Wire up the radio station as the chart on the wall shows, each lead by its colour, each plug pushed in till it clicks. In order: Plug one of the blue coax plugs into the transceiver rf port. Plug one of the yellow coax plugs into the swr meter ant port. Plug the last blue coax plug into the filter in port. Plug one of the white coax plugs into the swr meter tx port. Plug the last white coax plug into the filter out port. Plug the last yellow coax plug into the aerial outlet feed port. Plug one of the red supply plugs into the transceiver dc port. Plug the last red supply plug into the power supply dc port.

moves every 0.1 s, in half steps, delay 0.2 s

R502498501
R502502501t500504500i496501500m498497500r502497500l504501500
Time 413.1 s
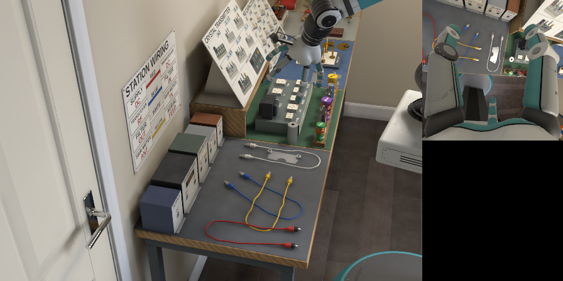C535 R553706624471591529585511552158t500410647i585472647m553573647r447573647l415472647e668615603

R499508502t500507500i493502500m496494500r504494500l507502500
R497508500t500510500i491503500m494492500r506492500l509503500
Rt500510500i491503500m494492500r506492500l509503500
Rt500508500i490503500m494492500r506492500l510503500
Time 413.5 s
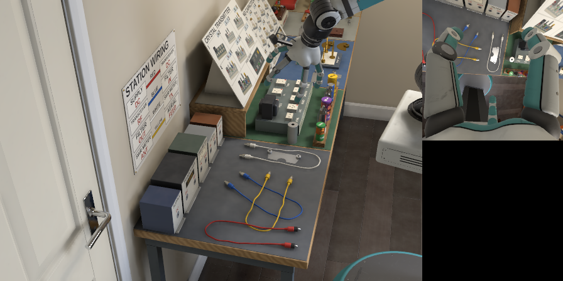C535 R553707624471591529585511552152t500416647i580474647m549568647r451568647l420474647e667615603

Rt500506500i490503500m494492500r506492500l510503500
Rt500505500i490504500m494491500r506491500l510504500
Rt500506500i490504500m494491500r506491500l510504500
Rt500507500i490504500m494491500r506491500l510504500
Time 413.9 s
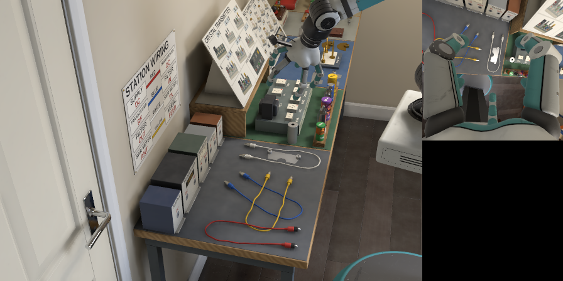C535 R553707624471591529585511552129t500426647i568478647m542558647r458558647l432478647e666615603

R505498504t500507500i490503500m493491500r507491500l510503500
Rt500508500i489503500m493491500r507491500l511503500
Rt500508500i489503500m493491500r507491500l511503500
Rt500509500i489504500m493491500r507491500l511504500
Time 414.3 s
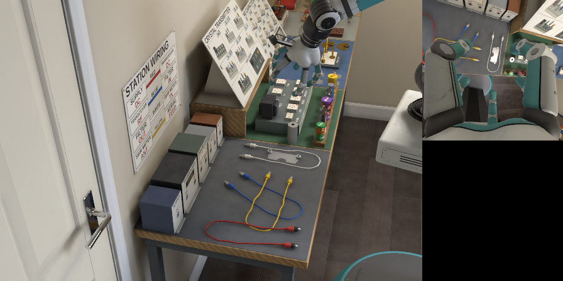C535 R553707624471591529585511552105t500435647i556482647m534547647r466547647l444482647e667615603

Rt500508500i489504500m493491500r507491500l511504500
Rt500509500i489504500m493490500r507490500l511504500
Rt500510500i489504500m493490500r507490500l511504500
Rt500511500i489503500m493490500r507490500l511503500
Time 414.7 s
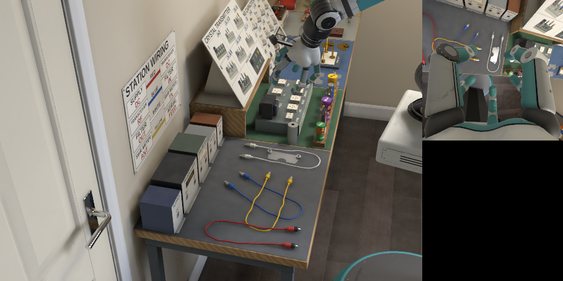C535 R553707624471591529585511552080t500445647i543486647m526536647r474536647l457486647e667615603

Rt500511499i488503499m493490499r507490499l512503499
Rt500511499i488503499m493490499r507490499l512503499
R502494501t500511500i494502500m496495500r504495500l506502500
R502482501t500511500i495502500m497496500r503496500l505502500e500484500
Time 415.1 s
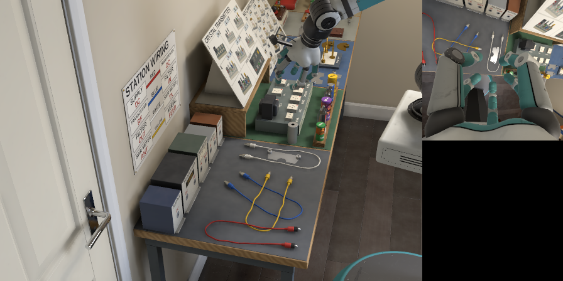C535 R553707624471591529585511552052t500459647i529490647m518525647r482525647l471490647e667615603

R503468502t500511500i497501500l503501500e500468500
R503456502t500503499i498501499m499498499r501498499l502501499e500458500
R502448501t500509496i485505493m491487493r510487493l515505493e503458500
R502448501t500501500i499501500m499499500r501499500l501501500e503458500
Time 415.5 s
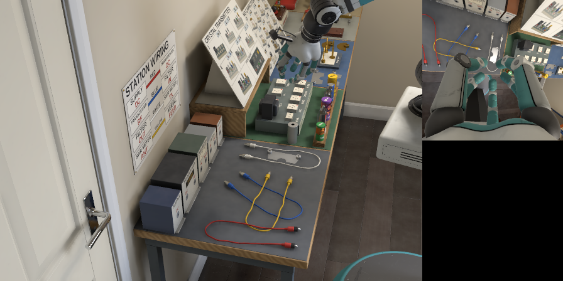C535 R553702624471591529585511552035t500472647i523492647m514520647r486520647l477492647e667611603

R502456501t500502501e500458500
R500456503t500500502i506498503l494498503e500458500
R500458503t500506498i492503496m495493496r505493496l508503496e500458500
R503458502t500517491i476508485m485480485r514480485l524508485e500458500
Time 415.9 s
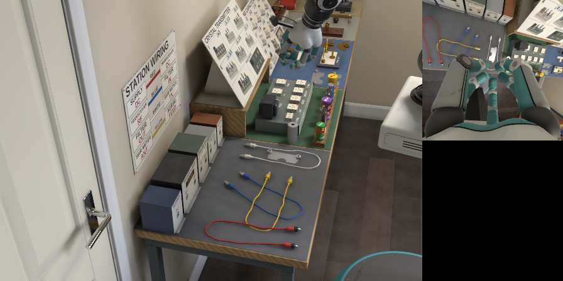C535 R553692624471591529585511552028t500475646i520494646m512517646r488517646l480494646e668602603

R503458502t500500501i502499501m502502501r498502501l498499501e500458500
R502458501e500458500
R500462503r493510506e497458500
R502472504e496460499
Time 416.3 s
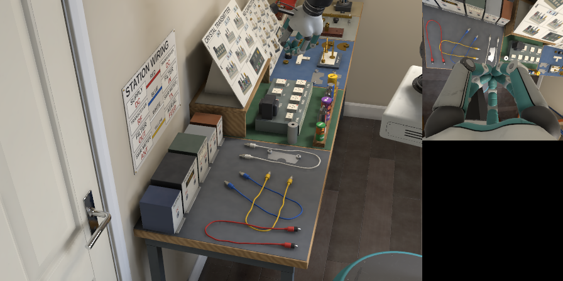C535 R553682624471591529585511552014t500482644i512495642m508511643r492511643l488495642e668593603

R503488502e497476500
hold
hold
hold
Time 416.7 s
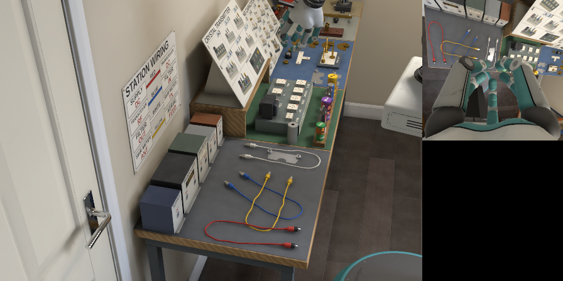C535 R553678624471591529585511552029t500477647i521493646m513518646r487518647l479493646e667585603

Ri501500500l499500500
hold
B504507500
B510517500
B514524500
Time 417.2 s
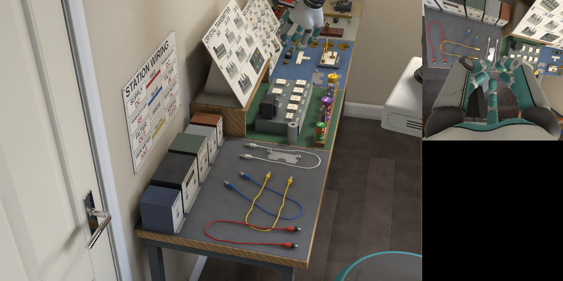C535 R553678624471591529585511552030t500477647i522493646m513518646r487518647l478493646e667586603

B512521500
hold
hold
hold
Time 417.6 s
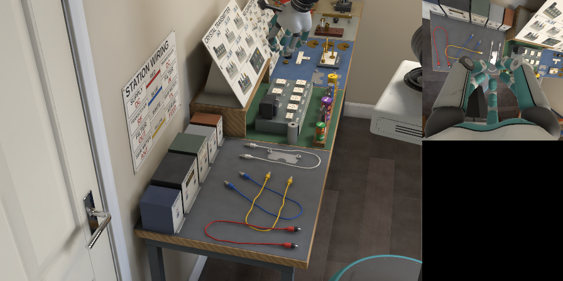C535 R543679618471591529585510552030t500477647i522493646m513518646r487518647l478493646e659586598

hold
hold
hold
hold
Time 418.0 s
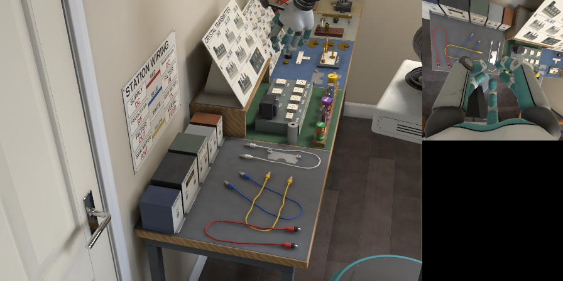C535 R546678620471591529585511552030t500477647i522493646m513518646r487518647l478493646e659586598

hold
hold
hold
R498504499
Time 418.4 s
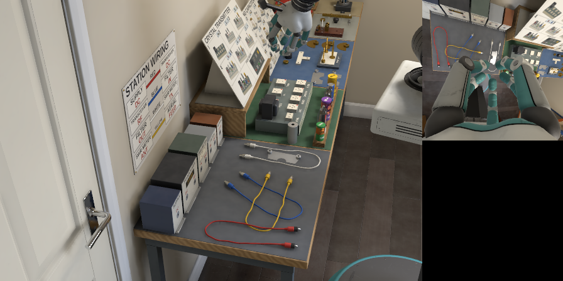C535 R545678619471591529585511552030t500477647i522493646m513518646r487518647l478493646e658586598

R492514494497498500500
R487526488493496503500
R482538484489494505500
R476548478488494506500
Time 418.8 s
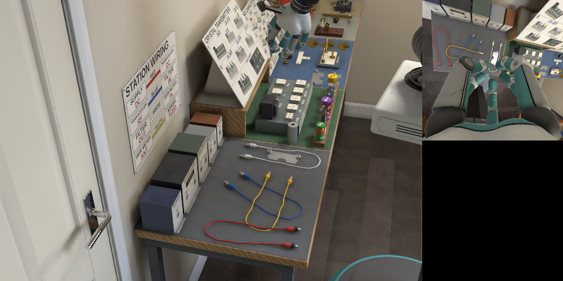C535 R543680618470591527584512553030t500477647i522493646m513518646r487518647l478493646e657585598

R470558473487494508500
R468566469485494507500
R469574468484494508500
R471578469483496513500
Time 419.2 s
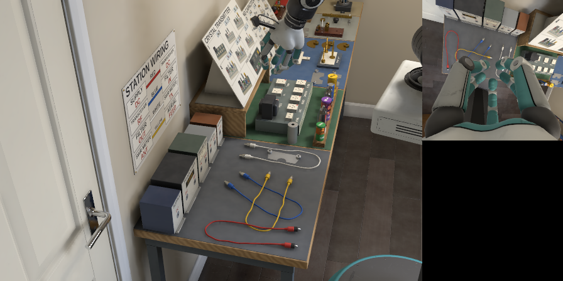C535 R537692612465592518581520555030t500477647i522493646m513518646r487518647l478493646e650585599

R473582473482498514500
R476584475485500514500
R480584480487502515500
R483582486488506516500
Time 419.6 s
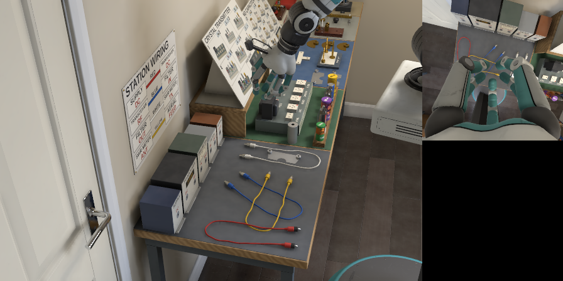C535 R530710605458591506578533553030t500477647i522493646m513518646r487518647l478493646e636586599

R491580496491508516500
R498576503496510516500
R502570511498510516500
R507564517502512514500
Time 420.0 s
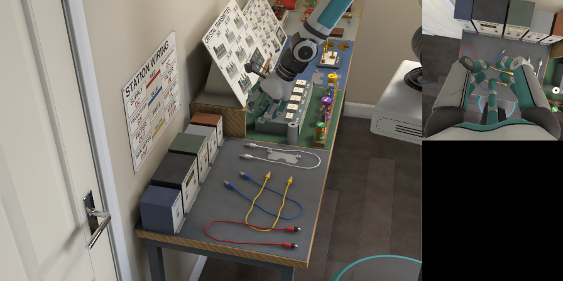C535 R526728602448586502576545547030t500477647i522493646m513518646r487518647l478493646e620590600

R515558521503512512500
R520552524506512509500
R519542526509510509500
R520536524509508509500
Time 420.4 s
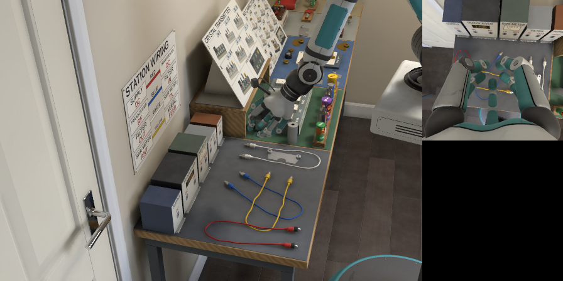C535 R527741606441580508575551541030t500477647i522493646m513518646r486518647l478493646e606596600

R521528522507508507500
R517520517506508505500
R513512512
R510506507502502501500
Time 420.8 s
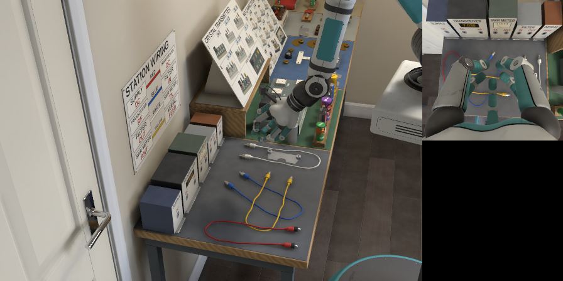C535 R531749612437576516575553539030t500477647i522493646m513518646r486518647l478493646e597602601

hold
hold
hold
hold
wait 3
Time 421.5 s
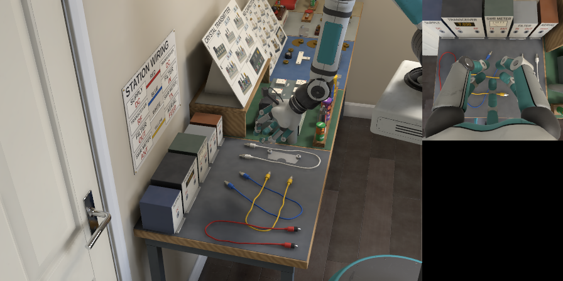C535 R532750613437576518575553539030t500477647i522493646m513518646r486518647l478493646e595604601

R495514494507502497500
R483534486514506495500
R470556476519508491500
R461574472523510489500
R456584468527512487500
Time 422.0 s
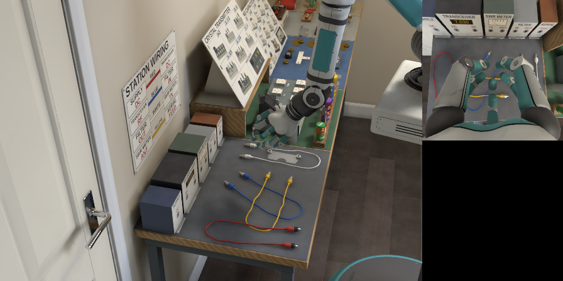C535 R529755611440576525578548540030t500477647i522493646m513518646r487518647l478493646e590607597

R457584467527514487500
R460582466527514487500
R462576470525512489500
R472560477520508490500
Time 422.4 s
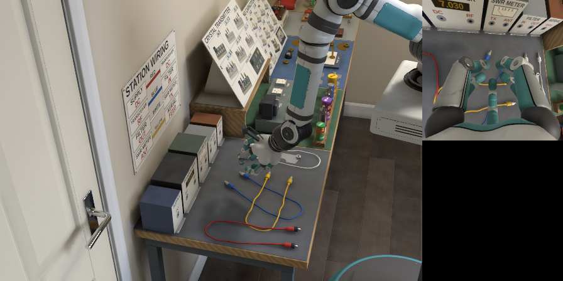C535 R519774604450574545585533540030t500477647i522493646m513518646r487518647l478493646e576625584

R483540486512506494500
R495518494
R501502498503500500500
hold
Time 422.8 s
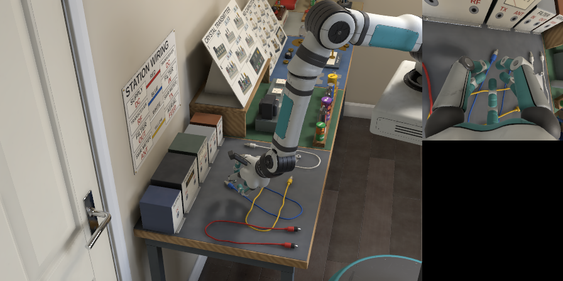C535 R514786600458571557590522539030t500477647i522493646m513518646r487518647l478493646e569643574

hold
hold
R502498501
R502498501
R500498503
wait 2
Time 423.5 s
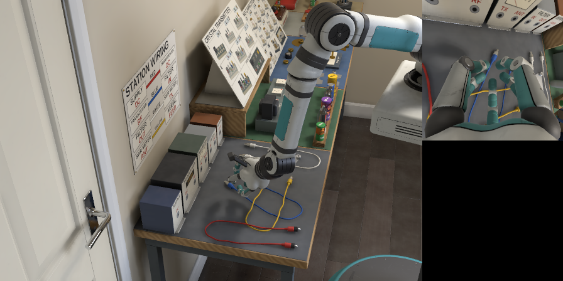C535 R514786600458570557590521539030t500477647i522493646m513518646r487518647l478493646e569644573

hold
R496504516
R485514534499498502500
R478528551499496502500
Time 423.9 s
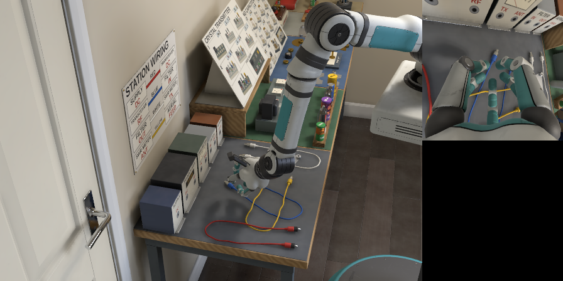C535 R513786601458570557589521539030t500477647i522493646m513518646r487518647l478493646e569644574

R477538560500496500500
R482544546
R490542525499498502500
R496532509
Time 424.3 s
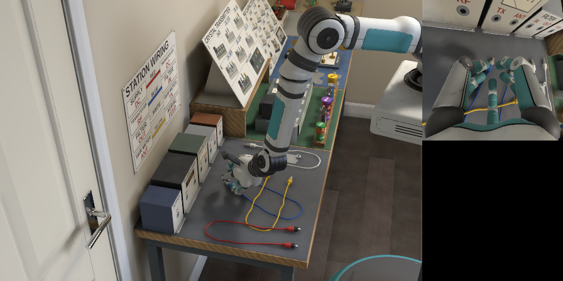C535 R508793612457570556589521541030t500477647i522493646m513518646r487518647l478493646e565650581

R500522503t500502500i499500500m499499500r501499500l501500500
R503510500500500500500t500506500i496501500m497496500r503496500l504501500
R506506499t500509500i492502500m495494500r504493500l506502501
R504504498t500506500i490503500m495494500r501496501l508504501
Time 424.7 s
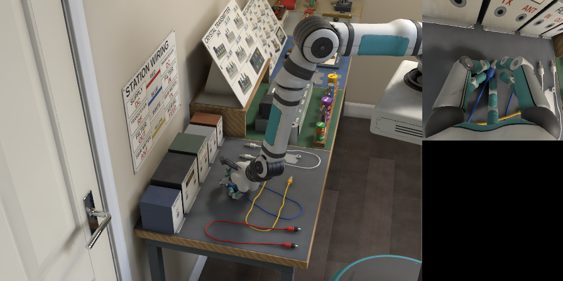C535 R507800613456570556588522541027t500478647i521493646m513518646r489517646l481493646e563657583

R504504498t500506500i495502500m497496500r501496501l503503501
R506502499i495502500m497496500r497501500l496501500
R506502499t500503498i497501498m498497498r500496498l502503498
Ri497501497m498497497r500496498
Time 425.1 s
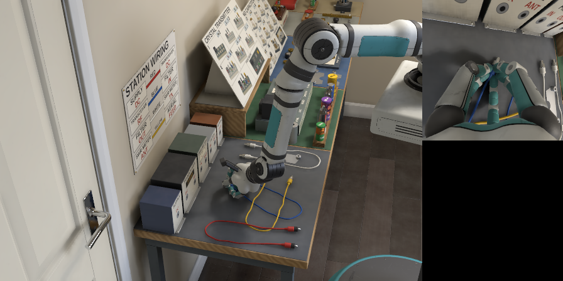C535 R507801613456571556588522541013t500486647i513495647m509512647r494513646l488493647e563658583

hold
Rt500503499i498501499m498498499r500495499l503504499
Rt500498501i502500502m500502502r497499502l498502502
Rt500498501l498503502
Rr496499501
Rl497504501
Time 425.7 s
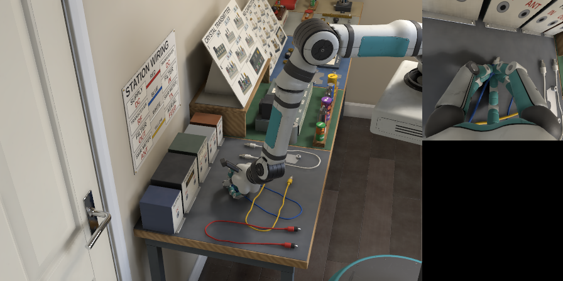C535 R507801612456570556588522541011t500487647i513496646m508511647r494512646l488494646e563659583

Rr495498501
hold
Rr494498501l496505501
R502498501
R503482500500498500500r494498501
R503462500500496500500m500500499r494497500l497505500
R498438496500490500500l499505499
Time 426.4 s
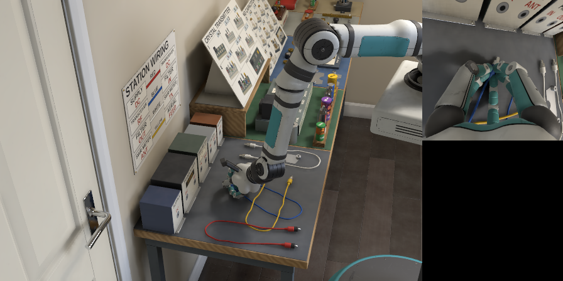C535 R507800612456570556588522541013t500486647i514496647m508512647r493513647l487494647e563658583

R495424494500484500500r498495499l501505498
R490440490500476500500r500495498l503505498
R489470487500470500500r501494498
R488490486500468500500r501494497l505504497
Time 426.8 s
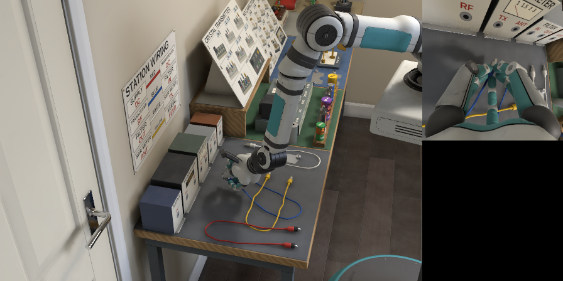C535 R506789611452570553585522548015t500486647i514496647m508512646r488514648l482496648e566647584

R486496485500466500500r502493497
R485496487500466500500l506505497
R488498486499466502500r502493497l506505497
R488498486499466502500r502493497
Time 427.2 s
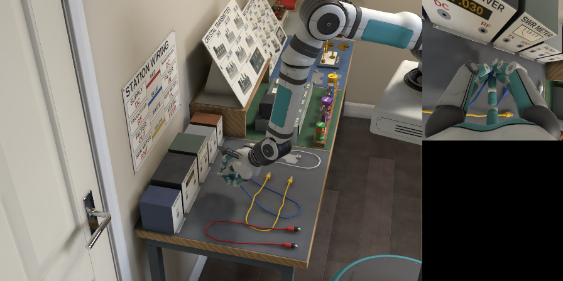C535 R503785608442571540571521567014t500486647i514496647m508512646r489513648l484495648e567643587

R487500488500468500500l505505497
R490512490500478500500r501493497l505506497
R493522493
R496518495r500492497l504506497
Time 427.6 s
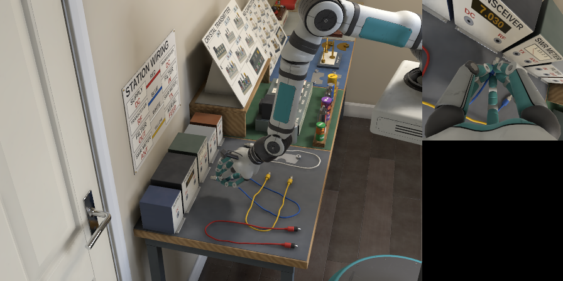C535 R499786604433571524553521582013t500486647i514496647m508512646r492512647l486495647e566642591

R500504497500498500500
Rr499492497
Rl504507497
Rr499492497
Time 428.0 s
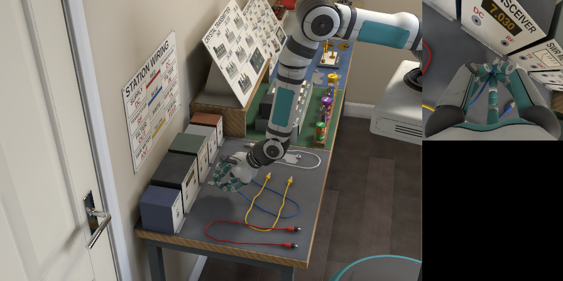C535 R497789603433571521549521584013t500486647i514496647m508512646r493512647l487495647e565646592

Rr499492497
R495498504r499492496
R483500507
R469500512r498492496l503508496
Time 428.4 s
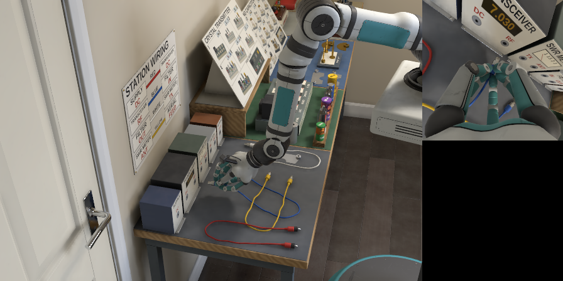C535 R497789603433571521549521585013t500486647i514496647m508512646r493512647l487495647e565646592

R462500515499498502500
R465500514r498491497l503508497
R475500511
R486500505
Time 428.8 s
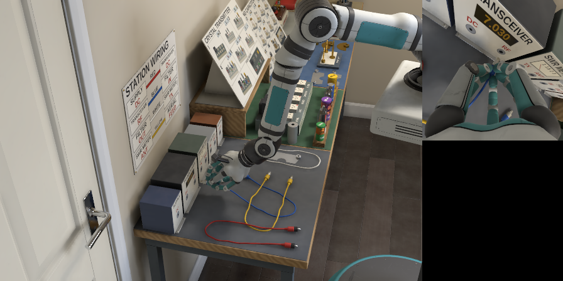C535 R490790606432570520548522585013t500486647i514496647m508512646r492512646l487495646e564648594

R495500504
R498498503l504509497
R498498503
R498498503r498490497l505509497
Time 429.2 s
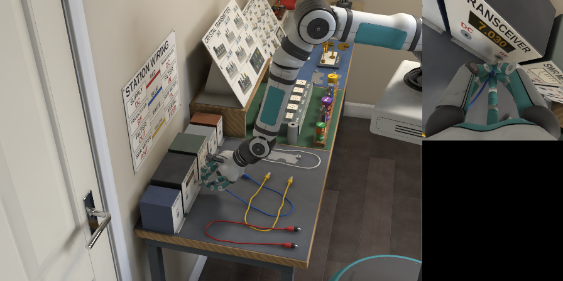C535 R487790607432570520548522585013t500486647i514496647m508512646r492512646l486495647e564650595

R496500502
hold
Rr499490496
R500496503500500500500l506509496
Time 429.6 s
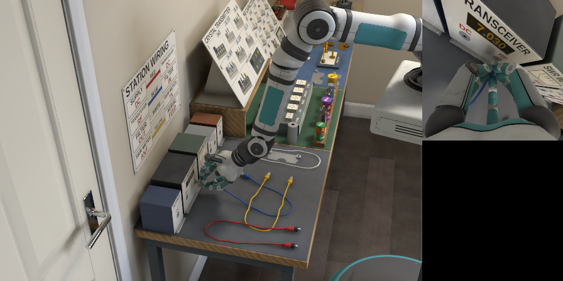C535 R486791607432570520548522585013t500486647i514496647m508512646r491512647l486495647e563650596

R500498503r500489496
Rl506509495
hold
hold
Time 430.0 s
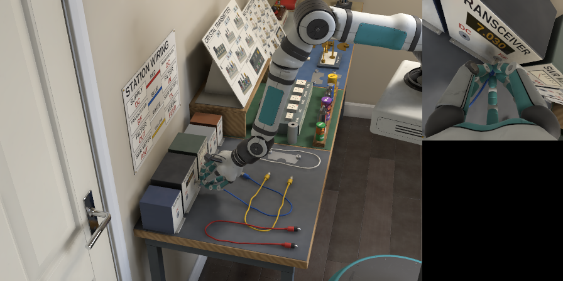C535 R486791607432571520548522585013t500486647i514496647m508512646r491512647l486495647e563650596

R496500502r500489495
R492502504
R489498505l507510495
R486492505
R484490506
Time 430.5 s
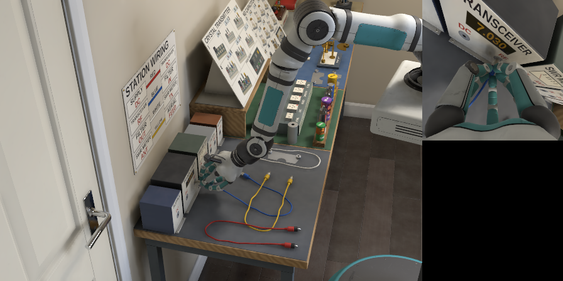C535 R485791607432571520548522585013t500486647i514496647m508512646r491512647l486495647e563651596

R483492507
R480490508r502487494l509509494
R477488508r504487494
R474488509r505486493l512508493
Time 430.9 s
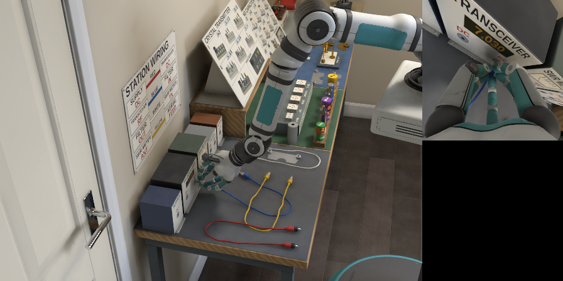C535 R484791608433572520548521585015t500486647i514496647m508512646r489513648l484496648e563651596

R471488509r506486493l513508493
R467486511r508485492l515507492
R465486511l516507492
Rr510484491l517507491
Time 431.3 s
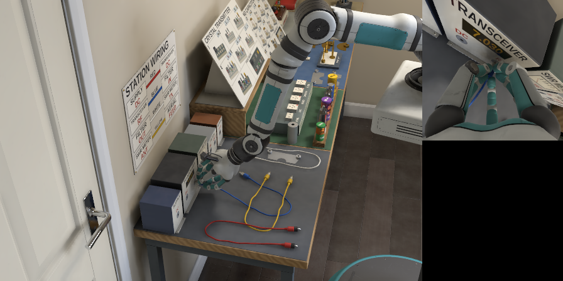C535 R483790608434572520549521585016t500486647i514496647m508512646r487514648l481497648e563651597

Rr511484491l518507491
R480494508r512484490l519507490
R486496505r513483490l520507490
R490500503r513483489l521507489
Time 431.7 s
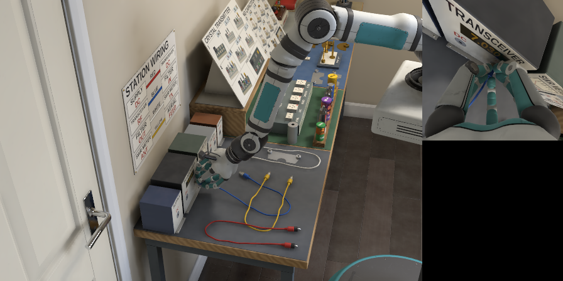C535 R482790608434573520549521585016t500486647i514496647m508512646r487514648l481497648e564650597

R496500502r512484489l520507489
R500498500l518508489
R503500500r509485490
R506498499
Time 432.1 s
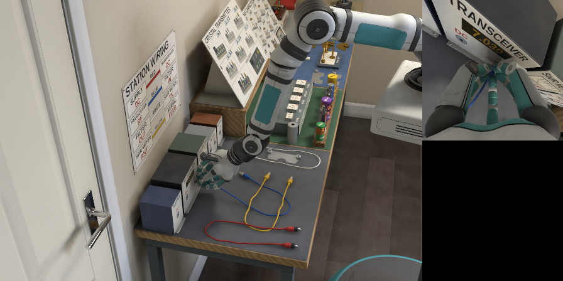C535 R484791608434572520549521585012t500486647i514496647m508512646r492512647l487495647e563651597

R506498499r505485491
Rm499500500l512510491
Rr503486492l511510491
R504496501r502486492l510510492
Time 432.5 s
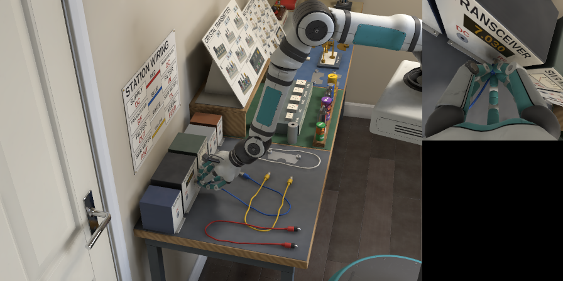C535 R484792608432571520548522585011t500485647i514496647m510511646r496511645l491494646e563652596

Rr501486493l509511492
Rt500499500i501499500m499501500r499487493l507511493
Rt500496500i504498500m501504500r496491494l502510493
R502498501t500492500i508497500m503506500r493495494l497508494
Rm504506500r491497495l495508495
R504496501m503504500r491497497l494507497
R506494499r491498499l494506499
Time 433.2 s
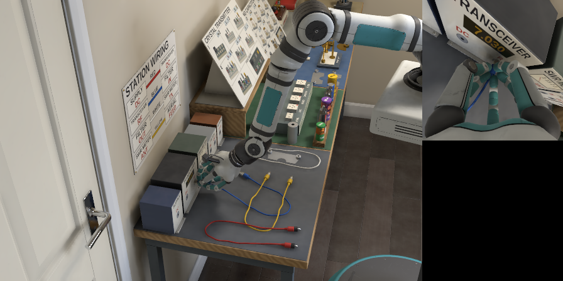C535 R484791608432570520548522585017t500481647i517494647m511515647r494512644l489495643e563652596

R506490499r492499500l494505500
R514478498r493499501l495504501
R521462495498502499500r495500501l496502502
R526452494500512500500r497501502l497501502
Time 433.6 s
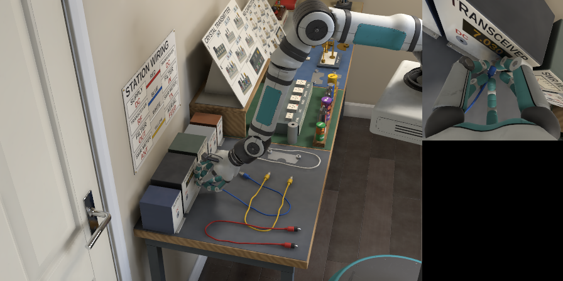C535 R483790608432570520548522585027t500477647i521493647m513518647r487514643l481497642e563651596

R532456496500522500500r501503503l499498503
R536472499500530500500r504505503l501494503
R534488500500536500500
R533496499500538500500
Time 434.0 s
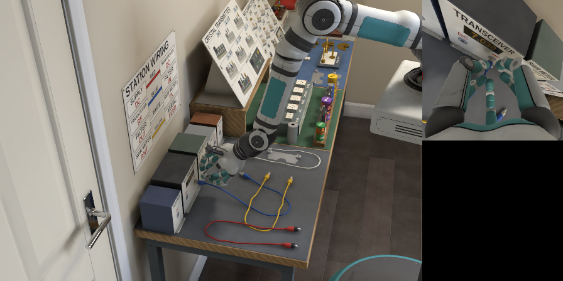C535 R489782607434571526555522581030t500477647i522493647m514518647r482515645l477499645e566642593

R530494499500538500500
R532492501500538500500r501500500
R532492501500538500500
R532494501501538498500
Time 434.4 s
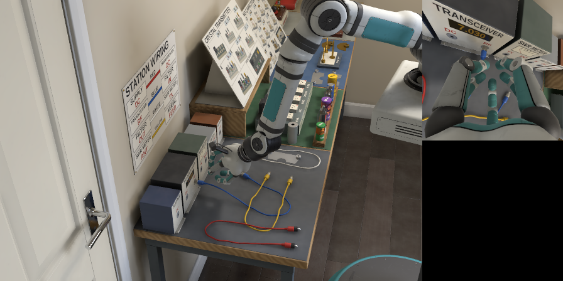C535 R496780607443571542575523563030t500477647i522493647m514518647r486519647l478493647e568641586

R530494502501538498500
R530496502500538500500
R532498501500536500500
R532500501500536500500
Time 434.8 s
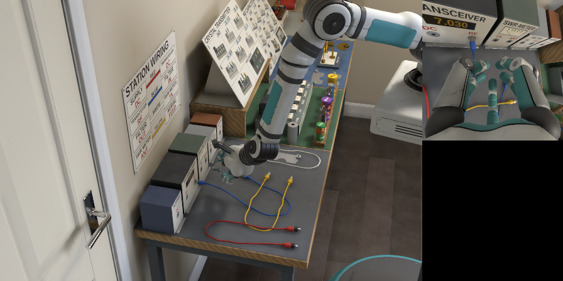C535 R502779608458571557589522539030t500477647i522493647m514518647r486519647l478493647e568641581

R530502502500538500500
R530504502500538500500
R530506502500538500500
R530508502500538500500
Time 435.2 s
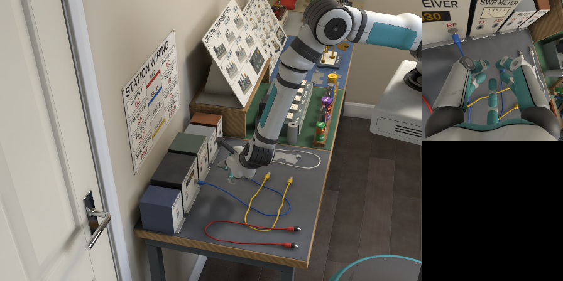C535 R509780608475571566597522513030t500477647i522493647m514518647r486519647l478493647e568643578

R530510502500536500500
R530510502500536500500
R529510504500538500500
R529510504500538500500
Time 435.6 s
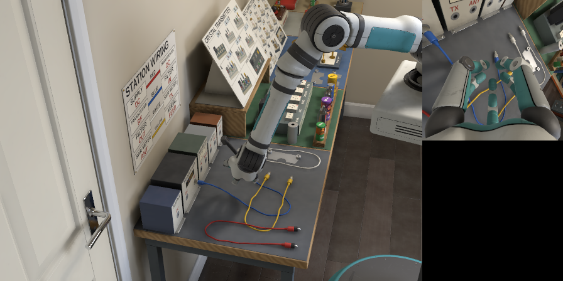C535 R516782608494571570596522486030t500477647i522493647m514518647r486519647l478493647e567648577

R529510504500536500500
R529510504500536500500
R529510504500534500500
R522506501500526500500
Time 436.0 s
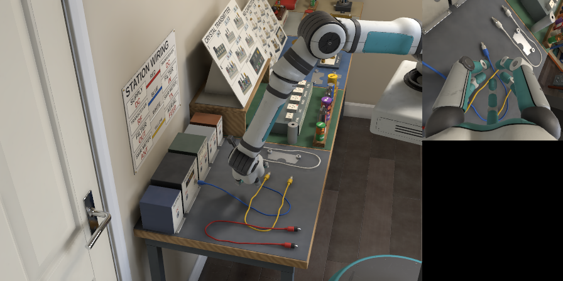C535 R522784609514571569589522460030t500477647i522493647m514518647r486519647l478493647e565652578

R516504502500518500500
hold
hold
hold
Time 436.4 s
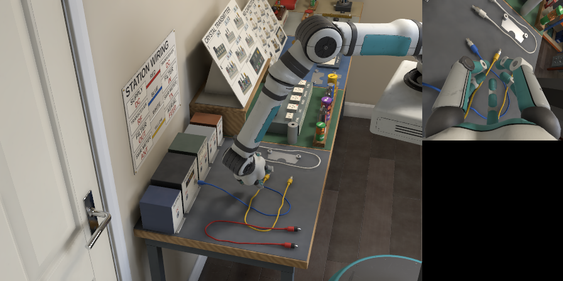C535 R527786609527571565579522443030t500477647i522493647m514518647r486519647l478493647e564656580

R511500513500502500500t500497500i503499500m502502500r498502500l497499500
R519506528t500494500i506498500m503505500r497505500l494498500
R531512547500504500500m503505500
R538516557500504500500r498503500
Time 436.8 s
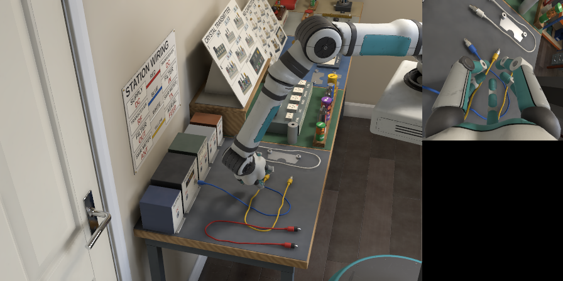C535 R528787610528571565578522442031t500477647i522493647m514519647r486519647l478493647e564656581

R540522561500504500500
R535526555500504500500
R523532534
R512534514500502500500
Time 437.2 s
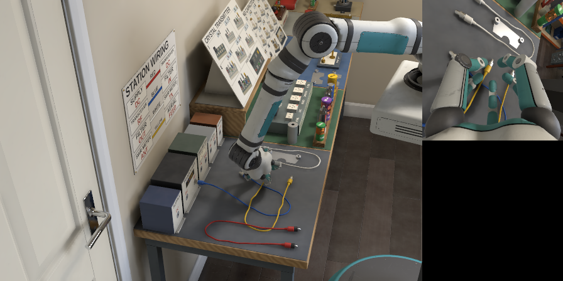C535 R535791622530571564576522439041t500471647i527491647m517523647r483523647l473491647e563656588

R505528504
R502518501
R500508497
R499502492
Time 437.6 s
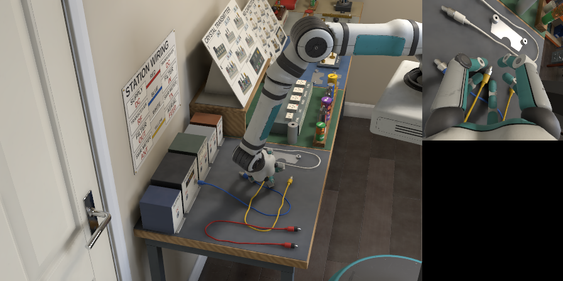C535 R538798626532570563575522438042t500471647i527491647m517524647r483523647l472491647e562661591

R497500490r498501501
R497500490t500503500i497501500m499498500r499499501l500501501
R497500490t500503499i496501499m498497499r500498500l501501500
R499502492t500504498i494502498m497495498r501496499l503502499
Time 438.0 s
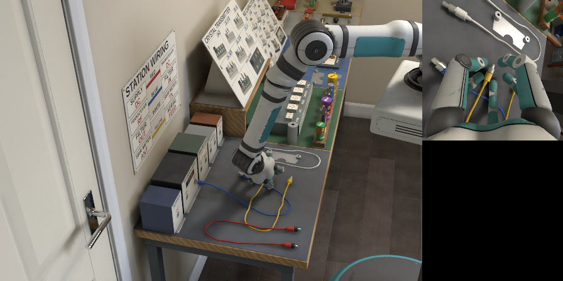C535 R537799625532570563575522438041t500471647i527491647m517524647r485523646l475491646e561662590

R500504493t500504499i495502498m497496498r501496499l503502499
R501504496t500503499m498497499r501497499
R500504497
R500504497t500501500i498500500m499499500l500503500
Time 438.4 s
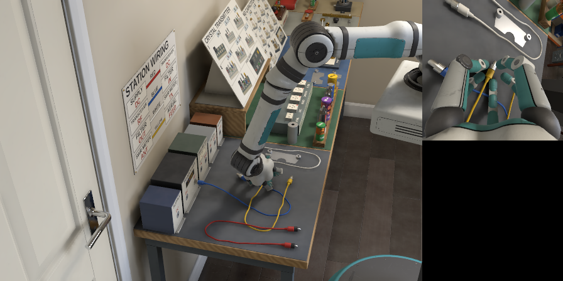C535 R536799623532571563575522438032t500476646i522493645m514520645r488519645l479491645e561664589

R501504496m499499500
R502504497t500501500i499500500l499503500
R501504498t500501500i499501500m499499500r497499501
R501504498t500501500r496499501
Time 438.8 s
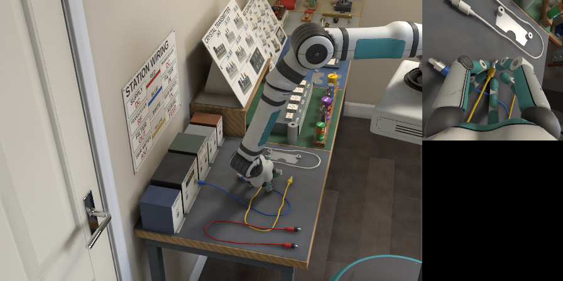C535 R536800622532571563575522438027t500478645i520493645m513518645r491518644l482491644e561664588

R502504497t500501500m499499500
R502504497t500501500i499500499r496498501l497504501
R501504498t500501500
R501504498i499500500m500499500l497504502
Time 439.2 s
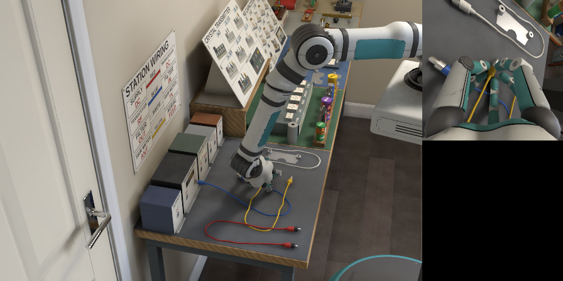C535 R536800622532571563575522438024t500479645i519494645m512517645r493517643l484490643e561665588

Rt500501500l497504502
Ri499500500
R503502500500500500500t500501500m499499500r495498501l497505501
Rt500501500i499501500
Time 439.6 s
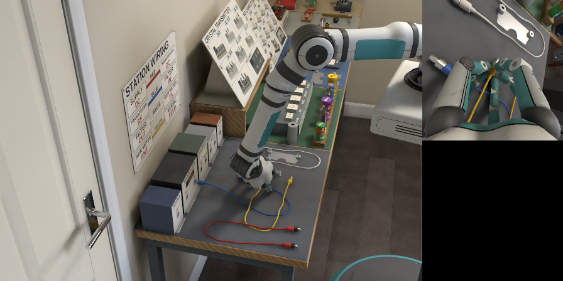C535 R535801622531571563575522438022t500480645i518494645m512516645r495517643l486490644e561665588

Ri499501500
Rt500501500i499501500m499499500r495498501l497505501
Ri499500500l498505501
Rt500501500i499500500r495497501
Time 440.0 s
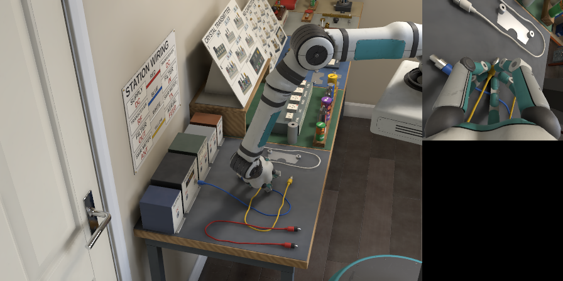C535 R535801622531571563575522438021t500481645i517495645m511515645r495516643l486490644e561665588

Ri499500500
Rt500501500i499500500m499499500
Ri499500500r496497501
Rt500501500i499500500l498505501
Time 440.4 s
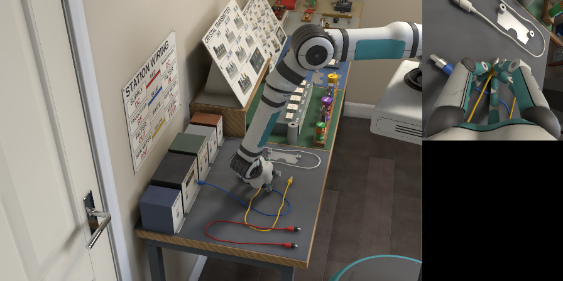C535 R535801622531571563575522438019t500482645i516495645m511514645r495516644l487490644e561665588

Ri499500500
Rm499499499r496497500l499505500
Rt500501500i499501500r496496500
hold
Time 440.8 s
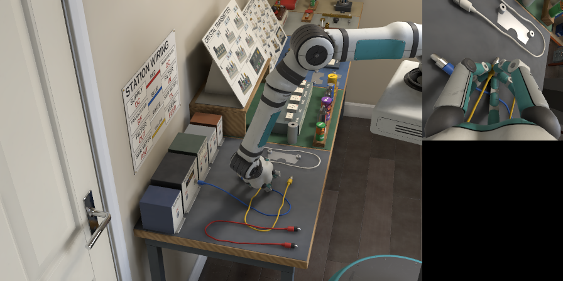C535 R535801622531571563575522438018t500483646i515495645m510514645r495516644l487491645e561665588

hold
Rt500501499i499500499m499499500l499504500
hold
Rt500501500i499500500
hold
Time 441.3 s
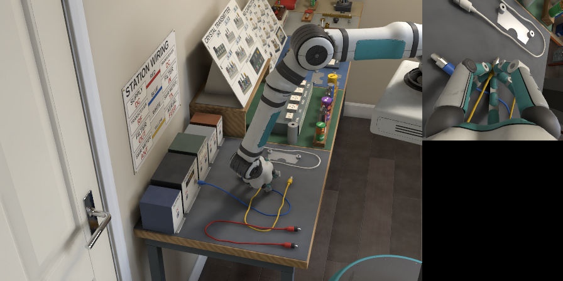C535 R535801622531571563575522438016t500484645i514496645m509513644r495514644l487491644e561665588

hold
hold
Ri499500500r497497501
hold
Rm499499500r497497500l500504500
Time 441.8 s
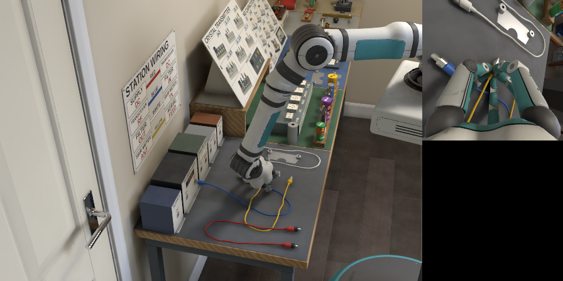C535 R535801622531571563575522438015t500484646i514496645m509512645r495514644l487492644e561665588

Rt500501500
hold
Rr498498500
Rt500501499i499500500l500504500
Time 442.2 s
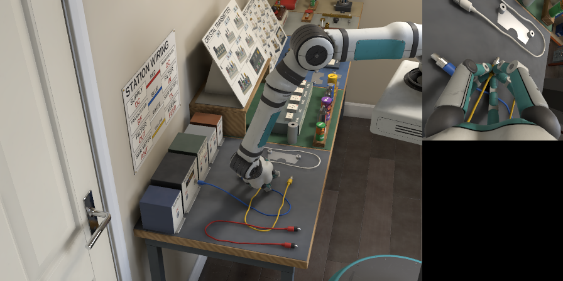C535 R535801622531571563575522438014t500485646i513496645m509512645r494513644l488492644e561665588

Rm499499500r498497500
hold
Rt500501500
hold
hold
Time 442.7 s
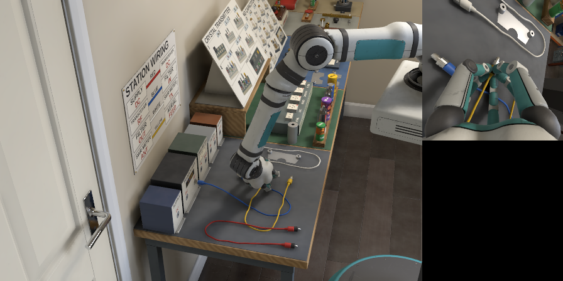C535 R535801622531571563575522438013t500485645i512496645m509511645r494513645l488493644e561665588

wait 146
R503496502
R505492504t500499500i502500500m500501500r497499500l498503500
R505490504t500495501i506498501m503505501r495503501l494501501
R505490504t500492501i509497502m505507502r494506502l492500502
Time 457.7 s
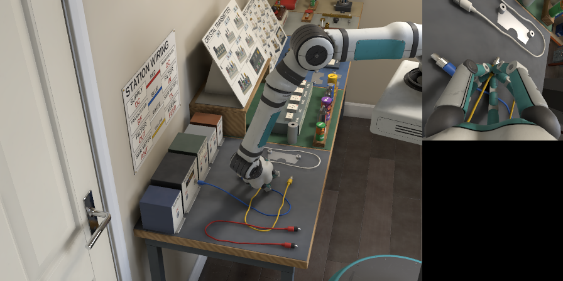C535 R535801622531571563575522438013t500485645i512496645m509511645r494513645l488493645e561665588

Rr494505502l492499502
R502496504r496504501
R503502502m501502500
R502506501t500502500i499501500m499498500r501498500l501500500
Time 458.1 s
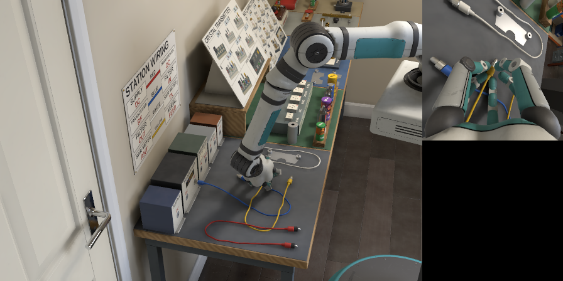C535 R536799622532571563575522438026t500478646i519493646m512517647r488517647l481494646e562663588

R501506498t500505500i495502500m496495500r503495500l504502500
R503506500t500509500i492503500m494492500r504493501l507503501
R503506500t500505500i495501500m496495500r501496501l503502501
R503504500t500505500i495502500m496495500r498500501
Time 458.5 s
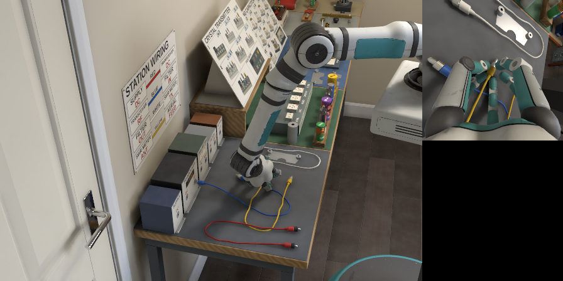C535 R536800622531571563575522438024t500480646i520494647m512516647r490516646l482493646e561664588

R503504500t500501499i497501499m498497498r500497499l501503499
R501504498t500503499i495502498m496495497r501495498l504504498
Rt500503498i495501497r501494498
Rt500503499
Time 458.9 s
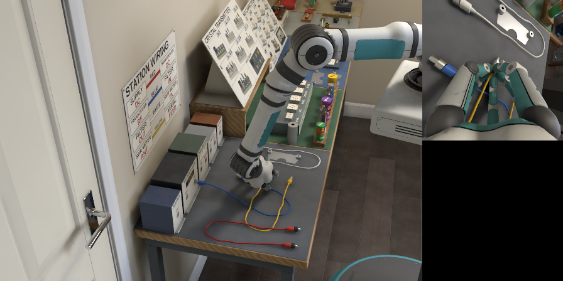C535 R535801622531571563575522438012t500486646i513496647m508510647r494513646l487493646e561665588

hold
Ri498501499
hold
hold
hold
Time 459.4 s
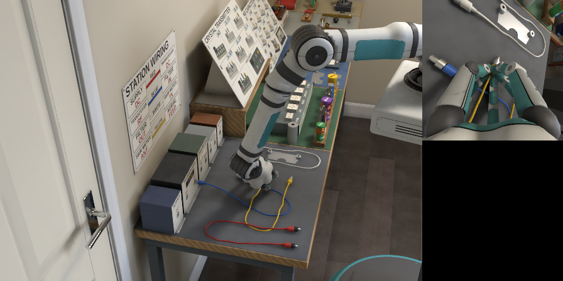C535 R535801622531571563575522438008t500487646i511496645m506509646r495511646l489493646e561665588

Rt500501500i500501500m500500499r498497500l500503500
Rt500499501i502500501m502502501r497499501l498503501
Rm502502501r497500501
Rr496500501l497503501
hold
Rr495499501l497504501
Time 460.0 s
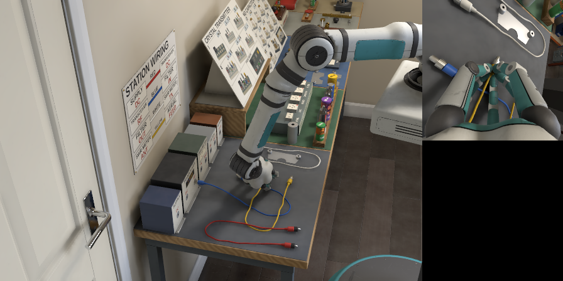C535 R535801622531571563575522438011t500486647i513496646m508511646r495512646l489493646e561665588

R503492500500498500500
R502472501500496500500r494499501l496505501
R498450503500488500500
R491432506500476500500r497497499l500504499
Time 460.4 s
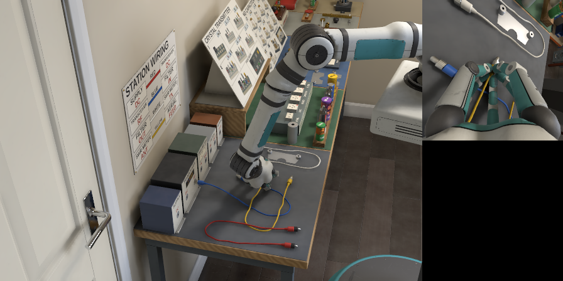C535 R535800622531571564576522439013t500486647i513496646m508511647r492513647l486494647e561665588

R488432506500470500500
R488442506500468500500r499496498l502504498
R485462507500466500500r500495498l503504498
R485482507500464500500r501495498l504504498
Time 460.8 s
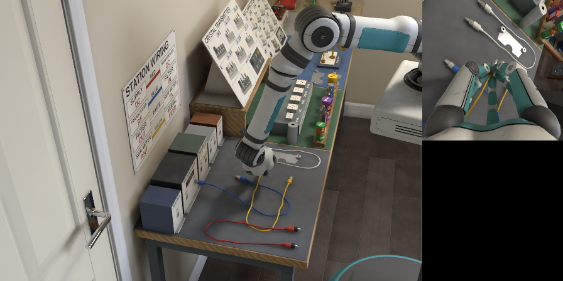C535 R532787623519571568586522453014t500486647i513496646m508511647r489514648l483495648e564652587

R487494508500464500500r501494498
R487498508502466501500l505504498
R487498508502466501500r501493498
R487498508500464500500r501493497l505504497
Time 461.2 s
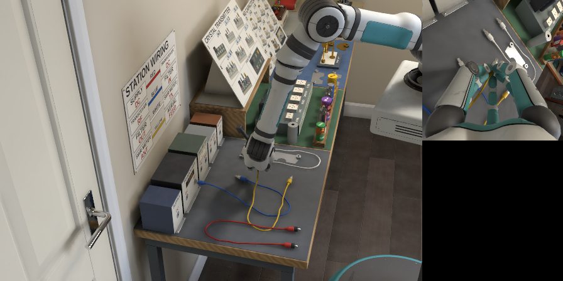C535 R528783624501571570595522477014t500486647i513496646m508511647r490513647l484495648e566644586

R487498508500464500500
R487498508499464502500
R487498508499466502500r500493497l504505497
R487498511500466500500
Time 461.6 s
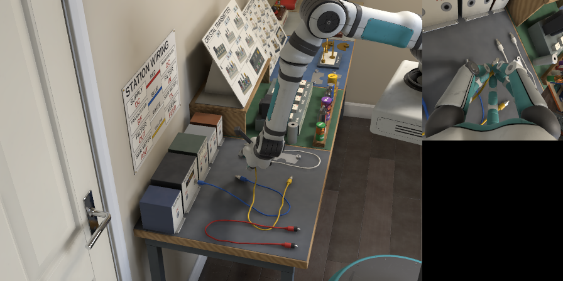C535 R524783626482571568598522503013t500486647i513496646m508511647r492512647l486495647e567642587

R487498511500464500500
R486498509500464500500
R486498509500464503500l504506498
R486498509500464503500
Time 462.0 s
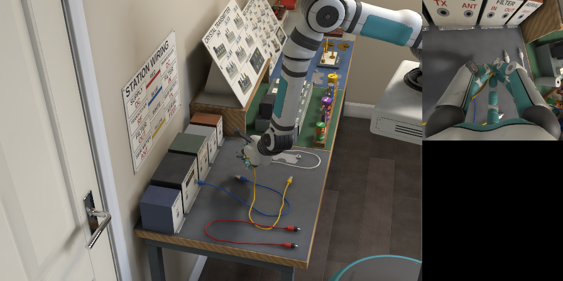C535 R520783627465571561593521529012t500486647i513496646m508511647r492512647l487494647e567640591

R486498509500464500500r499492498
R484498508500464500500r499492497l504507497
R486498509500466500500r499492497
R486498509499466502500
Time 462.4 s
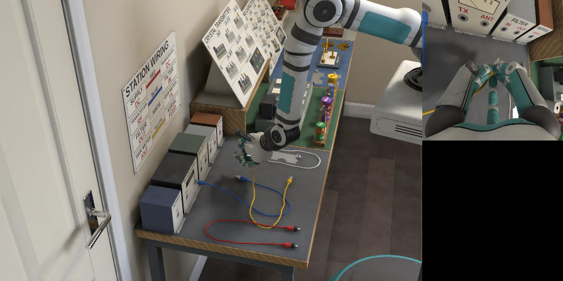C535 R516783629450571550582522552012t500486647i513496646m508511647r492512647l487495647e567639597

R486498509499464502500
R486498509500464500500l503507497
R486502509500464500500
R483508510499466502500r498492497l503508497
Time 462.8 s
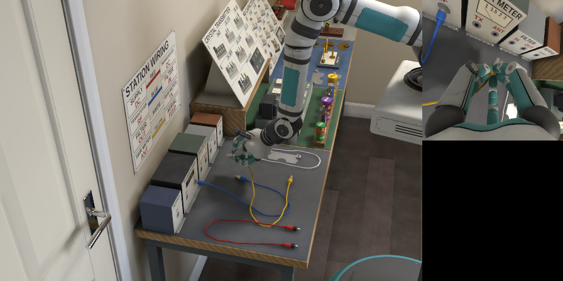C535 R512783630438571535566522572012t500486647i513496646m508511647r492512647l487495647e568639606

R483518510499474502500
R484530508
R491528506500496500500r498491497
R497512500l503509497
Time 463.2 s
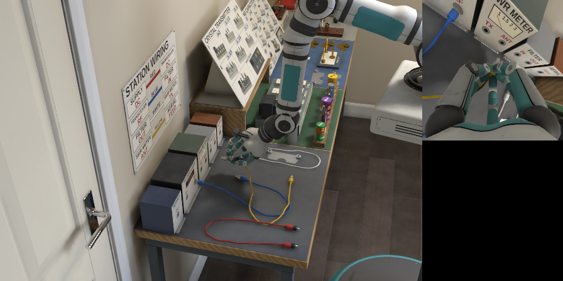C535 R508787632432570521549522584012t500486647i513496646m508511647r492512647l487495647e568641615

Rl503509496
R502496501
Rl504509496
Rr499491496
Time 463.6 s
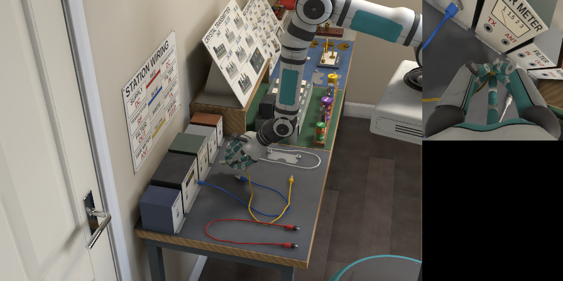C535 R507790632432571521549522585012t500486647i513496646m508511647r492512647l486495647e567645616

hold
R495498504l504510496
R481498509500496503500
R469498512501494506500
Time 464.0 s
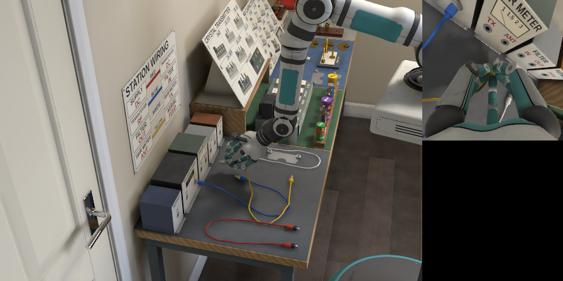C535 R507790632432571521549522584012t500486647i513496646m508511647r492512647l486495647e567645616

R461498514501492508500
R465500514503494507500
R475500511r499490497l505510497
R486500505
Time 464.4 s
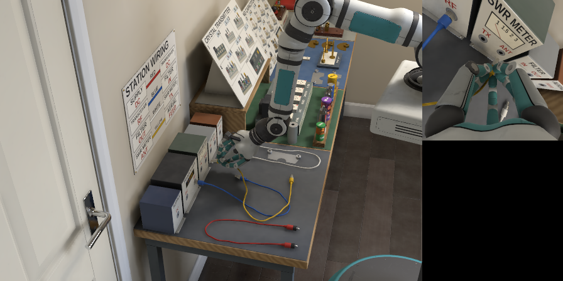C535 R499790635428567518544523587012t500486647i513496646m508511647r492512647l486495646e566647618

R495500504500498500500r499490496
R498498503l505510496
R498498503l505510495
R496500502r499489495
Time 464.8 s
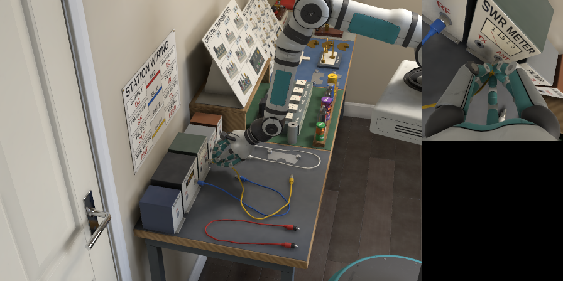C535 R496790636428567518543523587013t500486647i513496646m508511647r491512647l486495647e566649619

R496500502
Rr499489496
Rl504510496
hold
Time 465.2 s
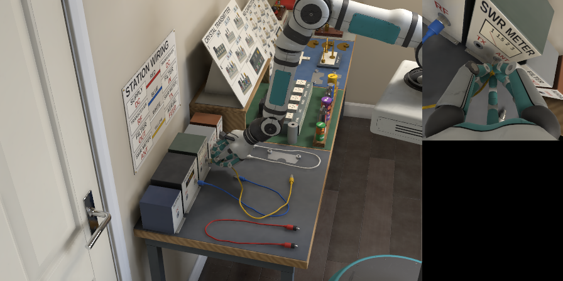C535 R495790636428567518543523587012t500486647i513496646m508511647r492512646l487495646e566650619

hold
hold
Rr499488496l504510497
hold
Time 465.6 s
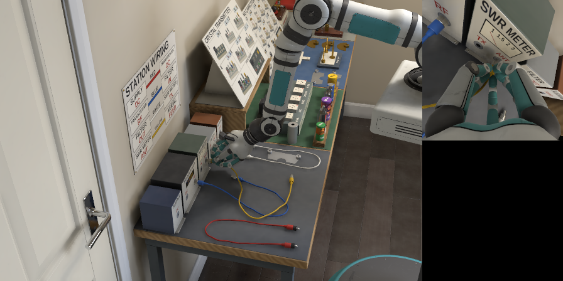C535 R495791636428567518543523587012t500486647i513496646m508511647r492512647l487496646e566650619

Rr499488495
hold
R496498502
R492500504l504511496
R489500505
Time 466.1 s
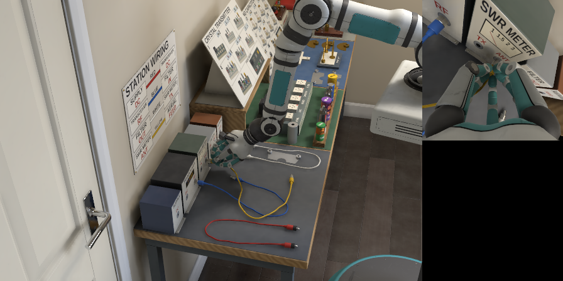C535 R495791636428567518543523587012t500486647i513496646m508511647r491512647l487496647e566650619

R488496506
R485492507r500488494
R483490507r501488494
R480490508l507510495
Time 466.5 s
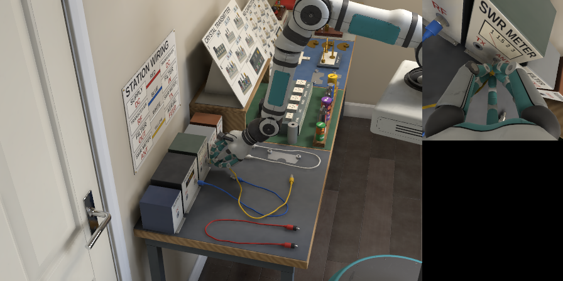C535 R494791637428568518543523587013t500486647i513496646m508511647r490512647l486496647e566651619

R477490508r504487493
R474488509r506486493l510509494
R470486511
R467486511r509485492l512509493
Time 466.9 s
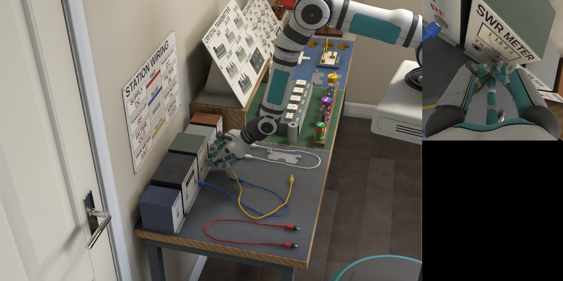C535 R493791637429569517543522587015t500486647i513496646m508511647r487513648l482497648e566650619

R472490512l514509493
R469490512r511484491l515509492
Rr512484491
R476492510r513483490l517508491
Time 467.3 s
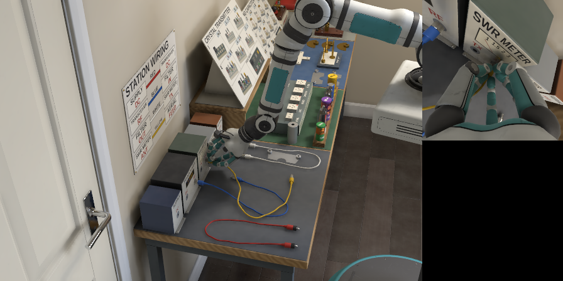C535 R492790637430569517543522587016t500486647i513496646m508511647r486513648l481496648e566650619

R483496507r514483489l518508490
R486498505r515483489l519509490
R492500504r515484488l518509489
R496500502l517510490
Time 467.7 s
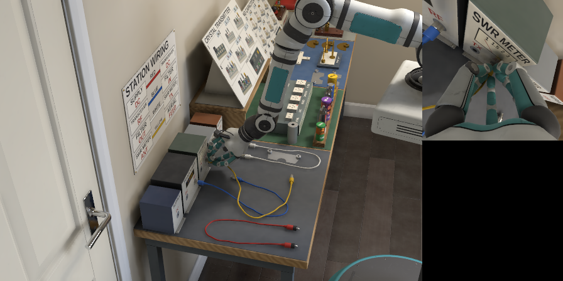C535 R492790637430569517544522587014t500486647i513496646m508511647r487512648l483495648e566649619

R502500501l515510490
R504498501l513511490
R504498501l512511491
R504498501r507485490l510511492
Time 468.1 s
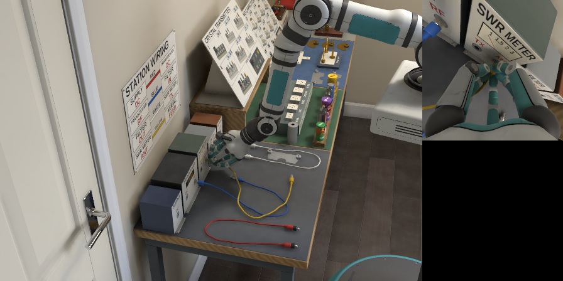C535 R493791637429568517543523587011t500486647i513496646m508511647r494511646l489494646e566651619

Rr506485490l509512492
Rr505486491l508512493
Rr504486491
Rl507512493
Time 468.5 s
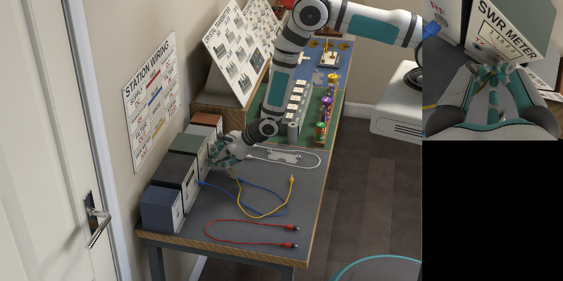C535 R493791637428567518543523587011t500486647i513496646m509511647r496511646l491494645e566651619

Rt500497500i504499501m501503500r501489492l502512495
R502496501t500494500i507498501m503506500r497493493l497510495
R502496501t500492500i508497500m504507500r495496494l493510496
R502496501i506498500r494497495l492509497
R504496501r494498497l492508499
R504494501r494498499l492506500
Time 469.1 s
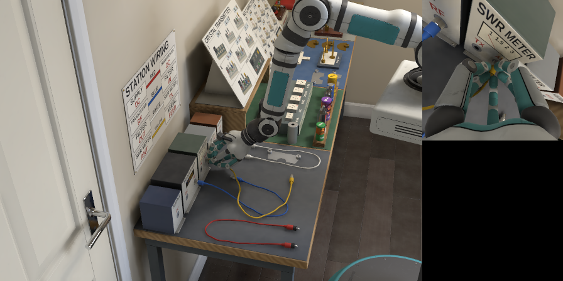C535 R493791637428567518543523587019t500480647i518494647m511515647r493512643l488495643e566651619

R508484499r495498500l493505501
R514472498r496498501l494504502
R527458490500502500500r498499501l496502502
R541450478498506499500r499502503l498501502
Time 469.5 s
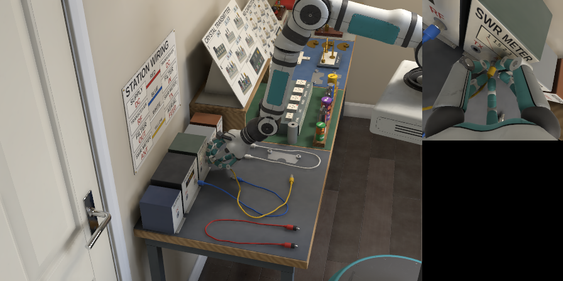C535 R493790637428567518543523587028t500477647i521493647m513518647r486514643l479499643e566650619

R556456464498512499500r502505503l501493502
R567472452500516497500l503492502
R573492444498518496500r502503501
R574506442498520496500
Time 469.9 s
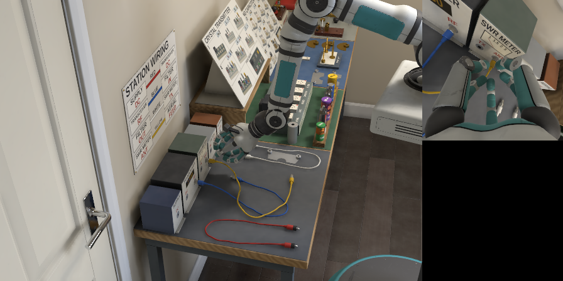C535 R501781632429567521547523585029t500477647i522493647m514518647r484516645l476499646e569639615

R571518445500520497500
R568528450500518497500
R555526461500514497500
R537518472500510497500
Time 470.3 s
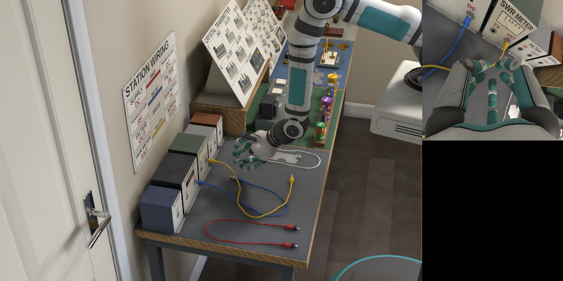C535 R516781620435569530559523577030t500477647i522493647m514518647r487518646l478493647e569636602

R521510485
R508502496500502500500
hold
R502498501
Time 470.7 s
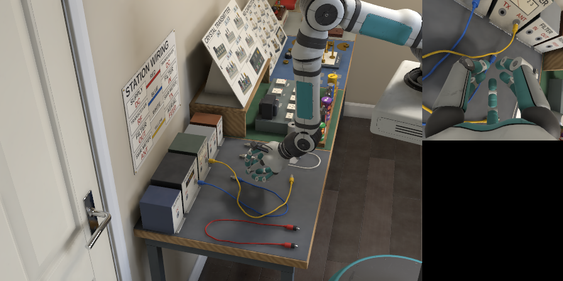C535 R525786614438571534565522573030t500477647i522493647m514518647r487518646l478493647e567640593

R503498500
hold
hold
R503498500
R504498498
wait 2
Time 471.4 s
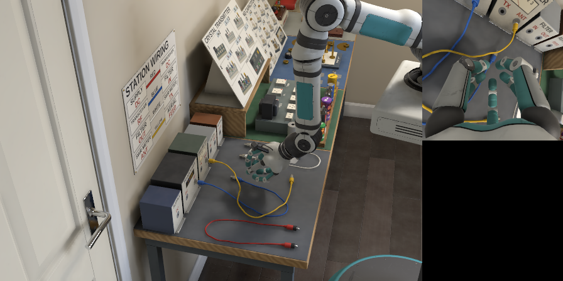C535 R525786614438571535566522572030t500477647i522493647m514518647r487518646l478493647e567640593

R500500503
R489506512500502500500
R475514521500506500500
R461528531499508502500
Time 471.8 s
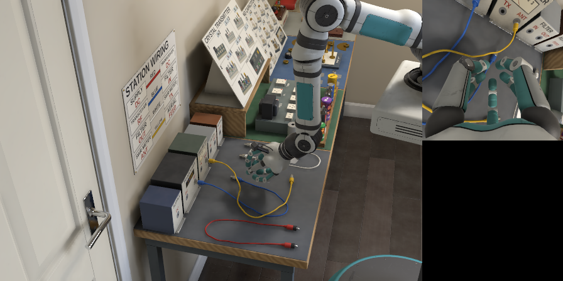C535 R525786614438571535566522572030t500477647i522493647m514518647r487518646l478493647e567640593

R454538536500510500500
R465542529
R481542516500502500500
R495532506
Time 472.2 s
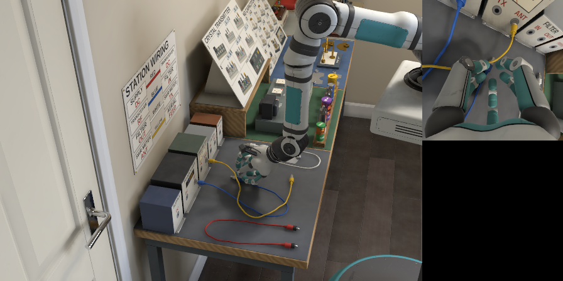C535 R516793621441571539570522568030t500477647i522493647m514518647r487518646l478493647e565647596

R500520500t500503500i498501500m498498500r501499501l503501500
R503510500t500506500i494502500m496495500r503496501l506502500
R506506499t500506500i491503500r503494501
R506504499t500506499i494502499m496495499l504502500
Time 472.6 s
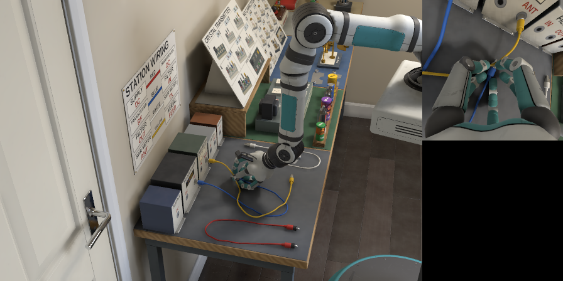C535 R514800622441571539570522568026t500479647i521493647m513517647r490517646l482493646e563654598

R506504499t500506499i494502499m496495499l504503500
R506504499t500503499i496501498m498497498r500497499l502502499
Rt500504498i495502498m497496498r501495498l503503498
R506502499t500504498i495502498m497496498r501494498l503503498
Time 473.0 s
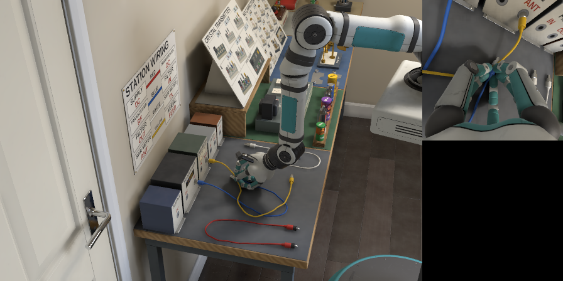C535 R515801622441571539570522568013t500485647i513496646m508512647r494513647l487494646e562655598

R504502498
hold
hold
Rt500502499i499500499m498498499r499497499l501503499
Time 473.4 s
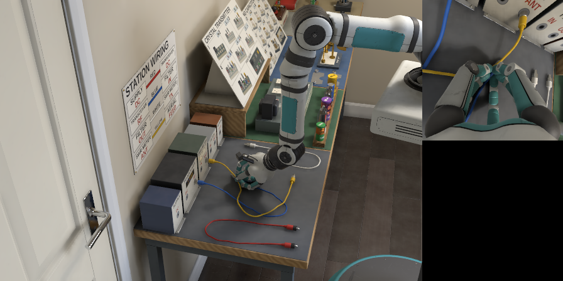C535 R515801621441571539570522568010t500486646i510497646m508510646r495512646l489494645e562655597

Rt500501500i502500500m499500500r498498500l499502500
Rt500499500i503499501m500501500r497500501l498502501
Rm500501500
Ri502500501r496499501l497502501
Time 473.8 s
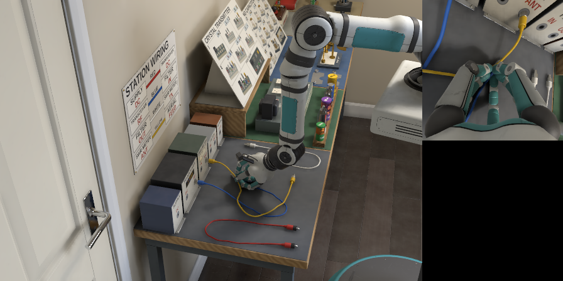C535 R515801621441570539570522568011t500486647i511496646m508510646r495512646l489494645e562655597

Rt500501500r495499501
Rl496503502
R506500499r494499501
R516498492r494498501l496504502
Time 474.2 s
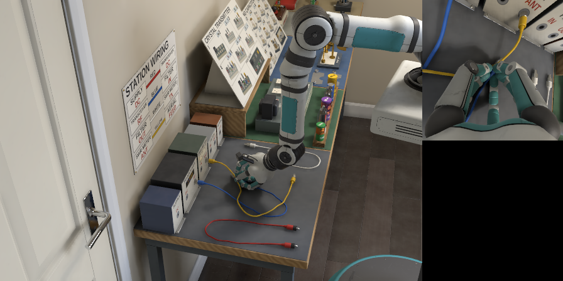C535 R515801621441570539570522568012t500485647i513496647m509511647r495512646l489494646e562655597

R527496487r493498501
R528486488l496504501
R523476502500498500500
R517464534499490502500r497497500
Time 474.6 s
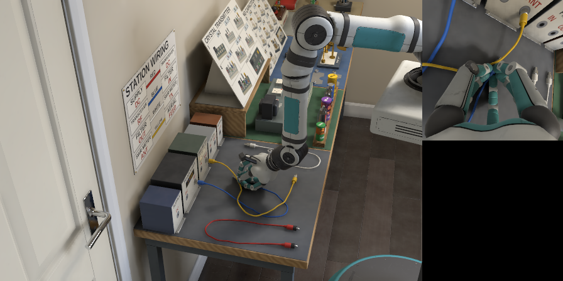C535 R518800620441571539570522568013t500486647i513496647m509511647r492512647l486495647e562655596

R512456565500484500500r499496499l501503499
R499456583500480500500
R485460586500476500500r501496498l503504498
R469468581500474500500r502495498
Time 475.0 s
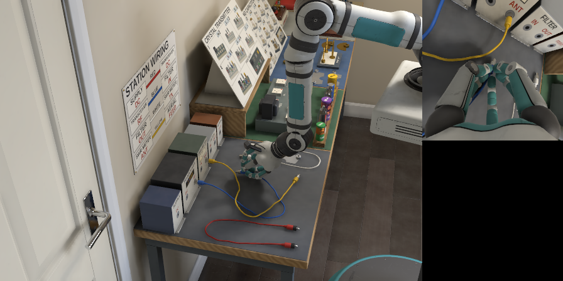C535 R520793628438571534564522573015t500486647i513496647m508511646r488513648l483495648e564648604

R460476572500476500500r502495497l504504497
R468496551500484500500r502495497
R483514527r502495497l504503498
R494516508499498502500r502495498
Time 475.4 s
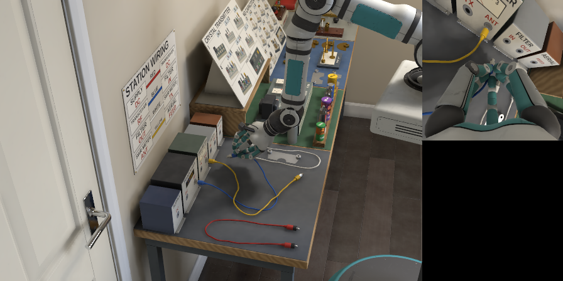C535 R513787645433571522551522584013t500486647i513496647m508511646r490512647l485496647e570642624

hold
Rl503504498
hold
Rl504504497
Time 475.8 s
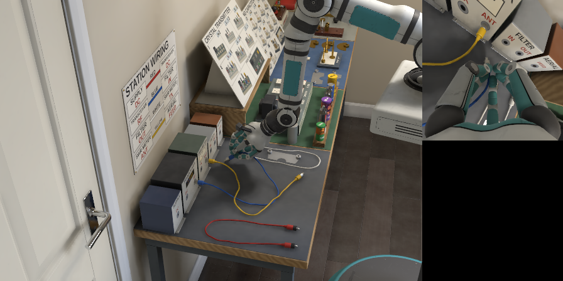C535 R511790646432571521549522584012t500486647i513496647m508511646r492511647l485495647e570645628

R502498501
hold
R500498503l503504498
hold
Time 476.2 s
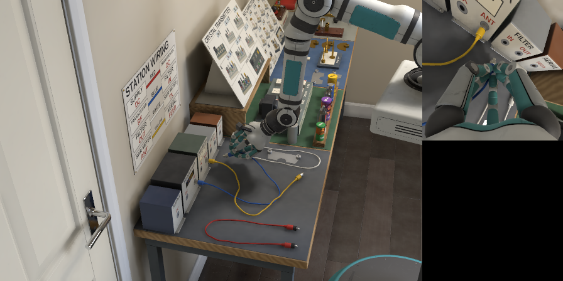C535 R511790647432571521549522584011t500486647i513496647m508511646r493511646l487495646e570645628

Rr499496499
hold
Rr498496499l503505498
hold
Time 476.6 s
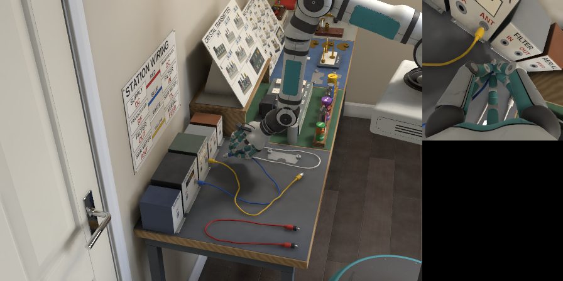C535 R511790647432571521549522584011t500486647i513496647m508511646r493511646l487495646e570645628

hold
R491494506502500504500
R477492508505498511500
R467492511504498515500r498497499
R465492514504498515500
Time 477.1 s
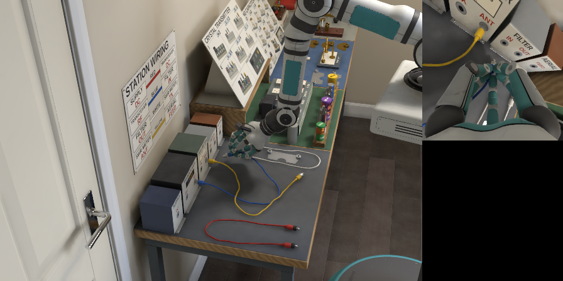C535 R510789647431570521549522584012t500486647i513496647m508511646r492511646l487496646e570645628

R472494512503498510500
R480498508501500506500r497496499l503504498
R489500505
R495500504
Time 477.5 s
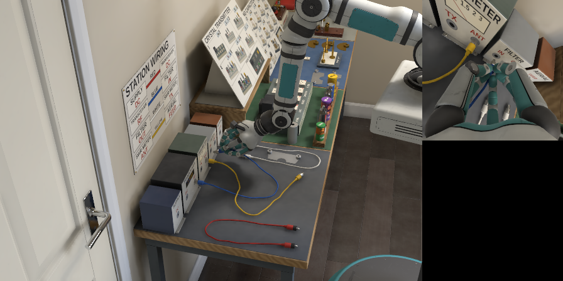C535 R502788650425562522545524586012t500486647i513496647m508511646r492512646l486496647e569649629

R498498503
R496500502l504504498
R496500502
R497500500
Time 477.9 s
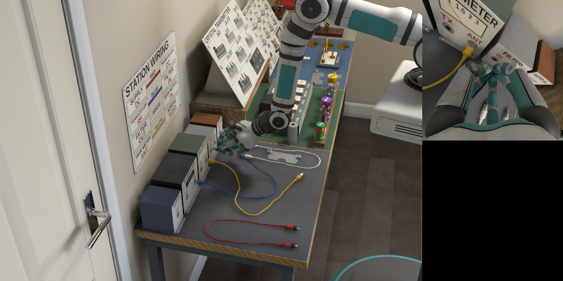C535 R500788651425562522545525586013t500486647i513496647m508511646r491512647l486496647e569650629

R499498502r499494499
R499498502r500494498
Rl505505497
hold
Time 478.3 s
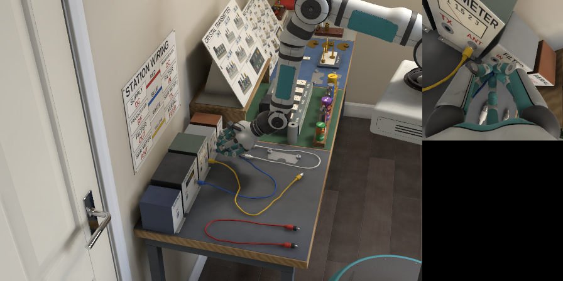C535 R500789651425562522545525586013t500486647i513496647m508511646r490512647l486495647e569651629

hold
R512496497r501494498
R525496493500500497500
R541500488499500492500r501494498
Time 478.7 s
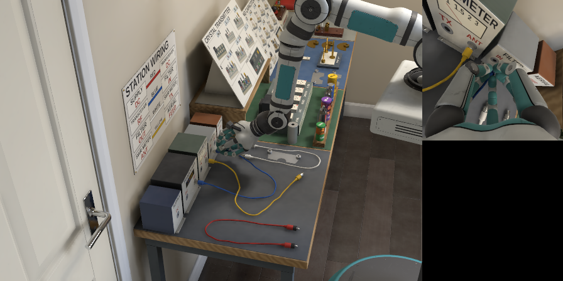C535 R500789651425562522546525586013t500486647i513496647m508511646r491512647l487495647e569651629

R549502483496500485500
R545502486496502485500
R534500490495502489500l503505497
R519500494497500493500r500495497
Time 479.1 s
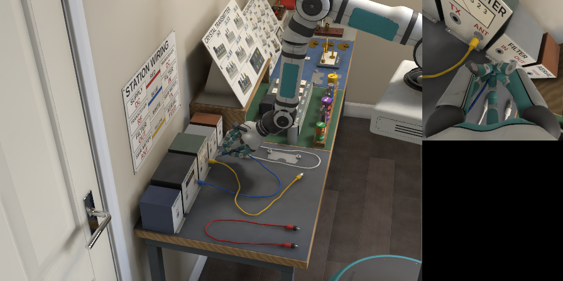C535 R507789648429567521547523585012t500486647i513496647m508511646r492511647l488495647e570647628

Rl502505497
R502498501l502506498
hold
R506498499r500495498
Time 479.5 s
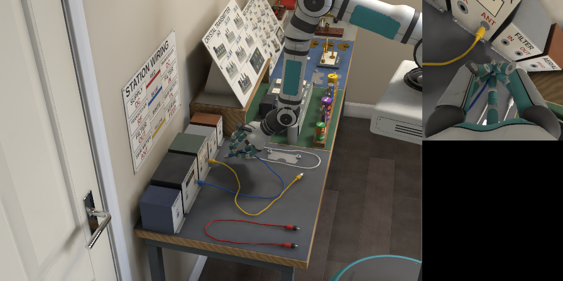C535 R511790647433571521549522585012t500486647i513496647m508511646r492511646l488495646e570645628

R516496494l501506498
R527498490500502500500
R529516484500506500500
R522536479499506502500l501506499
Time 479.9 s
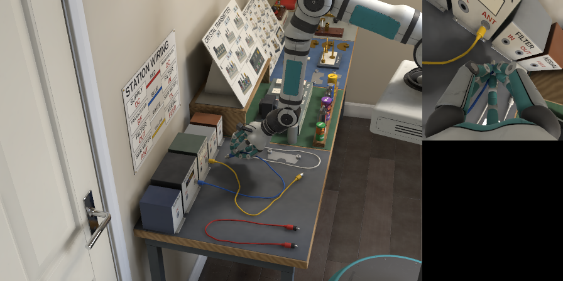C535 R512789646432571521549522585012t500486647i513496647m508511646r492511646l488496646e570644628

R513540485r501495499
R505534494500502500500
R503526500
R503522500t500498500i501499500m501501500r500496498l499505499
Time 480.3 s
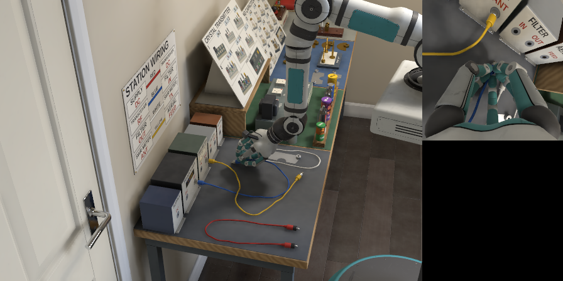C535 R517796643433571523551522583012t500486647i513496647m508511646r491511647l487496646e568650626

R502512501t500495500i505498500m503504500r497500498l495504499
R500502503t500492500i508497500m505507500r495504498l490502499
R500498503t500493500r493506499l488501499
R499496502r493506500l488501500
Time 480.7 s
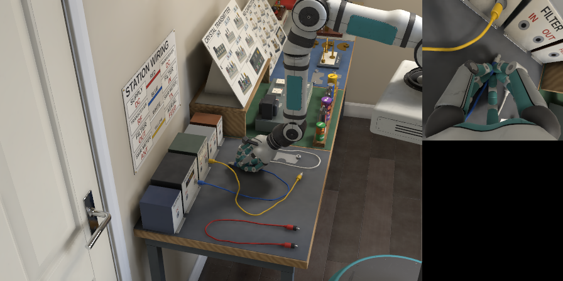C535 R517800642433571523552522583014t500484647i514495647m509512646r492511646l487496646e567655625

Rr494506501l489500502
R502498501i501500500r495506502l490499503
R502498501i501500500l490498503
R499498502r496505502l491497504
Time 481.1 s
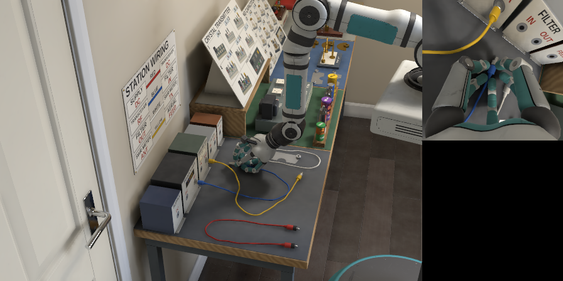C535 R516800643433571523552522583027t500477647i521493647m513518646r487515644l480497643e567654625

Rr497504502
R502500501r498504502l493497504
Rr499503503l494496504
Rl494496504
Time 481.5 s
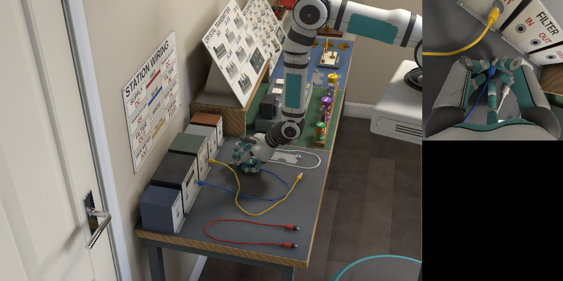C535 R515799643433571523552522583030t500477647i522493647m513518646r485519645l477496645e567653625

Rl494496504
Rr499503502l494496503
hold
R498498503l495497503
R495496506r498502502
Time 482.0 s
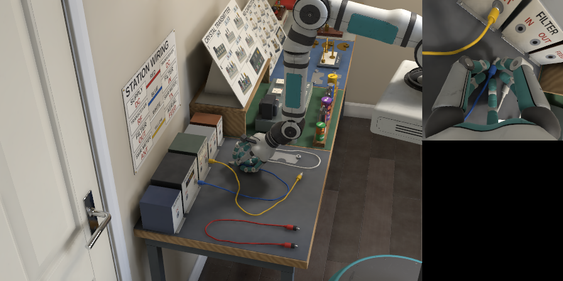C535 R515799643433571523552522583030t500477647i522493647m513518646r486519647l477493647e567653626

R493498507
R493500507
R495502506r499500500l497500501
R499506504l497501500
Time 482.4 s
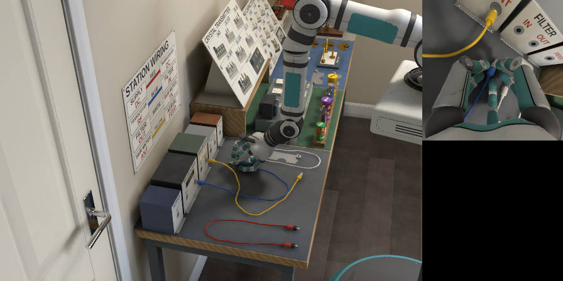C535 R514799644433571523552522583031t500477647i522493647m513518646r486520648l476491648e567653626

R502508501r500500499l498502500
R502508501t500502500i498501500m499499500r501498500l501504500
R503508500t500505500i495502500m497496500r503495500l505505500
R504508501t500509500i492503500m495493500r504492500l508506500
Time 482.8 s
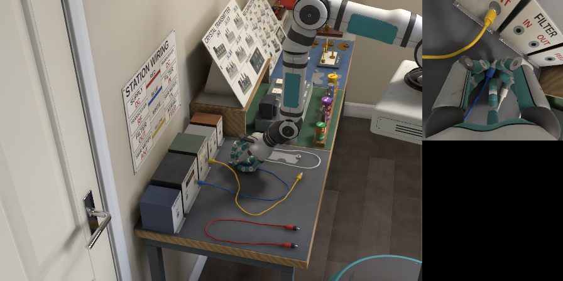C535 R514799644433571523552522583029t500477647i522493647m513518646r488519646l479490647e567654626

R506506499t500505500i495502500r501496501l503504501
R506504499t500505500i494502500m497496500r501496501l503503501
R506502499t500501499i498500499m499499499r499498500l500502500
R506502499t500503498i495501497m498497498r500496498l503504498
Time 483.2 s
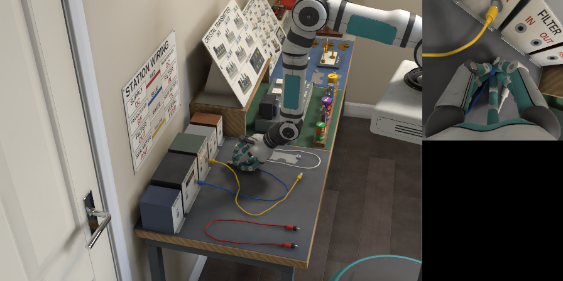C535 R514801644433571523552522583014t500485647i515495647m509512647r493513646l487493646e567655626

R504502501t500504498i495501497m497496497r501495497l504504497
R504502501r500495498l503504498
Ri497501499
Rt500499500i502499501m500501501r497500501l497502501
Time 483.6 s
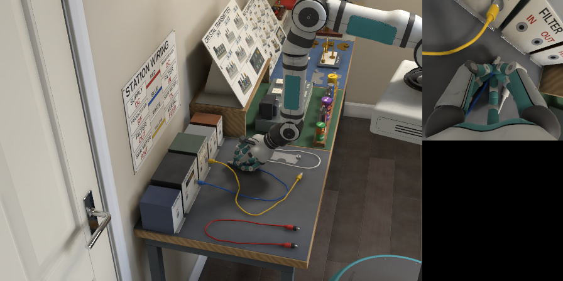C535 R514801644433571523552522583010t500487646i511496645m508510645r495512645l489494646e567655626

Rr496500501l497503501
Rt500499501r495500502
Ri501500501l496504502
Rr494499502
hold
Rr494499501l496505501
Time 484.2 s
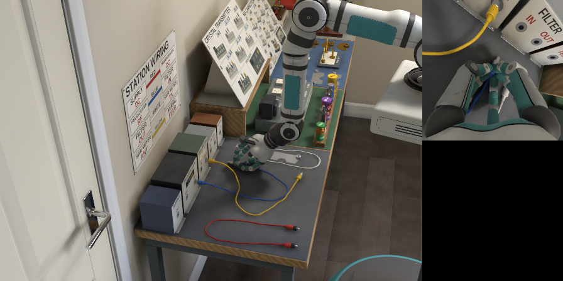C535 R514801644433571523552522583012t500486647i513495647m509511647r494512646l488494646e567655626

R503500500r493499501
R503490500l495506501
R504474501r493498501
R504452501
R498438503r498496499l501504499
R490444510500496500500r500495498l503504498
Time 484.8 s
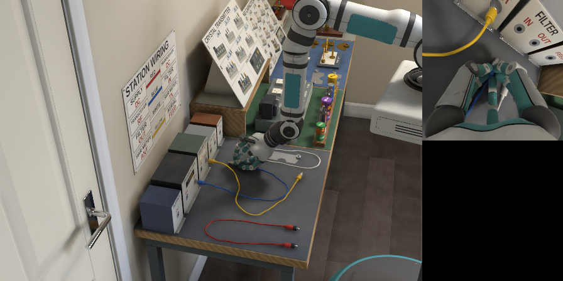C535 R515799644433571523552522583015t500486647i513496647m508511646r489514648l483496648e567653626

R484460516500494500500r500494498l504504498
R486488512500494500500r501494498l505504498
R495512506r502494497l505504497
R500514503r502493497l506504497
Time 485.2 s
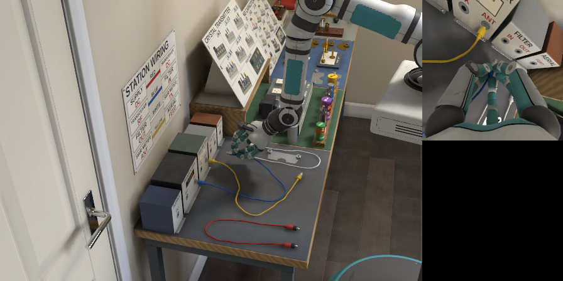C535 R512788646433571522550522584015t500486647i513496647m508511646r488514648l482496648e571643627

Rr502493497
Rl505505497
Rr501493497l505505497
hold
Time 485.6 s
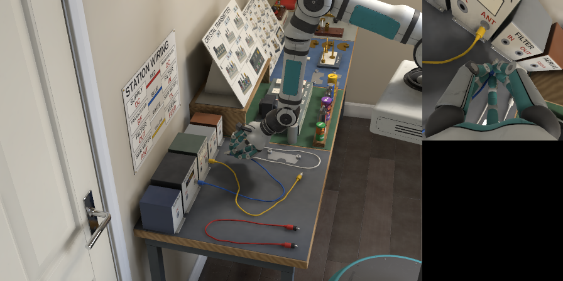C535 R511790647433571521549522584014t500486647i513496647m508511646r491513647l485495648e570645628

R499498502
R486498505500500503500r500493497l505506497
R473498510501498506500
R463498513501496508500r500492497l505506496
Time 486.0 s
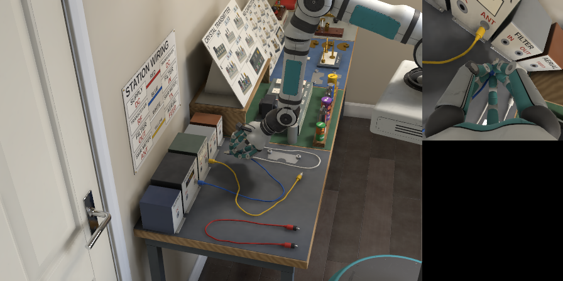C535 R511790647433571521549522584013t500486647i513496647m508511646r492512647l486495647e570645628

R461498514503496507500
R470500511502498504500
R480500508l504507497
R491500506
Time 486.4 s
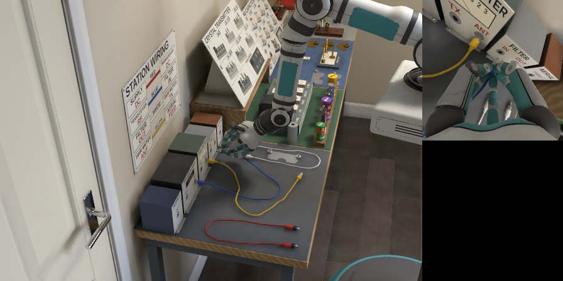C535 R503790649429568520546523586012t500486647i513496647m508511646r493512647l487494647e570648629

R496498502
R499498502r499492497l504508497
R498500503r498492497
R495500504
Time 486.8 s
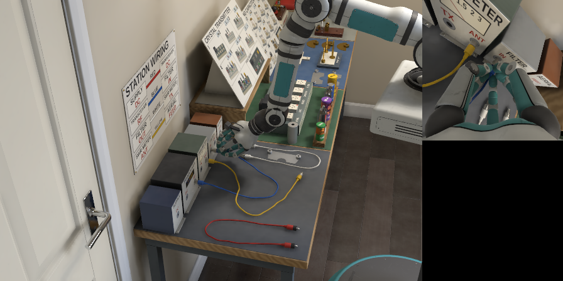C535 R500790650429567520546523586012t500486647i513496647m508511646r493512647l487494647e569649629

Rl504508497
R496498502
Rl505508496
hold
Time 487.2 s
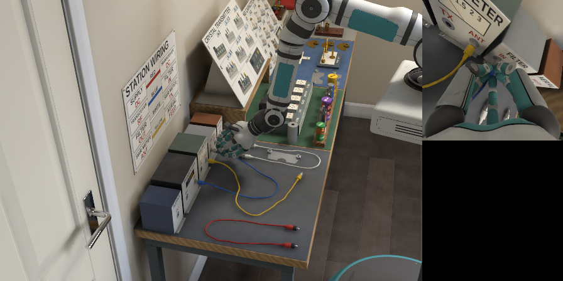C535 R500791651429567520546523586013t500486647i513496647m508511646r491512647l486495647e569650629

Rr500491496
R499494502l506508496
R508494499r500490496
R522494494
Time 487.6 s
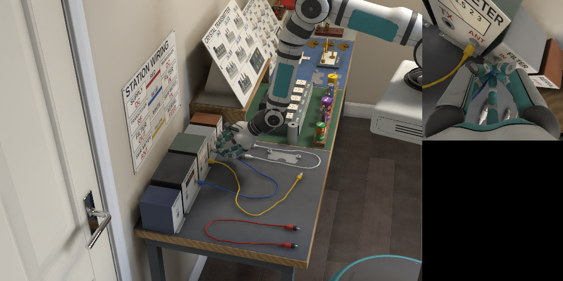C535 R499791651429567520546523586013t500486647i513496647m508511646r491512647l485495647e569650629

R541494488498502496500l506508496
R551494485497504493500
R548494485
R535496489498502496500l506509496
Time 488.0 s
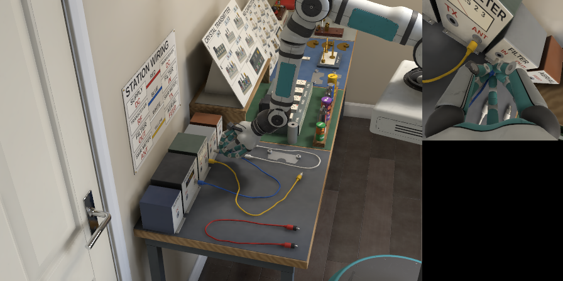C535 R504790649430568520547523586013t500486647i513496647m508511646r492512647l486495647e570648628

R519498494r499490496
hold
Rr499489496
hold
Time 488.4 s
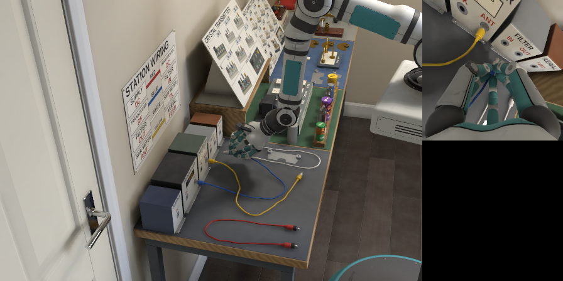C535 R511790647432571521549522584013t500486647i513496647m508511646r492512647l487495647e570645628

R500496503
R488496506
R473498510500500497500l506509495
R462500512
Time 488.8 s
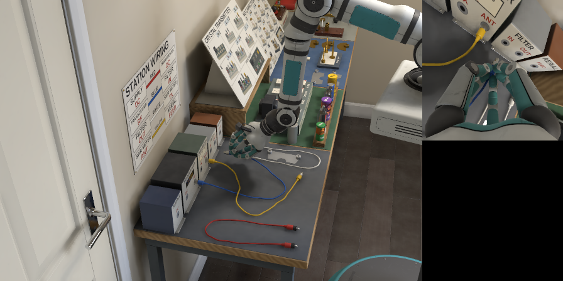C535 R511790647432571521549522584013t500486647i513496647m508511646r492512647l487495647e570645628

R458498514
R468498514r498489496
R481500509l505510495
R491500506
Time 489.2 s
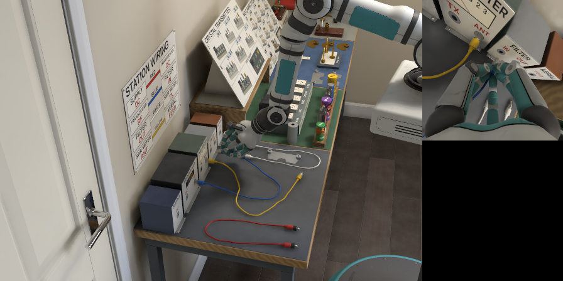C535 R503790649433572521549522584012t500486647i513496647m508511646r492512647l487495647e570646627

R495498504
R498498503
R498500503
R496500502
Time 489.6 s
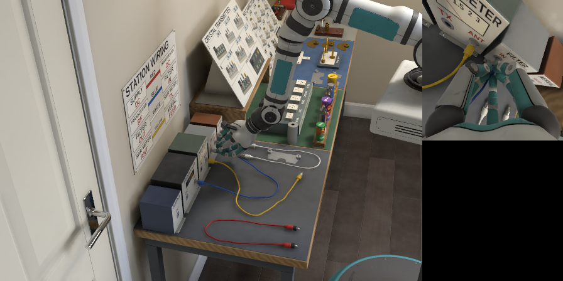C535 R500790650433572520549522584012t500486647i513496647m508511646r492512647l487495646e569647628

R496498502
R499498502500498500500r498489496
Rl506511495
R499498502500500500500
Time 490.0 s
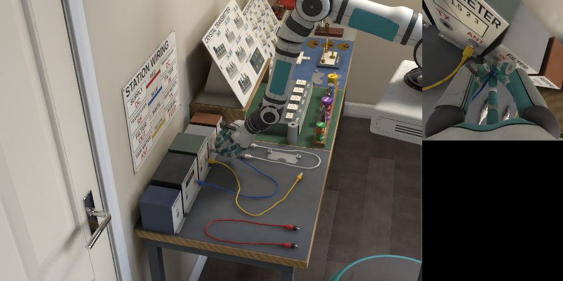C535 R499790651433572520549522584012t500486647i513496647m508511646r492512647l486495647e569648628

hold
Rr498488496
hold
R496498502
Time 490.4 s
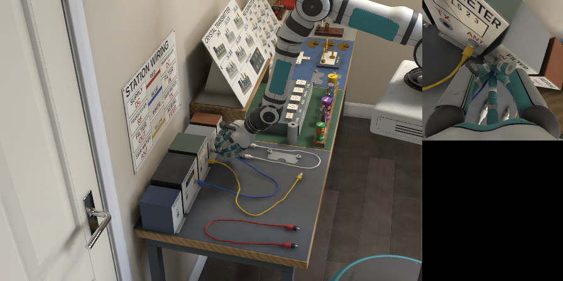C535 R499791651434572520549521585012t500486647i513496647m508511646r492512647l486495647e569648628

R492500504
R489498505r498488495
R486494505r499488495l507512495
R485492507
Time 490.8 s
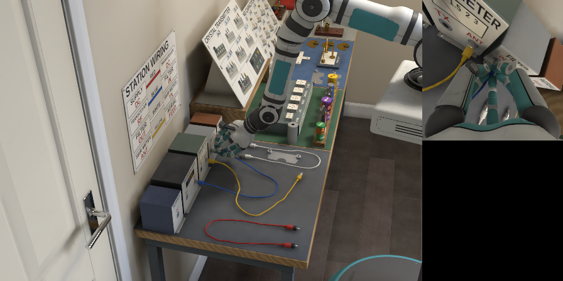C535 R498791651434572520549521584013t500486647i513496647m508511646r491512647l486495647e569649628

R483490507
R480490508r502487494l510511494
R477490508r503486493l511510493
R480490508
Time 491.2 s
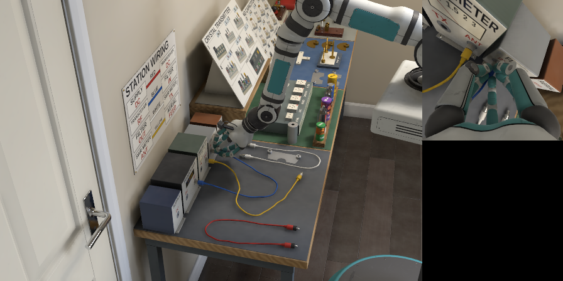C535 R497791651434573520549521584015t500486647i513496647m508511646r489513648l483497648e569648628

R477490508r504486493l512509493
R473490510r505485492l513509492
R472488512r506485492l515509492
Rr507484491l516508491
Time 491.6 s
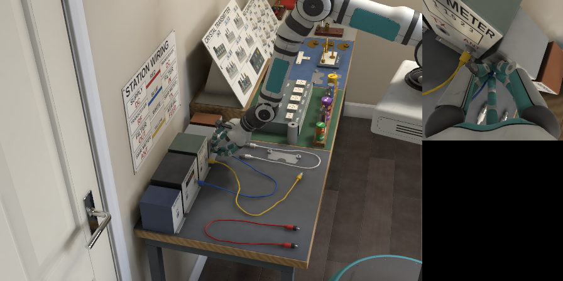C535 R496790652435574520549521584015t500486647i513496647m508511646r488514648l482497648e569648628

Rr509483491l518508490
R480494508r510483490l519507490
R486496505r511483489l520507489
R492500504r512482489l520507489
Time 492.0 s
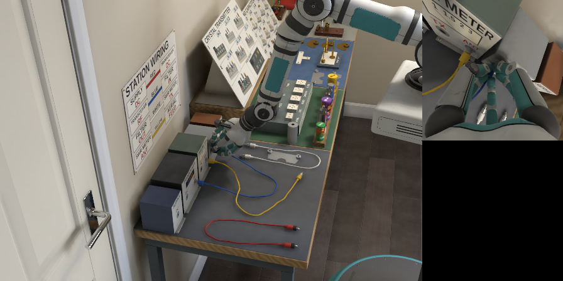C535 R496789652436574519550521584016t500486647i513496647m508511646r486514648l481497648e569648628

R498500503r511482489l520507489
R502498501r510482490
R504500501l517508489
R506498499l515509490
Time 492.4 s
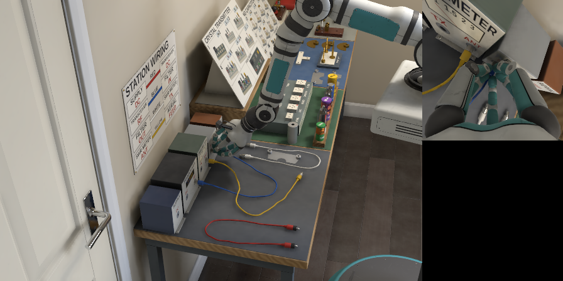C535 R497791651435573520549521584013t500486647i513496647m508511646r492512647l486495647e569648628

R506498499
Rr503485491l512510491
R504496501t500501499l511511491
Rr501486492l510511492
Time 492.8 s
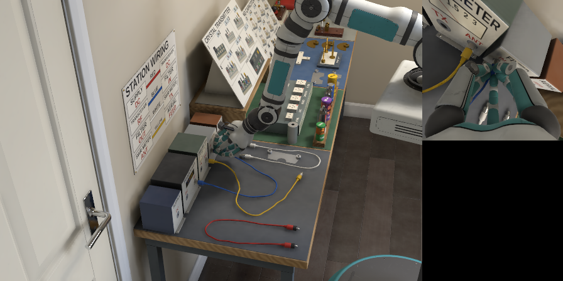C535 R497791651434572520549521584011t500485647i513496647m509511647r496510646l491494645e569649628

Rr500486492l509511492
Rt500499500i501500500m499502500r499487493l507511493
R503498500t500496500i505499500m501504500r495491494l502510493
R502498501t500493500i508498500m503507500r492495495l497509494
R502496501t500493500i508497500m504506500r490497495l495509495
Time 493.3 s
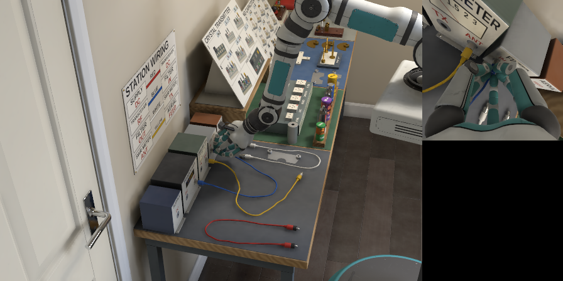C535 R497791651433572520549522585012t500485647i514496647m510512647r496510645l490494645e569649628

Ri505498500r490498497l494508497
R506496499r491498498l495507498
R506492499r493499500l495506500
R511480498r494499501l496505501
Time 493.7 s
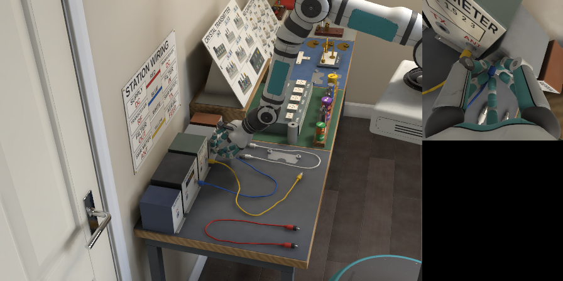C535 R497791651433572520549522585026t500477647i521493646m513518647r488513642l484496642e569649628

R521466495r495499502l497503502
R538452495r498501502l498501502
R558450495500498500500r500502503l499495503
R577464496500494500500r502503502l500494502
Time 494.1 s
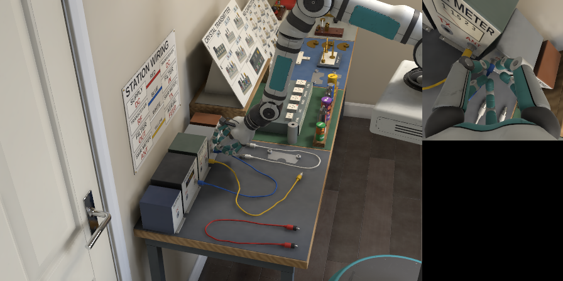C535 R499786651433572520549522585030t500477647i522493646m514518647r482514644l478500644e570645627

R590482498499494502500r505504502
R596500500500494503500l501497501
R596512497502492501500
R590522498500494500500
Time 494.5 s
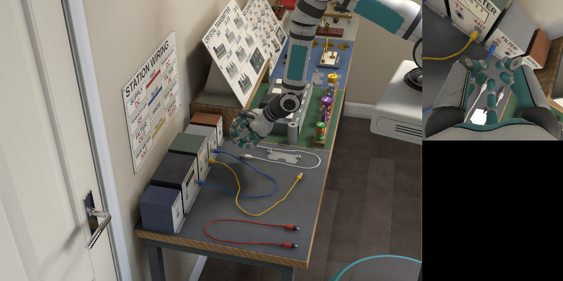C535 R516779650432571518546522586030t500477647i522493647m514518647r485518647l478494646e576635630

R580528498499494502500
R562524500
R542516500
R523508499500498500500
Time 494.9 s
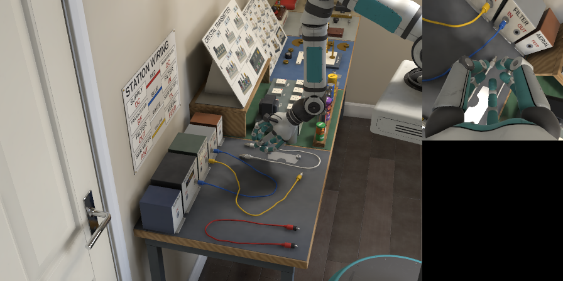C535 R534785649431571515541522588030t500477647i522493647m514518647r487519647l478493647e579638639

hold
hold
hold
R483504507500504500500
R465514514500510500500
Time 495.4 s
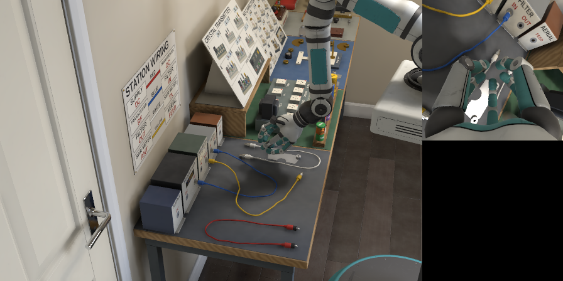C535 R538786649431571514540522589030t500477647i522493647m514518647r487519647l478493647e579640642

R446526520500514500500
R439536523500514500500
R453542518500510500500
R476542510
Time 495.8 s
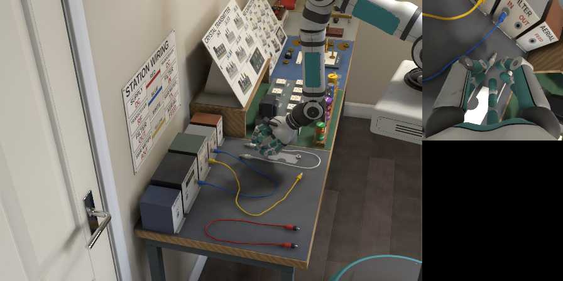C535 R531790652432571518546522586030t500477647i522493647m514518647r487519647l478493647e576643640

R492534504502502501500
R499522502t500502500i499500500m499498500r501498500l502501500
R503510500t500506500i495502500m496496500r504495500l506502500
R503506500t500509500i492503500m495493500r499500500l499501500
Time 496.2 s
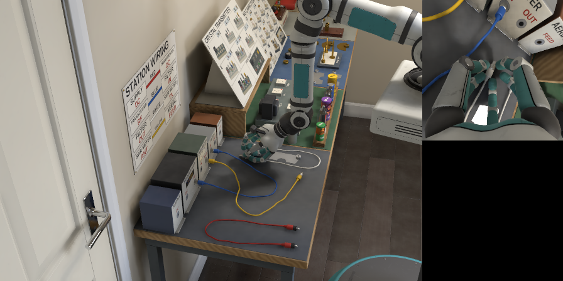C535 R523799655433571521550522584030t500477647i522493647m514518647r487519647l478493647e572653638

R504506501t500506500i490503500m496496500
R504504501t500506499i495502499m496495499
R507504500t500502499i498500499m499498499r498499501l499502501
Rt500503498i497501497m497496497r500496499l502503499
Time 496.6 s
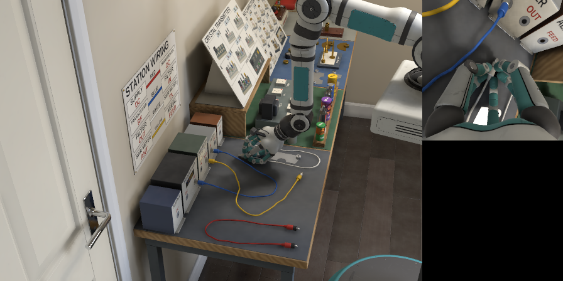C535 R524800655432570522550522584017t500485647i515495647m510513647r491516645l484492645e572654638

R508506499i497501498
R506504499t500502499l501503500
Rm499498499
hold
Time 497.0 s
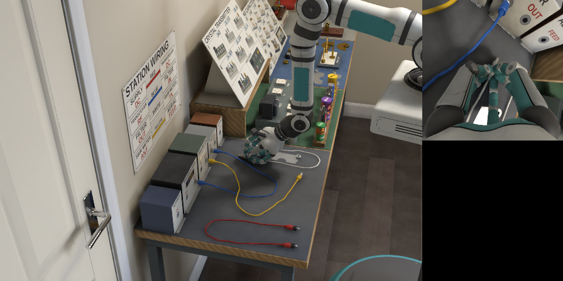C535 R524801655432570522550522584010t500488645i512496645m507510645r493513644l487493644e572655638

hold
hold
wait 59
R504484501
R503462502
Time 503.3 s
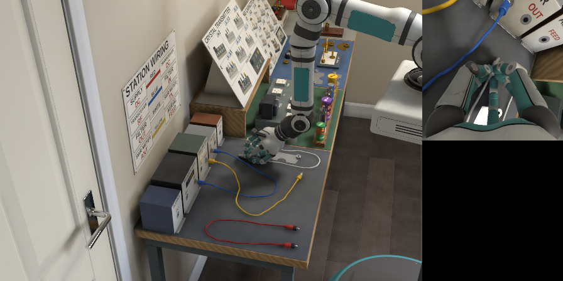C535 R524801654433571522550522584010t500488645i512496645m507509645r494513644l487493645e572655638

R502434504500500500500
R502414504
R502402504
R503400507
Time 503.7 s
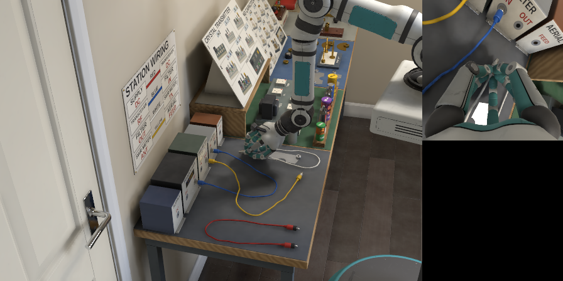C535 R524793655433571522550522584010t500488645i511496645m507510645r492513644l486494645e574647638

R501400506
R501400506
R501400506
R501400506
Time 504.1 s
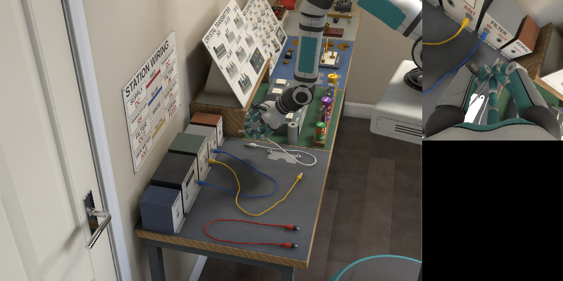C535 R524772656433571522550522584010t500488645i511496645m507510645r492513644l486494645e582627634

R502400504
R499402502
R487410488
R471426469
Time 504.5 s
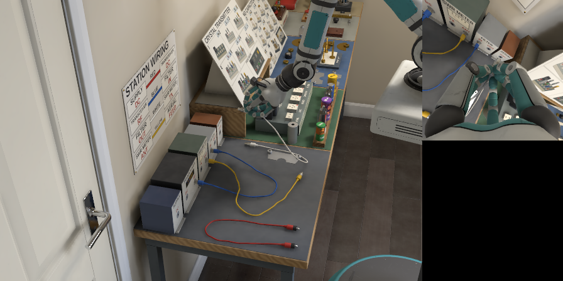C535 R524751657433571522550522584010t500488645i511496645m507510645r492513644l486494645e595610628

R454460447
R446494431
R453530432r500499500
R464554440
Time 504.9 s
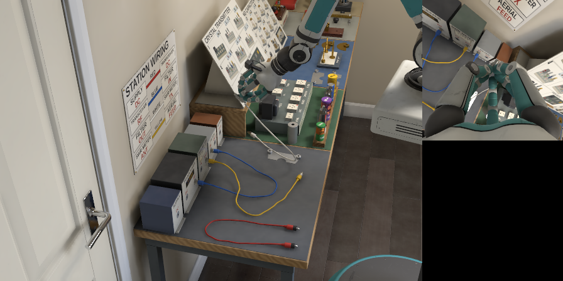C535 R518736650433571522550522584010t500489645i511496645m507510645r491512644l486495645e603601618

R477572449t500497502i502499502m502502502r499501503l500500502
R483576456499498502500r500500503l501500502
R486580458t500499500i500500501m501500500r500501500l499500500
R486580458t500499500i501500500m500501500r501499500l501501500
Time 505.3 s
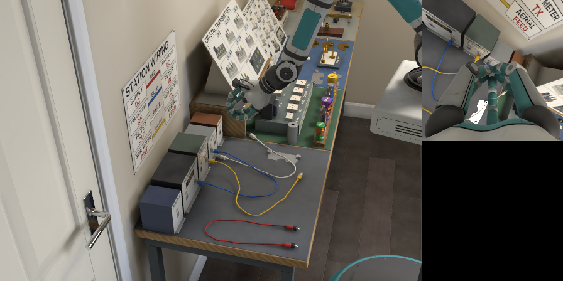C535 R509746637433571522550521584010t500488646i512496645m507510645r491512645l486495646e591608613

R486580458i501500500r501499500
R488578459i501500500m500501501
R490576466
R493572475
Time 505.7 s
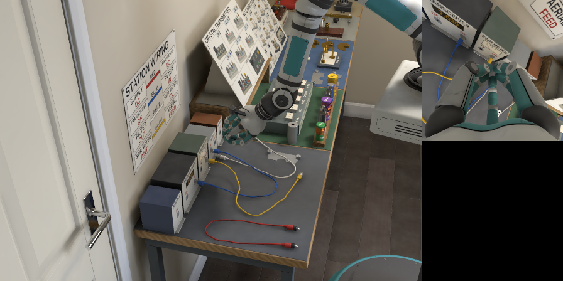C535 R505764627433571521549522584013t500486647i513496646m508511646r491512647l486496647e578622610

R496568485
R500562490
R502550494
R501538496
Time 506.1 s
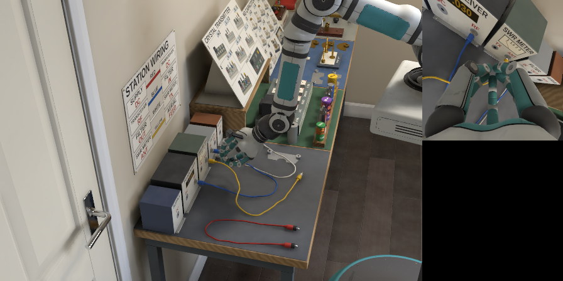C535 R503781621433571521549522584013t500486647i514496647m508512647r492512647l487496647e569637606

R501518498
R503504500
hold
hold
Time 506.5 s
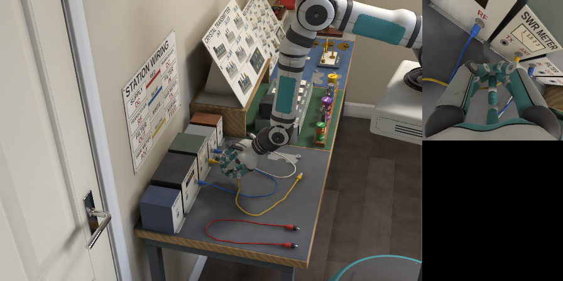C535 R503790620433571521549522584013t500486647i514496647m508512647r492512647l487496647e565645606

R514488508500500497500t500497500i503499500m502503500r498503500l497499500
R530476517499500494500t500493500i506498500m504505500r496506500l493498500
R551464529499502492500t500492500i508497500m505507500r495507500l492497500
R565458540495502489500i506498500m504505500
R576470545495502486500
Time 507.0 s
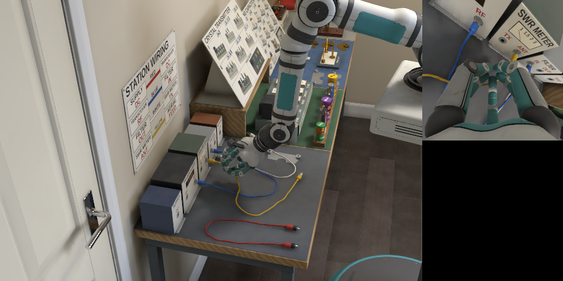C535 R505787622434572521550521584018t500483647i516495646m509514647r490514646l484495647e567642607

R581492548494502484500
R578518546494502484500
R568532542497502488500
R552532530497502490500
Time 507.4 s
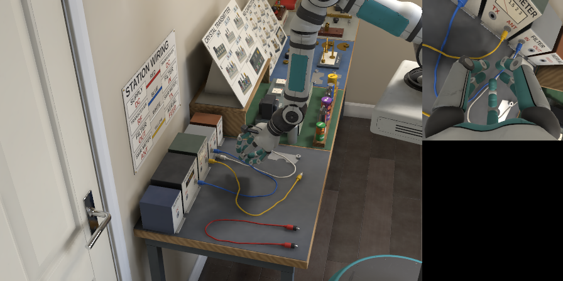C535 R521782631442579519553519583030t500477647i522493646m513518647r487519647l478493647e573632616

R535522520497502493500
R517510510
hold
R503498500
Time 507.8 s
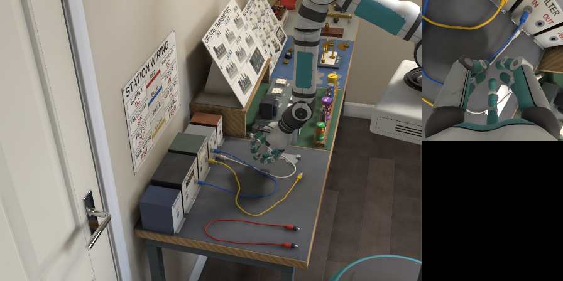C535 R532789638448584518555517582030t500477647i522493646m513519647r486519647l478493647e574635624

hold
hold
hold
R490506507
R478516514
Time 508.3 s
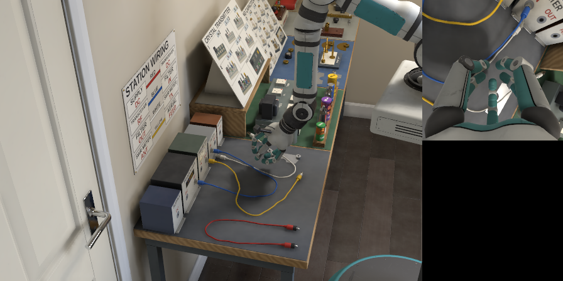C535 R533789638449584518556517581030t500477647i522493646m513519647r486519647l478493647e574635624

R467528518
R462534519
R473536513
R490532507
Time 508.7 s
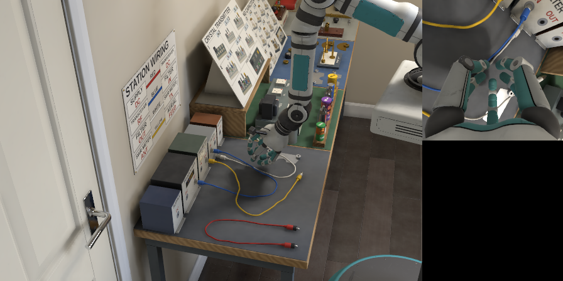C535 R528793641449584518556517581030t500477647i522493646m513519647r486519647l478493647e572639626

R499522502
R502514501t500502500i499500500m499499500r501498500l502501500
R504508501t500505500i496501500m497496500r502496500l504502500
R506508499t500505500r501497501l503502501
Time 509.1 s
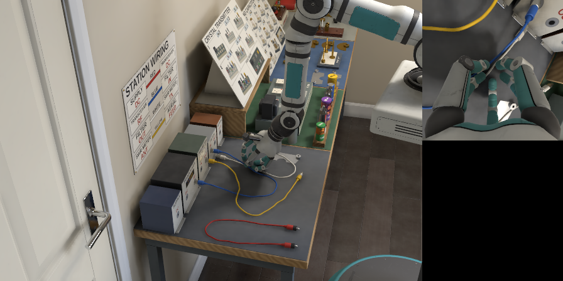C535 R524800642449584518556517581030t500477647i522493646m513519647r487519646l479493646e570646627

R506506499t500505500i495502500m497496500r501497501l503502501
R506504499t500506500i495502500m497496500r500497501l502502501
R507504500t500506500i495502500m497496500r500497501l502502501
R507504500t500506499i495502500m497495500r500497501l503502501
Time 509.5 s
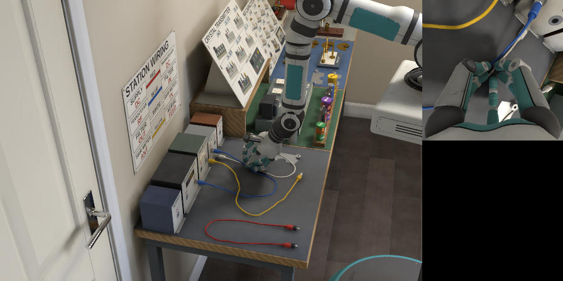C535 R525801642449584518556517581019t500482647i518494647m511515647r492514646l485494646e569647627

R507504500t500506499i495502500m497495500r500497501l502502501
R507504500t500506499i495502500m496495499r500497501l503502501
R508504503t500506500i494502500m495495499r501496501l503502501
R509504504t500507499i493502500m494493501l504502501
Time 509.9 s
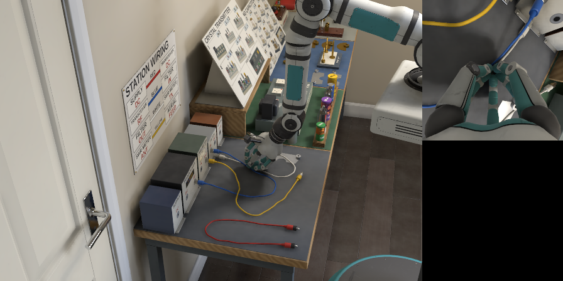C535 R525801642449584518556517581009t500487647i513496647m508511648r495510646l490496646e569648627

R515506513t500509498i491503500r502495502l505503502
R525506523t500511498i490503499m492491498r503494502l506504501
R532508528t500513497i490504497m492491495r503493500
R538510525i491504496m493493496r501497499l503504498
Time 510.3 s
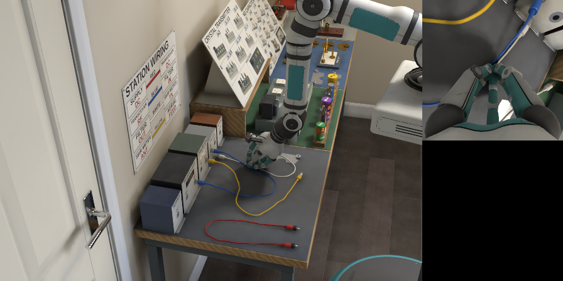C535 R526801643448584518555517582006t500488650i510496650m508509652r496507647l494496648e570648628

R547512514t500517492i487506494m489488494r504493496l509507496
R550512502t500520491i484507492m488486492r506491495l512509494
R551510495
R551510490t500519491
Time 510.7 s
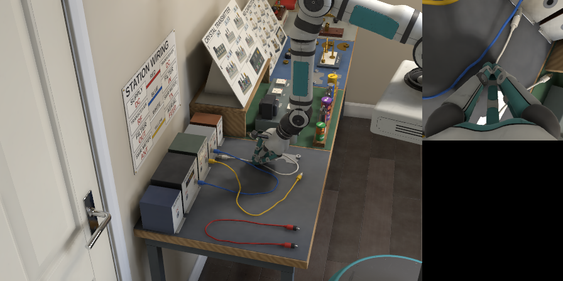C535 R532801648447583518555518581004t500486653i509495652m508507652r498504649l495494650e572647634

R552510486m486486491
R551510485
R547510487
R541510488r504489494
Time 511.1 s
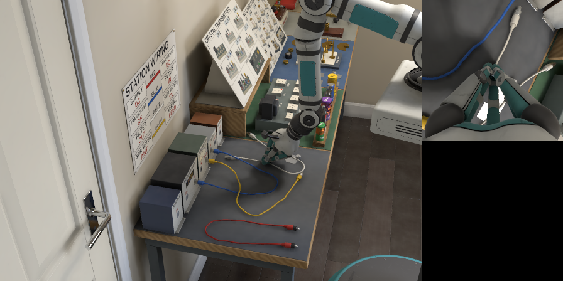C535 R541801647447583518555517581005t500487652i508496651m510508652r500506650l496496649e573647636

R529510491
hold
hold
hold
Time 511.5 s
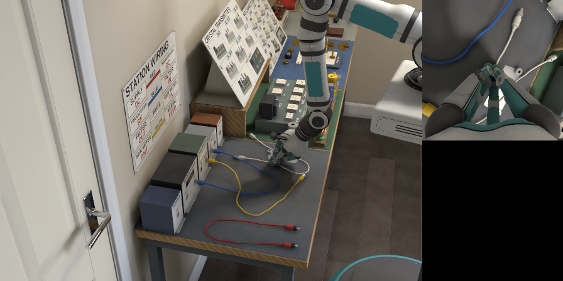C535 R547801645447583518555517582005t500487652i508496651m510508652r500506650l497496649e573648637

hold
hold
hold
hold
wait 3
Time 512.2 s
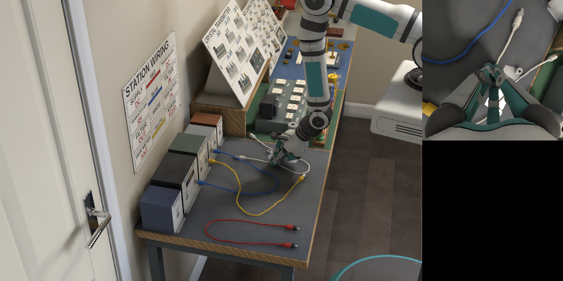C535 R547801645447583518555517582005t500487652i508497651m510508652r500506650l497496649e573648637

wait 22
R511508498i485506493m486486491r504489495l509506495
R511506498t500510494i492503496m490492495r500495498l502503498
R510504497t500498496i505499497m498503496r492505499l490499499
R510502497t500492495i513496496m503510495r487512498l485498497
R507496497t500489497i516496497m505511496r484516499l477496499
R504486501500500500500t500493497i512497498m504507496r486514497l479496497
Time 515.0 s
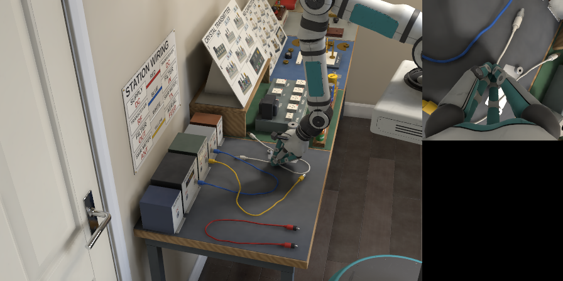C535 R548801644448583518555517581009t500484651i509496651m510510652r498507649l495496649e574647637

R499468502500498503500r489512497l482496497
R493456503503496507500t500500499r495505499l488497498
R480450508503496512500r501499501l499500501
R467454511504494515500r503497502l505501503
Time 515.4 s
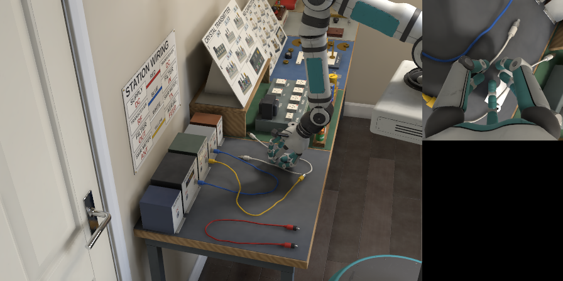C535 R547796645447583518554517582033t500477647i522493647m513518647r483522644l474492644e575644637

R452466512504492518500r504496501l507502502
R443476514506492519500l505501501
R453486511504494515500
R467490508503496510500
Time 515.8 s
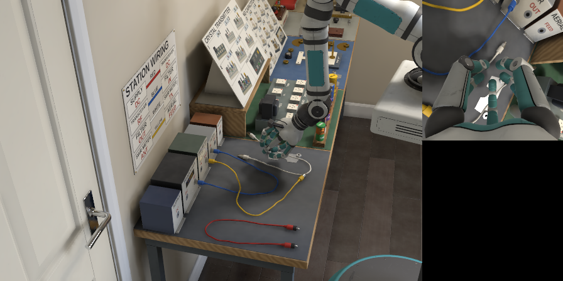C535 R538788647437575518548521585031t500477647i522493647m514518647r486520646l476493647e577639636

R485494504503498507500
hold
hold
R495502504500504500500
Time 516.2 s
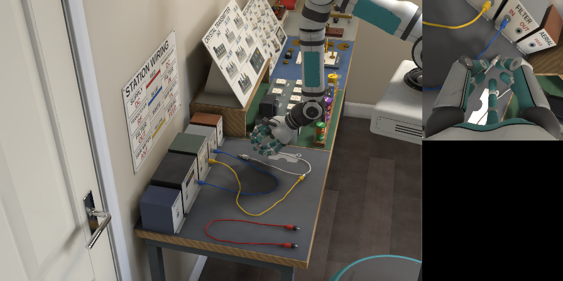C535 R532786648432571518545522587030t500477647i522493647m514518647r487518646l478493647e576640636

R487508508500512500500
R478514514500520500500
R470522518500524500500
R467530518500524500500
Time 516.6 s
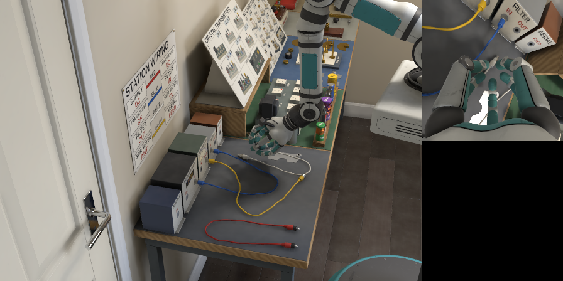C535 R529788649433571522550522584030t500477647i522493647m514518647r487518646l478493647e575641635

R471534516500522500500
R481536513
R490534507500504500500
R496526505
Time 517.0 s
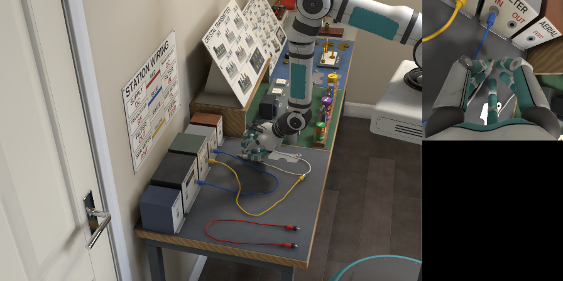C535 R522795653437571532563522575030t500477647i522493647m514518647r487518646l478493647e570648630

R502518501t500502500i497501500m499499500l502501500
R503510500t500506500i494502500m497496500r503497501l505502500
R506506499t500509500m495493500r503494501l506503501
Rt500506500i494502499r504492501l503502501
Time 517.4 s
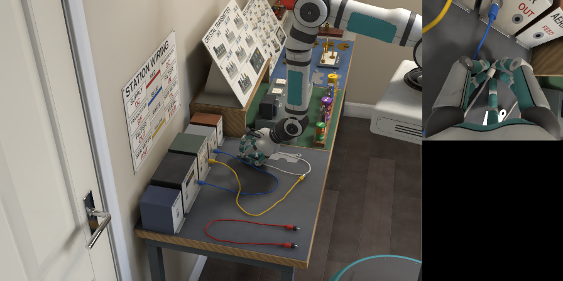C535 R521800654437571533563522574028t500478647i521493647m513518647r489518645l481492646e569654630

R506504499t500506500i494502500r499498501l503503501
R506504499t500502499i498501499m499499499r499498499l500502499
Rt500503498i496501497m497497497r500496497l503503498
R506502499r500496498
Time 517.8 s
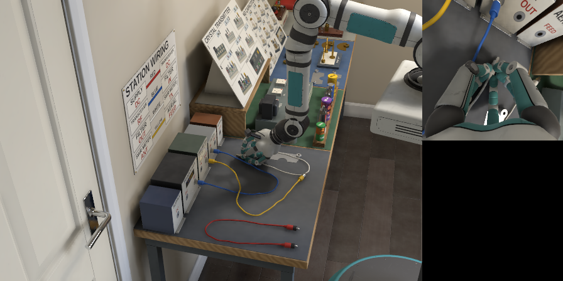C535 R522801654437571533563522574013t500486647i514496647m509512647r494513647l487493646e568654630

Rt500503499i497501499m498497499r500496499
Ri498501499m498498499
Rt500502499
Rt500498500i502499501m500501501r497499501l498503501
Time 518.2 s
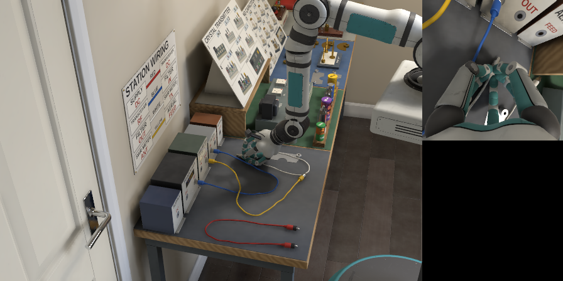C535 R522801654437571533563522574010t500487646i512496645m508510645r494512645l488493645e568655630

Rr496499502l498503502
Rl497504502
Rr496499502
Rr495499501l497504501
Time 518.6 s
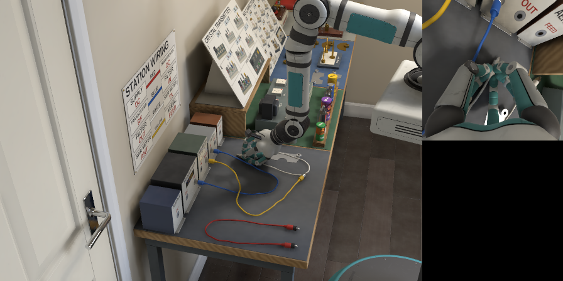C535 R522801653437571533563522574012t500486646i513496646m509511646r494512646l488494646e568655630

Rl497505501
R503500500r494498501
R503484500l496506501
R502464497
R495436489r496497499
R491420481500496500500r498496498l501505498
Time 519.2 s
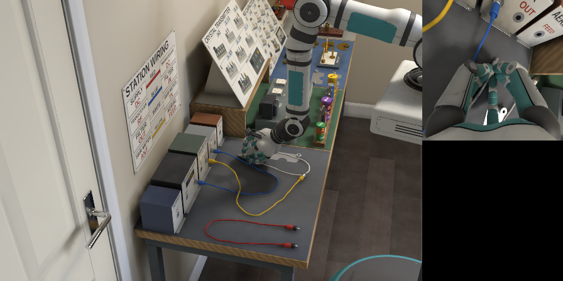C535 R522799653438571533563522574014t500486646i513496646m508511646r490513648l484495648e569653630

R483422466500494500500r499495497l502504497
R472436450499492502500r500494497l503504497
R462462433500488500500r501494497l504504497
R456484424500486500500r501494498l505504498
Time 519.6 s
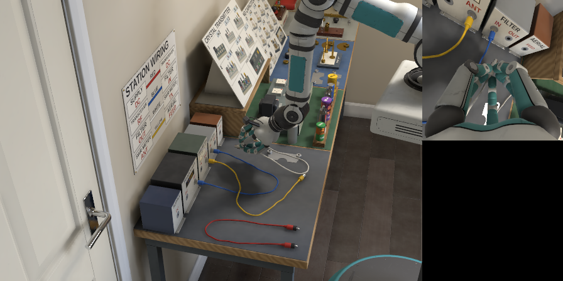C535 R519783647437571531561522576015t500486646i513496646m508511646r489514648l483496648e572639625

R452496419500486500500r502493498l505504498
R454500420499486502500
R465518433499488502500r501493497l505505497
R472536450500492500500r501493497l505505497
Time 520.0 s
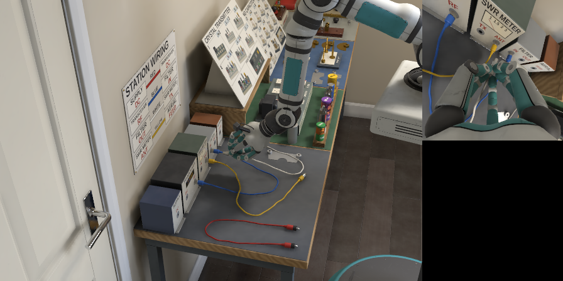C535 R509780630434571524553521582014t500486646i513496646m508511646r491513648l485495647e570635613

R482542470500496500500
R493536483l505506497
R501520496r500493497
hold
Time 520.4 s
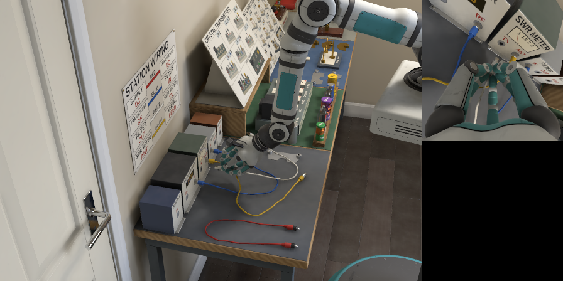C535 R503788621433571521549521584013t500486646i513496646m508511646r492512647l486495647e566642606

Rr500492497
hold
R500498500l504507497
R488498503500500503500r499492497
R475498507501500506500
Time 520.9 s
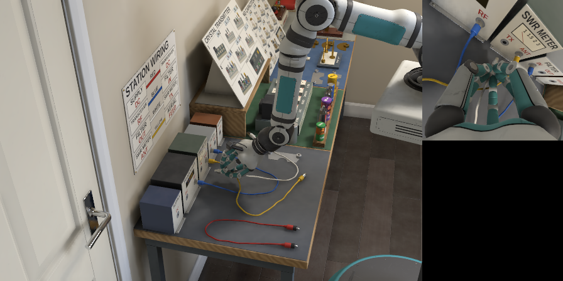C535 R503790620433571521549522584012t500486646i513496646m508511646r492512647l487495647e565645606

R465498511503500507500
R462500512503500507500
R470500511l504508497
R483500507
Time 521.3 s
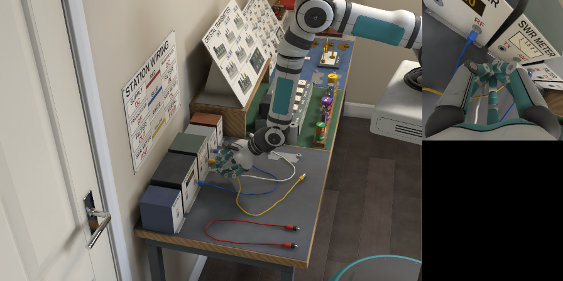C535 R498790621430569522548522585012t500486646i513496646m508511646r492512647l487495647e565647606

R492498504r498491496
R496498502
R498498503
R498500503
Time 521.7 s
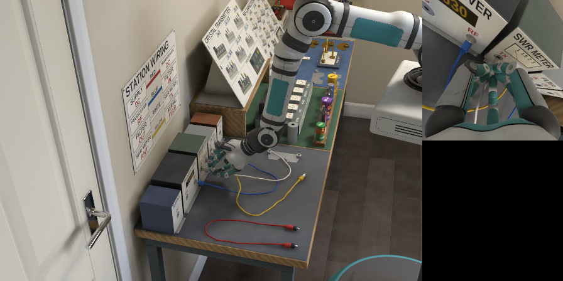C535 R492790623429567522548523585012t500486646i513496646m508511646r492512647l487495647e564649607

R496500502l504509496
R496500502
hold
Rr498490497
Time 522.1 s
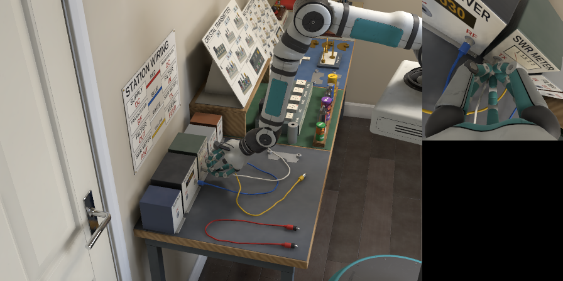C535 R491790623429567522548523585013t500486646i513496646m508511646r492512646l487495647e564650607

hold
hold
R496500502
R492502504r499489496
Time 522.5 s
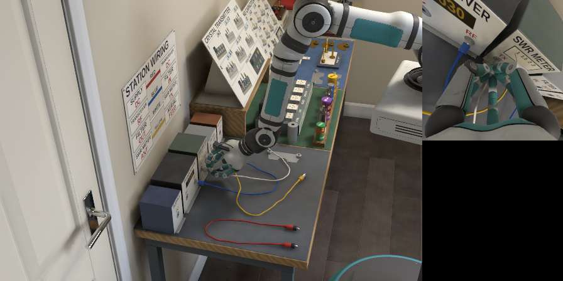C535 R491791623429567522548523585013t500486646i513496646m508511646r491512647l486495647e564650607

R489498505
R486494505l506509496
R485492507
R483490507r502489495
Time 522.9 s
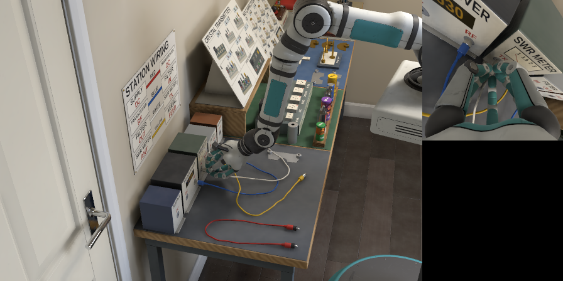C535 R490791624430568522548523585013t500486646i513496646m508511646r490512647l485495647e564651607

R480488508l508509495
R477488508r504488494l510509495
R474488509501502506500r506488494
R471488509r507487493l513508493
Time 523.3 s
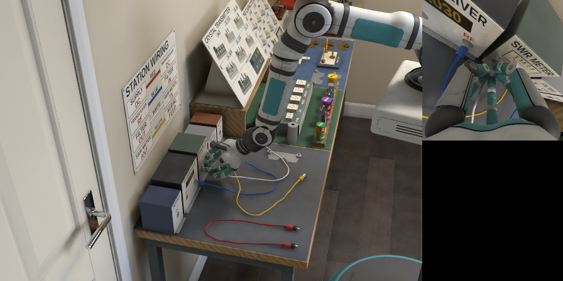C535 R489790624430568522548522585015t500486646i513496646m508511646r487513648l483496648e564651608

R467488511501500506500r509486492
R470490511r509485492l515507492
Rr510485491l516507492
Rr511484491l517506491
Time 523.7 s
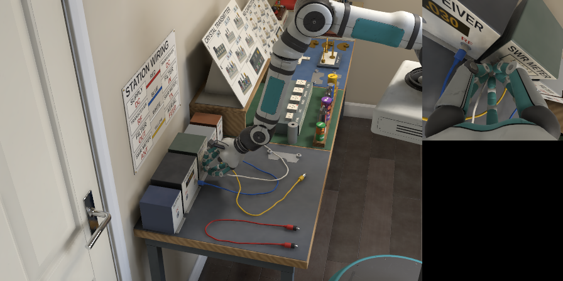C535 R488790624431569522549522584016t500486646i513496646m508511646r487514648l482497648e564650608

R477494508r512483490l518506491
R484496506r513483489l519505490
R490500503r513483489l519505490
R494500501r513483489l519506490
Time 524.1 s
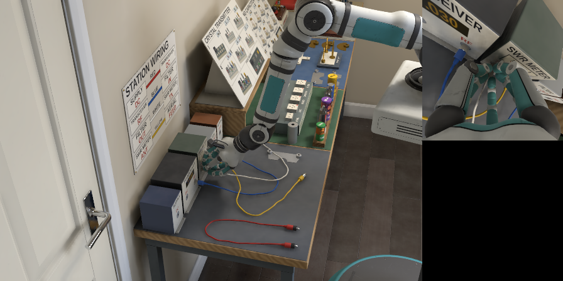C535 R488789625431569522549522584016t500486646i513496646m508511646r487514649l482497648e564650608

R500498500r511483489l517506490
R503498500
R504498498
R504498498r506484490l513508491
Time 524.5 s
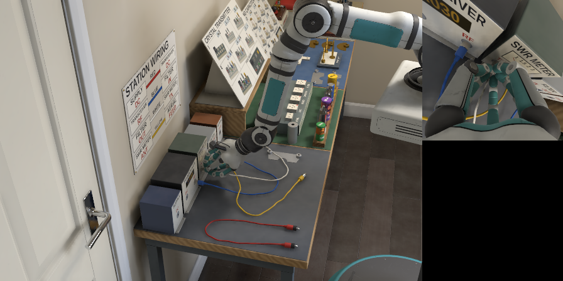C535 R489791624430568522549523584012t500486646i513496646m508511646r494512647l488495647e564651608

R504498498l511509491
Rr504485491l510509492
R503496500r503485491l509509493
Rr502485491
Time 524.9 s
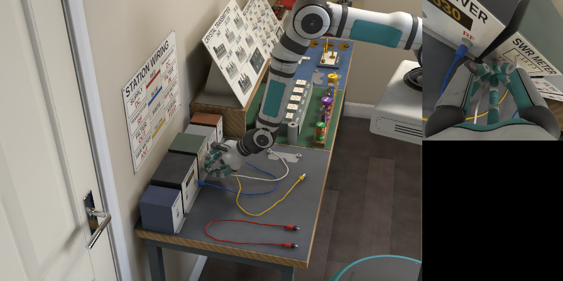C535 R489791624429567522548523584011t500485646i513495646m509511647r496511646l491494645e563652607

Rt500498500i502499500m500502500r500487492l505508494
Rt500495501i506498501m502505500r496490493l500507495
R502496501t500492501i508498501m504507500r493494494l495506496
Rt500494500m503506500r492495494l493506497
R503496500i504499500r492496496l493505499
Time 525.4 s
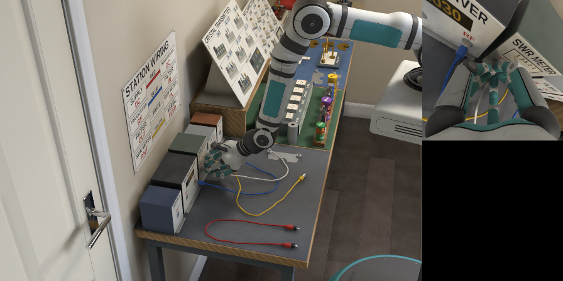C535 R489791624429567522548523585016t500482647i516494646m511513647r495511644l490495644e564652607

R506496499m501502500r493497498l493504500
R506492499t500499500r494498500l494503501
R511478498r495498501l494502502
R520462500500502500500r496499501l495501502
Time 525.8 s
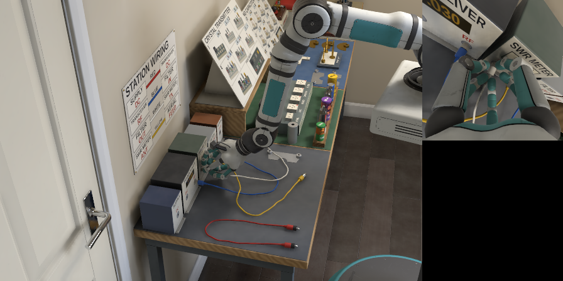C535 R489790624429567522548523585026t500478646i521493647m513518647r488513642l482496643e564651607

R536452516500508500500r499501501l497499502
R553456536498516499500r502505503l500496502
R564468558498524499500r503506503l501496502
R566482572498528499500l502497501
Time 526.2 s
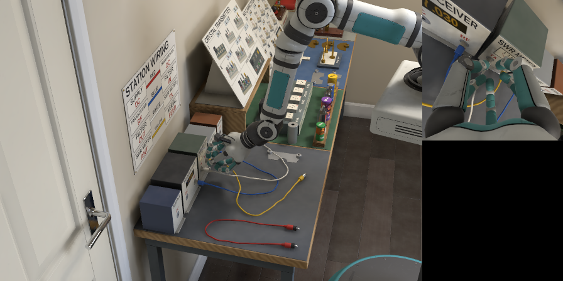C535 R494783626430567525552523583029t500477647i522493647m513518647r484513644l476497645e566644607

R567492578500530497500
R570496577500530497500
R568502576500532497500
R568506576498532499500
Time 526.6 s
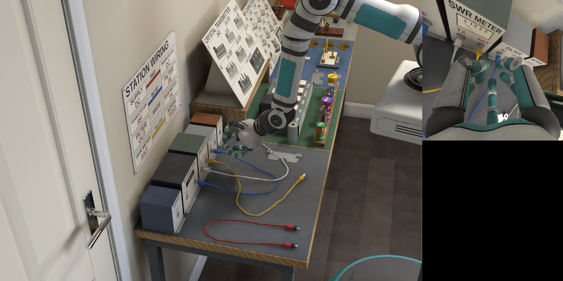C535 R508780642438568538568523570030t500477647i522493647m513518647r486518646l478493646e569637613

R568512576498530499500
R568518576500530497500
R565520574500530497500
R560520568498528499500
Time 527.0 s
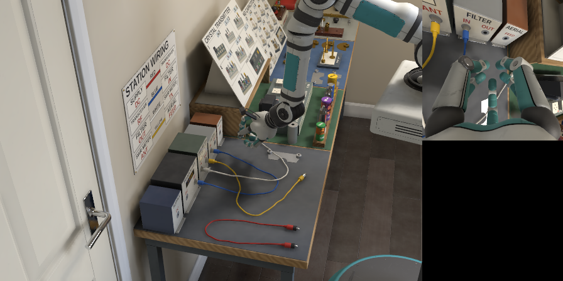C535 R523782659449570550582523552030t500477647i522493647m513518647r486518646l478493646e572637622

R546516553500520500500
R531508535501514498500
R517502517
hold
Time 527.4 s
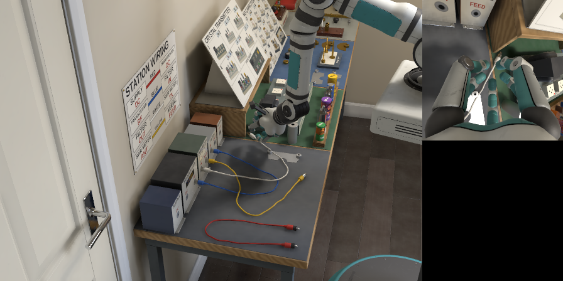C535 R534786672459570558590522537030t500477647i522493647m513518647r486518646l478493646e573640630

hold
hold
R496506516
R488516533500498500500
R481528550499496502500
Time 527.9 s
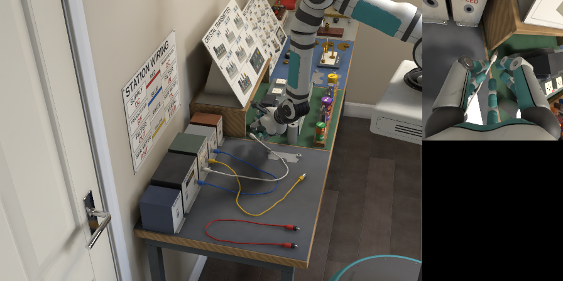C535 R535786674460571559591522535030t500477647i522493647m513518647r486518646l478493646e573641631

R476538557499494502500
R483544544
R490542525
R496532509
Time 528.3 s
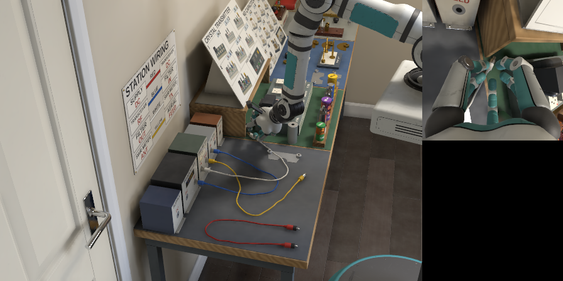C535 R531792683459571557590522538030t500477647i522493647m513518647r486518646l478493646e574648638

R500520503t500502500i498501500m499499500r501499500l501500500
R504510498t500505500i495502500m497496500r503496500l504501500
R504506498t500508500i492503500m495493500r503495501l506502501
R504506498t500506500i495501500r504493501l508504501
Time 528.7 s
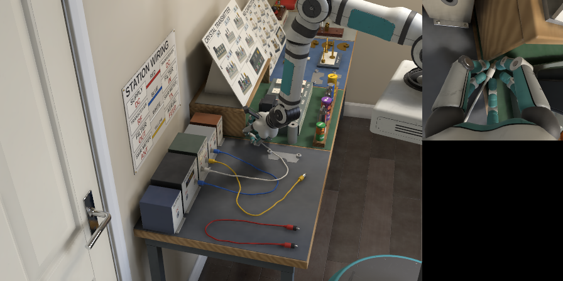C535 R529800687458571557590522538028t500477647i521493647m513518647r488517646l480493646e573655641

R504504498t500505500i494502500r501497501l503503501
R504504498t500502499i498500499m499499499r498499500l500502499
Rt500502498i495501497m497497497r499497498l502503497
R504502498i496501497
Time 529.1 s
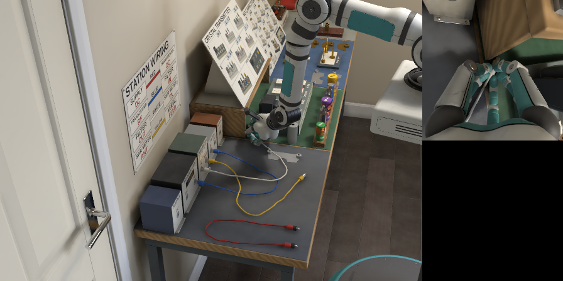C535 R530801686458571557590522538014t500485647i515495647m509512647r494512646l487493647e573656641

Rt500502499m497497498r499496499l503504498
Ri498501499
hold
Rr499497499
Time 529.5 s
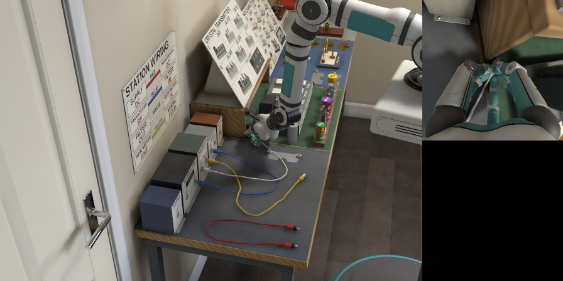C535 R530801686458571557590522538011t500486645i511496645m508511645r495512645l488493645e573657641

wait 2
R503496500t500500499i499500499m499499499r498498499l501503499
R502492501t500496500i504499500m501502500r495501500l496502500
R500488503t500492501i509497502m504507501r493505501l492500501
R500488503t500492501i510497502m505508501r493506501l491499501
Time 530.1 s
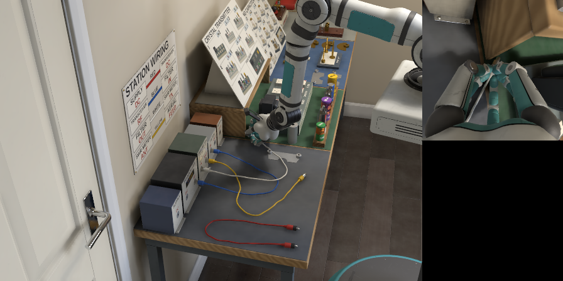C535 R530801686458571557590522538011t500486645i511496645m508510645r494512645l488494645e573656641

R500492503t500494501r494505501l492499501
R502498501m503503501r497503501l496499501
R502502501
R503506500t500502500i499501500m500499500r500500501l501500500
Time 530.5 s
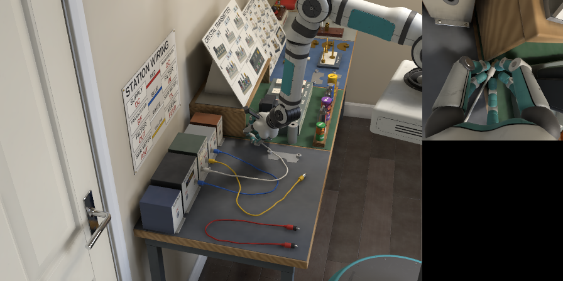C535 R529799686458571557590522538027t500478646i520493646m512517646r487518646l479493646e573655641

R503508500t500505500i495502500m497496500r502497501l504502500
Rt500509500i492503500m495494500r503495501l506503501
R503506500t500506500i495501500m494492500r502495501l503502501
R504504498t500505500i495502500m497496500l504502500
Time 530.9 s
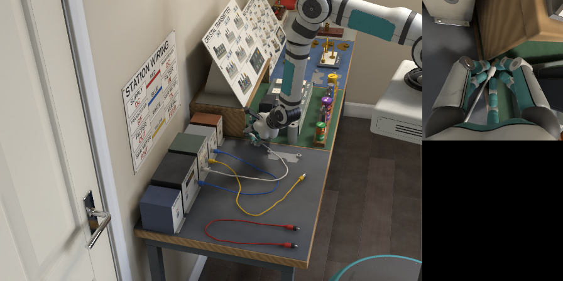C535 R529800686458571557590522538025t500479646i520494647m513517646r490516646l482493646e573656641

R504504498t500501499i499500499m499499499r498499500l500502499
R504504498t500502498i495502497m498497497r500497498l504503497
Rl503503498
Rr499497499
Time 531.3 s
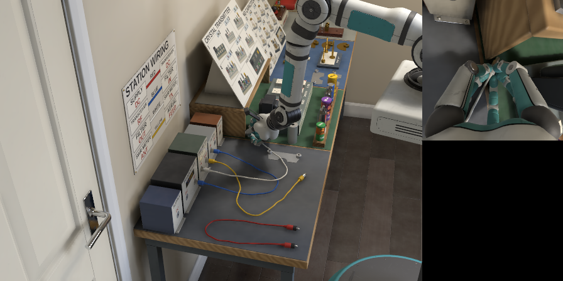C535 R530801686458571557590522538012t500486646i514496647m509511647r494512646l487493646e573656641

Rt500502500
hold
hold
hold
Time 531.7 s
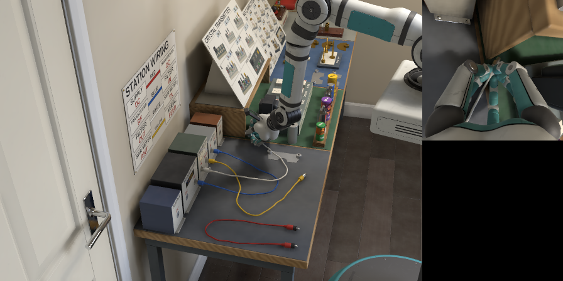C535 R530801686458571557590522538011t500487645i511496645m508510645r495512645l488493645e573656641

Rr499497499l502504499
hold
Rm498498499
hold
hold
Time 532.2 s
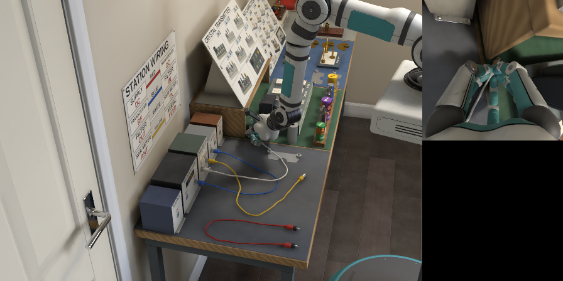C535 R530801686458571557590522538010t500487646i511496645m508510645r495512645l488494646e573656641

R502496501t500499500i501500500m500501500r497499500l499502499
R502492501t500494500i506498501m503505500r494503501l494501500
R500490503t500491501i510497502m505508502r493506502l491499501
R500488503t500492501m505507501r494506501l492499501
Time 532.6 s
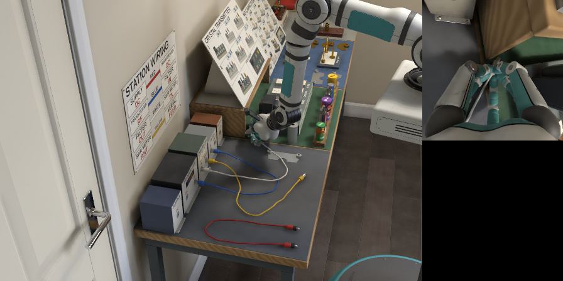C535 R530801686458571557590522538012t500486646i512496645m508511645r493513645l487494646e573656641

R500492503i506498501r495505501l494499501
R500498503t500498500r498502500l497500500
R502504501l499500500
R503506500t500502500i498500500m499499500r500499500l502501500
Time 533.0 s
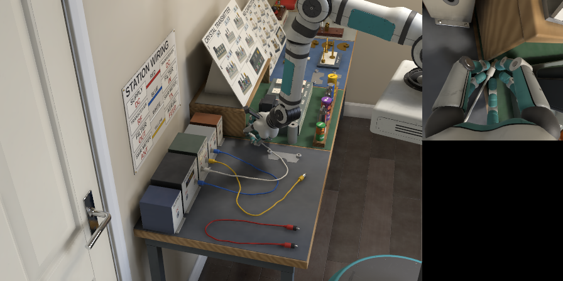C535 R529799686458571557590522538029t500478647i521493647m513518646r487519646l479493647e573655641

R503508500t500506500i494502500m497496500r502496501l504502501
R503506500t500509500i491503500m495493500r503494501l507503501
R504506498t500505500i495502500m494492500r503493501l503502501
Rt500505500i494502500m497496500r501496501l505503500
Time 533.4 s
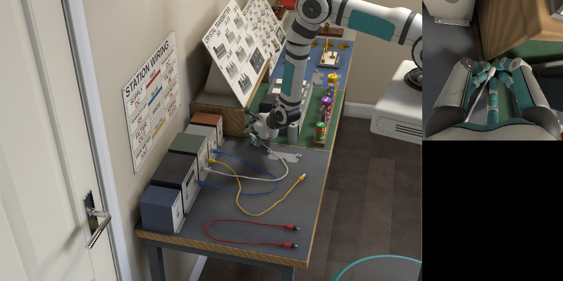C535 R530800686458571557590522538022t500481647i519494647m512516647r491515646l483493646e573656641

R504504498t500501499i498501499m499499499r498499500l501502499
Rt500504498i494502497m497497497r500496498l505504497
Rt500504498i495502497m497496497r500495498l505504497
R503502500
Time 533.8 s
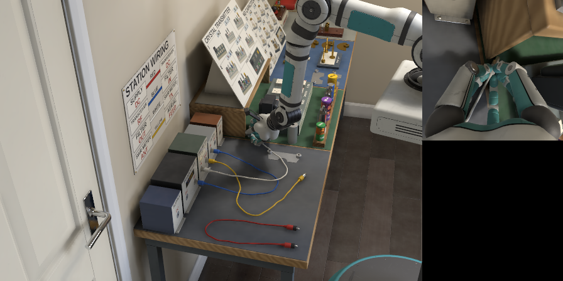C535 R530801686458571557590522538012t500486646i513496646m509511646r495512646l488493646e573656641

Rt500502500i498500499m498498499r499497499l503504499
Rt500499500i501500500m499500500r497499500l500503500
Rt500498501i502499501m500501501r497500501l498503500
Ri502499501r496500501l498503500
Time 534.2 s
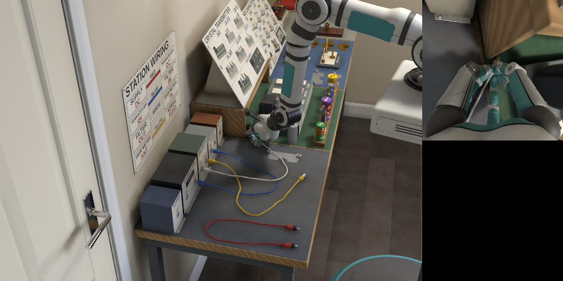C535 R530801685458571557590522538009t500488646i511497645m508510646r495511645l489493646e573657641

Rr496500502l497503501
Rr495499502l497504501
R503498500
R506484495500498500500r494499502
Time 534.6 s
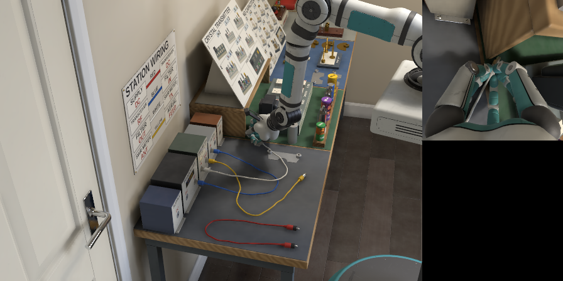C535 R530801685458571557590522538012t500486647i513496646m509511647r495512646l488493646e573656641

R511468485500496500500r494499501l498505500
R519450467500488500500r496498500
R522442449500480500500r498497499
R506452447500472500500l503504498
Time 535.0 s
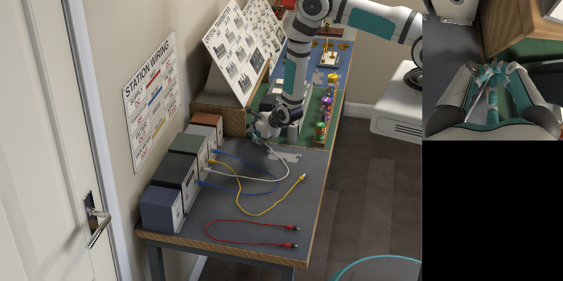C535 R531796683457571556589522540014t500486647i513496646m509511647r490514648l484495648e573653640

R484466454500466500500r500496498
R475476460500464500500r500495498l504504497
R472480460499464502500r500495498l505504497
R468484462499464502500l505504497
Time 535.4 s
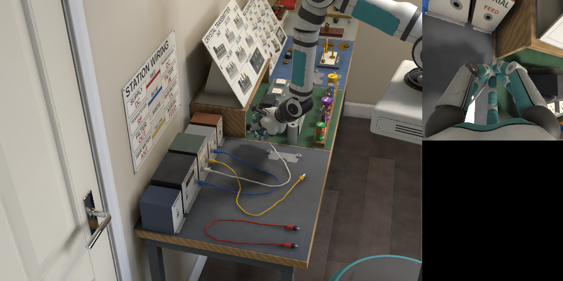C535 R530787672446571545578522559014t500486647i513496646m508511647r490514648l484495648e576642637

R461490465500464500500r500494497l505504497
R453498466500466500500r501494497
R452506468499468502500l505505497
R465520477499478502500r500494498l505505497
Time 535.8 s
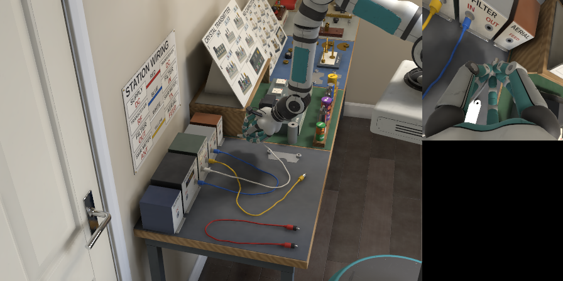C535 R522785663436571530560521577013t500486647i513496646m508511647r491513647l485495647e577640637

R481528489500490500500l505505497
R494518495r499493498
Rl505506497
hold
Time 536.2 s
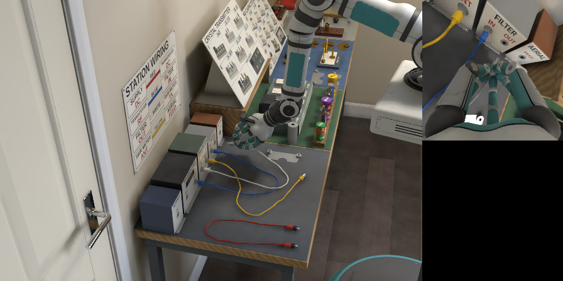C535 R515789659433571521549521585013t500486647i513496646m508511647r492513647l486495647e574644637

Rr499493498
hold
R500498503499500502500l505507497
R489498505499500504500
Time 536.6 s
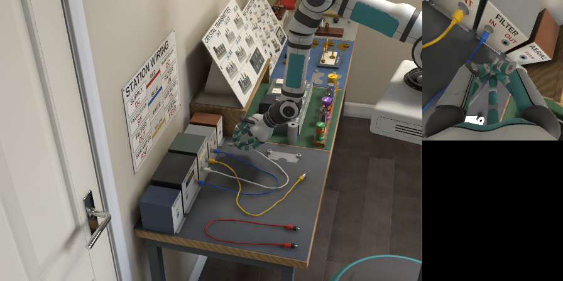C535 R515790658433571521549522585012t500486647i513496646m508511647r492512647l486495647e574645637

R477498508503500507500r498492497
R466500510503500510500
R465500511503500510500
R473500510l505508496
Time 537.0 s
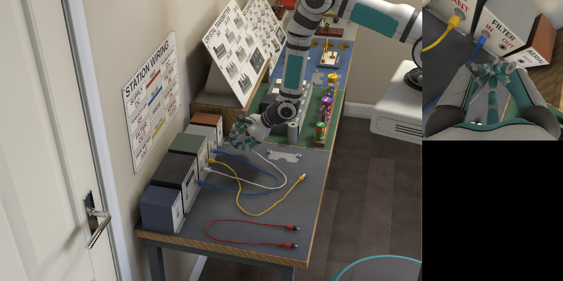C535 R511790660430568522548523585012t500486647i513496646m508511647r492512647l487495647e574646637

R483500507
R492500504
R495498504
R496498502r498491497
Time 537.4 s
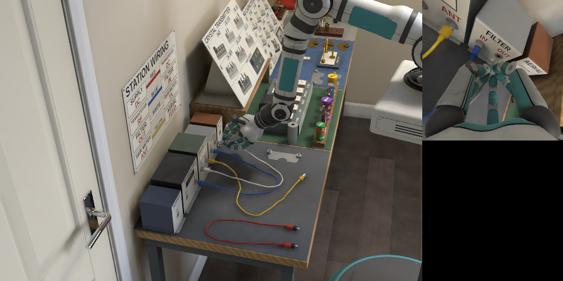C535 R505790661428566522547523585012t500486647i513496646m508511647r492512647l487495647e573650637

R496498502
R499500502r497491497l505509496
R499500502
hold
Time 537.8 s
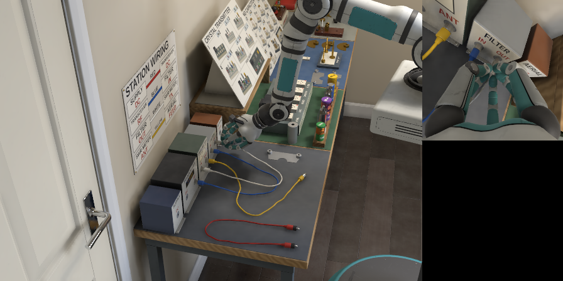C535 R504790662428566522547523585012t500486647i513496646m508511647r492512647l487495647e572650637

hold
Rr497491496
Rr497490496
R502498501l505509496
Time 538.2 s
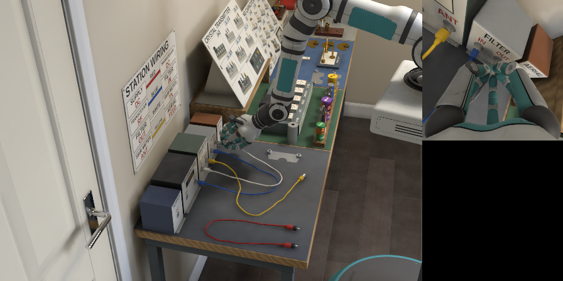C535 R503791662428566522547523585012t500486647i513496646m508511647r492512647l487495647e572651637

hold
hold
Rl505510496
R502498501
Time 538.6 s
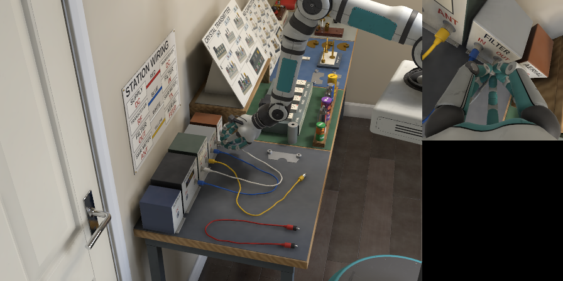C535 R503791662428566522547523585013t500486647i513496646m508511647r492512647l487495647e572651637

R498500503r497489496
R493502503
R489500505
R488496506
R486492505r498488496
R484490506r499488496l506510495
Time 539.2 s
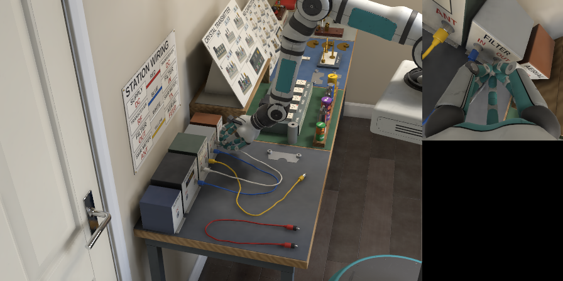C535 R502791662428566522547523585013t500486647i513496646m508511647r491512647l486495647e572652637

R483490507
R479488509r502487495l509510494
R476488510r503487494
R473488510r505486493l512509493
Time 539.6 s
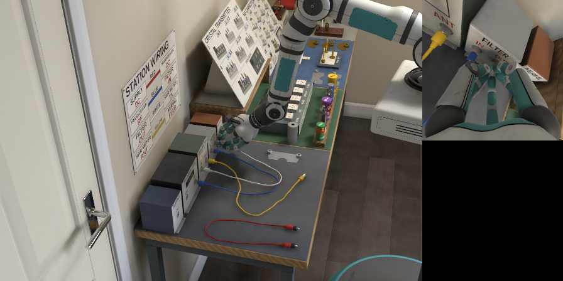C535 R501791663429567522548523585015t500486647i513496646m508511647r488513648l483496648e572651636

R474490509r506486493l513509493
R471488509
R471488509r507485492l515508492
Rr508484492
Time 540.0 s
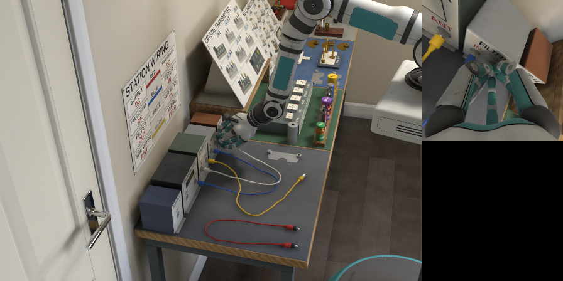C535 R500790663430568522548523585015t500486647i513496646m508511647r487514648l482497648e572651636

R478494506r509483491l517507491
R485496507r510483490l518506491
R492498504r511482490l518506490
R496500502r510482489l518506490
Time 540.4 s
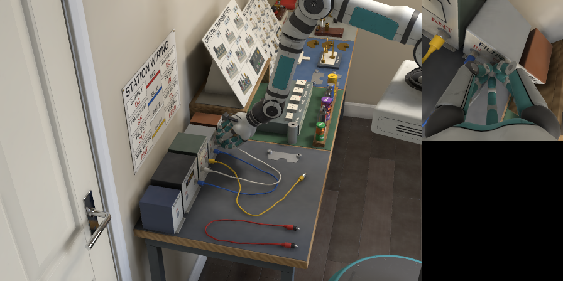C535 R500790663430568522548523585016t500486647i513496646m508511647r487515649l482497648e572650636

R500500500l517507490
R504498498r508483490
R507498497r506483490
R507498497
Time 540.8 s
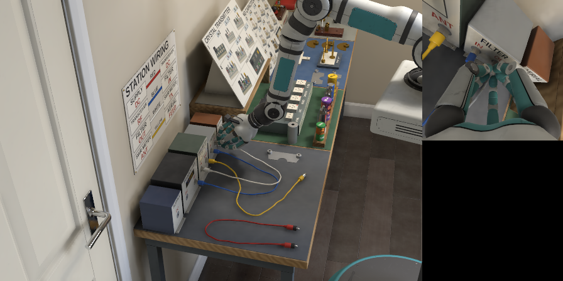C535 R501791663429567522548523585012t500486647i513496646m508511647r493512647l488495646e572651636

R506498499r503484491l511509492
Rr502484492l510509493
Rr501484492l509510493
Rr500484492l508510493
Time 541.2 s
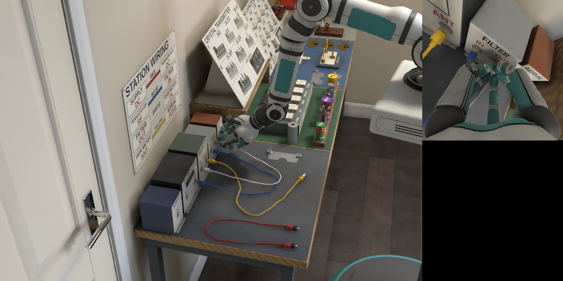C535 R501791663428566522547523585011t500486647i513496646m509511647r496511646l490494645e572652637

Rt500499500i502500501m500501500r499486493l506510494
R503498500t500496500i505499500m502504500r496489493l502509494
Rt500492500i508497500m504507500r492493494l497508495
R503496500i507497500r490495494l494508496
R504496498r490496496l493507497
R504494498r491497497l494507498
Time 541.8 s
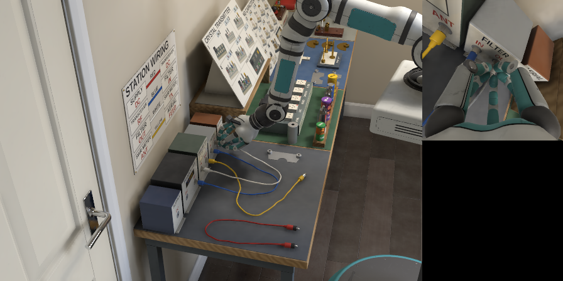C535 R501791663428565522547523585017t500482647i517495646m511514647r494511644l489494644e572652637

R506492499i501500500r493498499l495506500
R512476497m500501500r494499500l496505501
R522462494r495499501l497503501
R531454485500512500500r499501502l498501501
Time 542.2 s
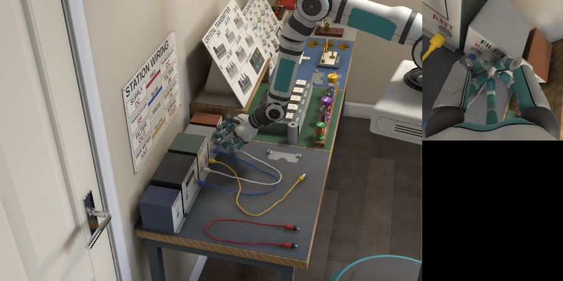C535 R500790663428565522547523585027t500477647i521493647m513518647r486513642l480496643e572651636

R535458476499524502500r500503504l499498503
R533474465497532500500r502503503l500497502
R531488463498536499500r505504502l501495502
R531494463498536499500
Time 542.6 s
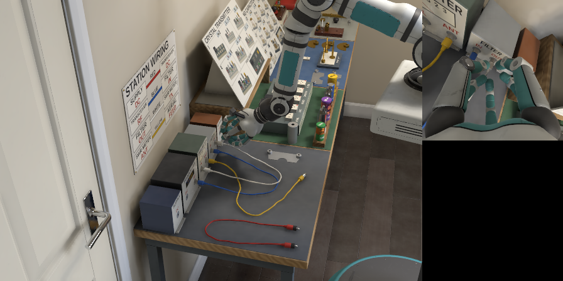C535 R506782660430565528554524580030t500477647i522493647m513518647r482514645l477498645e573642632

R533494465498538499500r503502500l501497500
R533494465498538499500
R533496465498538499500
R532496466500538500500
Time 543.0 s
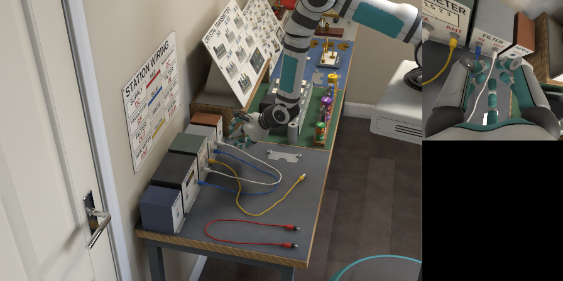C535 R513780652440566545574525562030t500477647i522493647m513519647r486518647l478493647e570638619

R530494465500538500500
R530494465498538499500
R532494466498540499500
R532496466498538499500
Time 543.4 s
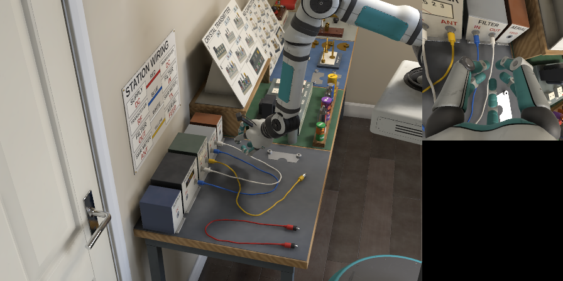C535 R520779645455567559588525539030t500477647i522493647m513519647r487518646l478493646e568637606

R532498466498538499500
R531500468498538499500
R531502468498538499500
R532504466498538499500
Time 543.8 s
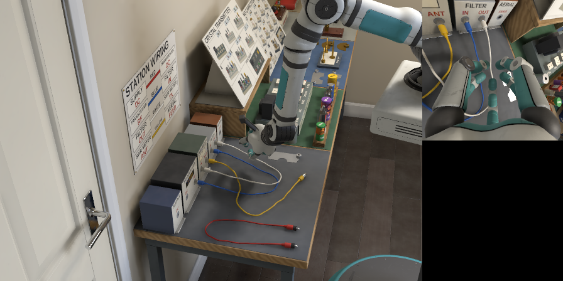C535 R527779638474568568596525513030t500477647i522493647m513519647r487518646l478493646e568637596

R532506466498538499500
R531508468498538499500
R531508468498538499500
R531508468497540500500
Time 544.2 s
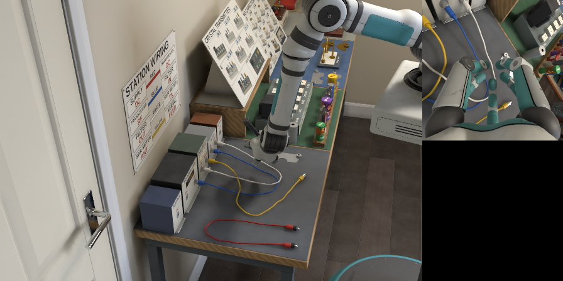C535 R534780630494569572596524485030t500477647i522493647m513519647r487518646l478493646e568639589

R533508467497538500500
R532508469498538499500
R531508468498538499500
R531510468498538499500
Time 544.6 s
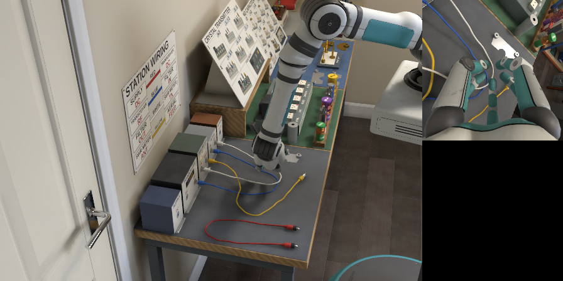C535 R540782623514570570588524458030t500477647i522493647m513519647r487518646l478493646e567643585

R531510468498538499500
R529508469497536500500
R530508472497534500500
R522504479498528499500
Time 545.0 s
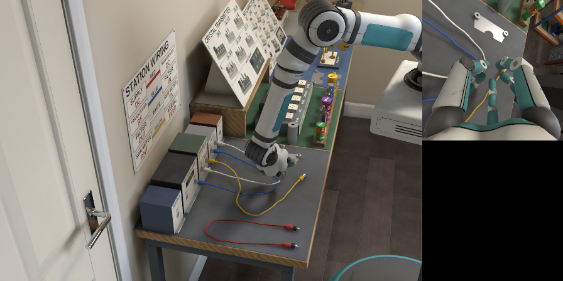C535 R547785615534570562572523435030t500477647i522493647m513519647r487518646l478493646e566647584

R515502486498518499500
R509500494500508500500
R506500499
hold
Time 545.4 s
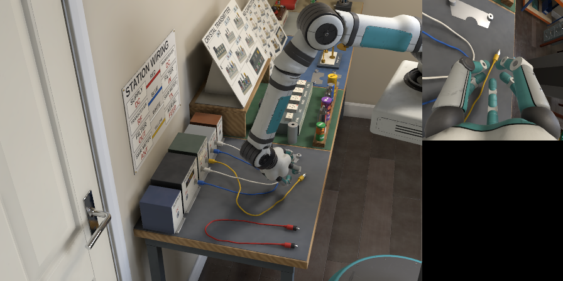C535 R552786610546571553558522421030t500477647i522493647m513519647r487518646l478493646e565649584

hold
R518506513
R534514525500498500500
R549526538500494500500
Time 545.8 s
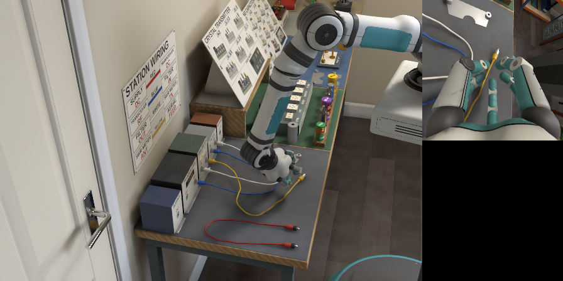C535 R552786610546571553557522421030t500477647i522493647m513519647r487518646l478493646e565649584

R556534543499492502500
R544542534
R525544520
R510536510500500500500
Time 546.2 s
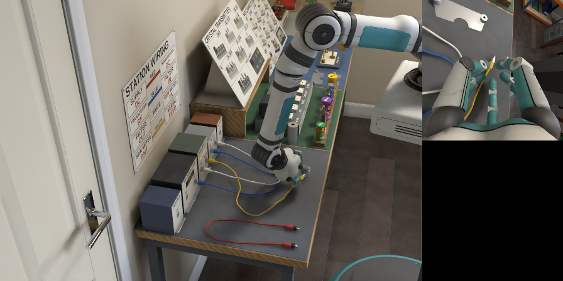C535 R561792617545571555560522423030t500477647i522493647m513519647r487518646l478493646e564650587

R505522504t500503500i498501500m499498500r501499500l501500500
R503510500t500506500i495502500m497495500r503496500l505502500
R501506498i492503500m495493500r503494501l506503501
R500506500t500506500i495502500m496495500r503493501l507504501
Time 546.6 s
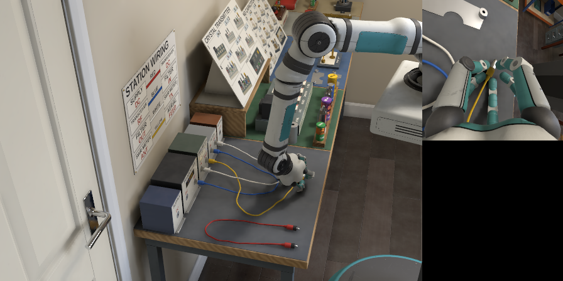C535 R564800620544571555560522423028t500478647i521493647m513518647r489518646l480492646e563656589

R500504500t500506500i494502500m496495500r501497501l502503501
R503502500t500502498i497501498m498497498r498499499l499502499
R503502500t500505498i493502497m495494497r500495498l503504498
Rt500505498
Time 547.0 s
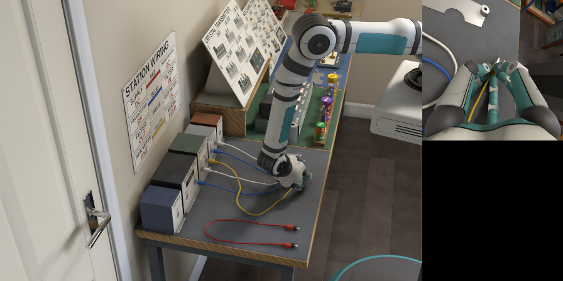C535 R564801619544571555560522423013t500485647i515496647m509512647r494512646l488494646e562658588

R501502498r500495499l503504499
hold
hold
Rt500501499i498501499m499498498r498497499l501504499
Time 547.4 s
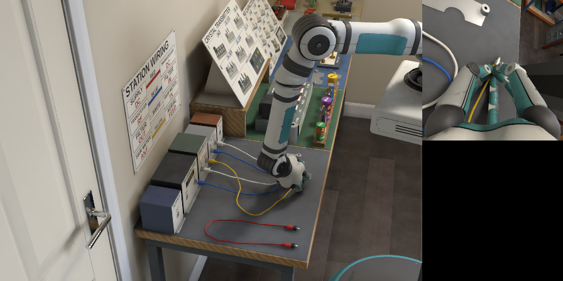C535 R564801619544571555560522423008t500488646i511497645m507509646r496511645l490493645e562658588

Rt500499499i501500500m500500499r497498500l499503500
Rt500498500i502499501m501502500r496500501l497502501
Ri502499501l497503501
Rr495500502l496503502
Rm501500500r494500502l495504502
R502496501r493500502
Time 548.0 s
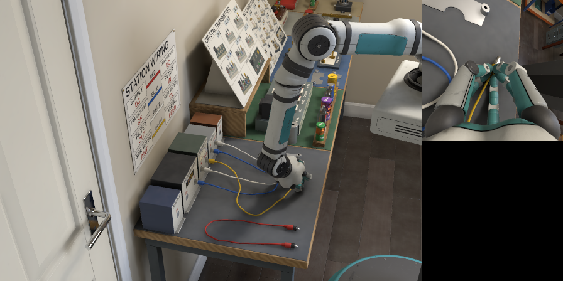C535 R564801619544571555560522423011t500486646i512496646m508511646r496511645l490493645e562658588

R502484504500496500500r493500502l494505502
R500470507501492498500r493499502
R496458516502482497500
R489452526501470496500l500504499
R488450531501464496500r499496499l502504499
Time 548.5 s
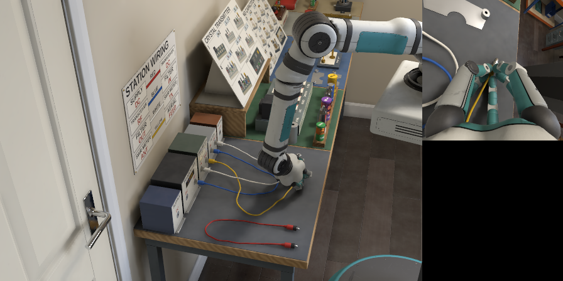C535 R564798620543570556563522425014t500486647i513496646m509511646r490514648l484495648e563655588

R487450532502464494500r500496498l503504498
R487454532502464494500r501495497l504504498
R487458532504464495500l505504497
R485464531504464495500r502494497
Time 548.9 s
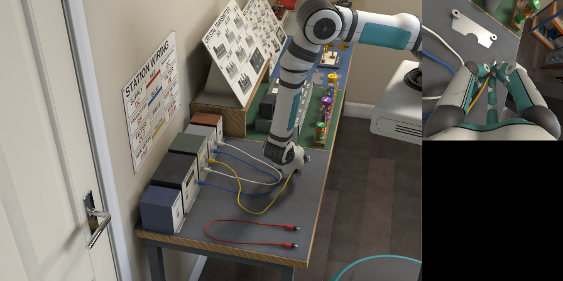C535 R560788626531569566580519443015t500486647i513496646m509511646r489514649l482496648e565646588

R484470533502464497500l505504497
R482478532501464496500l505504497
R482484532502464494500r501494497l505504497
R482488532504464495500l505504497
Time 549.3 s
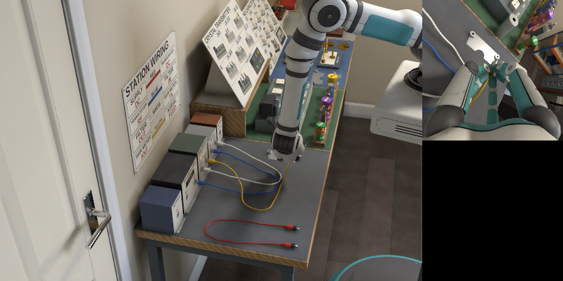C535 R556780633514567573593517466014t500486647i513496646m509511646r491513647l484495647e568638590

R482490532502464497500r501493498
R481490530501464496500l505505498
R481490533502464494500
R481490533504464495500r499494498
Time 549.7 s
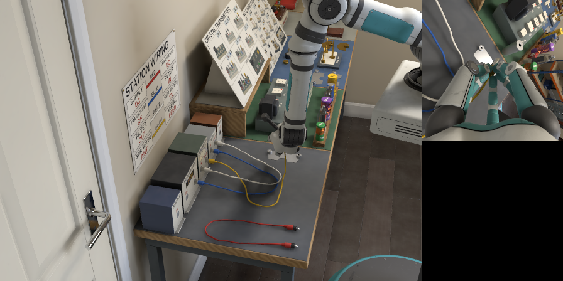C535 R551777640497566575599513493013t500486647i513496646m509511646r492512646l486495647e569636594

R481490533502464497500l504506497
R482490532501464496500
R482490532501464496500
R479490532504464495500r498493497l504507497
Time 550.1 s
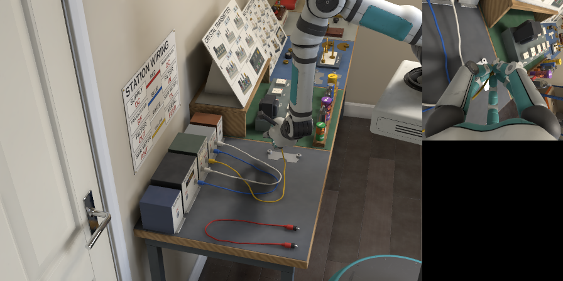C535 R545776647479565573598509520012t500486646i513496646m509511646r493512647l487494647e570634601

R479490532504464495500
R481490533501464496500
R480490535501464496500
R477494535501462496500
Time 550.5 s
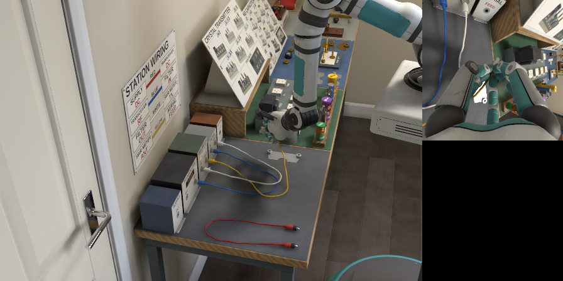C535 R540774654463565566589504545012t500486646i513496646m509511646r493512647l487495647e572632611

R474498536501464496500l504508496
R468504541501464496500r497493498
R463510545502464497500
R458518548502466497500
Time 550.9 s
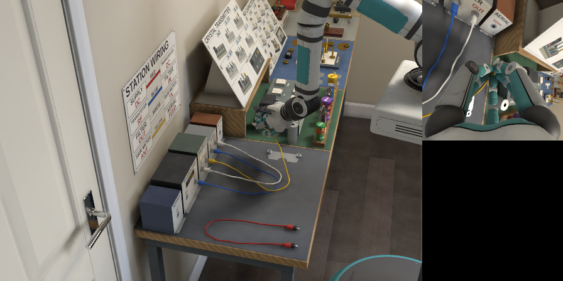C535 R534773661449567555574501567012t500486646i513496646m509511646r493512646l487495647e576630623

R456526547501468496500
R467542535501476496500r497492497
R482556522501486498500
R492556511500494500500r497492498l504509496
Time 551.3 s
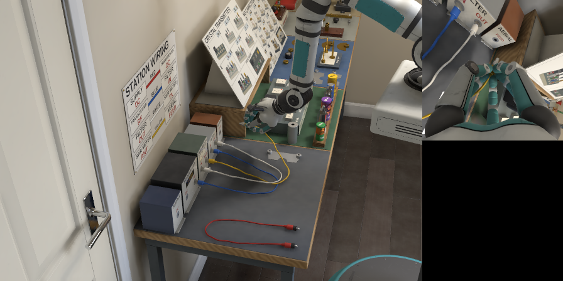C535 R524777671439568541554497584012t500486646i513496646m509511646r492512647l487495647e579635636

R496542505
R502522501
hold
hold
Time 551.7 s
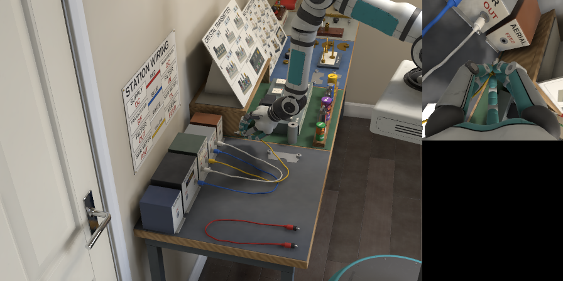C535 R521789674438568538549496587013t500486646i513496646m509511646r492512647l486495647e576646641

Rr498491497l505509496
R499498502
R484498506500496503500
R469496512500494503500l506509496
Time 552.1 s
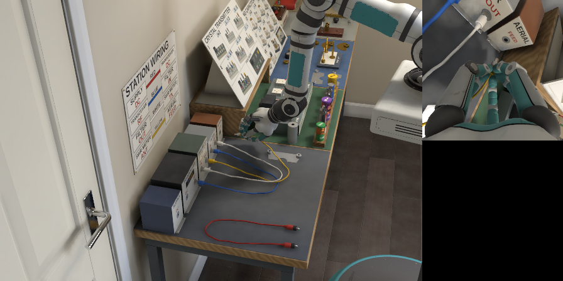C535 R521790674437568538549497587013t500486646i513496646m509511646r491512647l486495647e576647641

R458496517500492503500
R454496516501492506500
R463498513
R479500509r498490496l506510495
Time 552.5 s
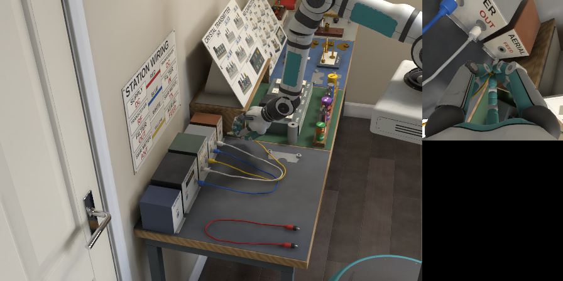C535 R513790676434567535545497589013t500486646i513496646m509511646r491512647l486495647e576648642

R489498505500498500500
R495498504r499490496
R498500503
R496500502l506510495
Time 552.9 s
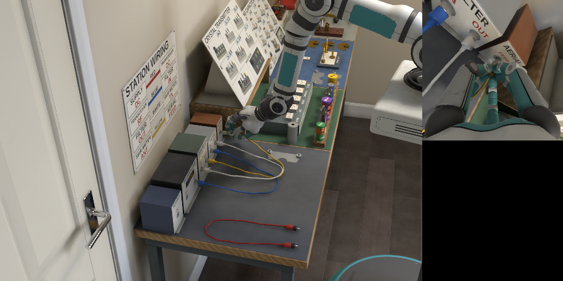C535 R508790678433566534543497590012t500486646i513496646m509511646r492512647l486495647e575650642

R496500502
R496500502
Rl507510495
hold
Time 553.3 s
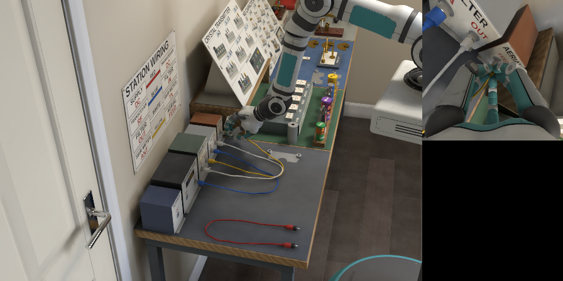C535 R507790678433566534543497590012t500486646i513496646m509511646r492512647l486495647e575651642

hold
R495500504r499489496
R491502506
R489500505
R486494505
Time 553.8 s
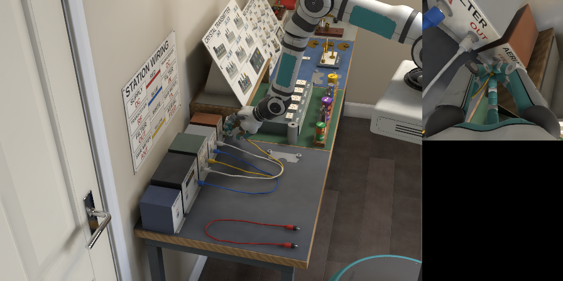C535 R507791679433566534543497590013t500486646i513496646m509511646r491512647l486495647e575652642

R484490506
R481488509r500489495
R479490509r501489495l509511494
R480490508
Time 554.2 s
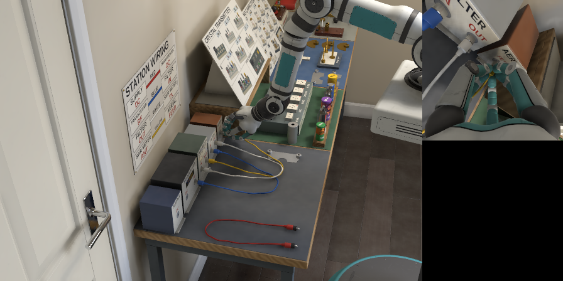C535 R506791679434567534543497590013t500486646i513496646m509511646r490512647l485495647e575652642

R479488509r503488494l511511493
R476488510
R472488512r506487493l514510492
R469488512r507487493
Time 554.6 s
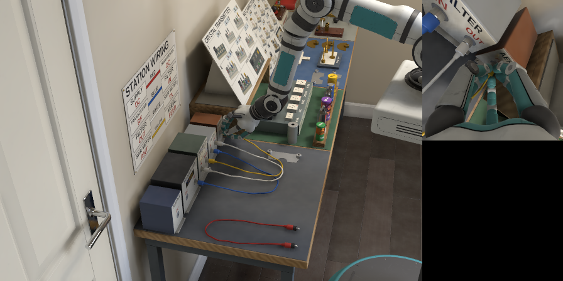C535 R505790679434568533543497590015t500486646i513496646m509511646r487513648l482496648e575651642

R469488512r508487493l517510491
R471490513r510486492l518510490
R477492511r511486492l519510489
R484496508r512485491l520510488
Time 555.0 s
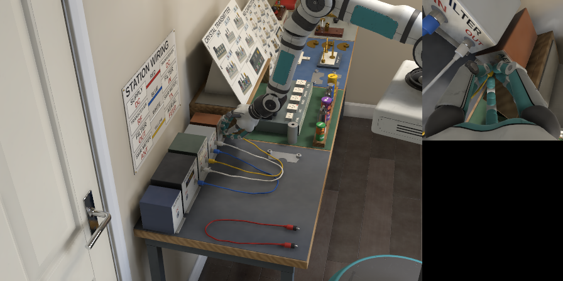C535 R504789679435569533543497590016t500486647i513496646m509511646r486513648l480496649e575651641

R490498507r513485491l521510488
R495500506r513486491l521510488
R500500503r512486491
R503500502r510487491
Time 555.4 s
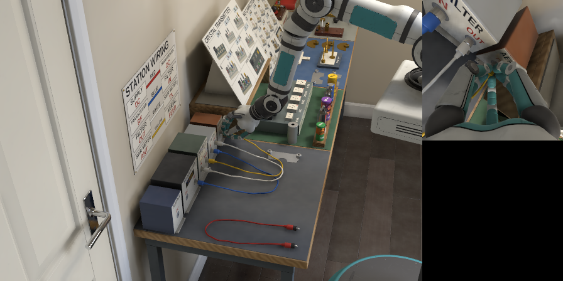C535 R505790679435568533543497590013t500486647i513496646m509511646r490511647l485494647e575651642

R504498501l515512489
R504498501r506487492
Rr504487492l512512490
Rl511512491
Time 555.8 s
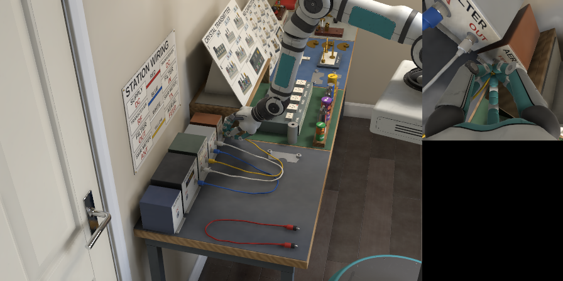C535 R506791679433567534543497590011t500486646i513496646m509511646r496511646l490494645e575652642

Rr502487493l510513491
hold
Rt500498500i502500500m500502500r500489493l507513492
R502496501t500495500i505498500m502505500r497492494l502512493
R500496500t500492500i508497500m503507500r493496495l497510494
R502496501t500493500i508498500m503506500r492498495l495510494
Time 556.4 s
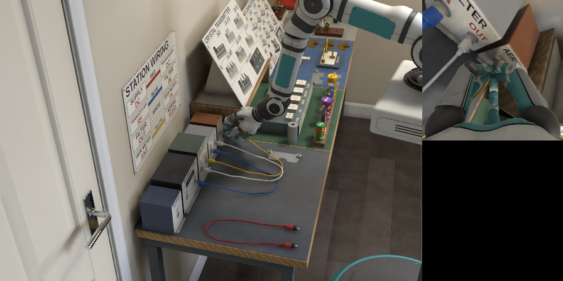C535 R506791679433566534543497590012t500485646i513496646m510512646r495511645l490495645e575653642

R503496500r492498497l495509496
R504496501r493499498l495508498
R506492499r493499500l495506499
R514476498r495499501l496505500
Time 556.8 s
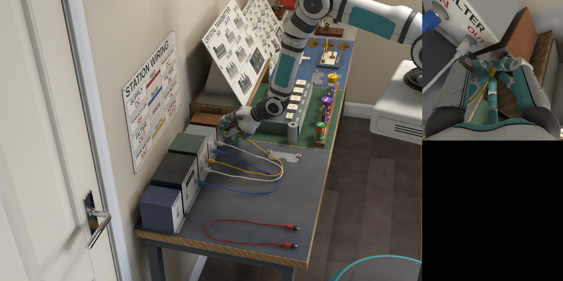C535 R505791679433566534543497590026t500477646i521493646m513518646r489514642l484497642e575652642

R522462494r496500502l497504501
R524454480498488499500r499502503l499505501
R522460462498476499500r501502503l499499503
R519474452498468499500r502502502l500496503
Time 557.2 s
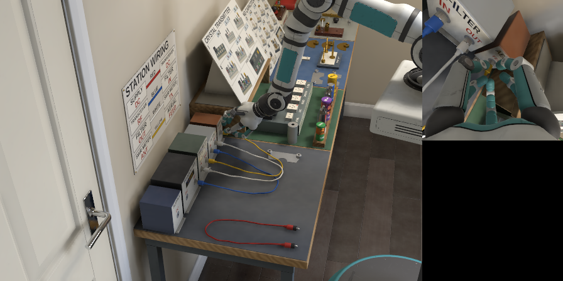C535 R507785678432566533542498591029t500477646i522493646m513518646r483514644l478501643e576648642

R516490447497464498500r503503501l501492502
R514496446495462496500l501493501
R513496445496462499500
R513496445496462499500
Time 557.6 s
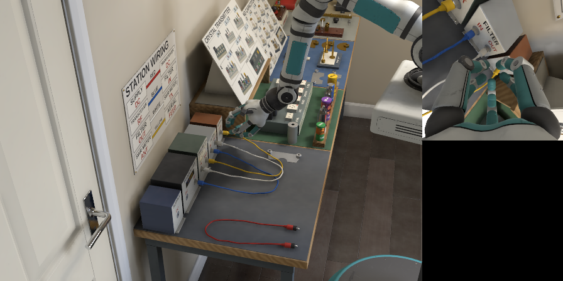C535 R511781667428567515519499598030t500477646i522493646m513518646r485518646l478496646e579640642

R513496445497462498500
R511496447497462498500
R511496447496462499500
R511496447496462499500
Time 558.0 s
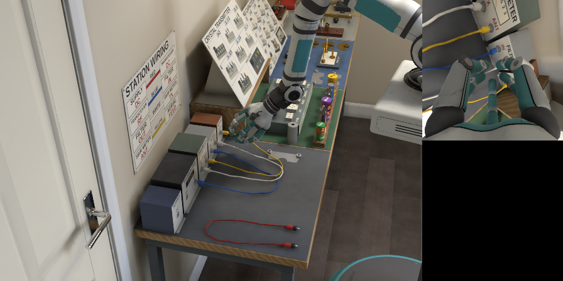C535 R513780654428569493491501600030t500477646i522493646m513518646r486519646l478493647e581639644

R511496447497460498500
R511496447495460496500
R511494447495462496500
R513496445496462499500
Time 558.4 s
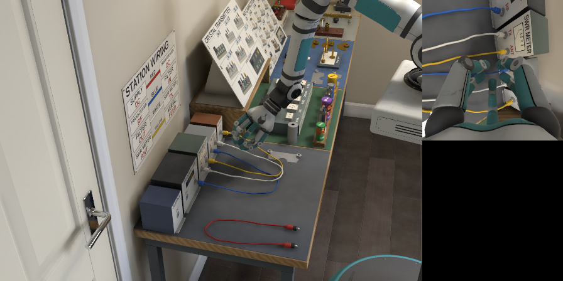C535 R515779642434569471463504593030t500477646i522493646m513518646r486519646l478493647e581638644

R511496444496462499500
R511496444497462498500
R510494445497462498500
R510496445497462498500
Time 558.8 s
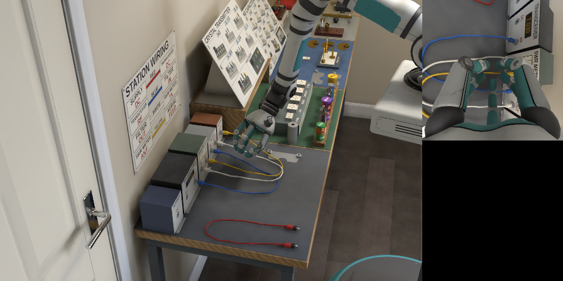C535 R518779629446569452439507579030t500477646i522493646m513518646r486519646l478493647e580639642

R510498445497462498500
R510498445498462499500
R510500445500462497500
R511502444500462497500
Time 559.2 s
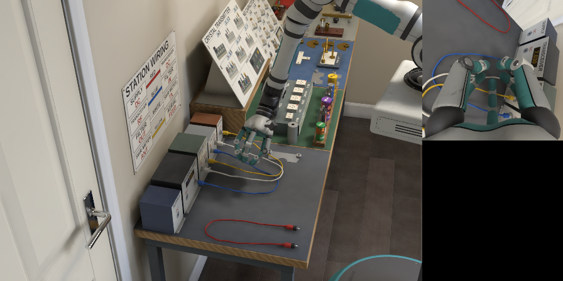C535 R520779617463569437419509558030t500477646i522493646m513518646r486519646l478493647e577640639

R511504444500464497500
R510504445502464497500
R508504444502462497500
R509504443501462496500
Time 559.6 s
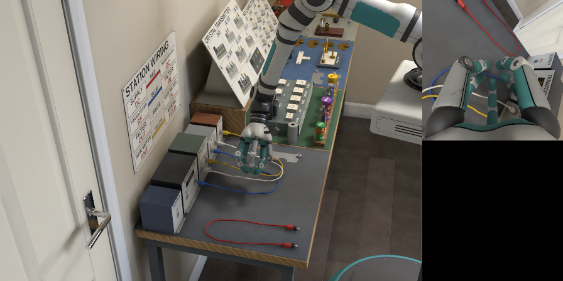C535 R522780604483570430406511533030t500477646i522493646m513518646r486519646l478493647e573643632

R511504444500462497500
R511504444501462498500
R509506443502464497500
R509506443502464497500
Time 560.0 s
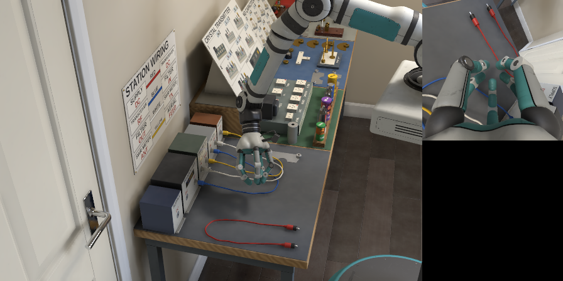C535 R525781592506571429401513505030t500477646i522493646m513518646r486519646l478493647e568646624

R509504443502462497500
R509504443501462498500
R509504443501464498500
R511506444502464497500
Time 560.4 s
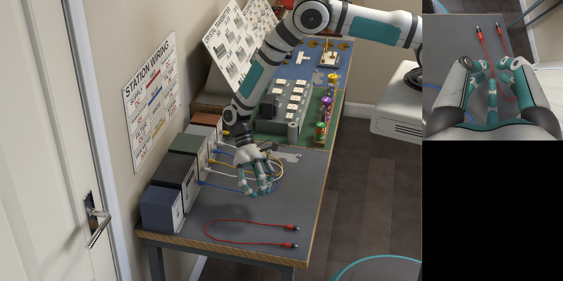C535 R527783579527572436404516478030t500477646i522493646m513518646r486519646l478493647e565651613

R509504443502462497500
R510504441501462496500
R510506441501464496500
R511506444501464498500
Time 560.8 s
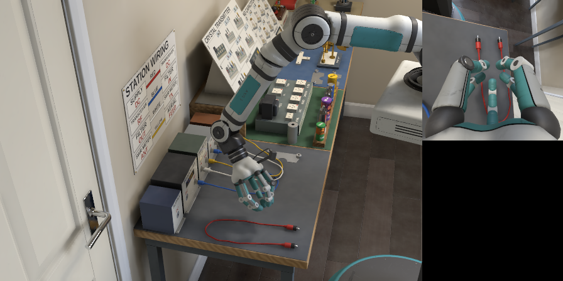C535 R529784567545572447414519452030t500477646i522493646m513518646r486519646l478493647e562656601

R511504447501466498500
R510502458501474498500
R507502473501482498500
R504498488
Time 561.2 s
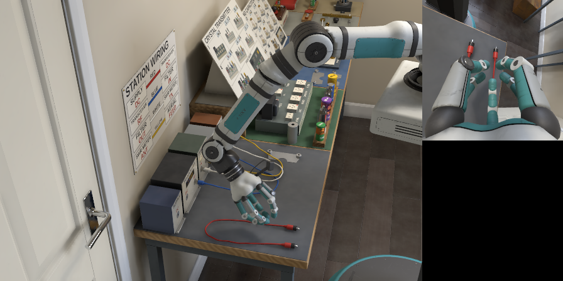C535 R532786555559571461430521432030t500477646i522493646m513518646r486519646l478493647e561663589

hold
hold
hold
R514506491500492500500
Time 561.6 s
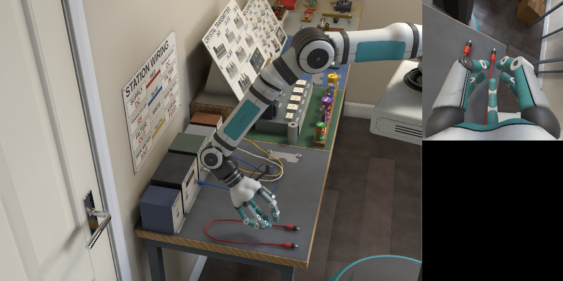C535 R532786553562571465434522428030t500477646i522493646m513518646r486519646l478493647e562666585

R529516477500484500500
R544526463500478500500
R550534457499474502500
R543544467499482502500
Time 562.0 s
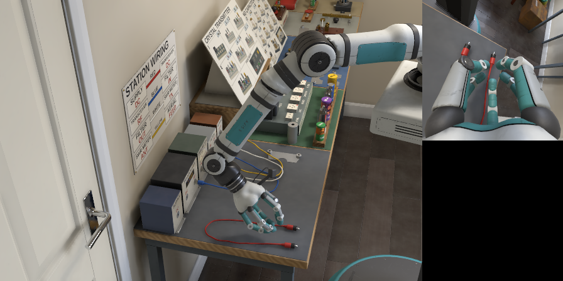C535 R536788550564571470440522423030t500477646i522493646m513518646r486519646l478493647e562667583

R526546484500492500500
R512534497
R506522499t500501500i499500500m499499500r501499500l501501500
R503510500t500505500i496501500m497496500r503496500l505502500
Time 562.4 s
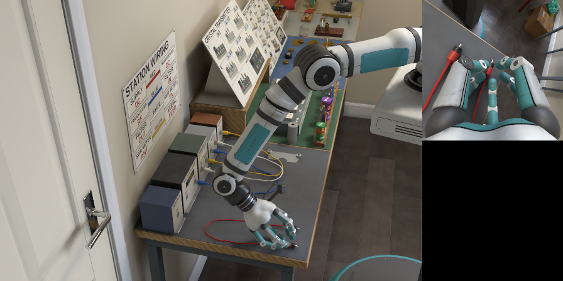C535 R543798544567570477449522417030t500477646i522493646m513518646r486519646l478493647e563673576

R502506501t500508500i492502500m495493500r503494501l506503501
R502506501t500510500i490503500r504493501l507504501
R500504503t500505500i495501500r501497501l503503501
R502504501t500504500i495502500m497496500r497501500l497501500
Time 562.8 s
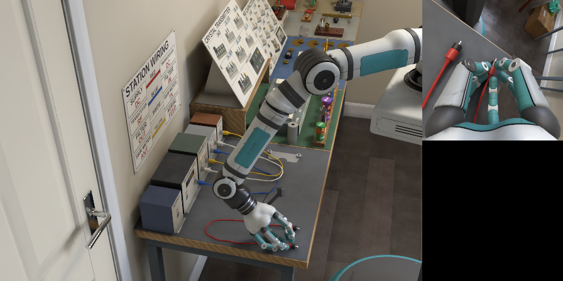C535 R543800544567571477449522417018t500483647i517494647m510514647r492514646l485493646e563676575

R502502501t500503498i496501498m497496498r501495498l503504498
R502502501t500504498i495502497m496495497l504504498
hold
Rr500495499
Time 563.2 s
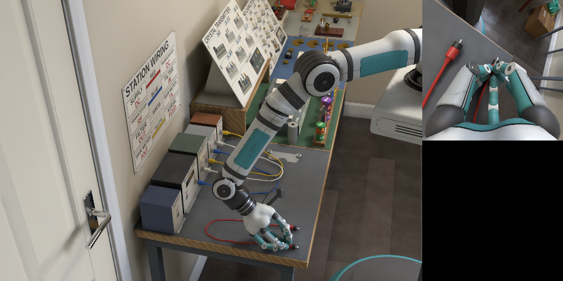C535 R543801544567571477449522417009t500488646i512496646m508510647r495512645l489493646e563678576

hold
Rt500501499i499500499m498499498r499497499l501504499
Rt500499500i501500500m499500499r497499500l498503500
Rt500498501i502499501m500502500r496500501l497502501
Rt500498501l496503501
Rr495500501
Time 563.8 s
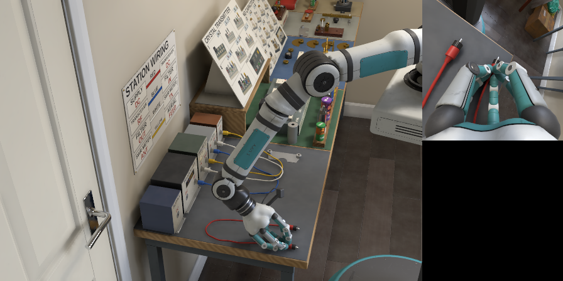C535 R542801544567571477449522417009t500488646i512496646m509510646r496511645l490493646e563678576

Rl496504501
R503498502m499500500r494499502l495504502
R503484502500504500500r494499502l495505502
R500472503500508500500r493499502l495505502
R498464503500520500500
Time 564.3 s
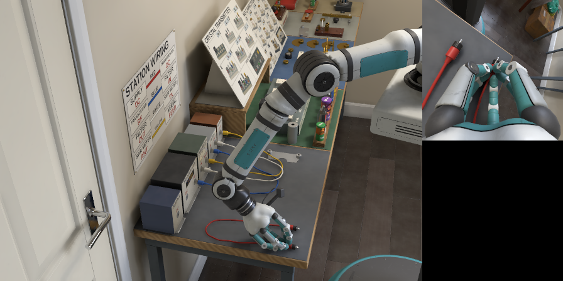C535 R543801544567571477449522417012t500486647i513496646m509511646r494512646l488494646e563678576

R496464505500530500500r498497499l500504499
R494464508500534500500r499496499
R494466508500536500500r500495498l503503498
R491470509500536500500r501495498
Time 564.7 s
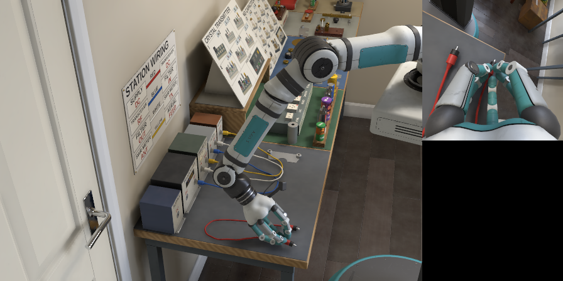C535 R541794545562571466436522427015t500486647i513496646m508511646r489514648l483496648e563669579

R490474510500536500500r502494497l504503497
R487478511500536500500l505504497
R486480512500536500500r502494497
R483484513500536500500r502494498l504504498
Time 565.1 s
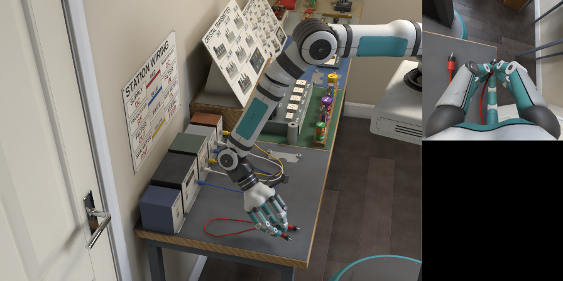C535 R539788546551571451418522447014t500486647i513496646m508511646r490513648l484495648e563659585

R483486513500536500500l504504498
R483486513499536502500r501494498l504505498
R484484516499538502500l504505497
R484484516500536500500r501494497
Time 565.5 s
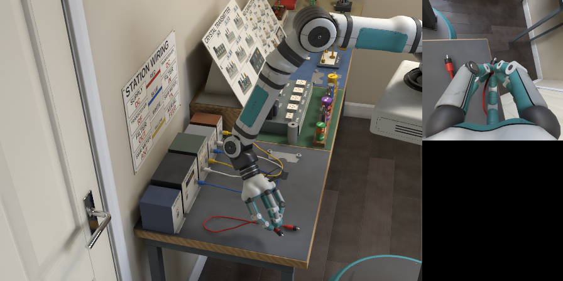C535 R534785548536571439407522471013t500486647i513496646m508511646r492512647l486494647e563653590

R483486513500536500500l504506497
R483486510500536500500
R485486511500536500500r499494498
R483486513500536500500
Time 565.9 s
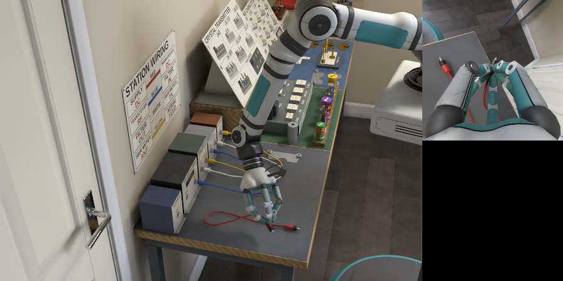C535 R529782551517571431402522498012t500486647i513496646m508511646r493512647l487495646e564647595

R483486513499536502500r499493497l503507498
R483486513499536502500
R485488514500536500500
R485490514500536500500r498493497
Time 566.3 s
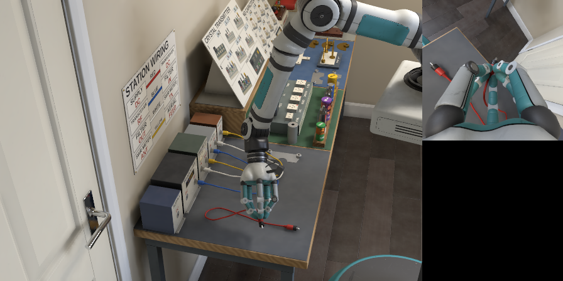C535 R525780553498570429405522524012t500486647i513496646m508511646r493512647l487495647e566642598

R485494514500536500500
R486496517500536500500
R487498518500538500500r498492497l503507497
R486500517500538503500
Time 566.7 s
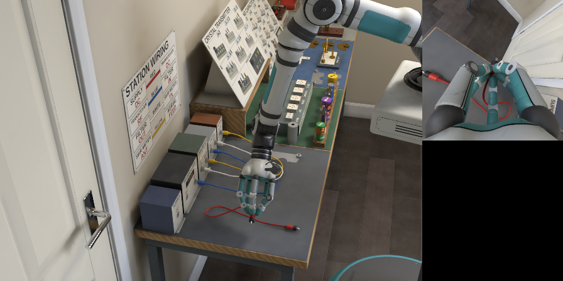C535 R520778556480571432416522549012t500486647i513496646m508511646r492512646l487495647e568638599

R486500517500536503500
R486500517500536500500r498491498
R488502516500536500500
R488502516500536500500l503508498
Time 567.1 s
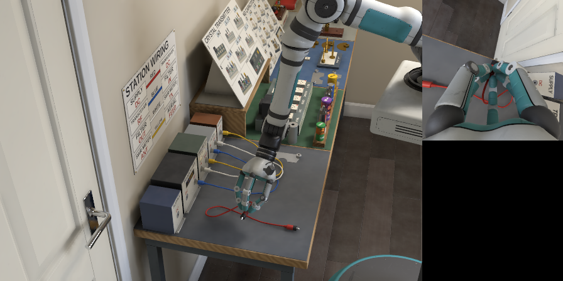C535 R516779560461570440432522570012t500486647i513496646m508511646r492512646l487495647e568637598

R487502518500536500500
R484500518500536500500l504508497
R486502517500538500500
R487502515502538501500r499491496l504508496
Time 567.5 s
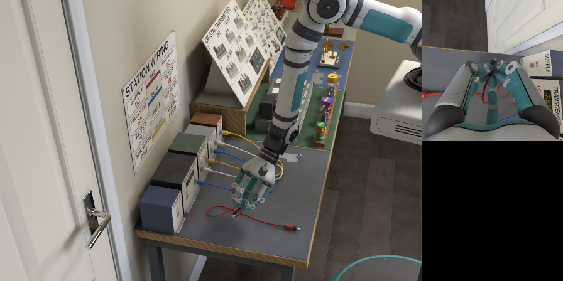C535 R512780564447571453453522586013t500486647i513496646m508511646r491512647l486495647e569636595

R486502517502536501500
R486500517500536500500l504508496
R484500518500538500500
R483500517502536501500l505509496
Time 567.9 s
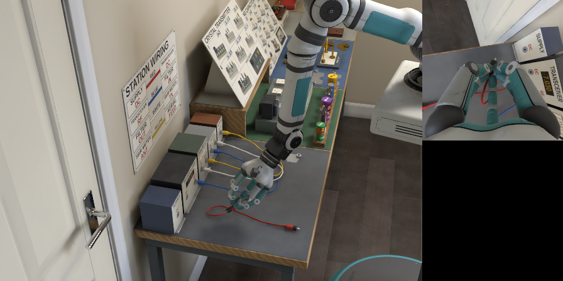C535 R508781568437571469478522595012t500486647i513496646m508511646r492512647l486495647e569636590

R482500519500536503500
R479498522499536502500
R478496524500536500500r499491496
R475496524500536500500
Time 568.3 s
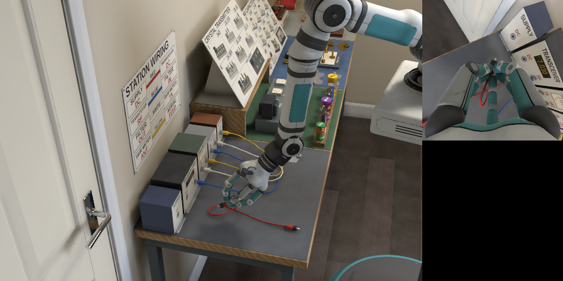C535 R504781572430570487505522597012t500486647i513496646m508511646r492512647l486495647e569637585

R473496527502536501500
R473496527502536501500
R473498527500534500500
R476514527500530500500
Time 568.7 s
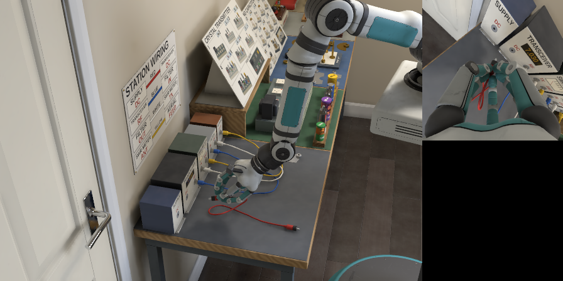C535 R498781578429570506530522593012t500486647i513496646m508511646r492512647l486495647e570638581

R479530522500524500500l505509496
R488538513
R494536508502504501500l505510496
R499520504
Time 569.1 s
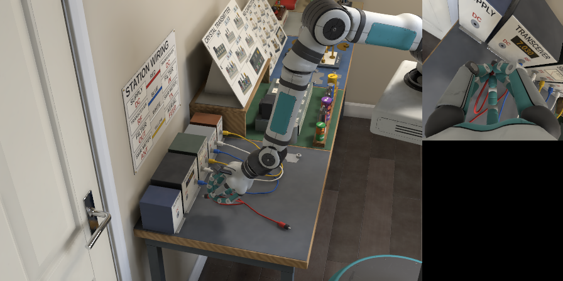C535 R492785584432571520548522585012t500486647i513496646m508511646r492512647l486495647e568643579

R502504501500500500500l506510496
Rr498490496
R504498501
hold
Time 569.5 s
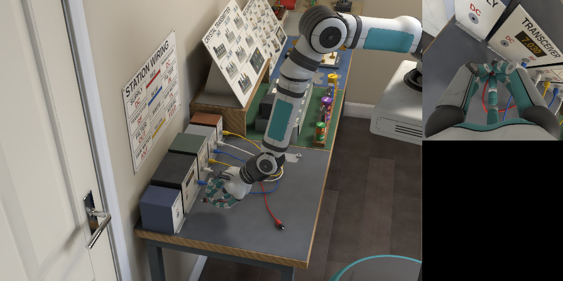C535 R491790584432571521549522584012t500486647i513496646m508511646r492512647l487496647e566649579

hold
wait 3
R490498503500502503500
R477498508501504506500
R467498511503506507500
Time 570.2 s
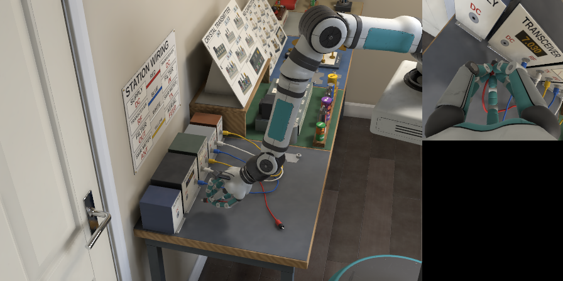C535 R491790584432571521549522584012t500486647i513496646m508511646r492512647l487496647e566649579

R462498512503506507500
R469500512r498489496
R480500510
hold
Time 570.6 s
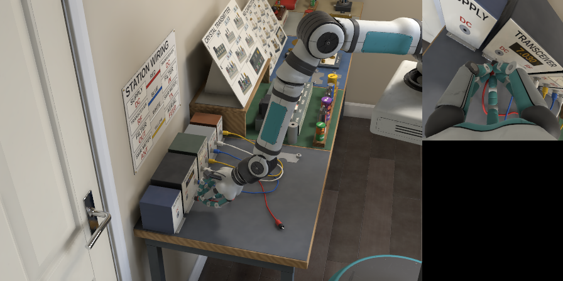C535 R484790586430567524551523583012t500486647i513496646m508511646r492512647l487496647e565652580

hold
R503498500l505510495
hold
hold
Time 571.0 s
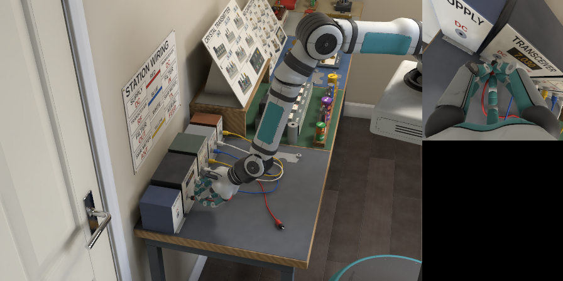C535 R482790587430567524551523583012t500486647i513496646m508511646r492512647l487496647e564654581

hold
R500498503r497489496
R498498506
R496498505
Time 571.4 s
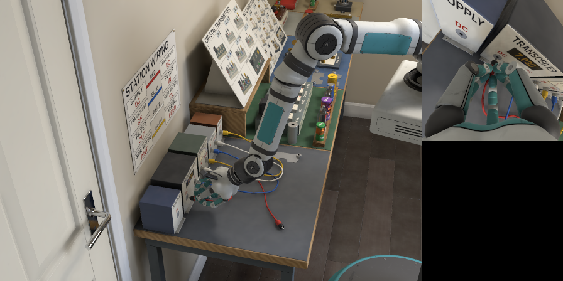C535 R481790587430567524551523583012t500486647i513496646m508511646r492512647l487495647e564654580

R498498503l506510495
R496500502
hold
R499498502
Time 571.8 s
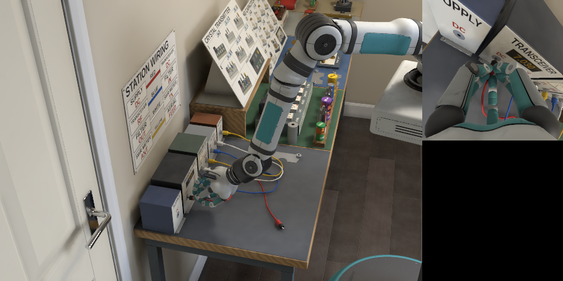C535 R480790588430567524551523583012t500486647i513496646m508511646r492512647l486495647e564654581

R499496502500500503500
hold
hold
R496498502r498488496
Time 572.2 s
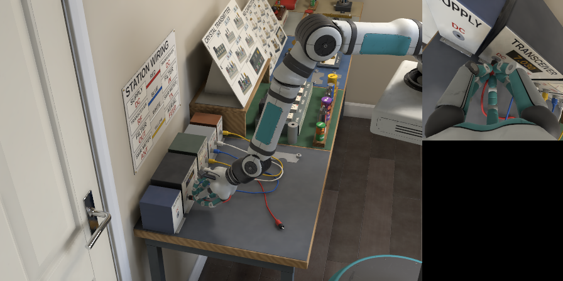C535 R480791588430567525551523583012t500486647i513496646m508511646r491512647l486495647e564655581

R492500501
R488498503
R486494505
R484490506r500488495
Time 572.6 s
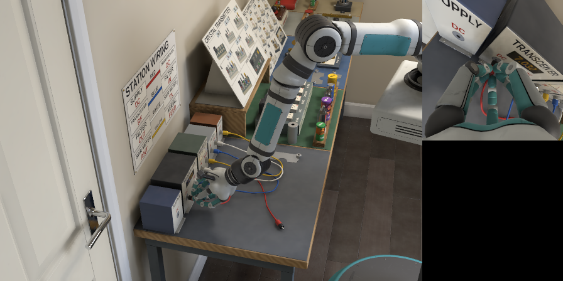C535 R479791588430567525551523583013t500486647i513496646m508511646r490512647l486496647e564656581

R481488506l509510494
R478488506r502487494
R477488508r504487493l512509493
R473486510r505486493
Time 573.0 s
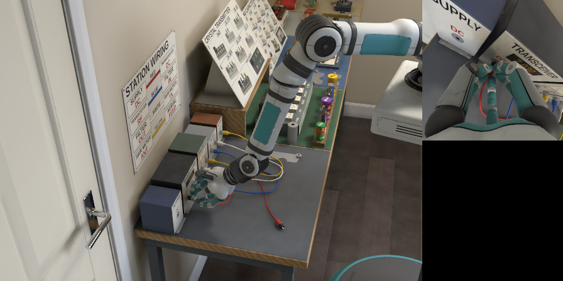C535 R478791588430568524551523583015t500486647i513496646m508511646r488513648l483497648e564656582

R475488511r505486493l513508493
R473488510r506485492l514508492
R470490511l516507492
R470490511r508484491
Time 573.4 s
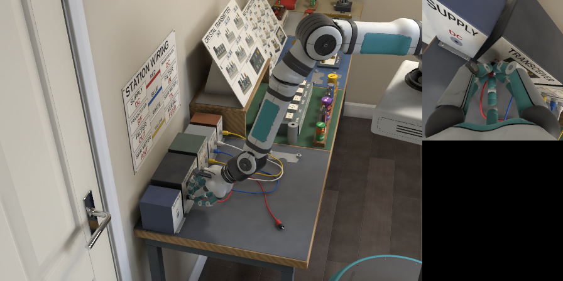C535 R477790589431568524551522583015t500486647i513496646m508511646r488514648l482497648e564655582

Rr509483491l518506491
R477494508
R484496506r510482490l520506490
R489500505r511482489l520505490
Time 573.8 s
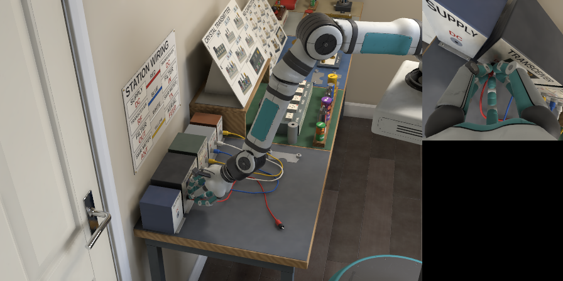C535 R477789589432569524551522583016t500486647i513496646m508511646r487514648l481498648e564655583

R495500504r510482489l520505490
R499500502r509482489
R502500501l517507490
R504498501
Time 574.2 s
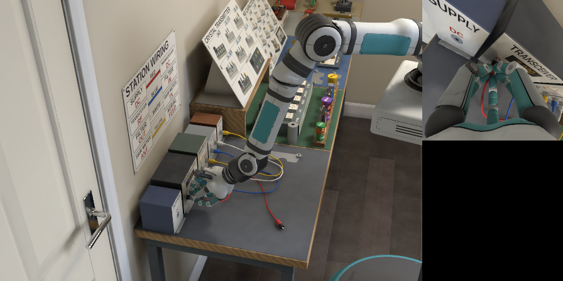C535 R478791589431568524551523583012t500486647i513496646m508511646r493512646l487495647e564656582

R504498501r503485491
R503498500r502486492l512509491
Rr500487493
Rl510510492
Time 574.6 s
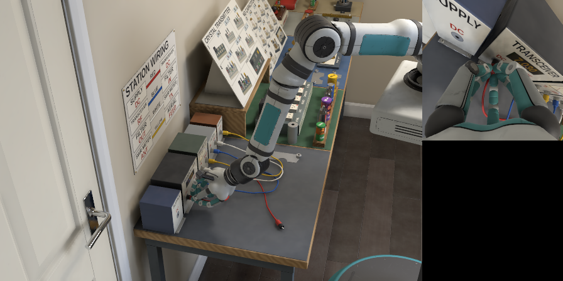C535 R479792588430567525551523583010t500485647i513495646m510511647r497509645l491494646e564656582

Rr498487494
Rt500499500i501500501m499501500r497489495l508510493
Rt500496499i505499500m501504499r493492495l503509493
R500496500t500492500i508498500m503507500r490496496l498508494
Rt500493500r488498497l495507495
R504496501i505498500r488499498l495506496
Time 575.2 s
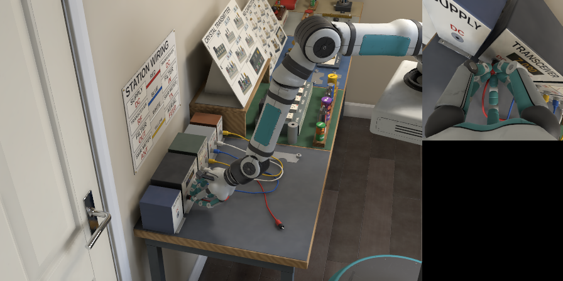C535 R478791588429566525551523583014t500483646i515495646m510513646r495510644l489495644e564656581

R504494501r489499499l495505498
R506490502m501501500r491500500l496504500
R513476499r493500501l497503501
R520460497r494500502l498502501
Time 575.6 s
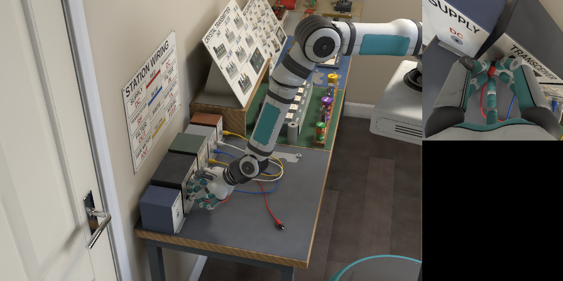C535 R478790588429566525551523583027t500477647i521493646m513518647r486514643l481497642e564656581

R531454495501488498500r498501502l498501501
R537458497501476498500r503503503l498498503
R536474501500468500500r506504502l500495503
R533488502500464500500r506503501l500495502
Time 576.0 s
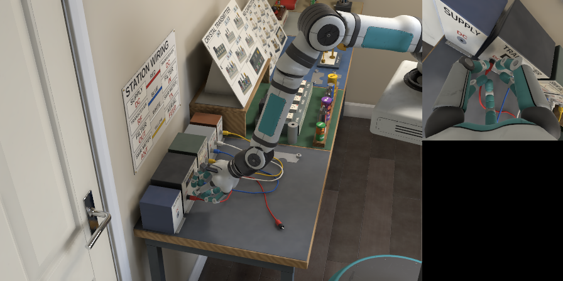C535 R482783587428567521546523586031t500477647i522493646m513518647r480515645l478499644e566648582

R534496500500462497500
R534496500498460499500
R534494500500460500500
R534494500500462500500l500499500
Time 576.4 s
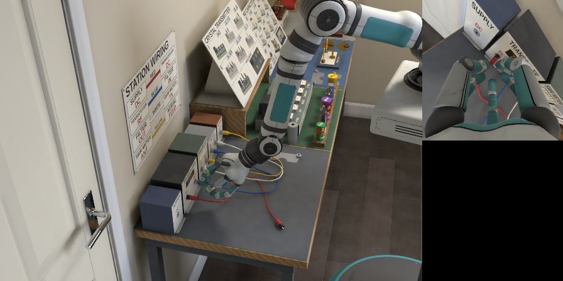C535 R489780587426567501522522595030t500477647i522493646m513518647r486518646l478494646e567641589

R532494501500462500500
R533496502500460497500
R533496502500460497500
R532494501500462500500
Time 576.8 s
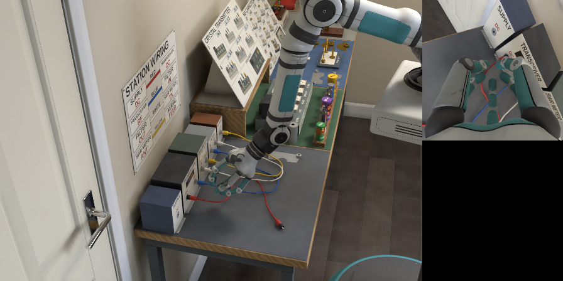C535 R496780586429568480494522597030t500477647i522493646m513518647r487518646l478493646e567639598

R532494501500462500500
R532494501500460500500
R532496501500460500500
R532498501500462497500
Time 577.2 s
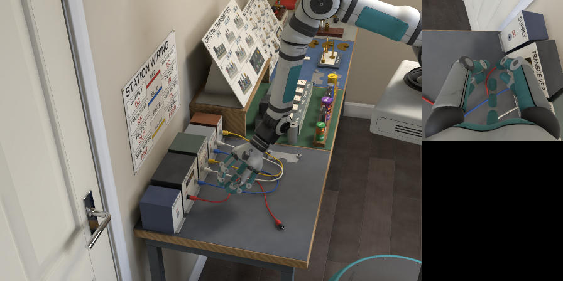C535 R503779586438568461466522592030t500477647i522493646m513518647r487518646l478493646e568638606

R533500499500462497500
R533502499500460500500
R531504498500460500500
R530504499500462500500
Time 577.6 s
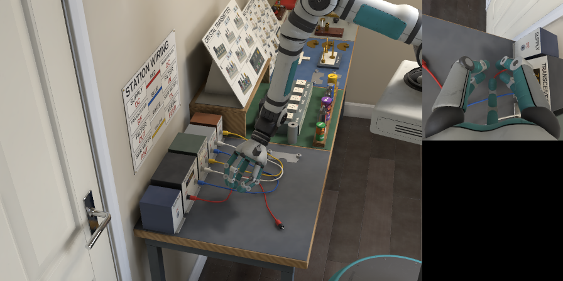C535 R510779585452569445442522578030t500477647i522493646m513518647r487518646l478493646e569638613

R530504499500462500500
R533506499501462498500
R533508499503460500500
R531508498502460501500
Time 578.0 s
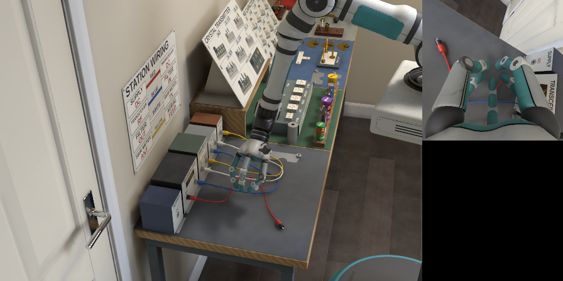C535 R517780585470569434422522559030t500477647i522493646m513518647r487518646l478493646e569641618

R531508498500462500500
R531506498501462498500
R530506499501462498500
R530506497500462500500
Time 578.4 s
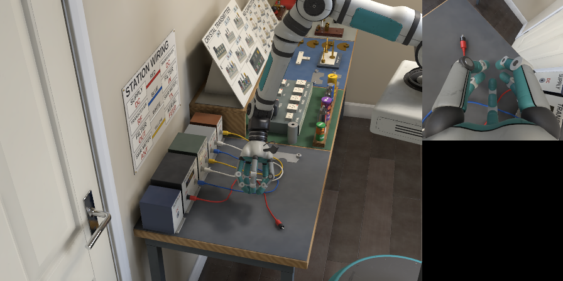C535 R524783584490570429408521534030t500477647i522493646m513518647r487518646l478493646e568644619

R531508498500462500500
R531508498502462501500
R530506497502462501500
R530506497501464498500
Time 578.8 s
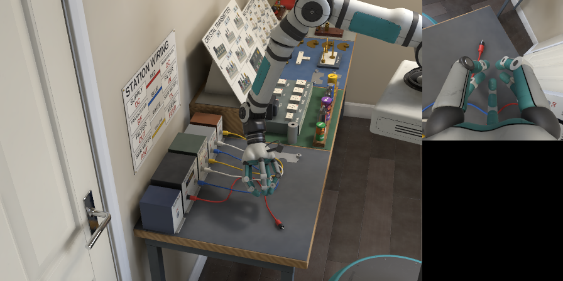C535 R530785584511570430403521507030t500477647i522493646m513519647r487518646l478493646e566648618

R524506498501472498500
R516502499500482500500
R510500500500492500500
R504498501
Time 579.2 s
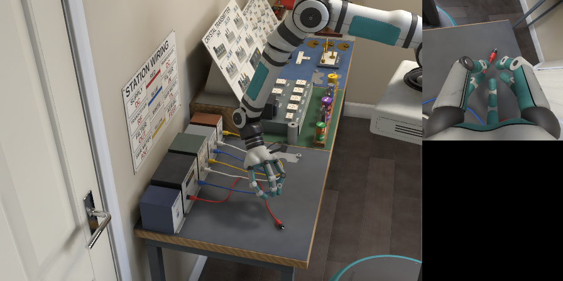C535 R536786583527571435404522484030t500477647i522493646m513519647r487518646l478493646e565651616

hold
hold
R504506484
R511516464
R517526446
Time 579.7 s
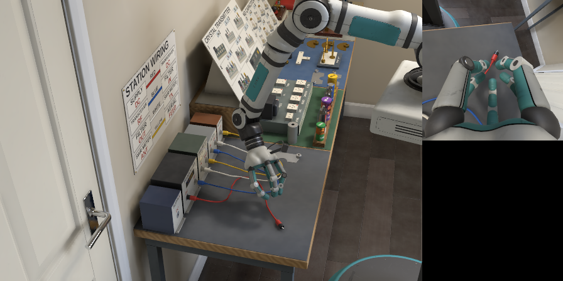C535 R537786583528571435404522482030t500477647i522493646m513519647r487518646l478493646e565651615

R519536440
R517542453
R511542474
R506532492
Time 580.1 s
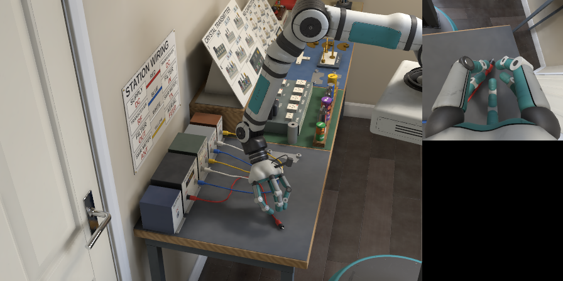C535 R540793571529571435404522482030t500477647i522493646m513519647r487518646l478493646e563655609

R503522500t500502500i499500500m499498500r501499500l501500500
R502512501t500506500i496502500m497496500r503496500l504501500
R502506501t500509500i492503500m495493500r503494501l505503501
R502504501t500505500i490503500m497496500r503493501l507505501
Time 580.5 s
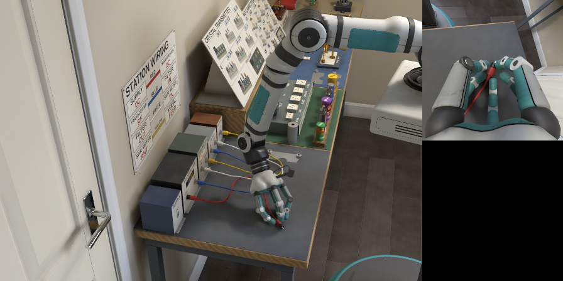C535 R540800569528571435404522482027t500478647i521493646m513518647r490517645l481492645e562661607

R503504502t500506500i495501500m496495500r501496501l502503501
R502504504t500502499i497501499m498497499r498499500l498502500
Rt500505498i496502497m496495497r501495498l502503498
Ri495502498m496495497l503504499
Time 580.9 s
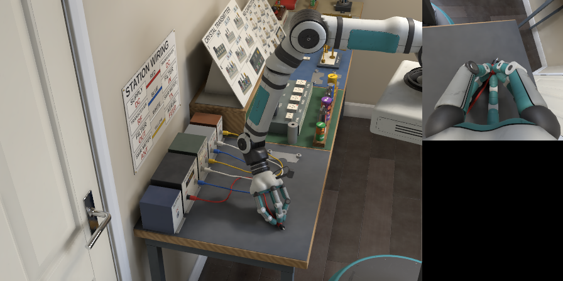C535 R540801570528571435404522482012t500486647i513496647m509512647r494512646l488493646e561662607

R503502502
Rl502504499
hold
Rt500502499i499500499m498498498r499497499l500503499
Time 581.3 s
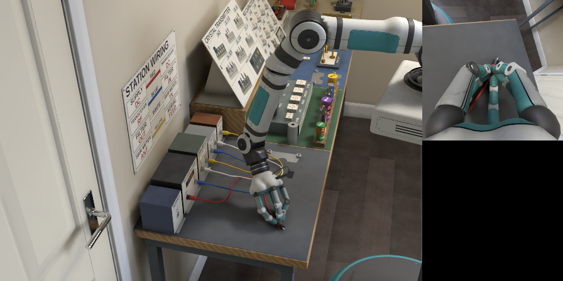C535 R540801570528571435404522482009t500488646i511496646m508510646r495511646l489493645e561662607

Rt500500499i501500500m499500500r497499500l499503501
Rt500499500i502499501m500501500r496500501l498502501
Rt500499500m500501500l497503501
Rr495500501
Ri501500500l496504501
R503498500r494500502l496504502
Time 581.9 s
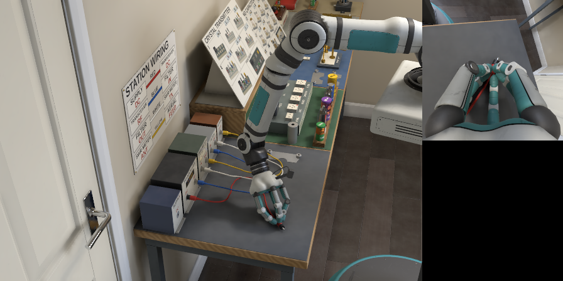C535 R540801570528571435404522482012t500486647i513496647m509511647r495512646l489493645e561662607

R503486500500504500500r494499502l495504502
R501472496500510500500r494499502l496505502
R499464487500518500500r496498500
R497464480500528500500
R495468476499534502500r499496498
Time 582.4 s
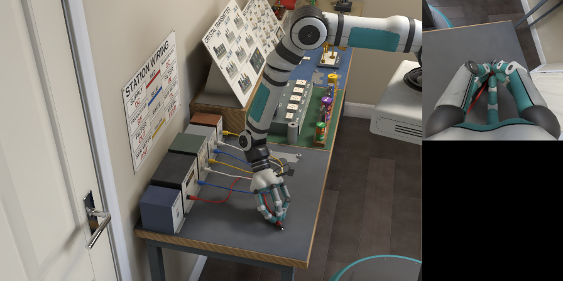C535 R540797569525571434403522487014t500486646i513496647m509511646r490514648l483495648e562659607

R491470479499536502500l503503498
R487476481500536500500r500495498l504503498
R484482484500536500500r501494498l504503497
R483486486500536500500l505504497
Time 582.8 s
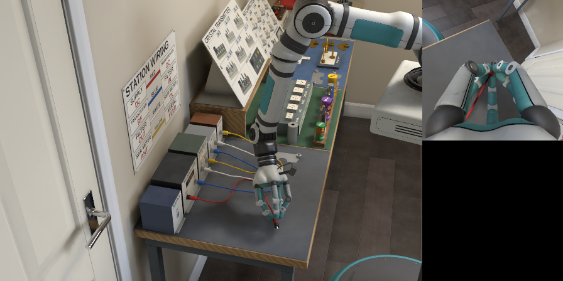C535 R537791564507571430403522512015t500486646i513496647m509511646r489514648l483496648e564650606

R481486486499536502500r501494497l505504497
R481486486499536502500r501494497
R483488486500536500500l505504497
R482488484500536500500l505505497
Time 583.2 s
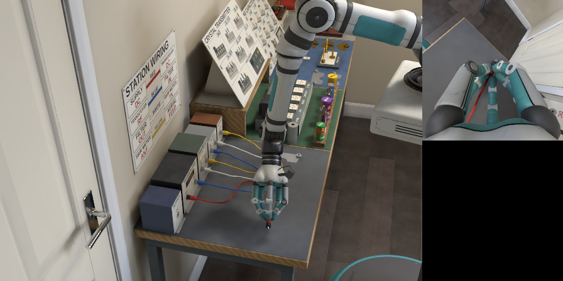C535 R532788560488571430410522537013t500486646i513496647m509511646r491513647l485495647e565646603

R481488486500536500500r500494498
R481488486499536502500
R481488486499536502500r500493498
R479488488500536500500
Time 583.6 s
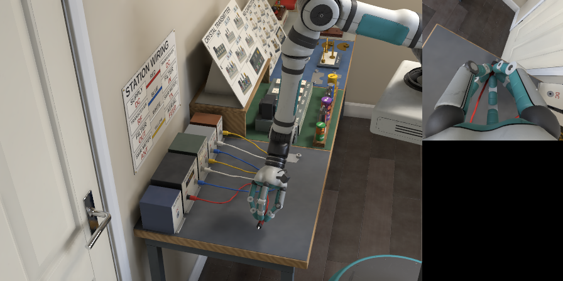C535 R527786557470571436423522560013t500486646i513496647m509511646r492512647l486495647e566642599

R478490489500536500500l504506497
R479492492499536502500
R476494495499536502500
R474496499502536501500r499493497l504507497
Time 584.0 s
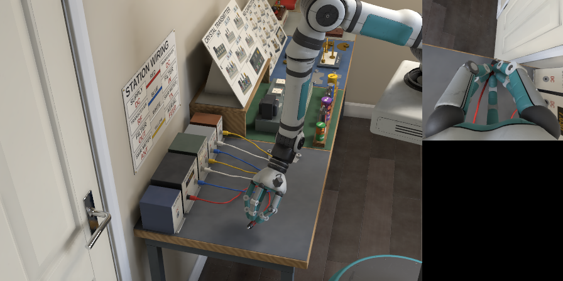C535 R522784555454571446442522578012t500486646i513496647m509511646r492512647l486494647e567640592

R474496501502536501500
R474496501500536500500
R475498504500536500500
R472500505500536500500
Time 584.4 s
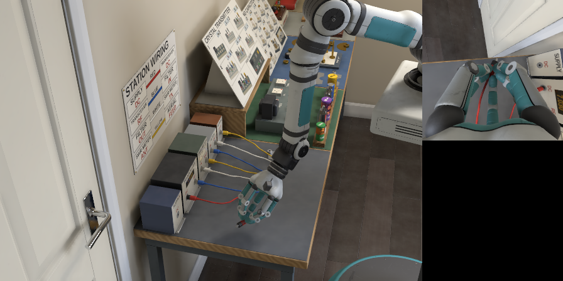C535 R515784555441571460465522591012t500486646i513496647m509511646r492512647l486495647e569639584

R472500505500536503500r498493497l505508496
R473498503500536503500
R473498503500536500500
R472498505500536500500
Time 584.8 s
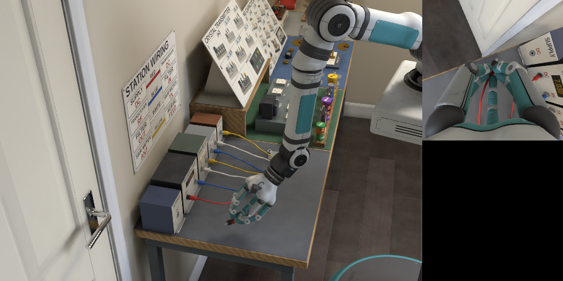C535 R508784556433570477490522597012t500486646i513496647m509511646r492512646l487495647e570640577

R472498505500536500500
R468496507500536500500r498492498
R460492511502536501500l504508497
R454488516502536501500
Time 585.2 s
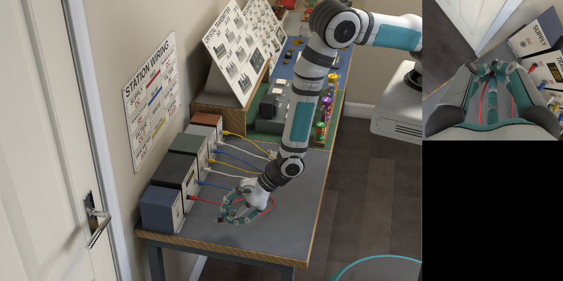C535 R501784557429571495516522596012t500486646i513496647m509511646r492512646l487495646e571642571

R452488519500536500500r498491497
R450500521500532500500
R457516518500526500500l505509496
R473528513500516500500
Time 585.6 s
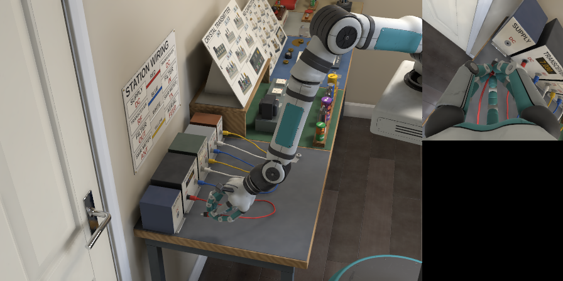C535 R491783561431571514540522589013t500486646i513496647m509511646r492512647l486495647e572644567

R490530507
R499520504
hold
Rr498490496
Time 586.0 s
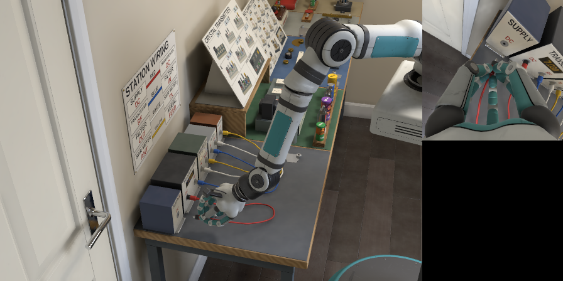C535 R485789563433571521549522584013t500486646i513496647m509511646r492512647l486495647e569652567

hold
R502496501
R489496505500502503500
R477498508501502506500l506509496
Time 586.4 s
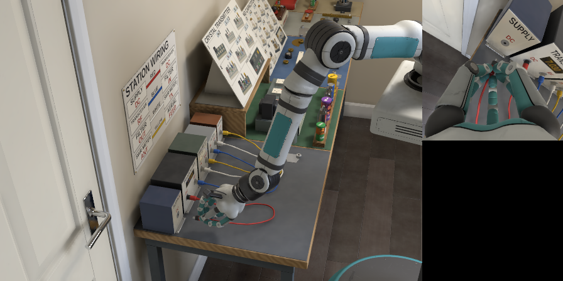C535 R485790564433571521549522585013t500486646i513496647m509511646r492512647l486495647e569653567

R466498513503504507500r498490496
R462498515503504507500
R469500509501502506500
R481500506r498489496
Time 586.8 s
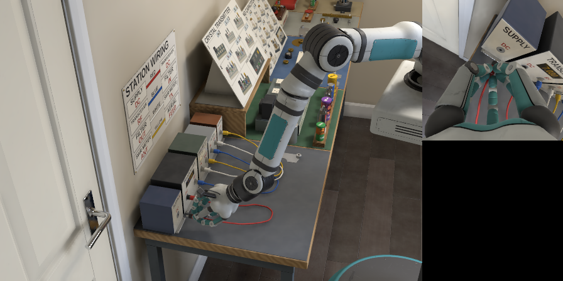C535 R479790566430568523550522584012t500486646i513496647m509511646r492512647l487495647e568656568

R492498504l505510496
hold
hold
Rl506510495
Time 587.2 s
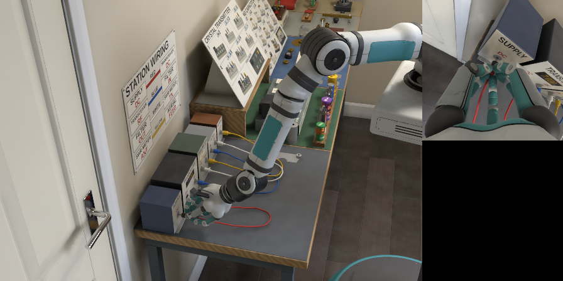C535 R475790567430567524550523583013t500486646i513496647m509511646r492512647l487495647e567659569

hold
R500498503500502500500
R498500503r498488495
R496500502
hold
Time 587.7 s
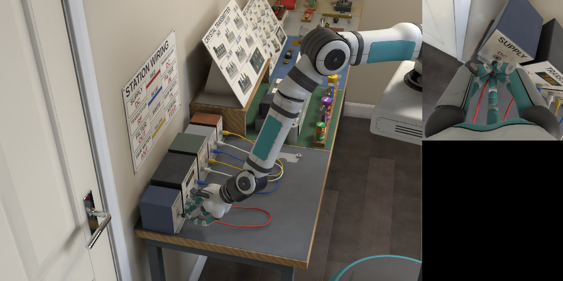C535 R475790567430567524550523583013t500486646i513496647m509511646r492512647l487496647e567659569

R499498502
R498498503
R498498503
hold
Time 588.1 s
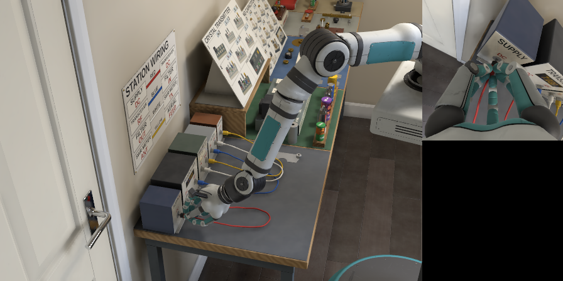C535 R474790567430567524551523583012t500486646i513496647m509511646r492512647l487495647e566660569

hold
R495498504r498487495
R491500506
R491496506r498487495
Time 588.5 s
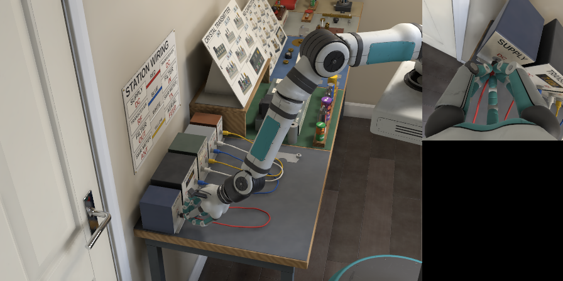C535 R473791567430567524551523583013t500486646i513496647m509511646r492512647l486495647e566660569

R488492506l507510494
R484490506
R484490506
R481488506r501487494l510510493
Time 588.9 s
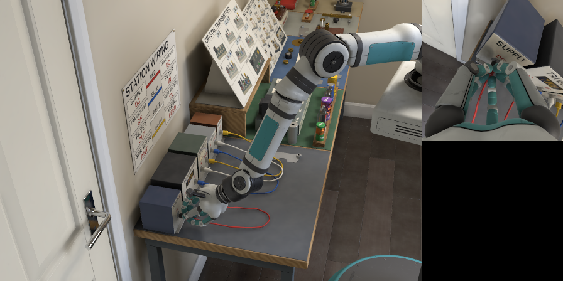C535 R472791568430568524551523583013t500486646i513496647m509511646r490512647l484496647e566661570

R477488508r503486493l512510493
R474488509r504486493l513509493
R477490508r505485492l514509492
R474488509r506485492l515509492
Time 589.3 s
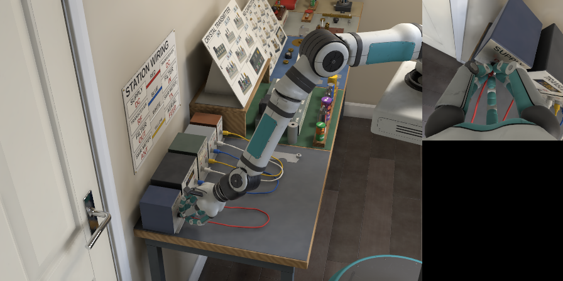C535 R471790568431568524551522583015t500486646i513496647m509511646r487513648l482496648e566661571

R471488509r507484492l517508492
R471490509r508483491l518507491
R473492510r510482490l520507490
R480494508r511481490
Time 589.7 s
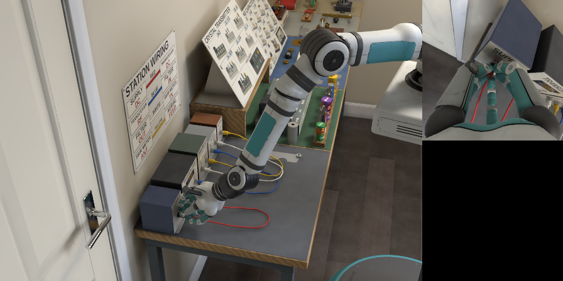C535 R470789568432569524551522583016t500486646i513496647m509511646r486515648l480498648e566661571

R485496507r512481489l522506489
R492500504r512481489l522506489
R496500502r512481488l522506488
R499500502
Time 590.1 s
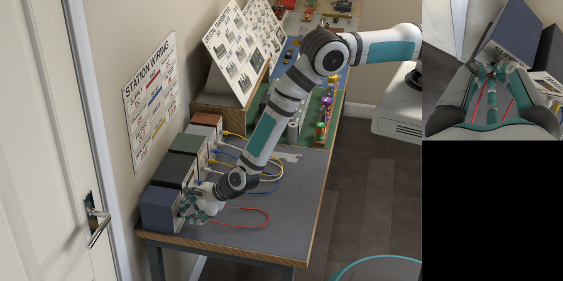C535 R471790568431569524551522583014t500486646i513496647m509511646r489513648l483496648e566661571

R503498500
R504496501
R506496499r504484490
Rr503485491l514510490
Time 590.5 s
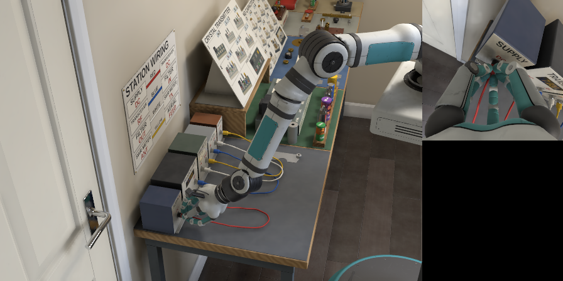C535 R472791568431568524551523583010t500486646i513496647m509511646r496510646l489494646e566661570

R503496500r502486492l513511490
Rr501486492
Rr500486493l512511491
Rt500499500i502500500m499502500r498488493l509511491
Rt500495500i505498500m501504500r495492494l505510492
R502496501t500492500i508497500m503507500r491496495l499509493
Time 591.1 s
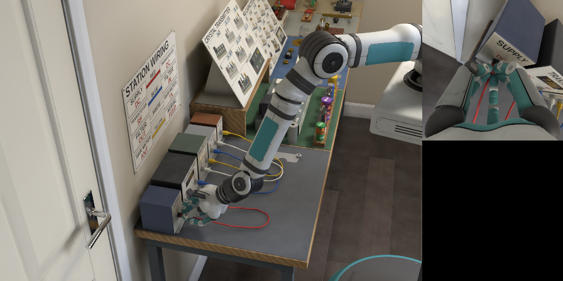C535 R472791568430567524551523583010t500486647i513496647m510511647r496509645l490494646e566661570

R502496501t500490500i510497500m505509500r487500496l494508494
R504494501t500489500i511496500m507510500r484504497l489506496
R504494501t500489500i511496500m507510500r483508499l484503498
R504490501t500489500i512496500m507510500r483513500l481499500
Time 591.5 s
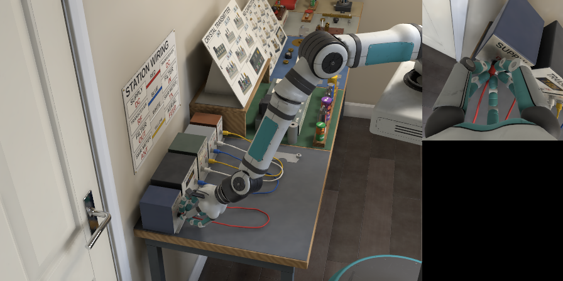C535 R472791568430567524551523583023t500478647i520493646m512517646r492512642l486495642e566662570

R510478500t500491500i510497500m506508500r486515502l481495502
R518462496r493513503l487493504
R529442491r503507504l496493505
R540426489r506503504l501494504
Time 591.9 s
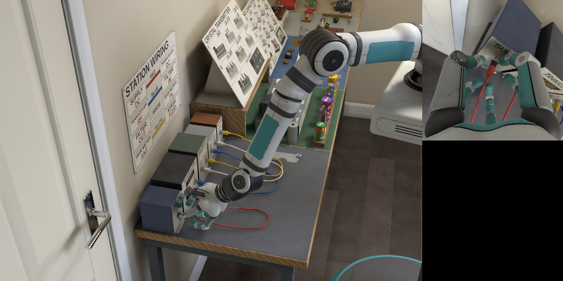C535 R472789568430567524551523583055t500464647i533489646m520528646r473524642l467496641e566659570

R551418487r506500502
R558418485
R562418483
R562420483
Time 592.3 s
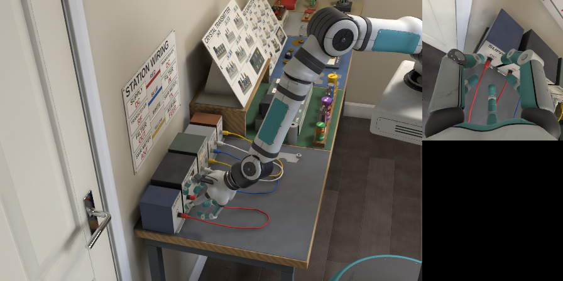C535 R480774565430567524550523583061t500462647i536488646m522531646r476532646l463488646e571643569

R559422483
R555426485
R543444489
R527464493
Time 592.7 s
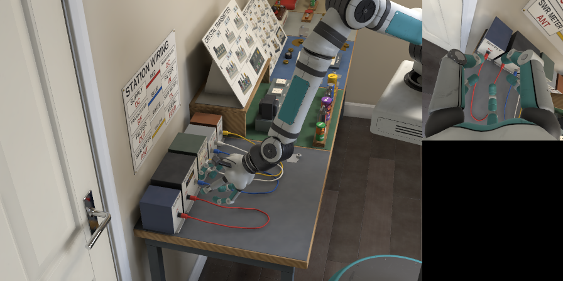C535 R493757561429567524550523583060t500462647i536488646m522531646r477531646l464488646e581626567

R514482498
R504492501
hold
hold
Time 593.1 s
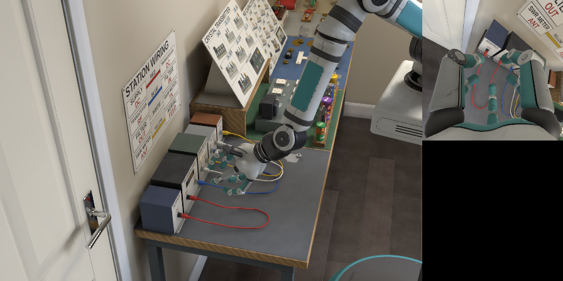C535 R499749560430567524551523583060t500462647i536488646m522531646r477531646l464488646e588618567

hold
hold
hold
hold
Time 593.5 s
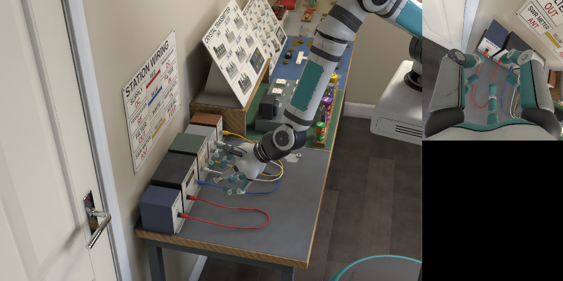C535 R499749560430567524551523583060t500462647i536488646m522531646r477531646l464488646e588618567

hold
hold
hold
hold
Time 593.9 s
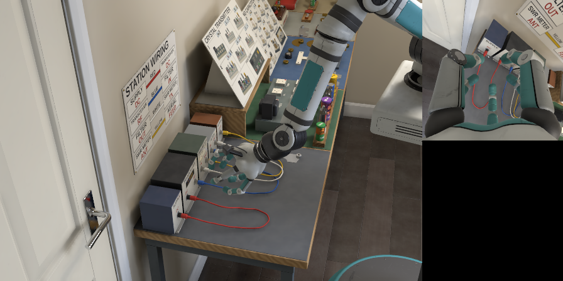C535 R499749560430567524551523583060t500462647i536488646m522531646r477531646l464488646e588618567

done
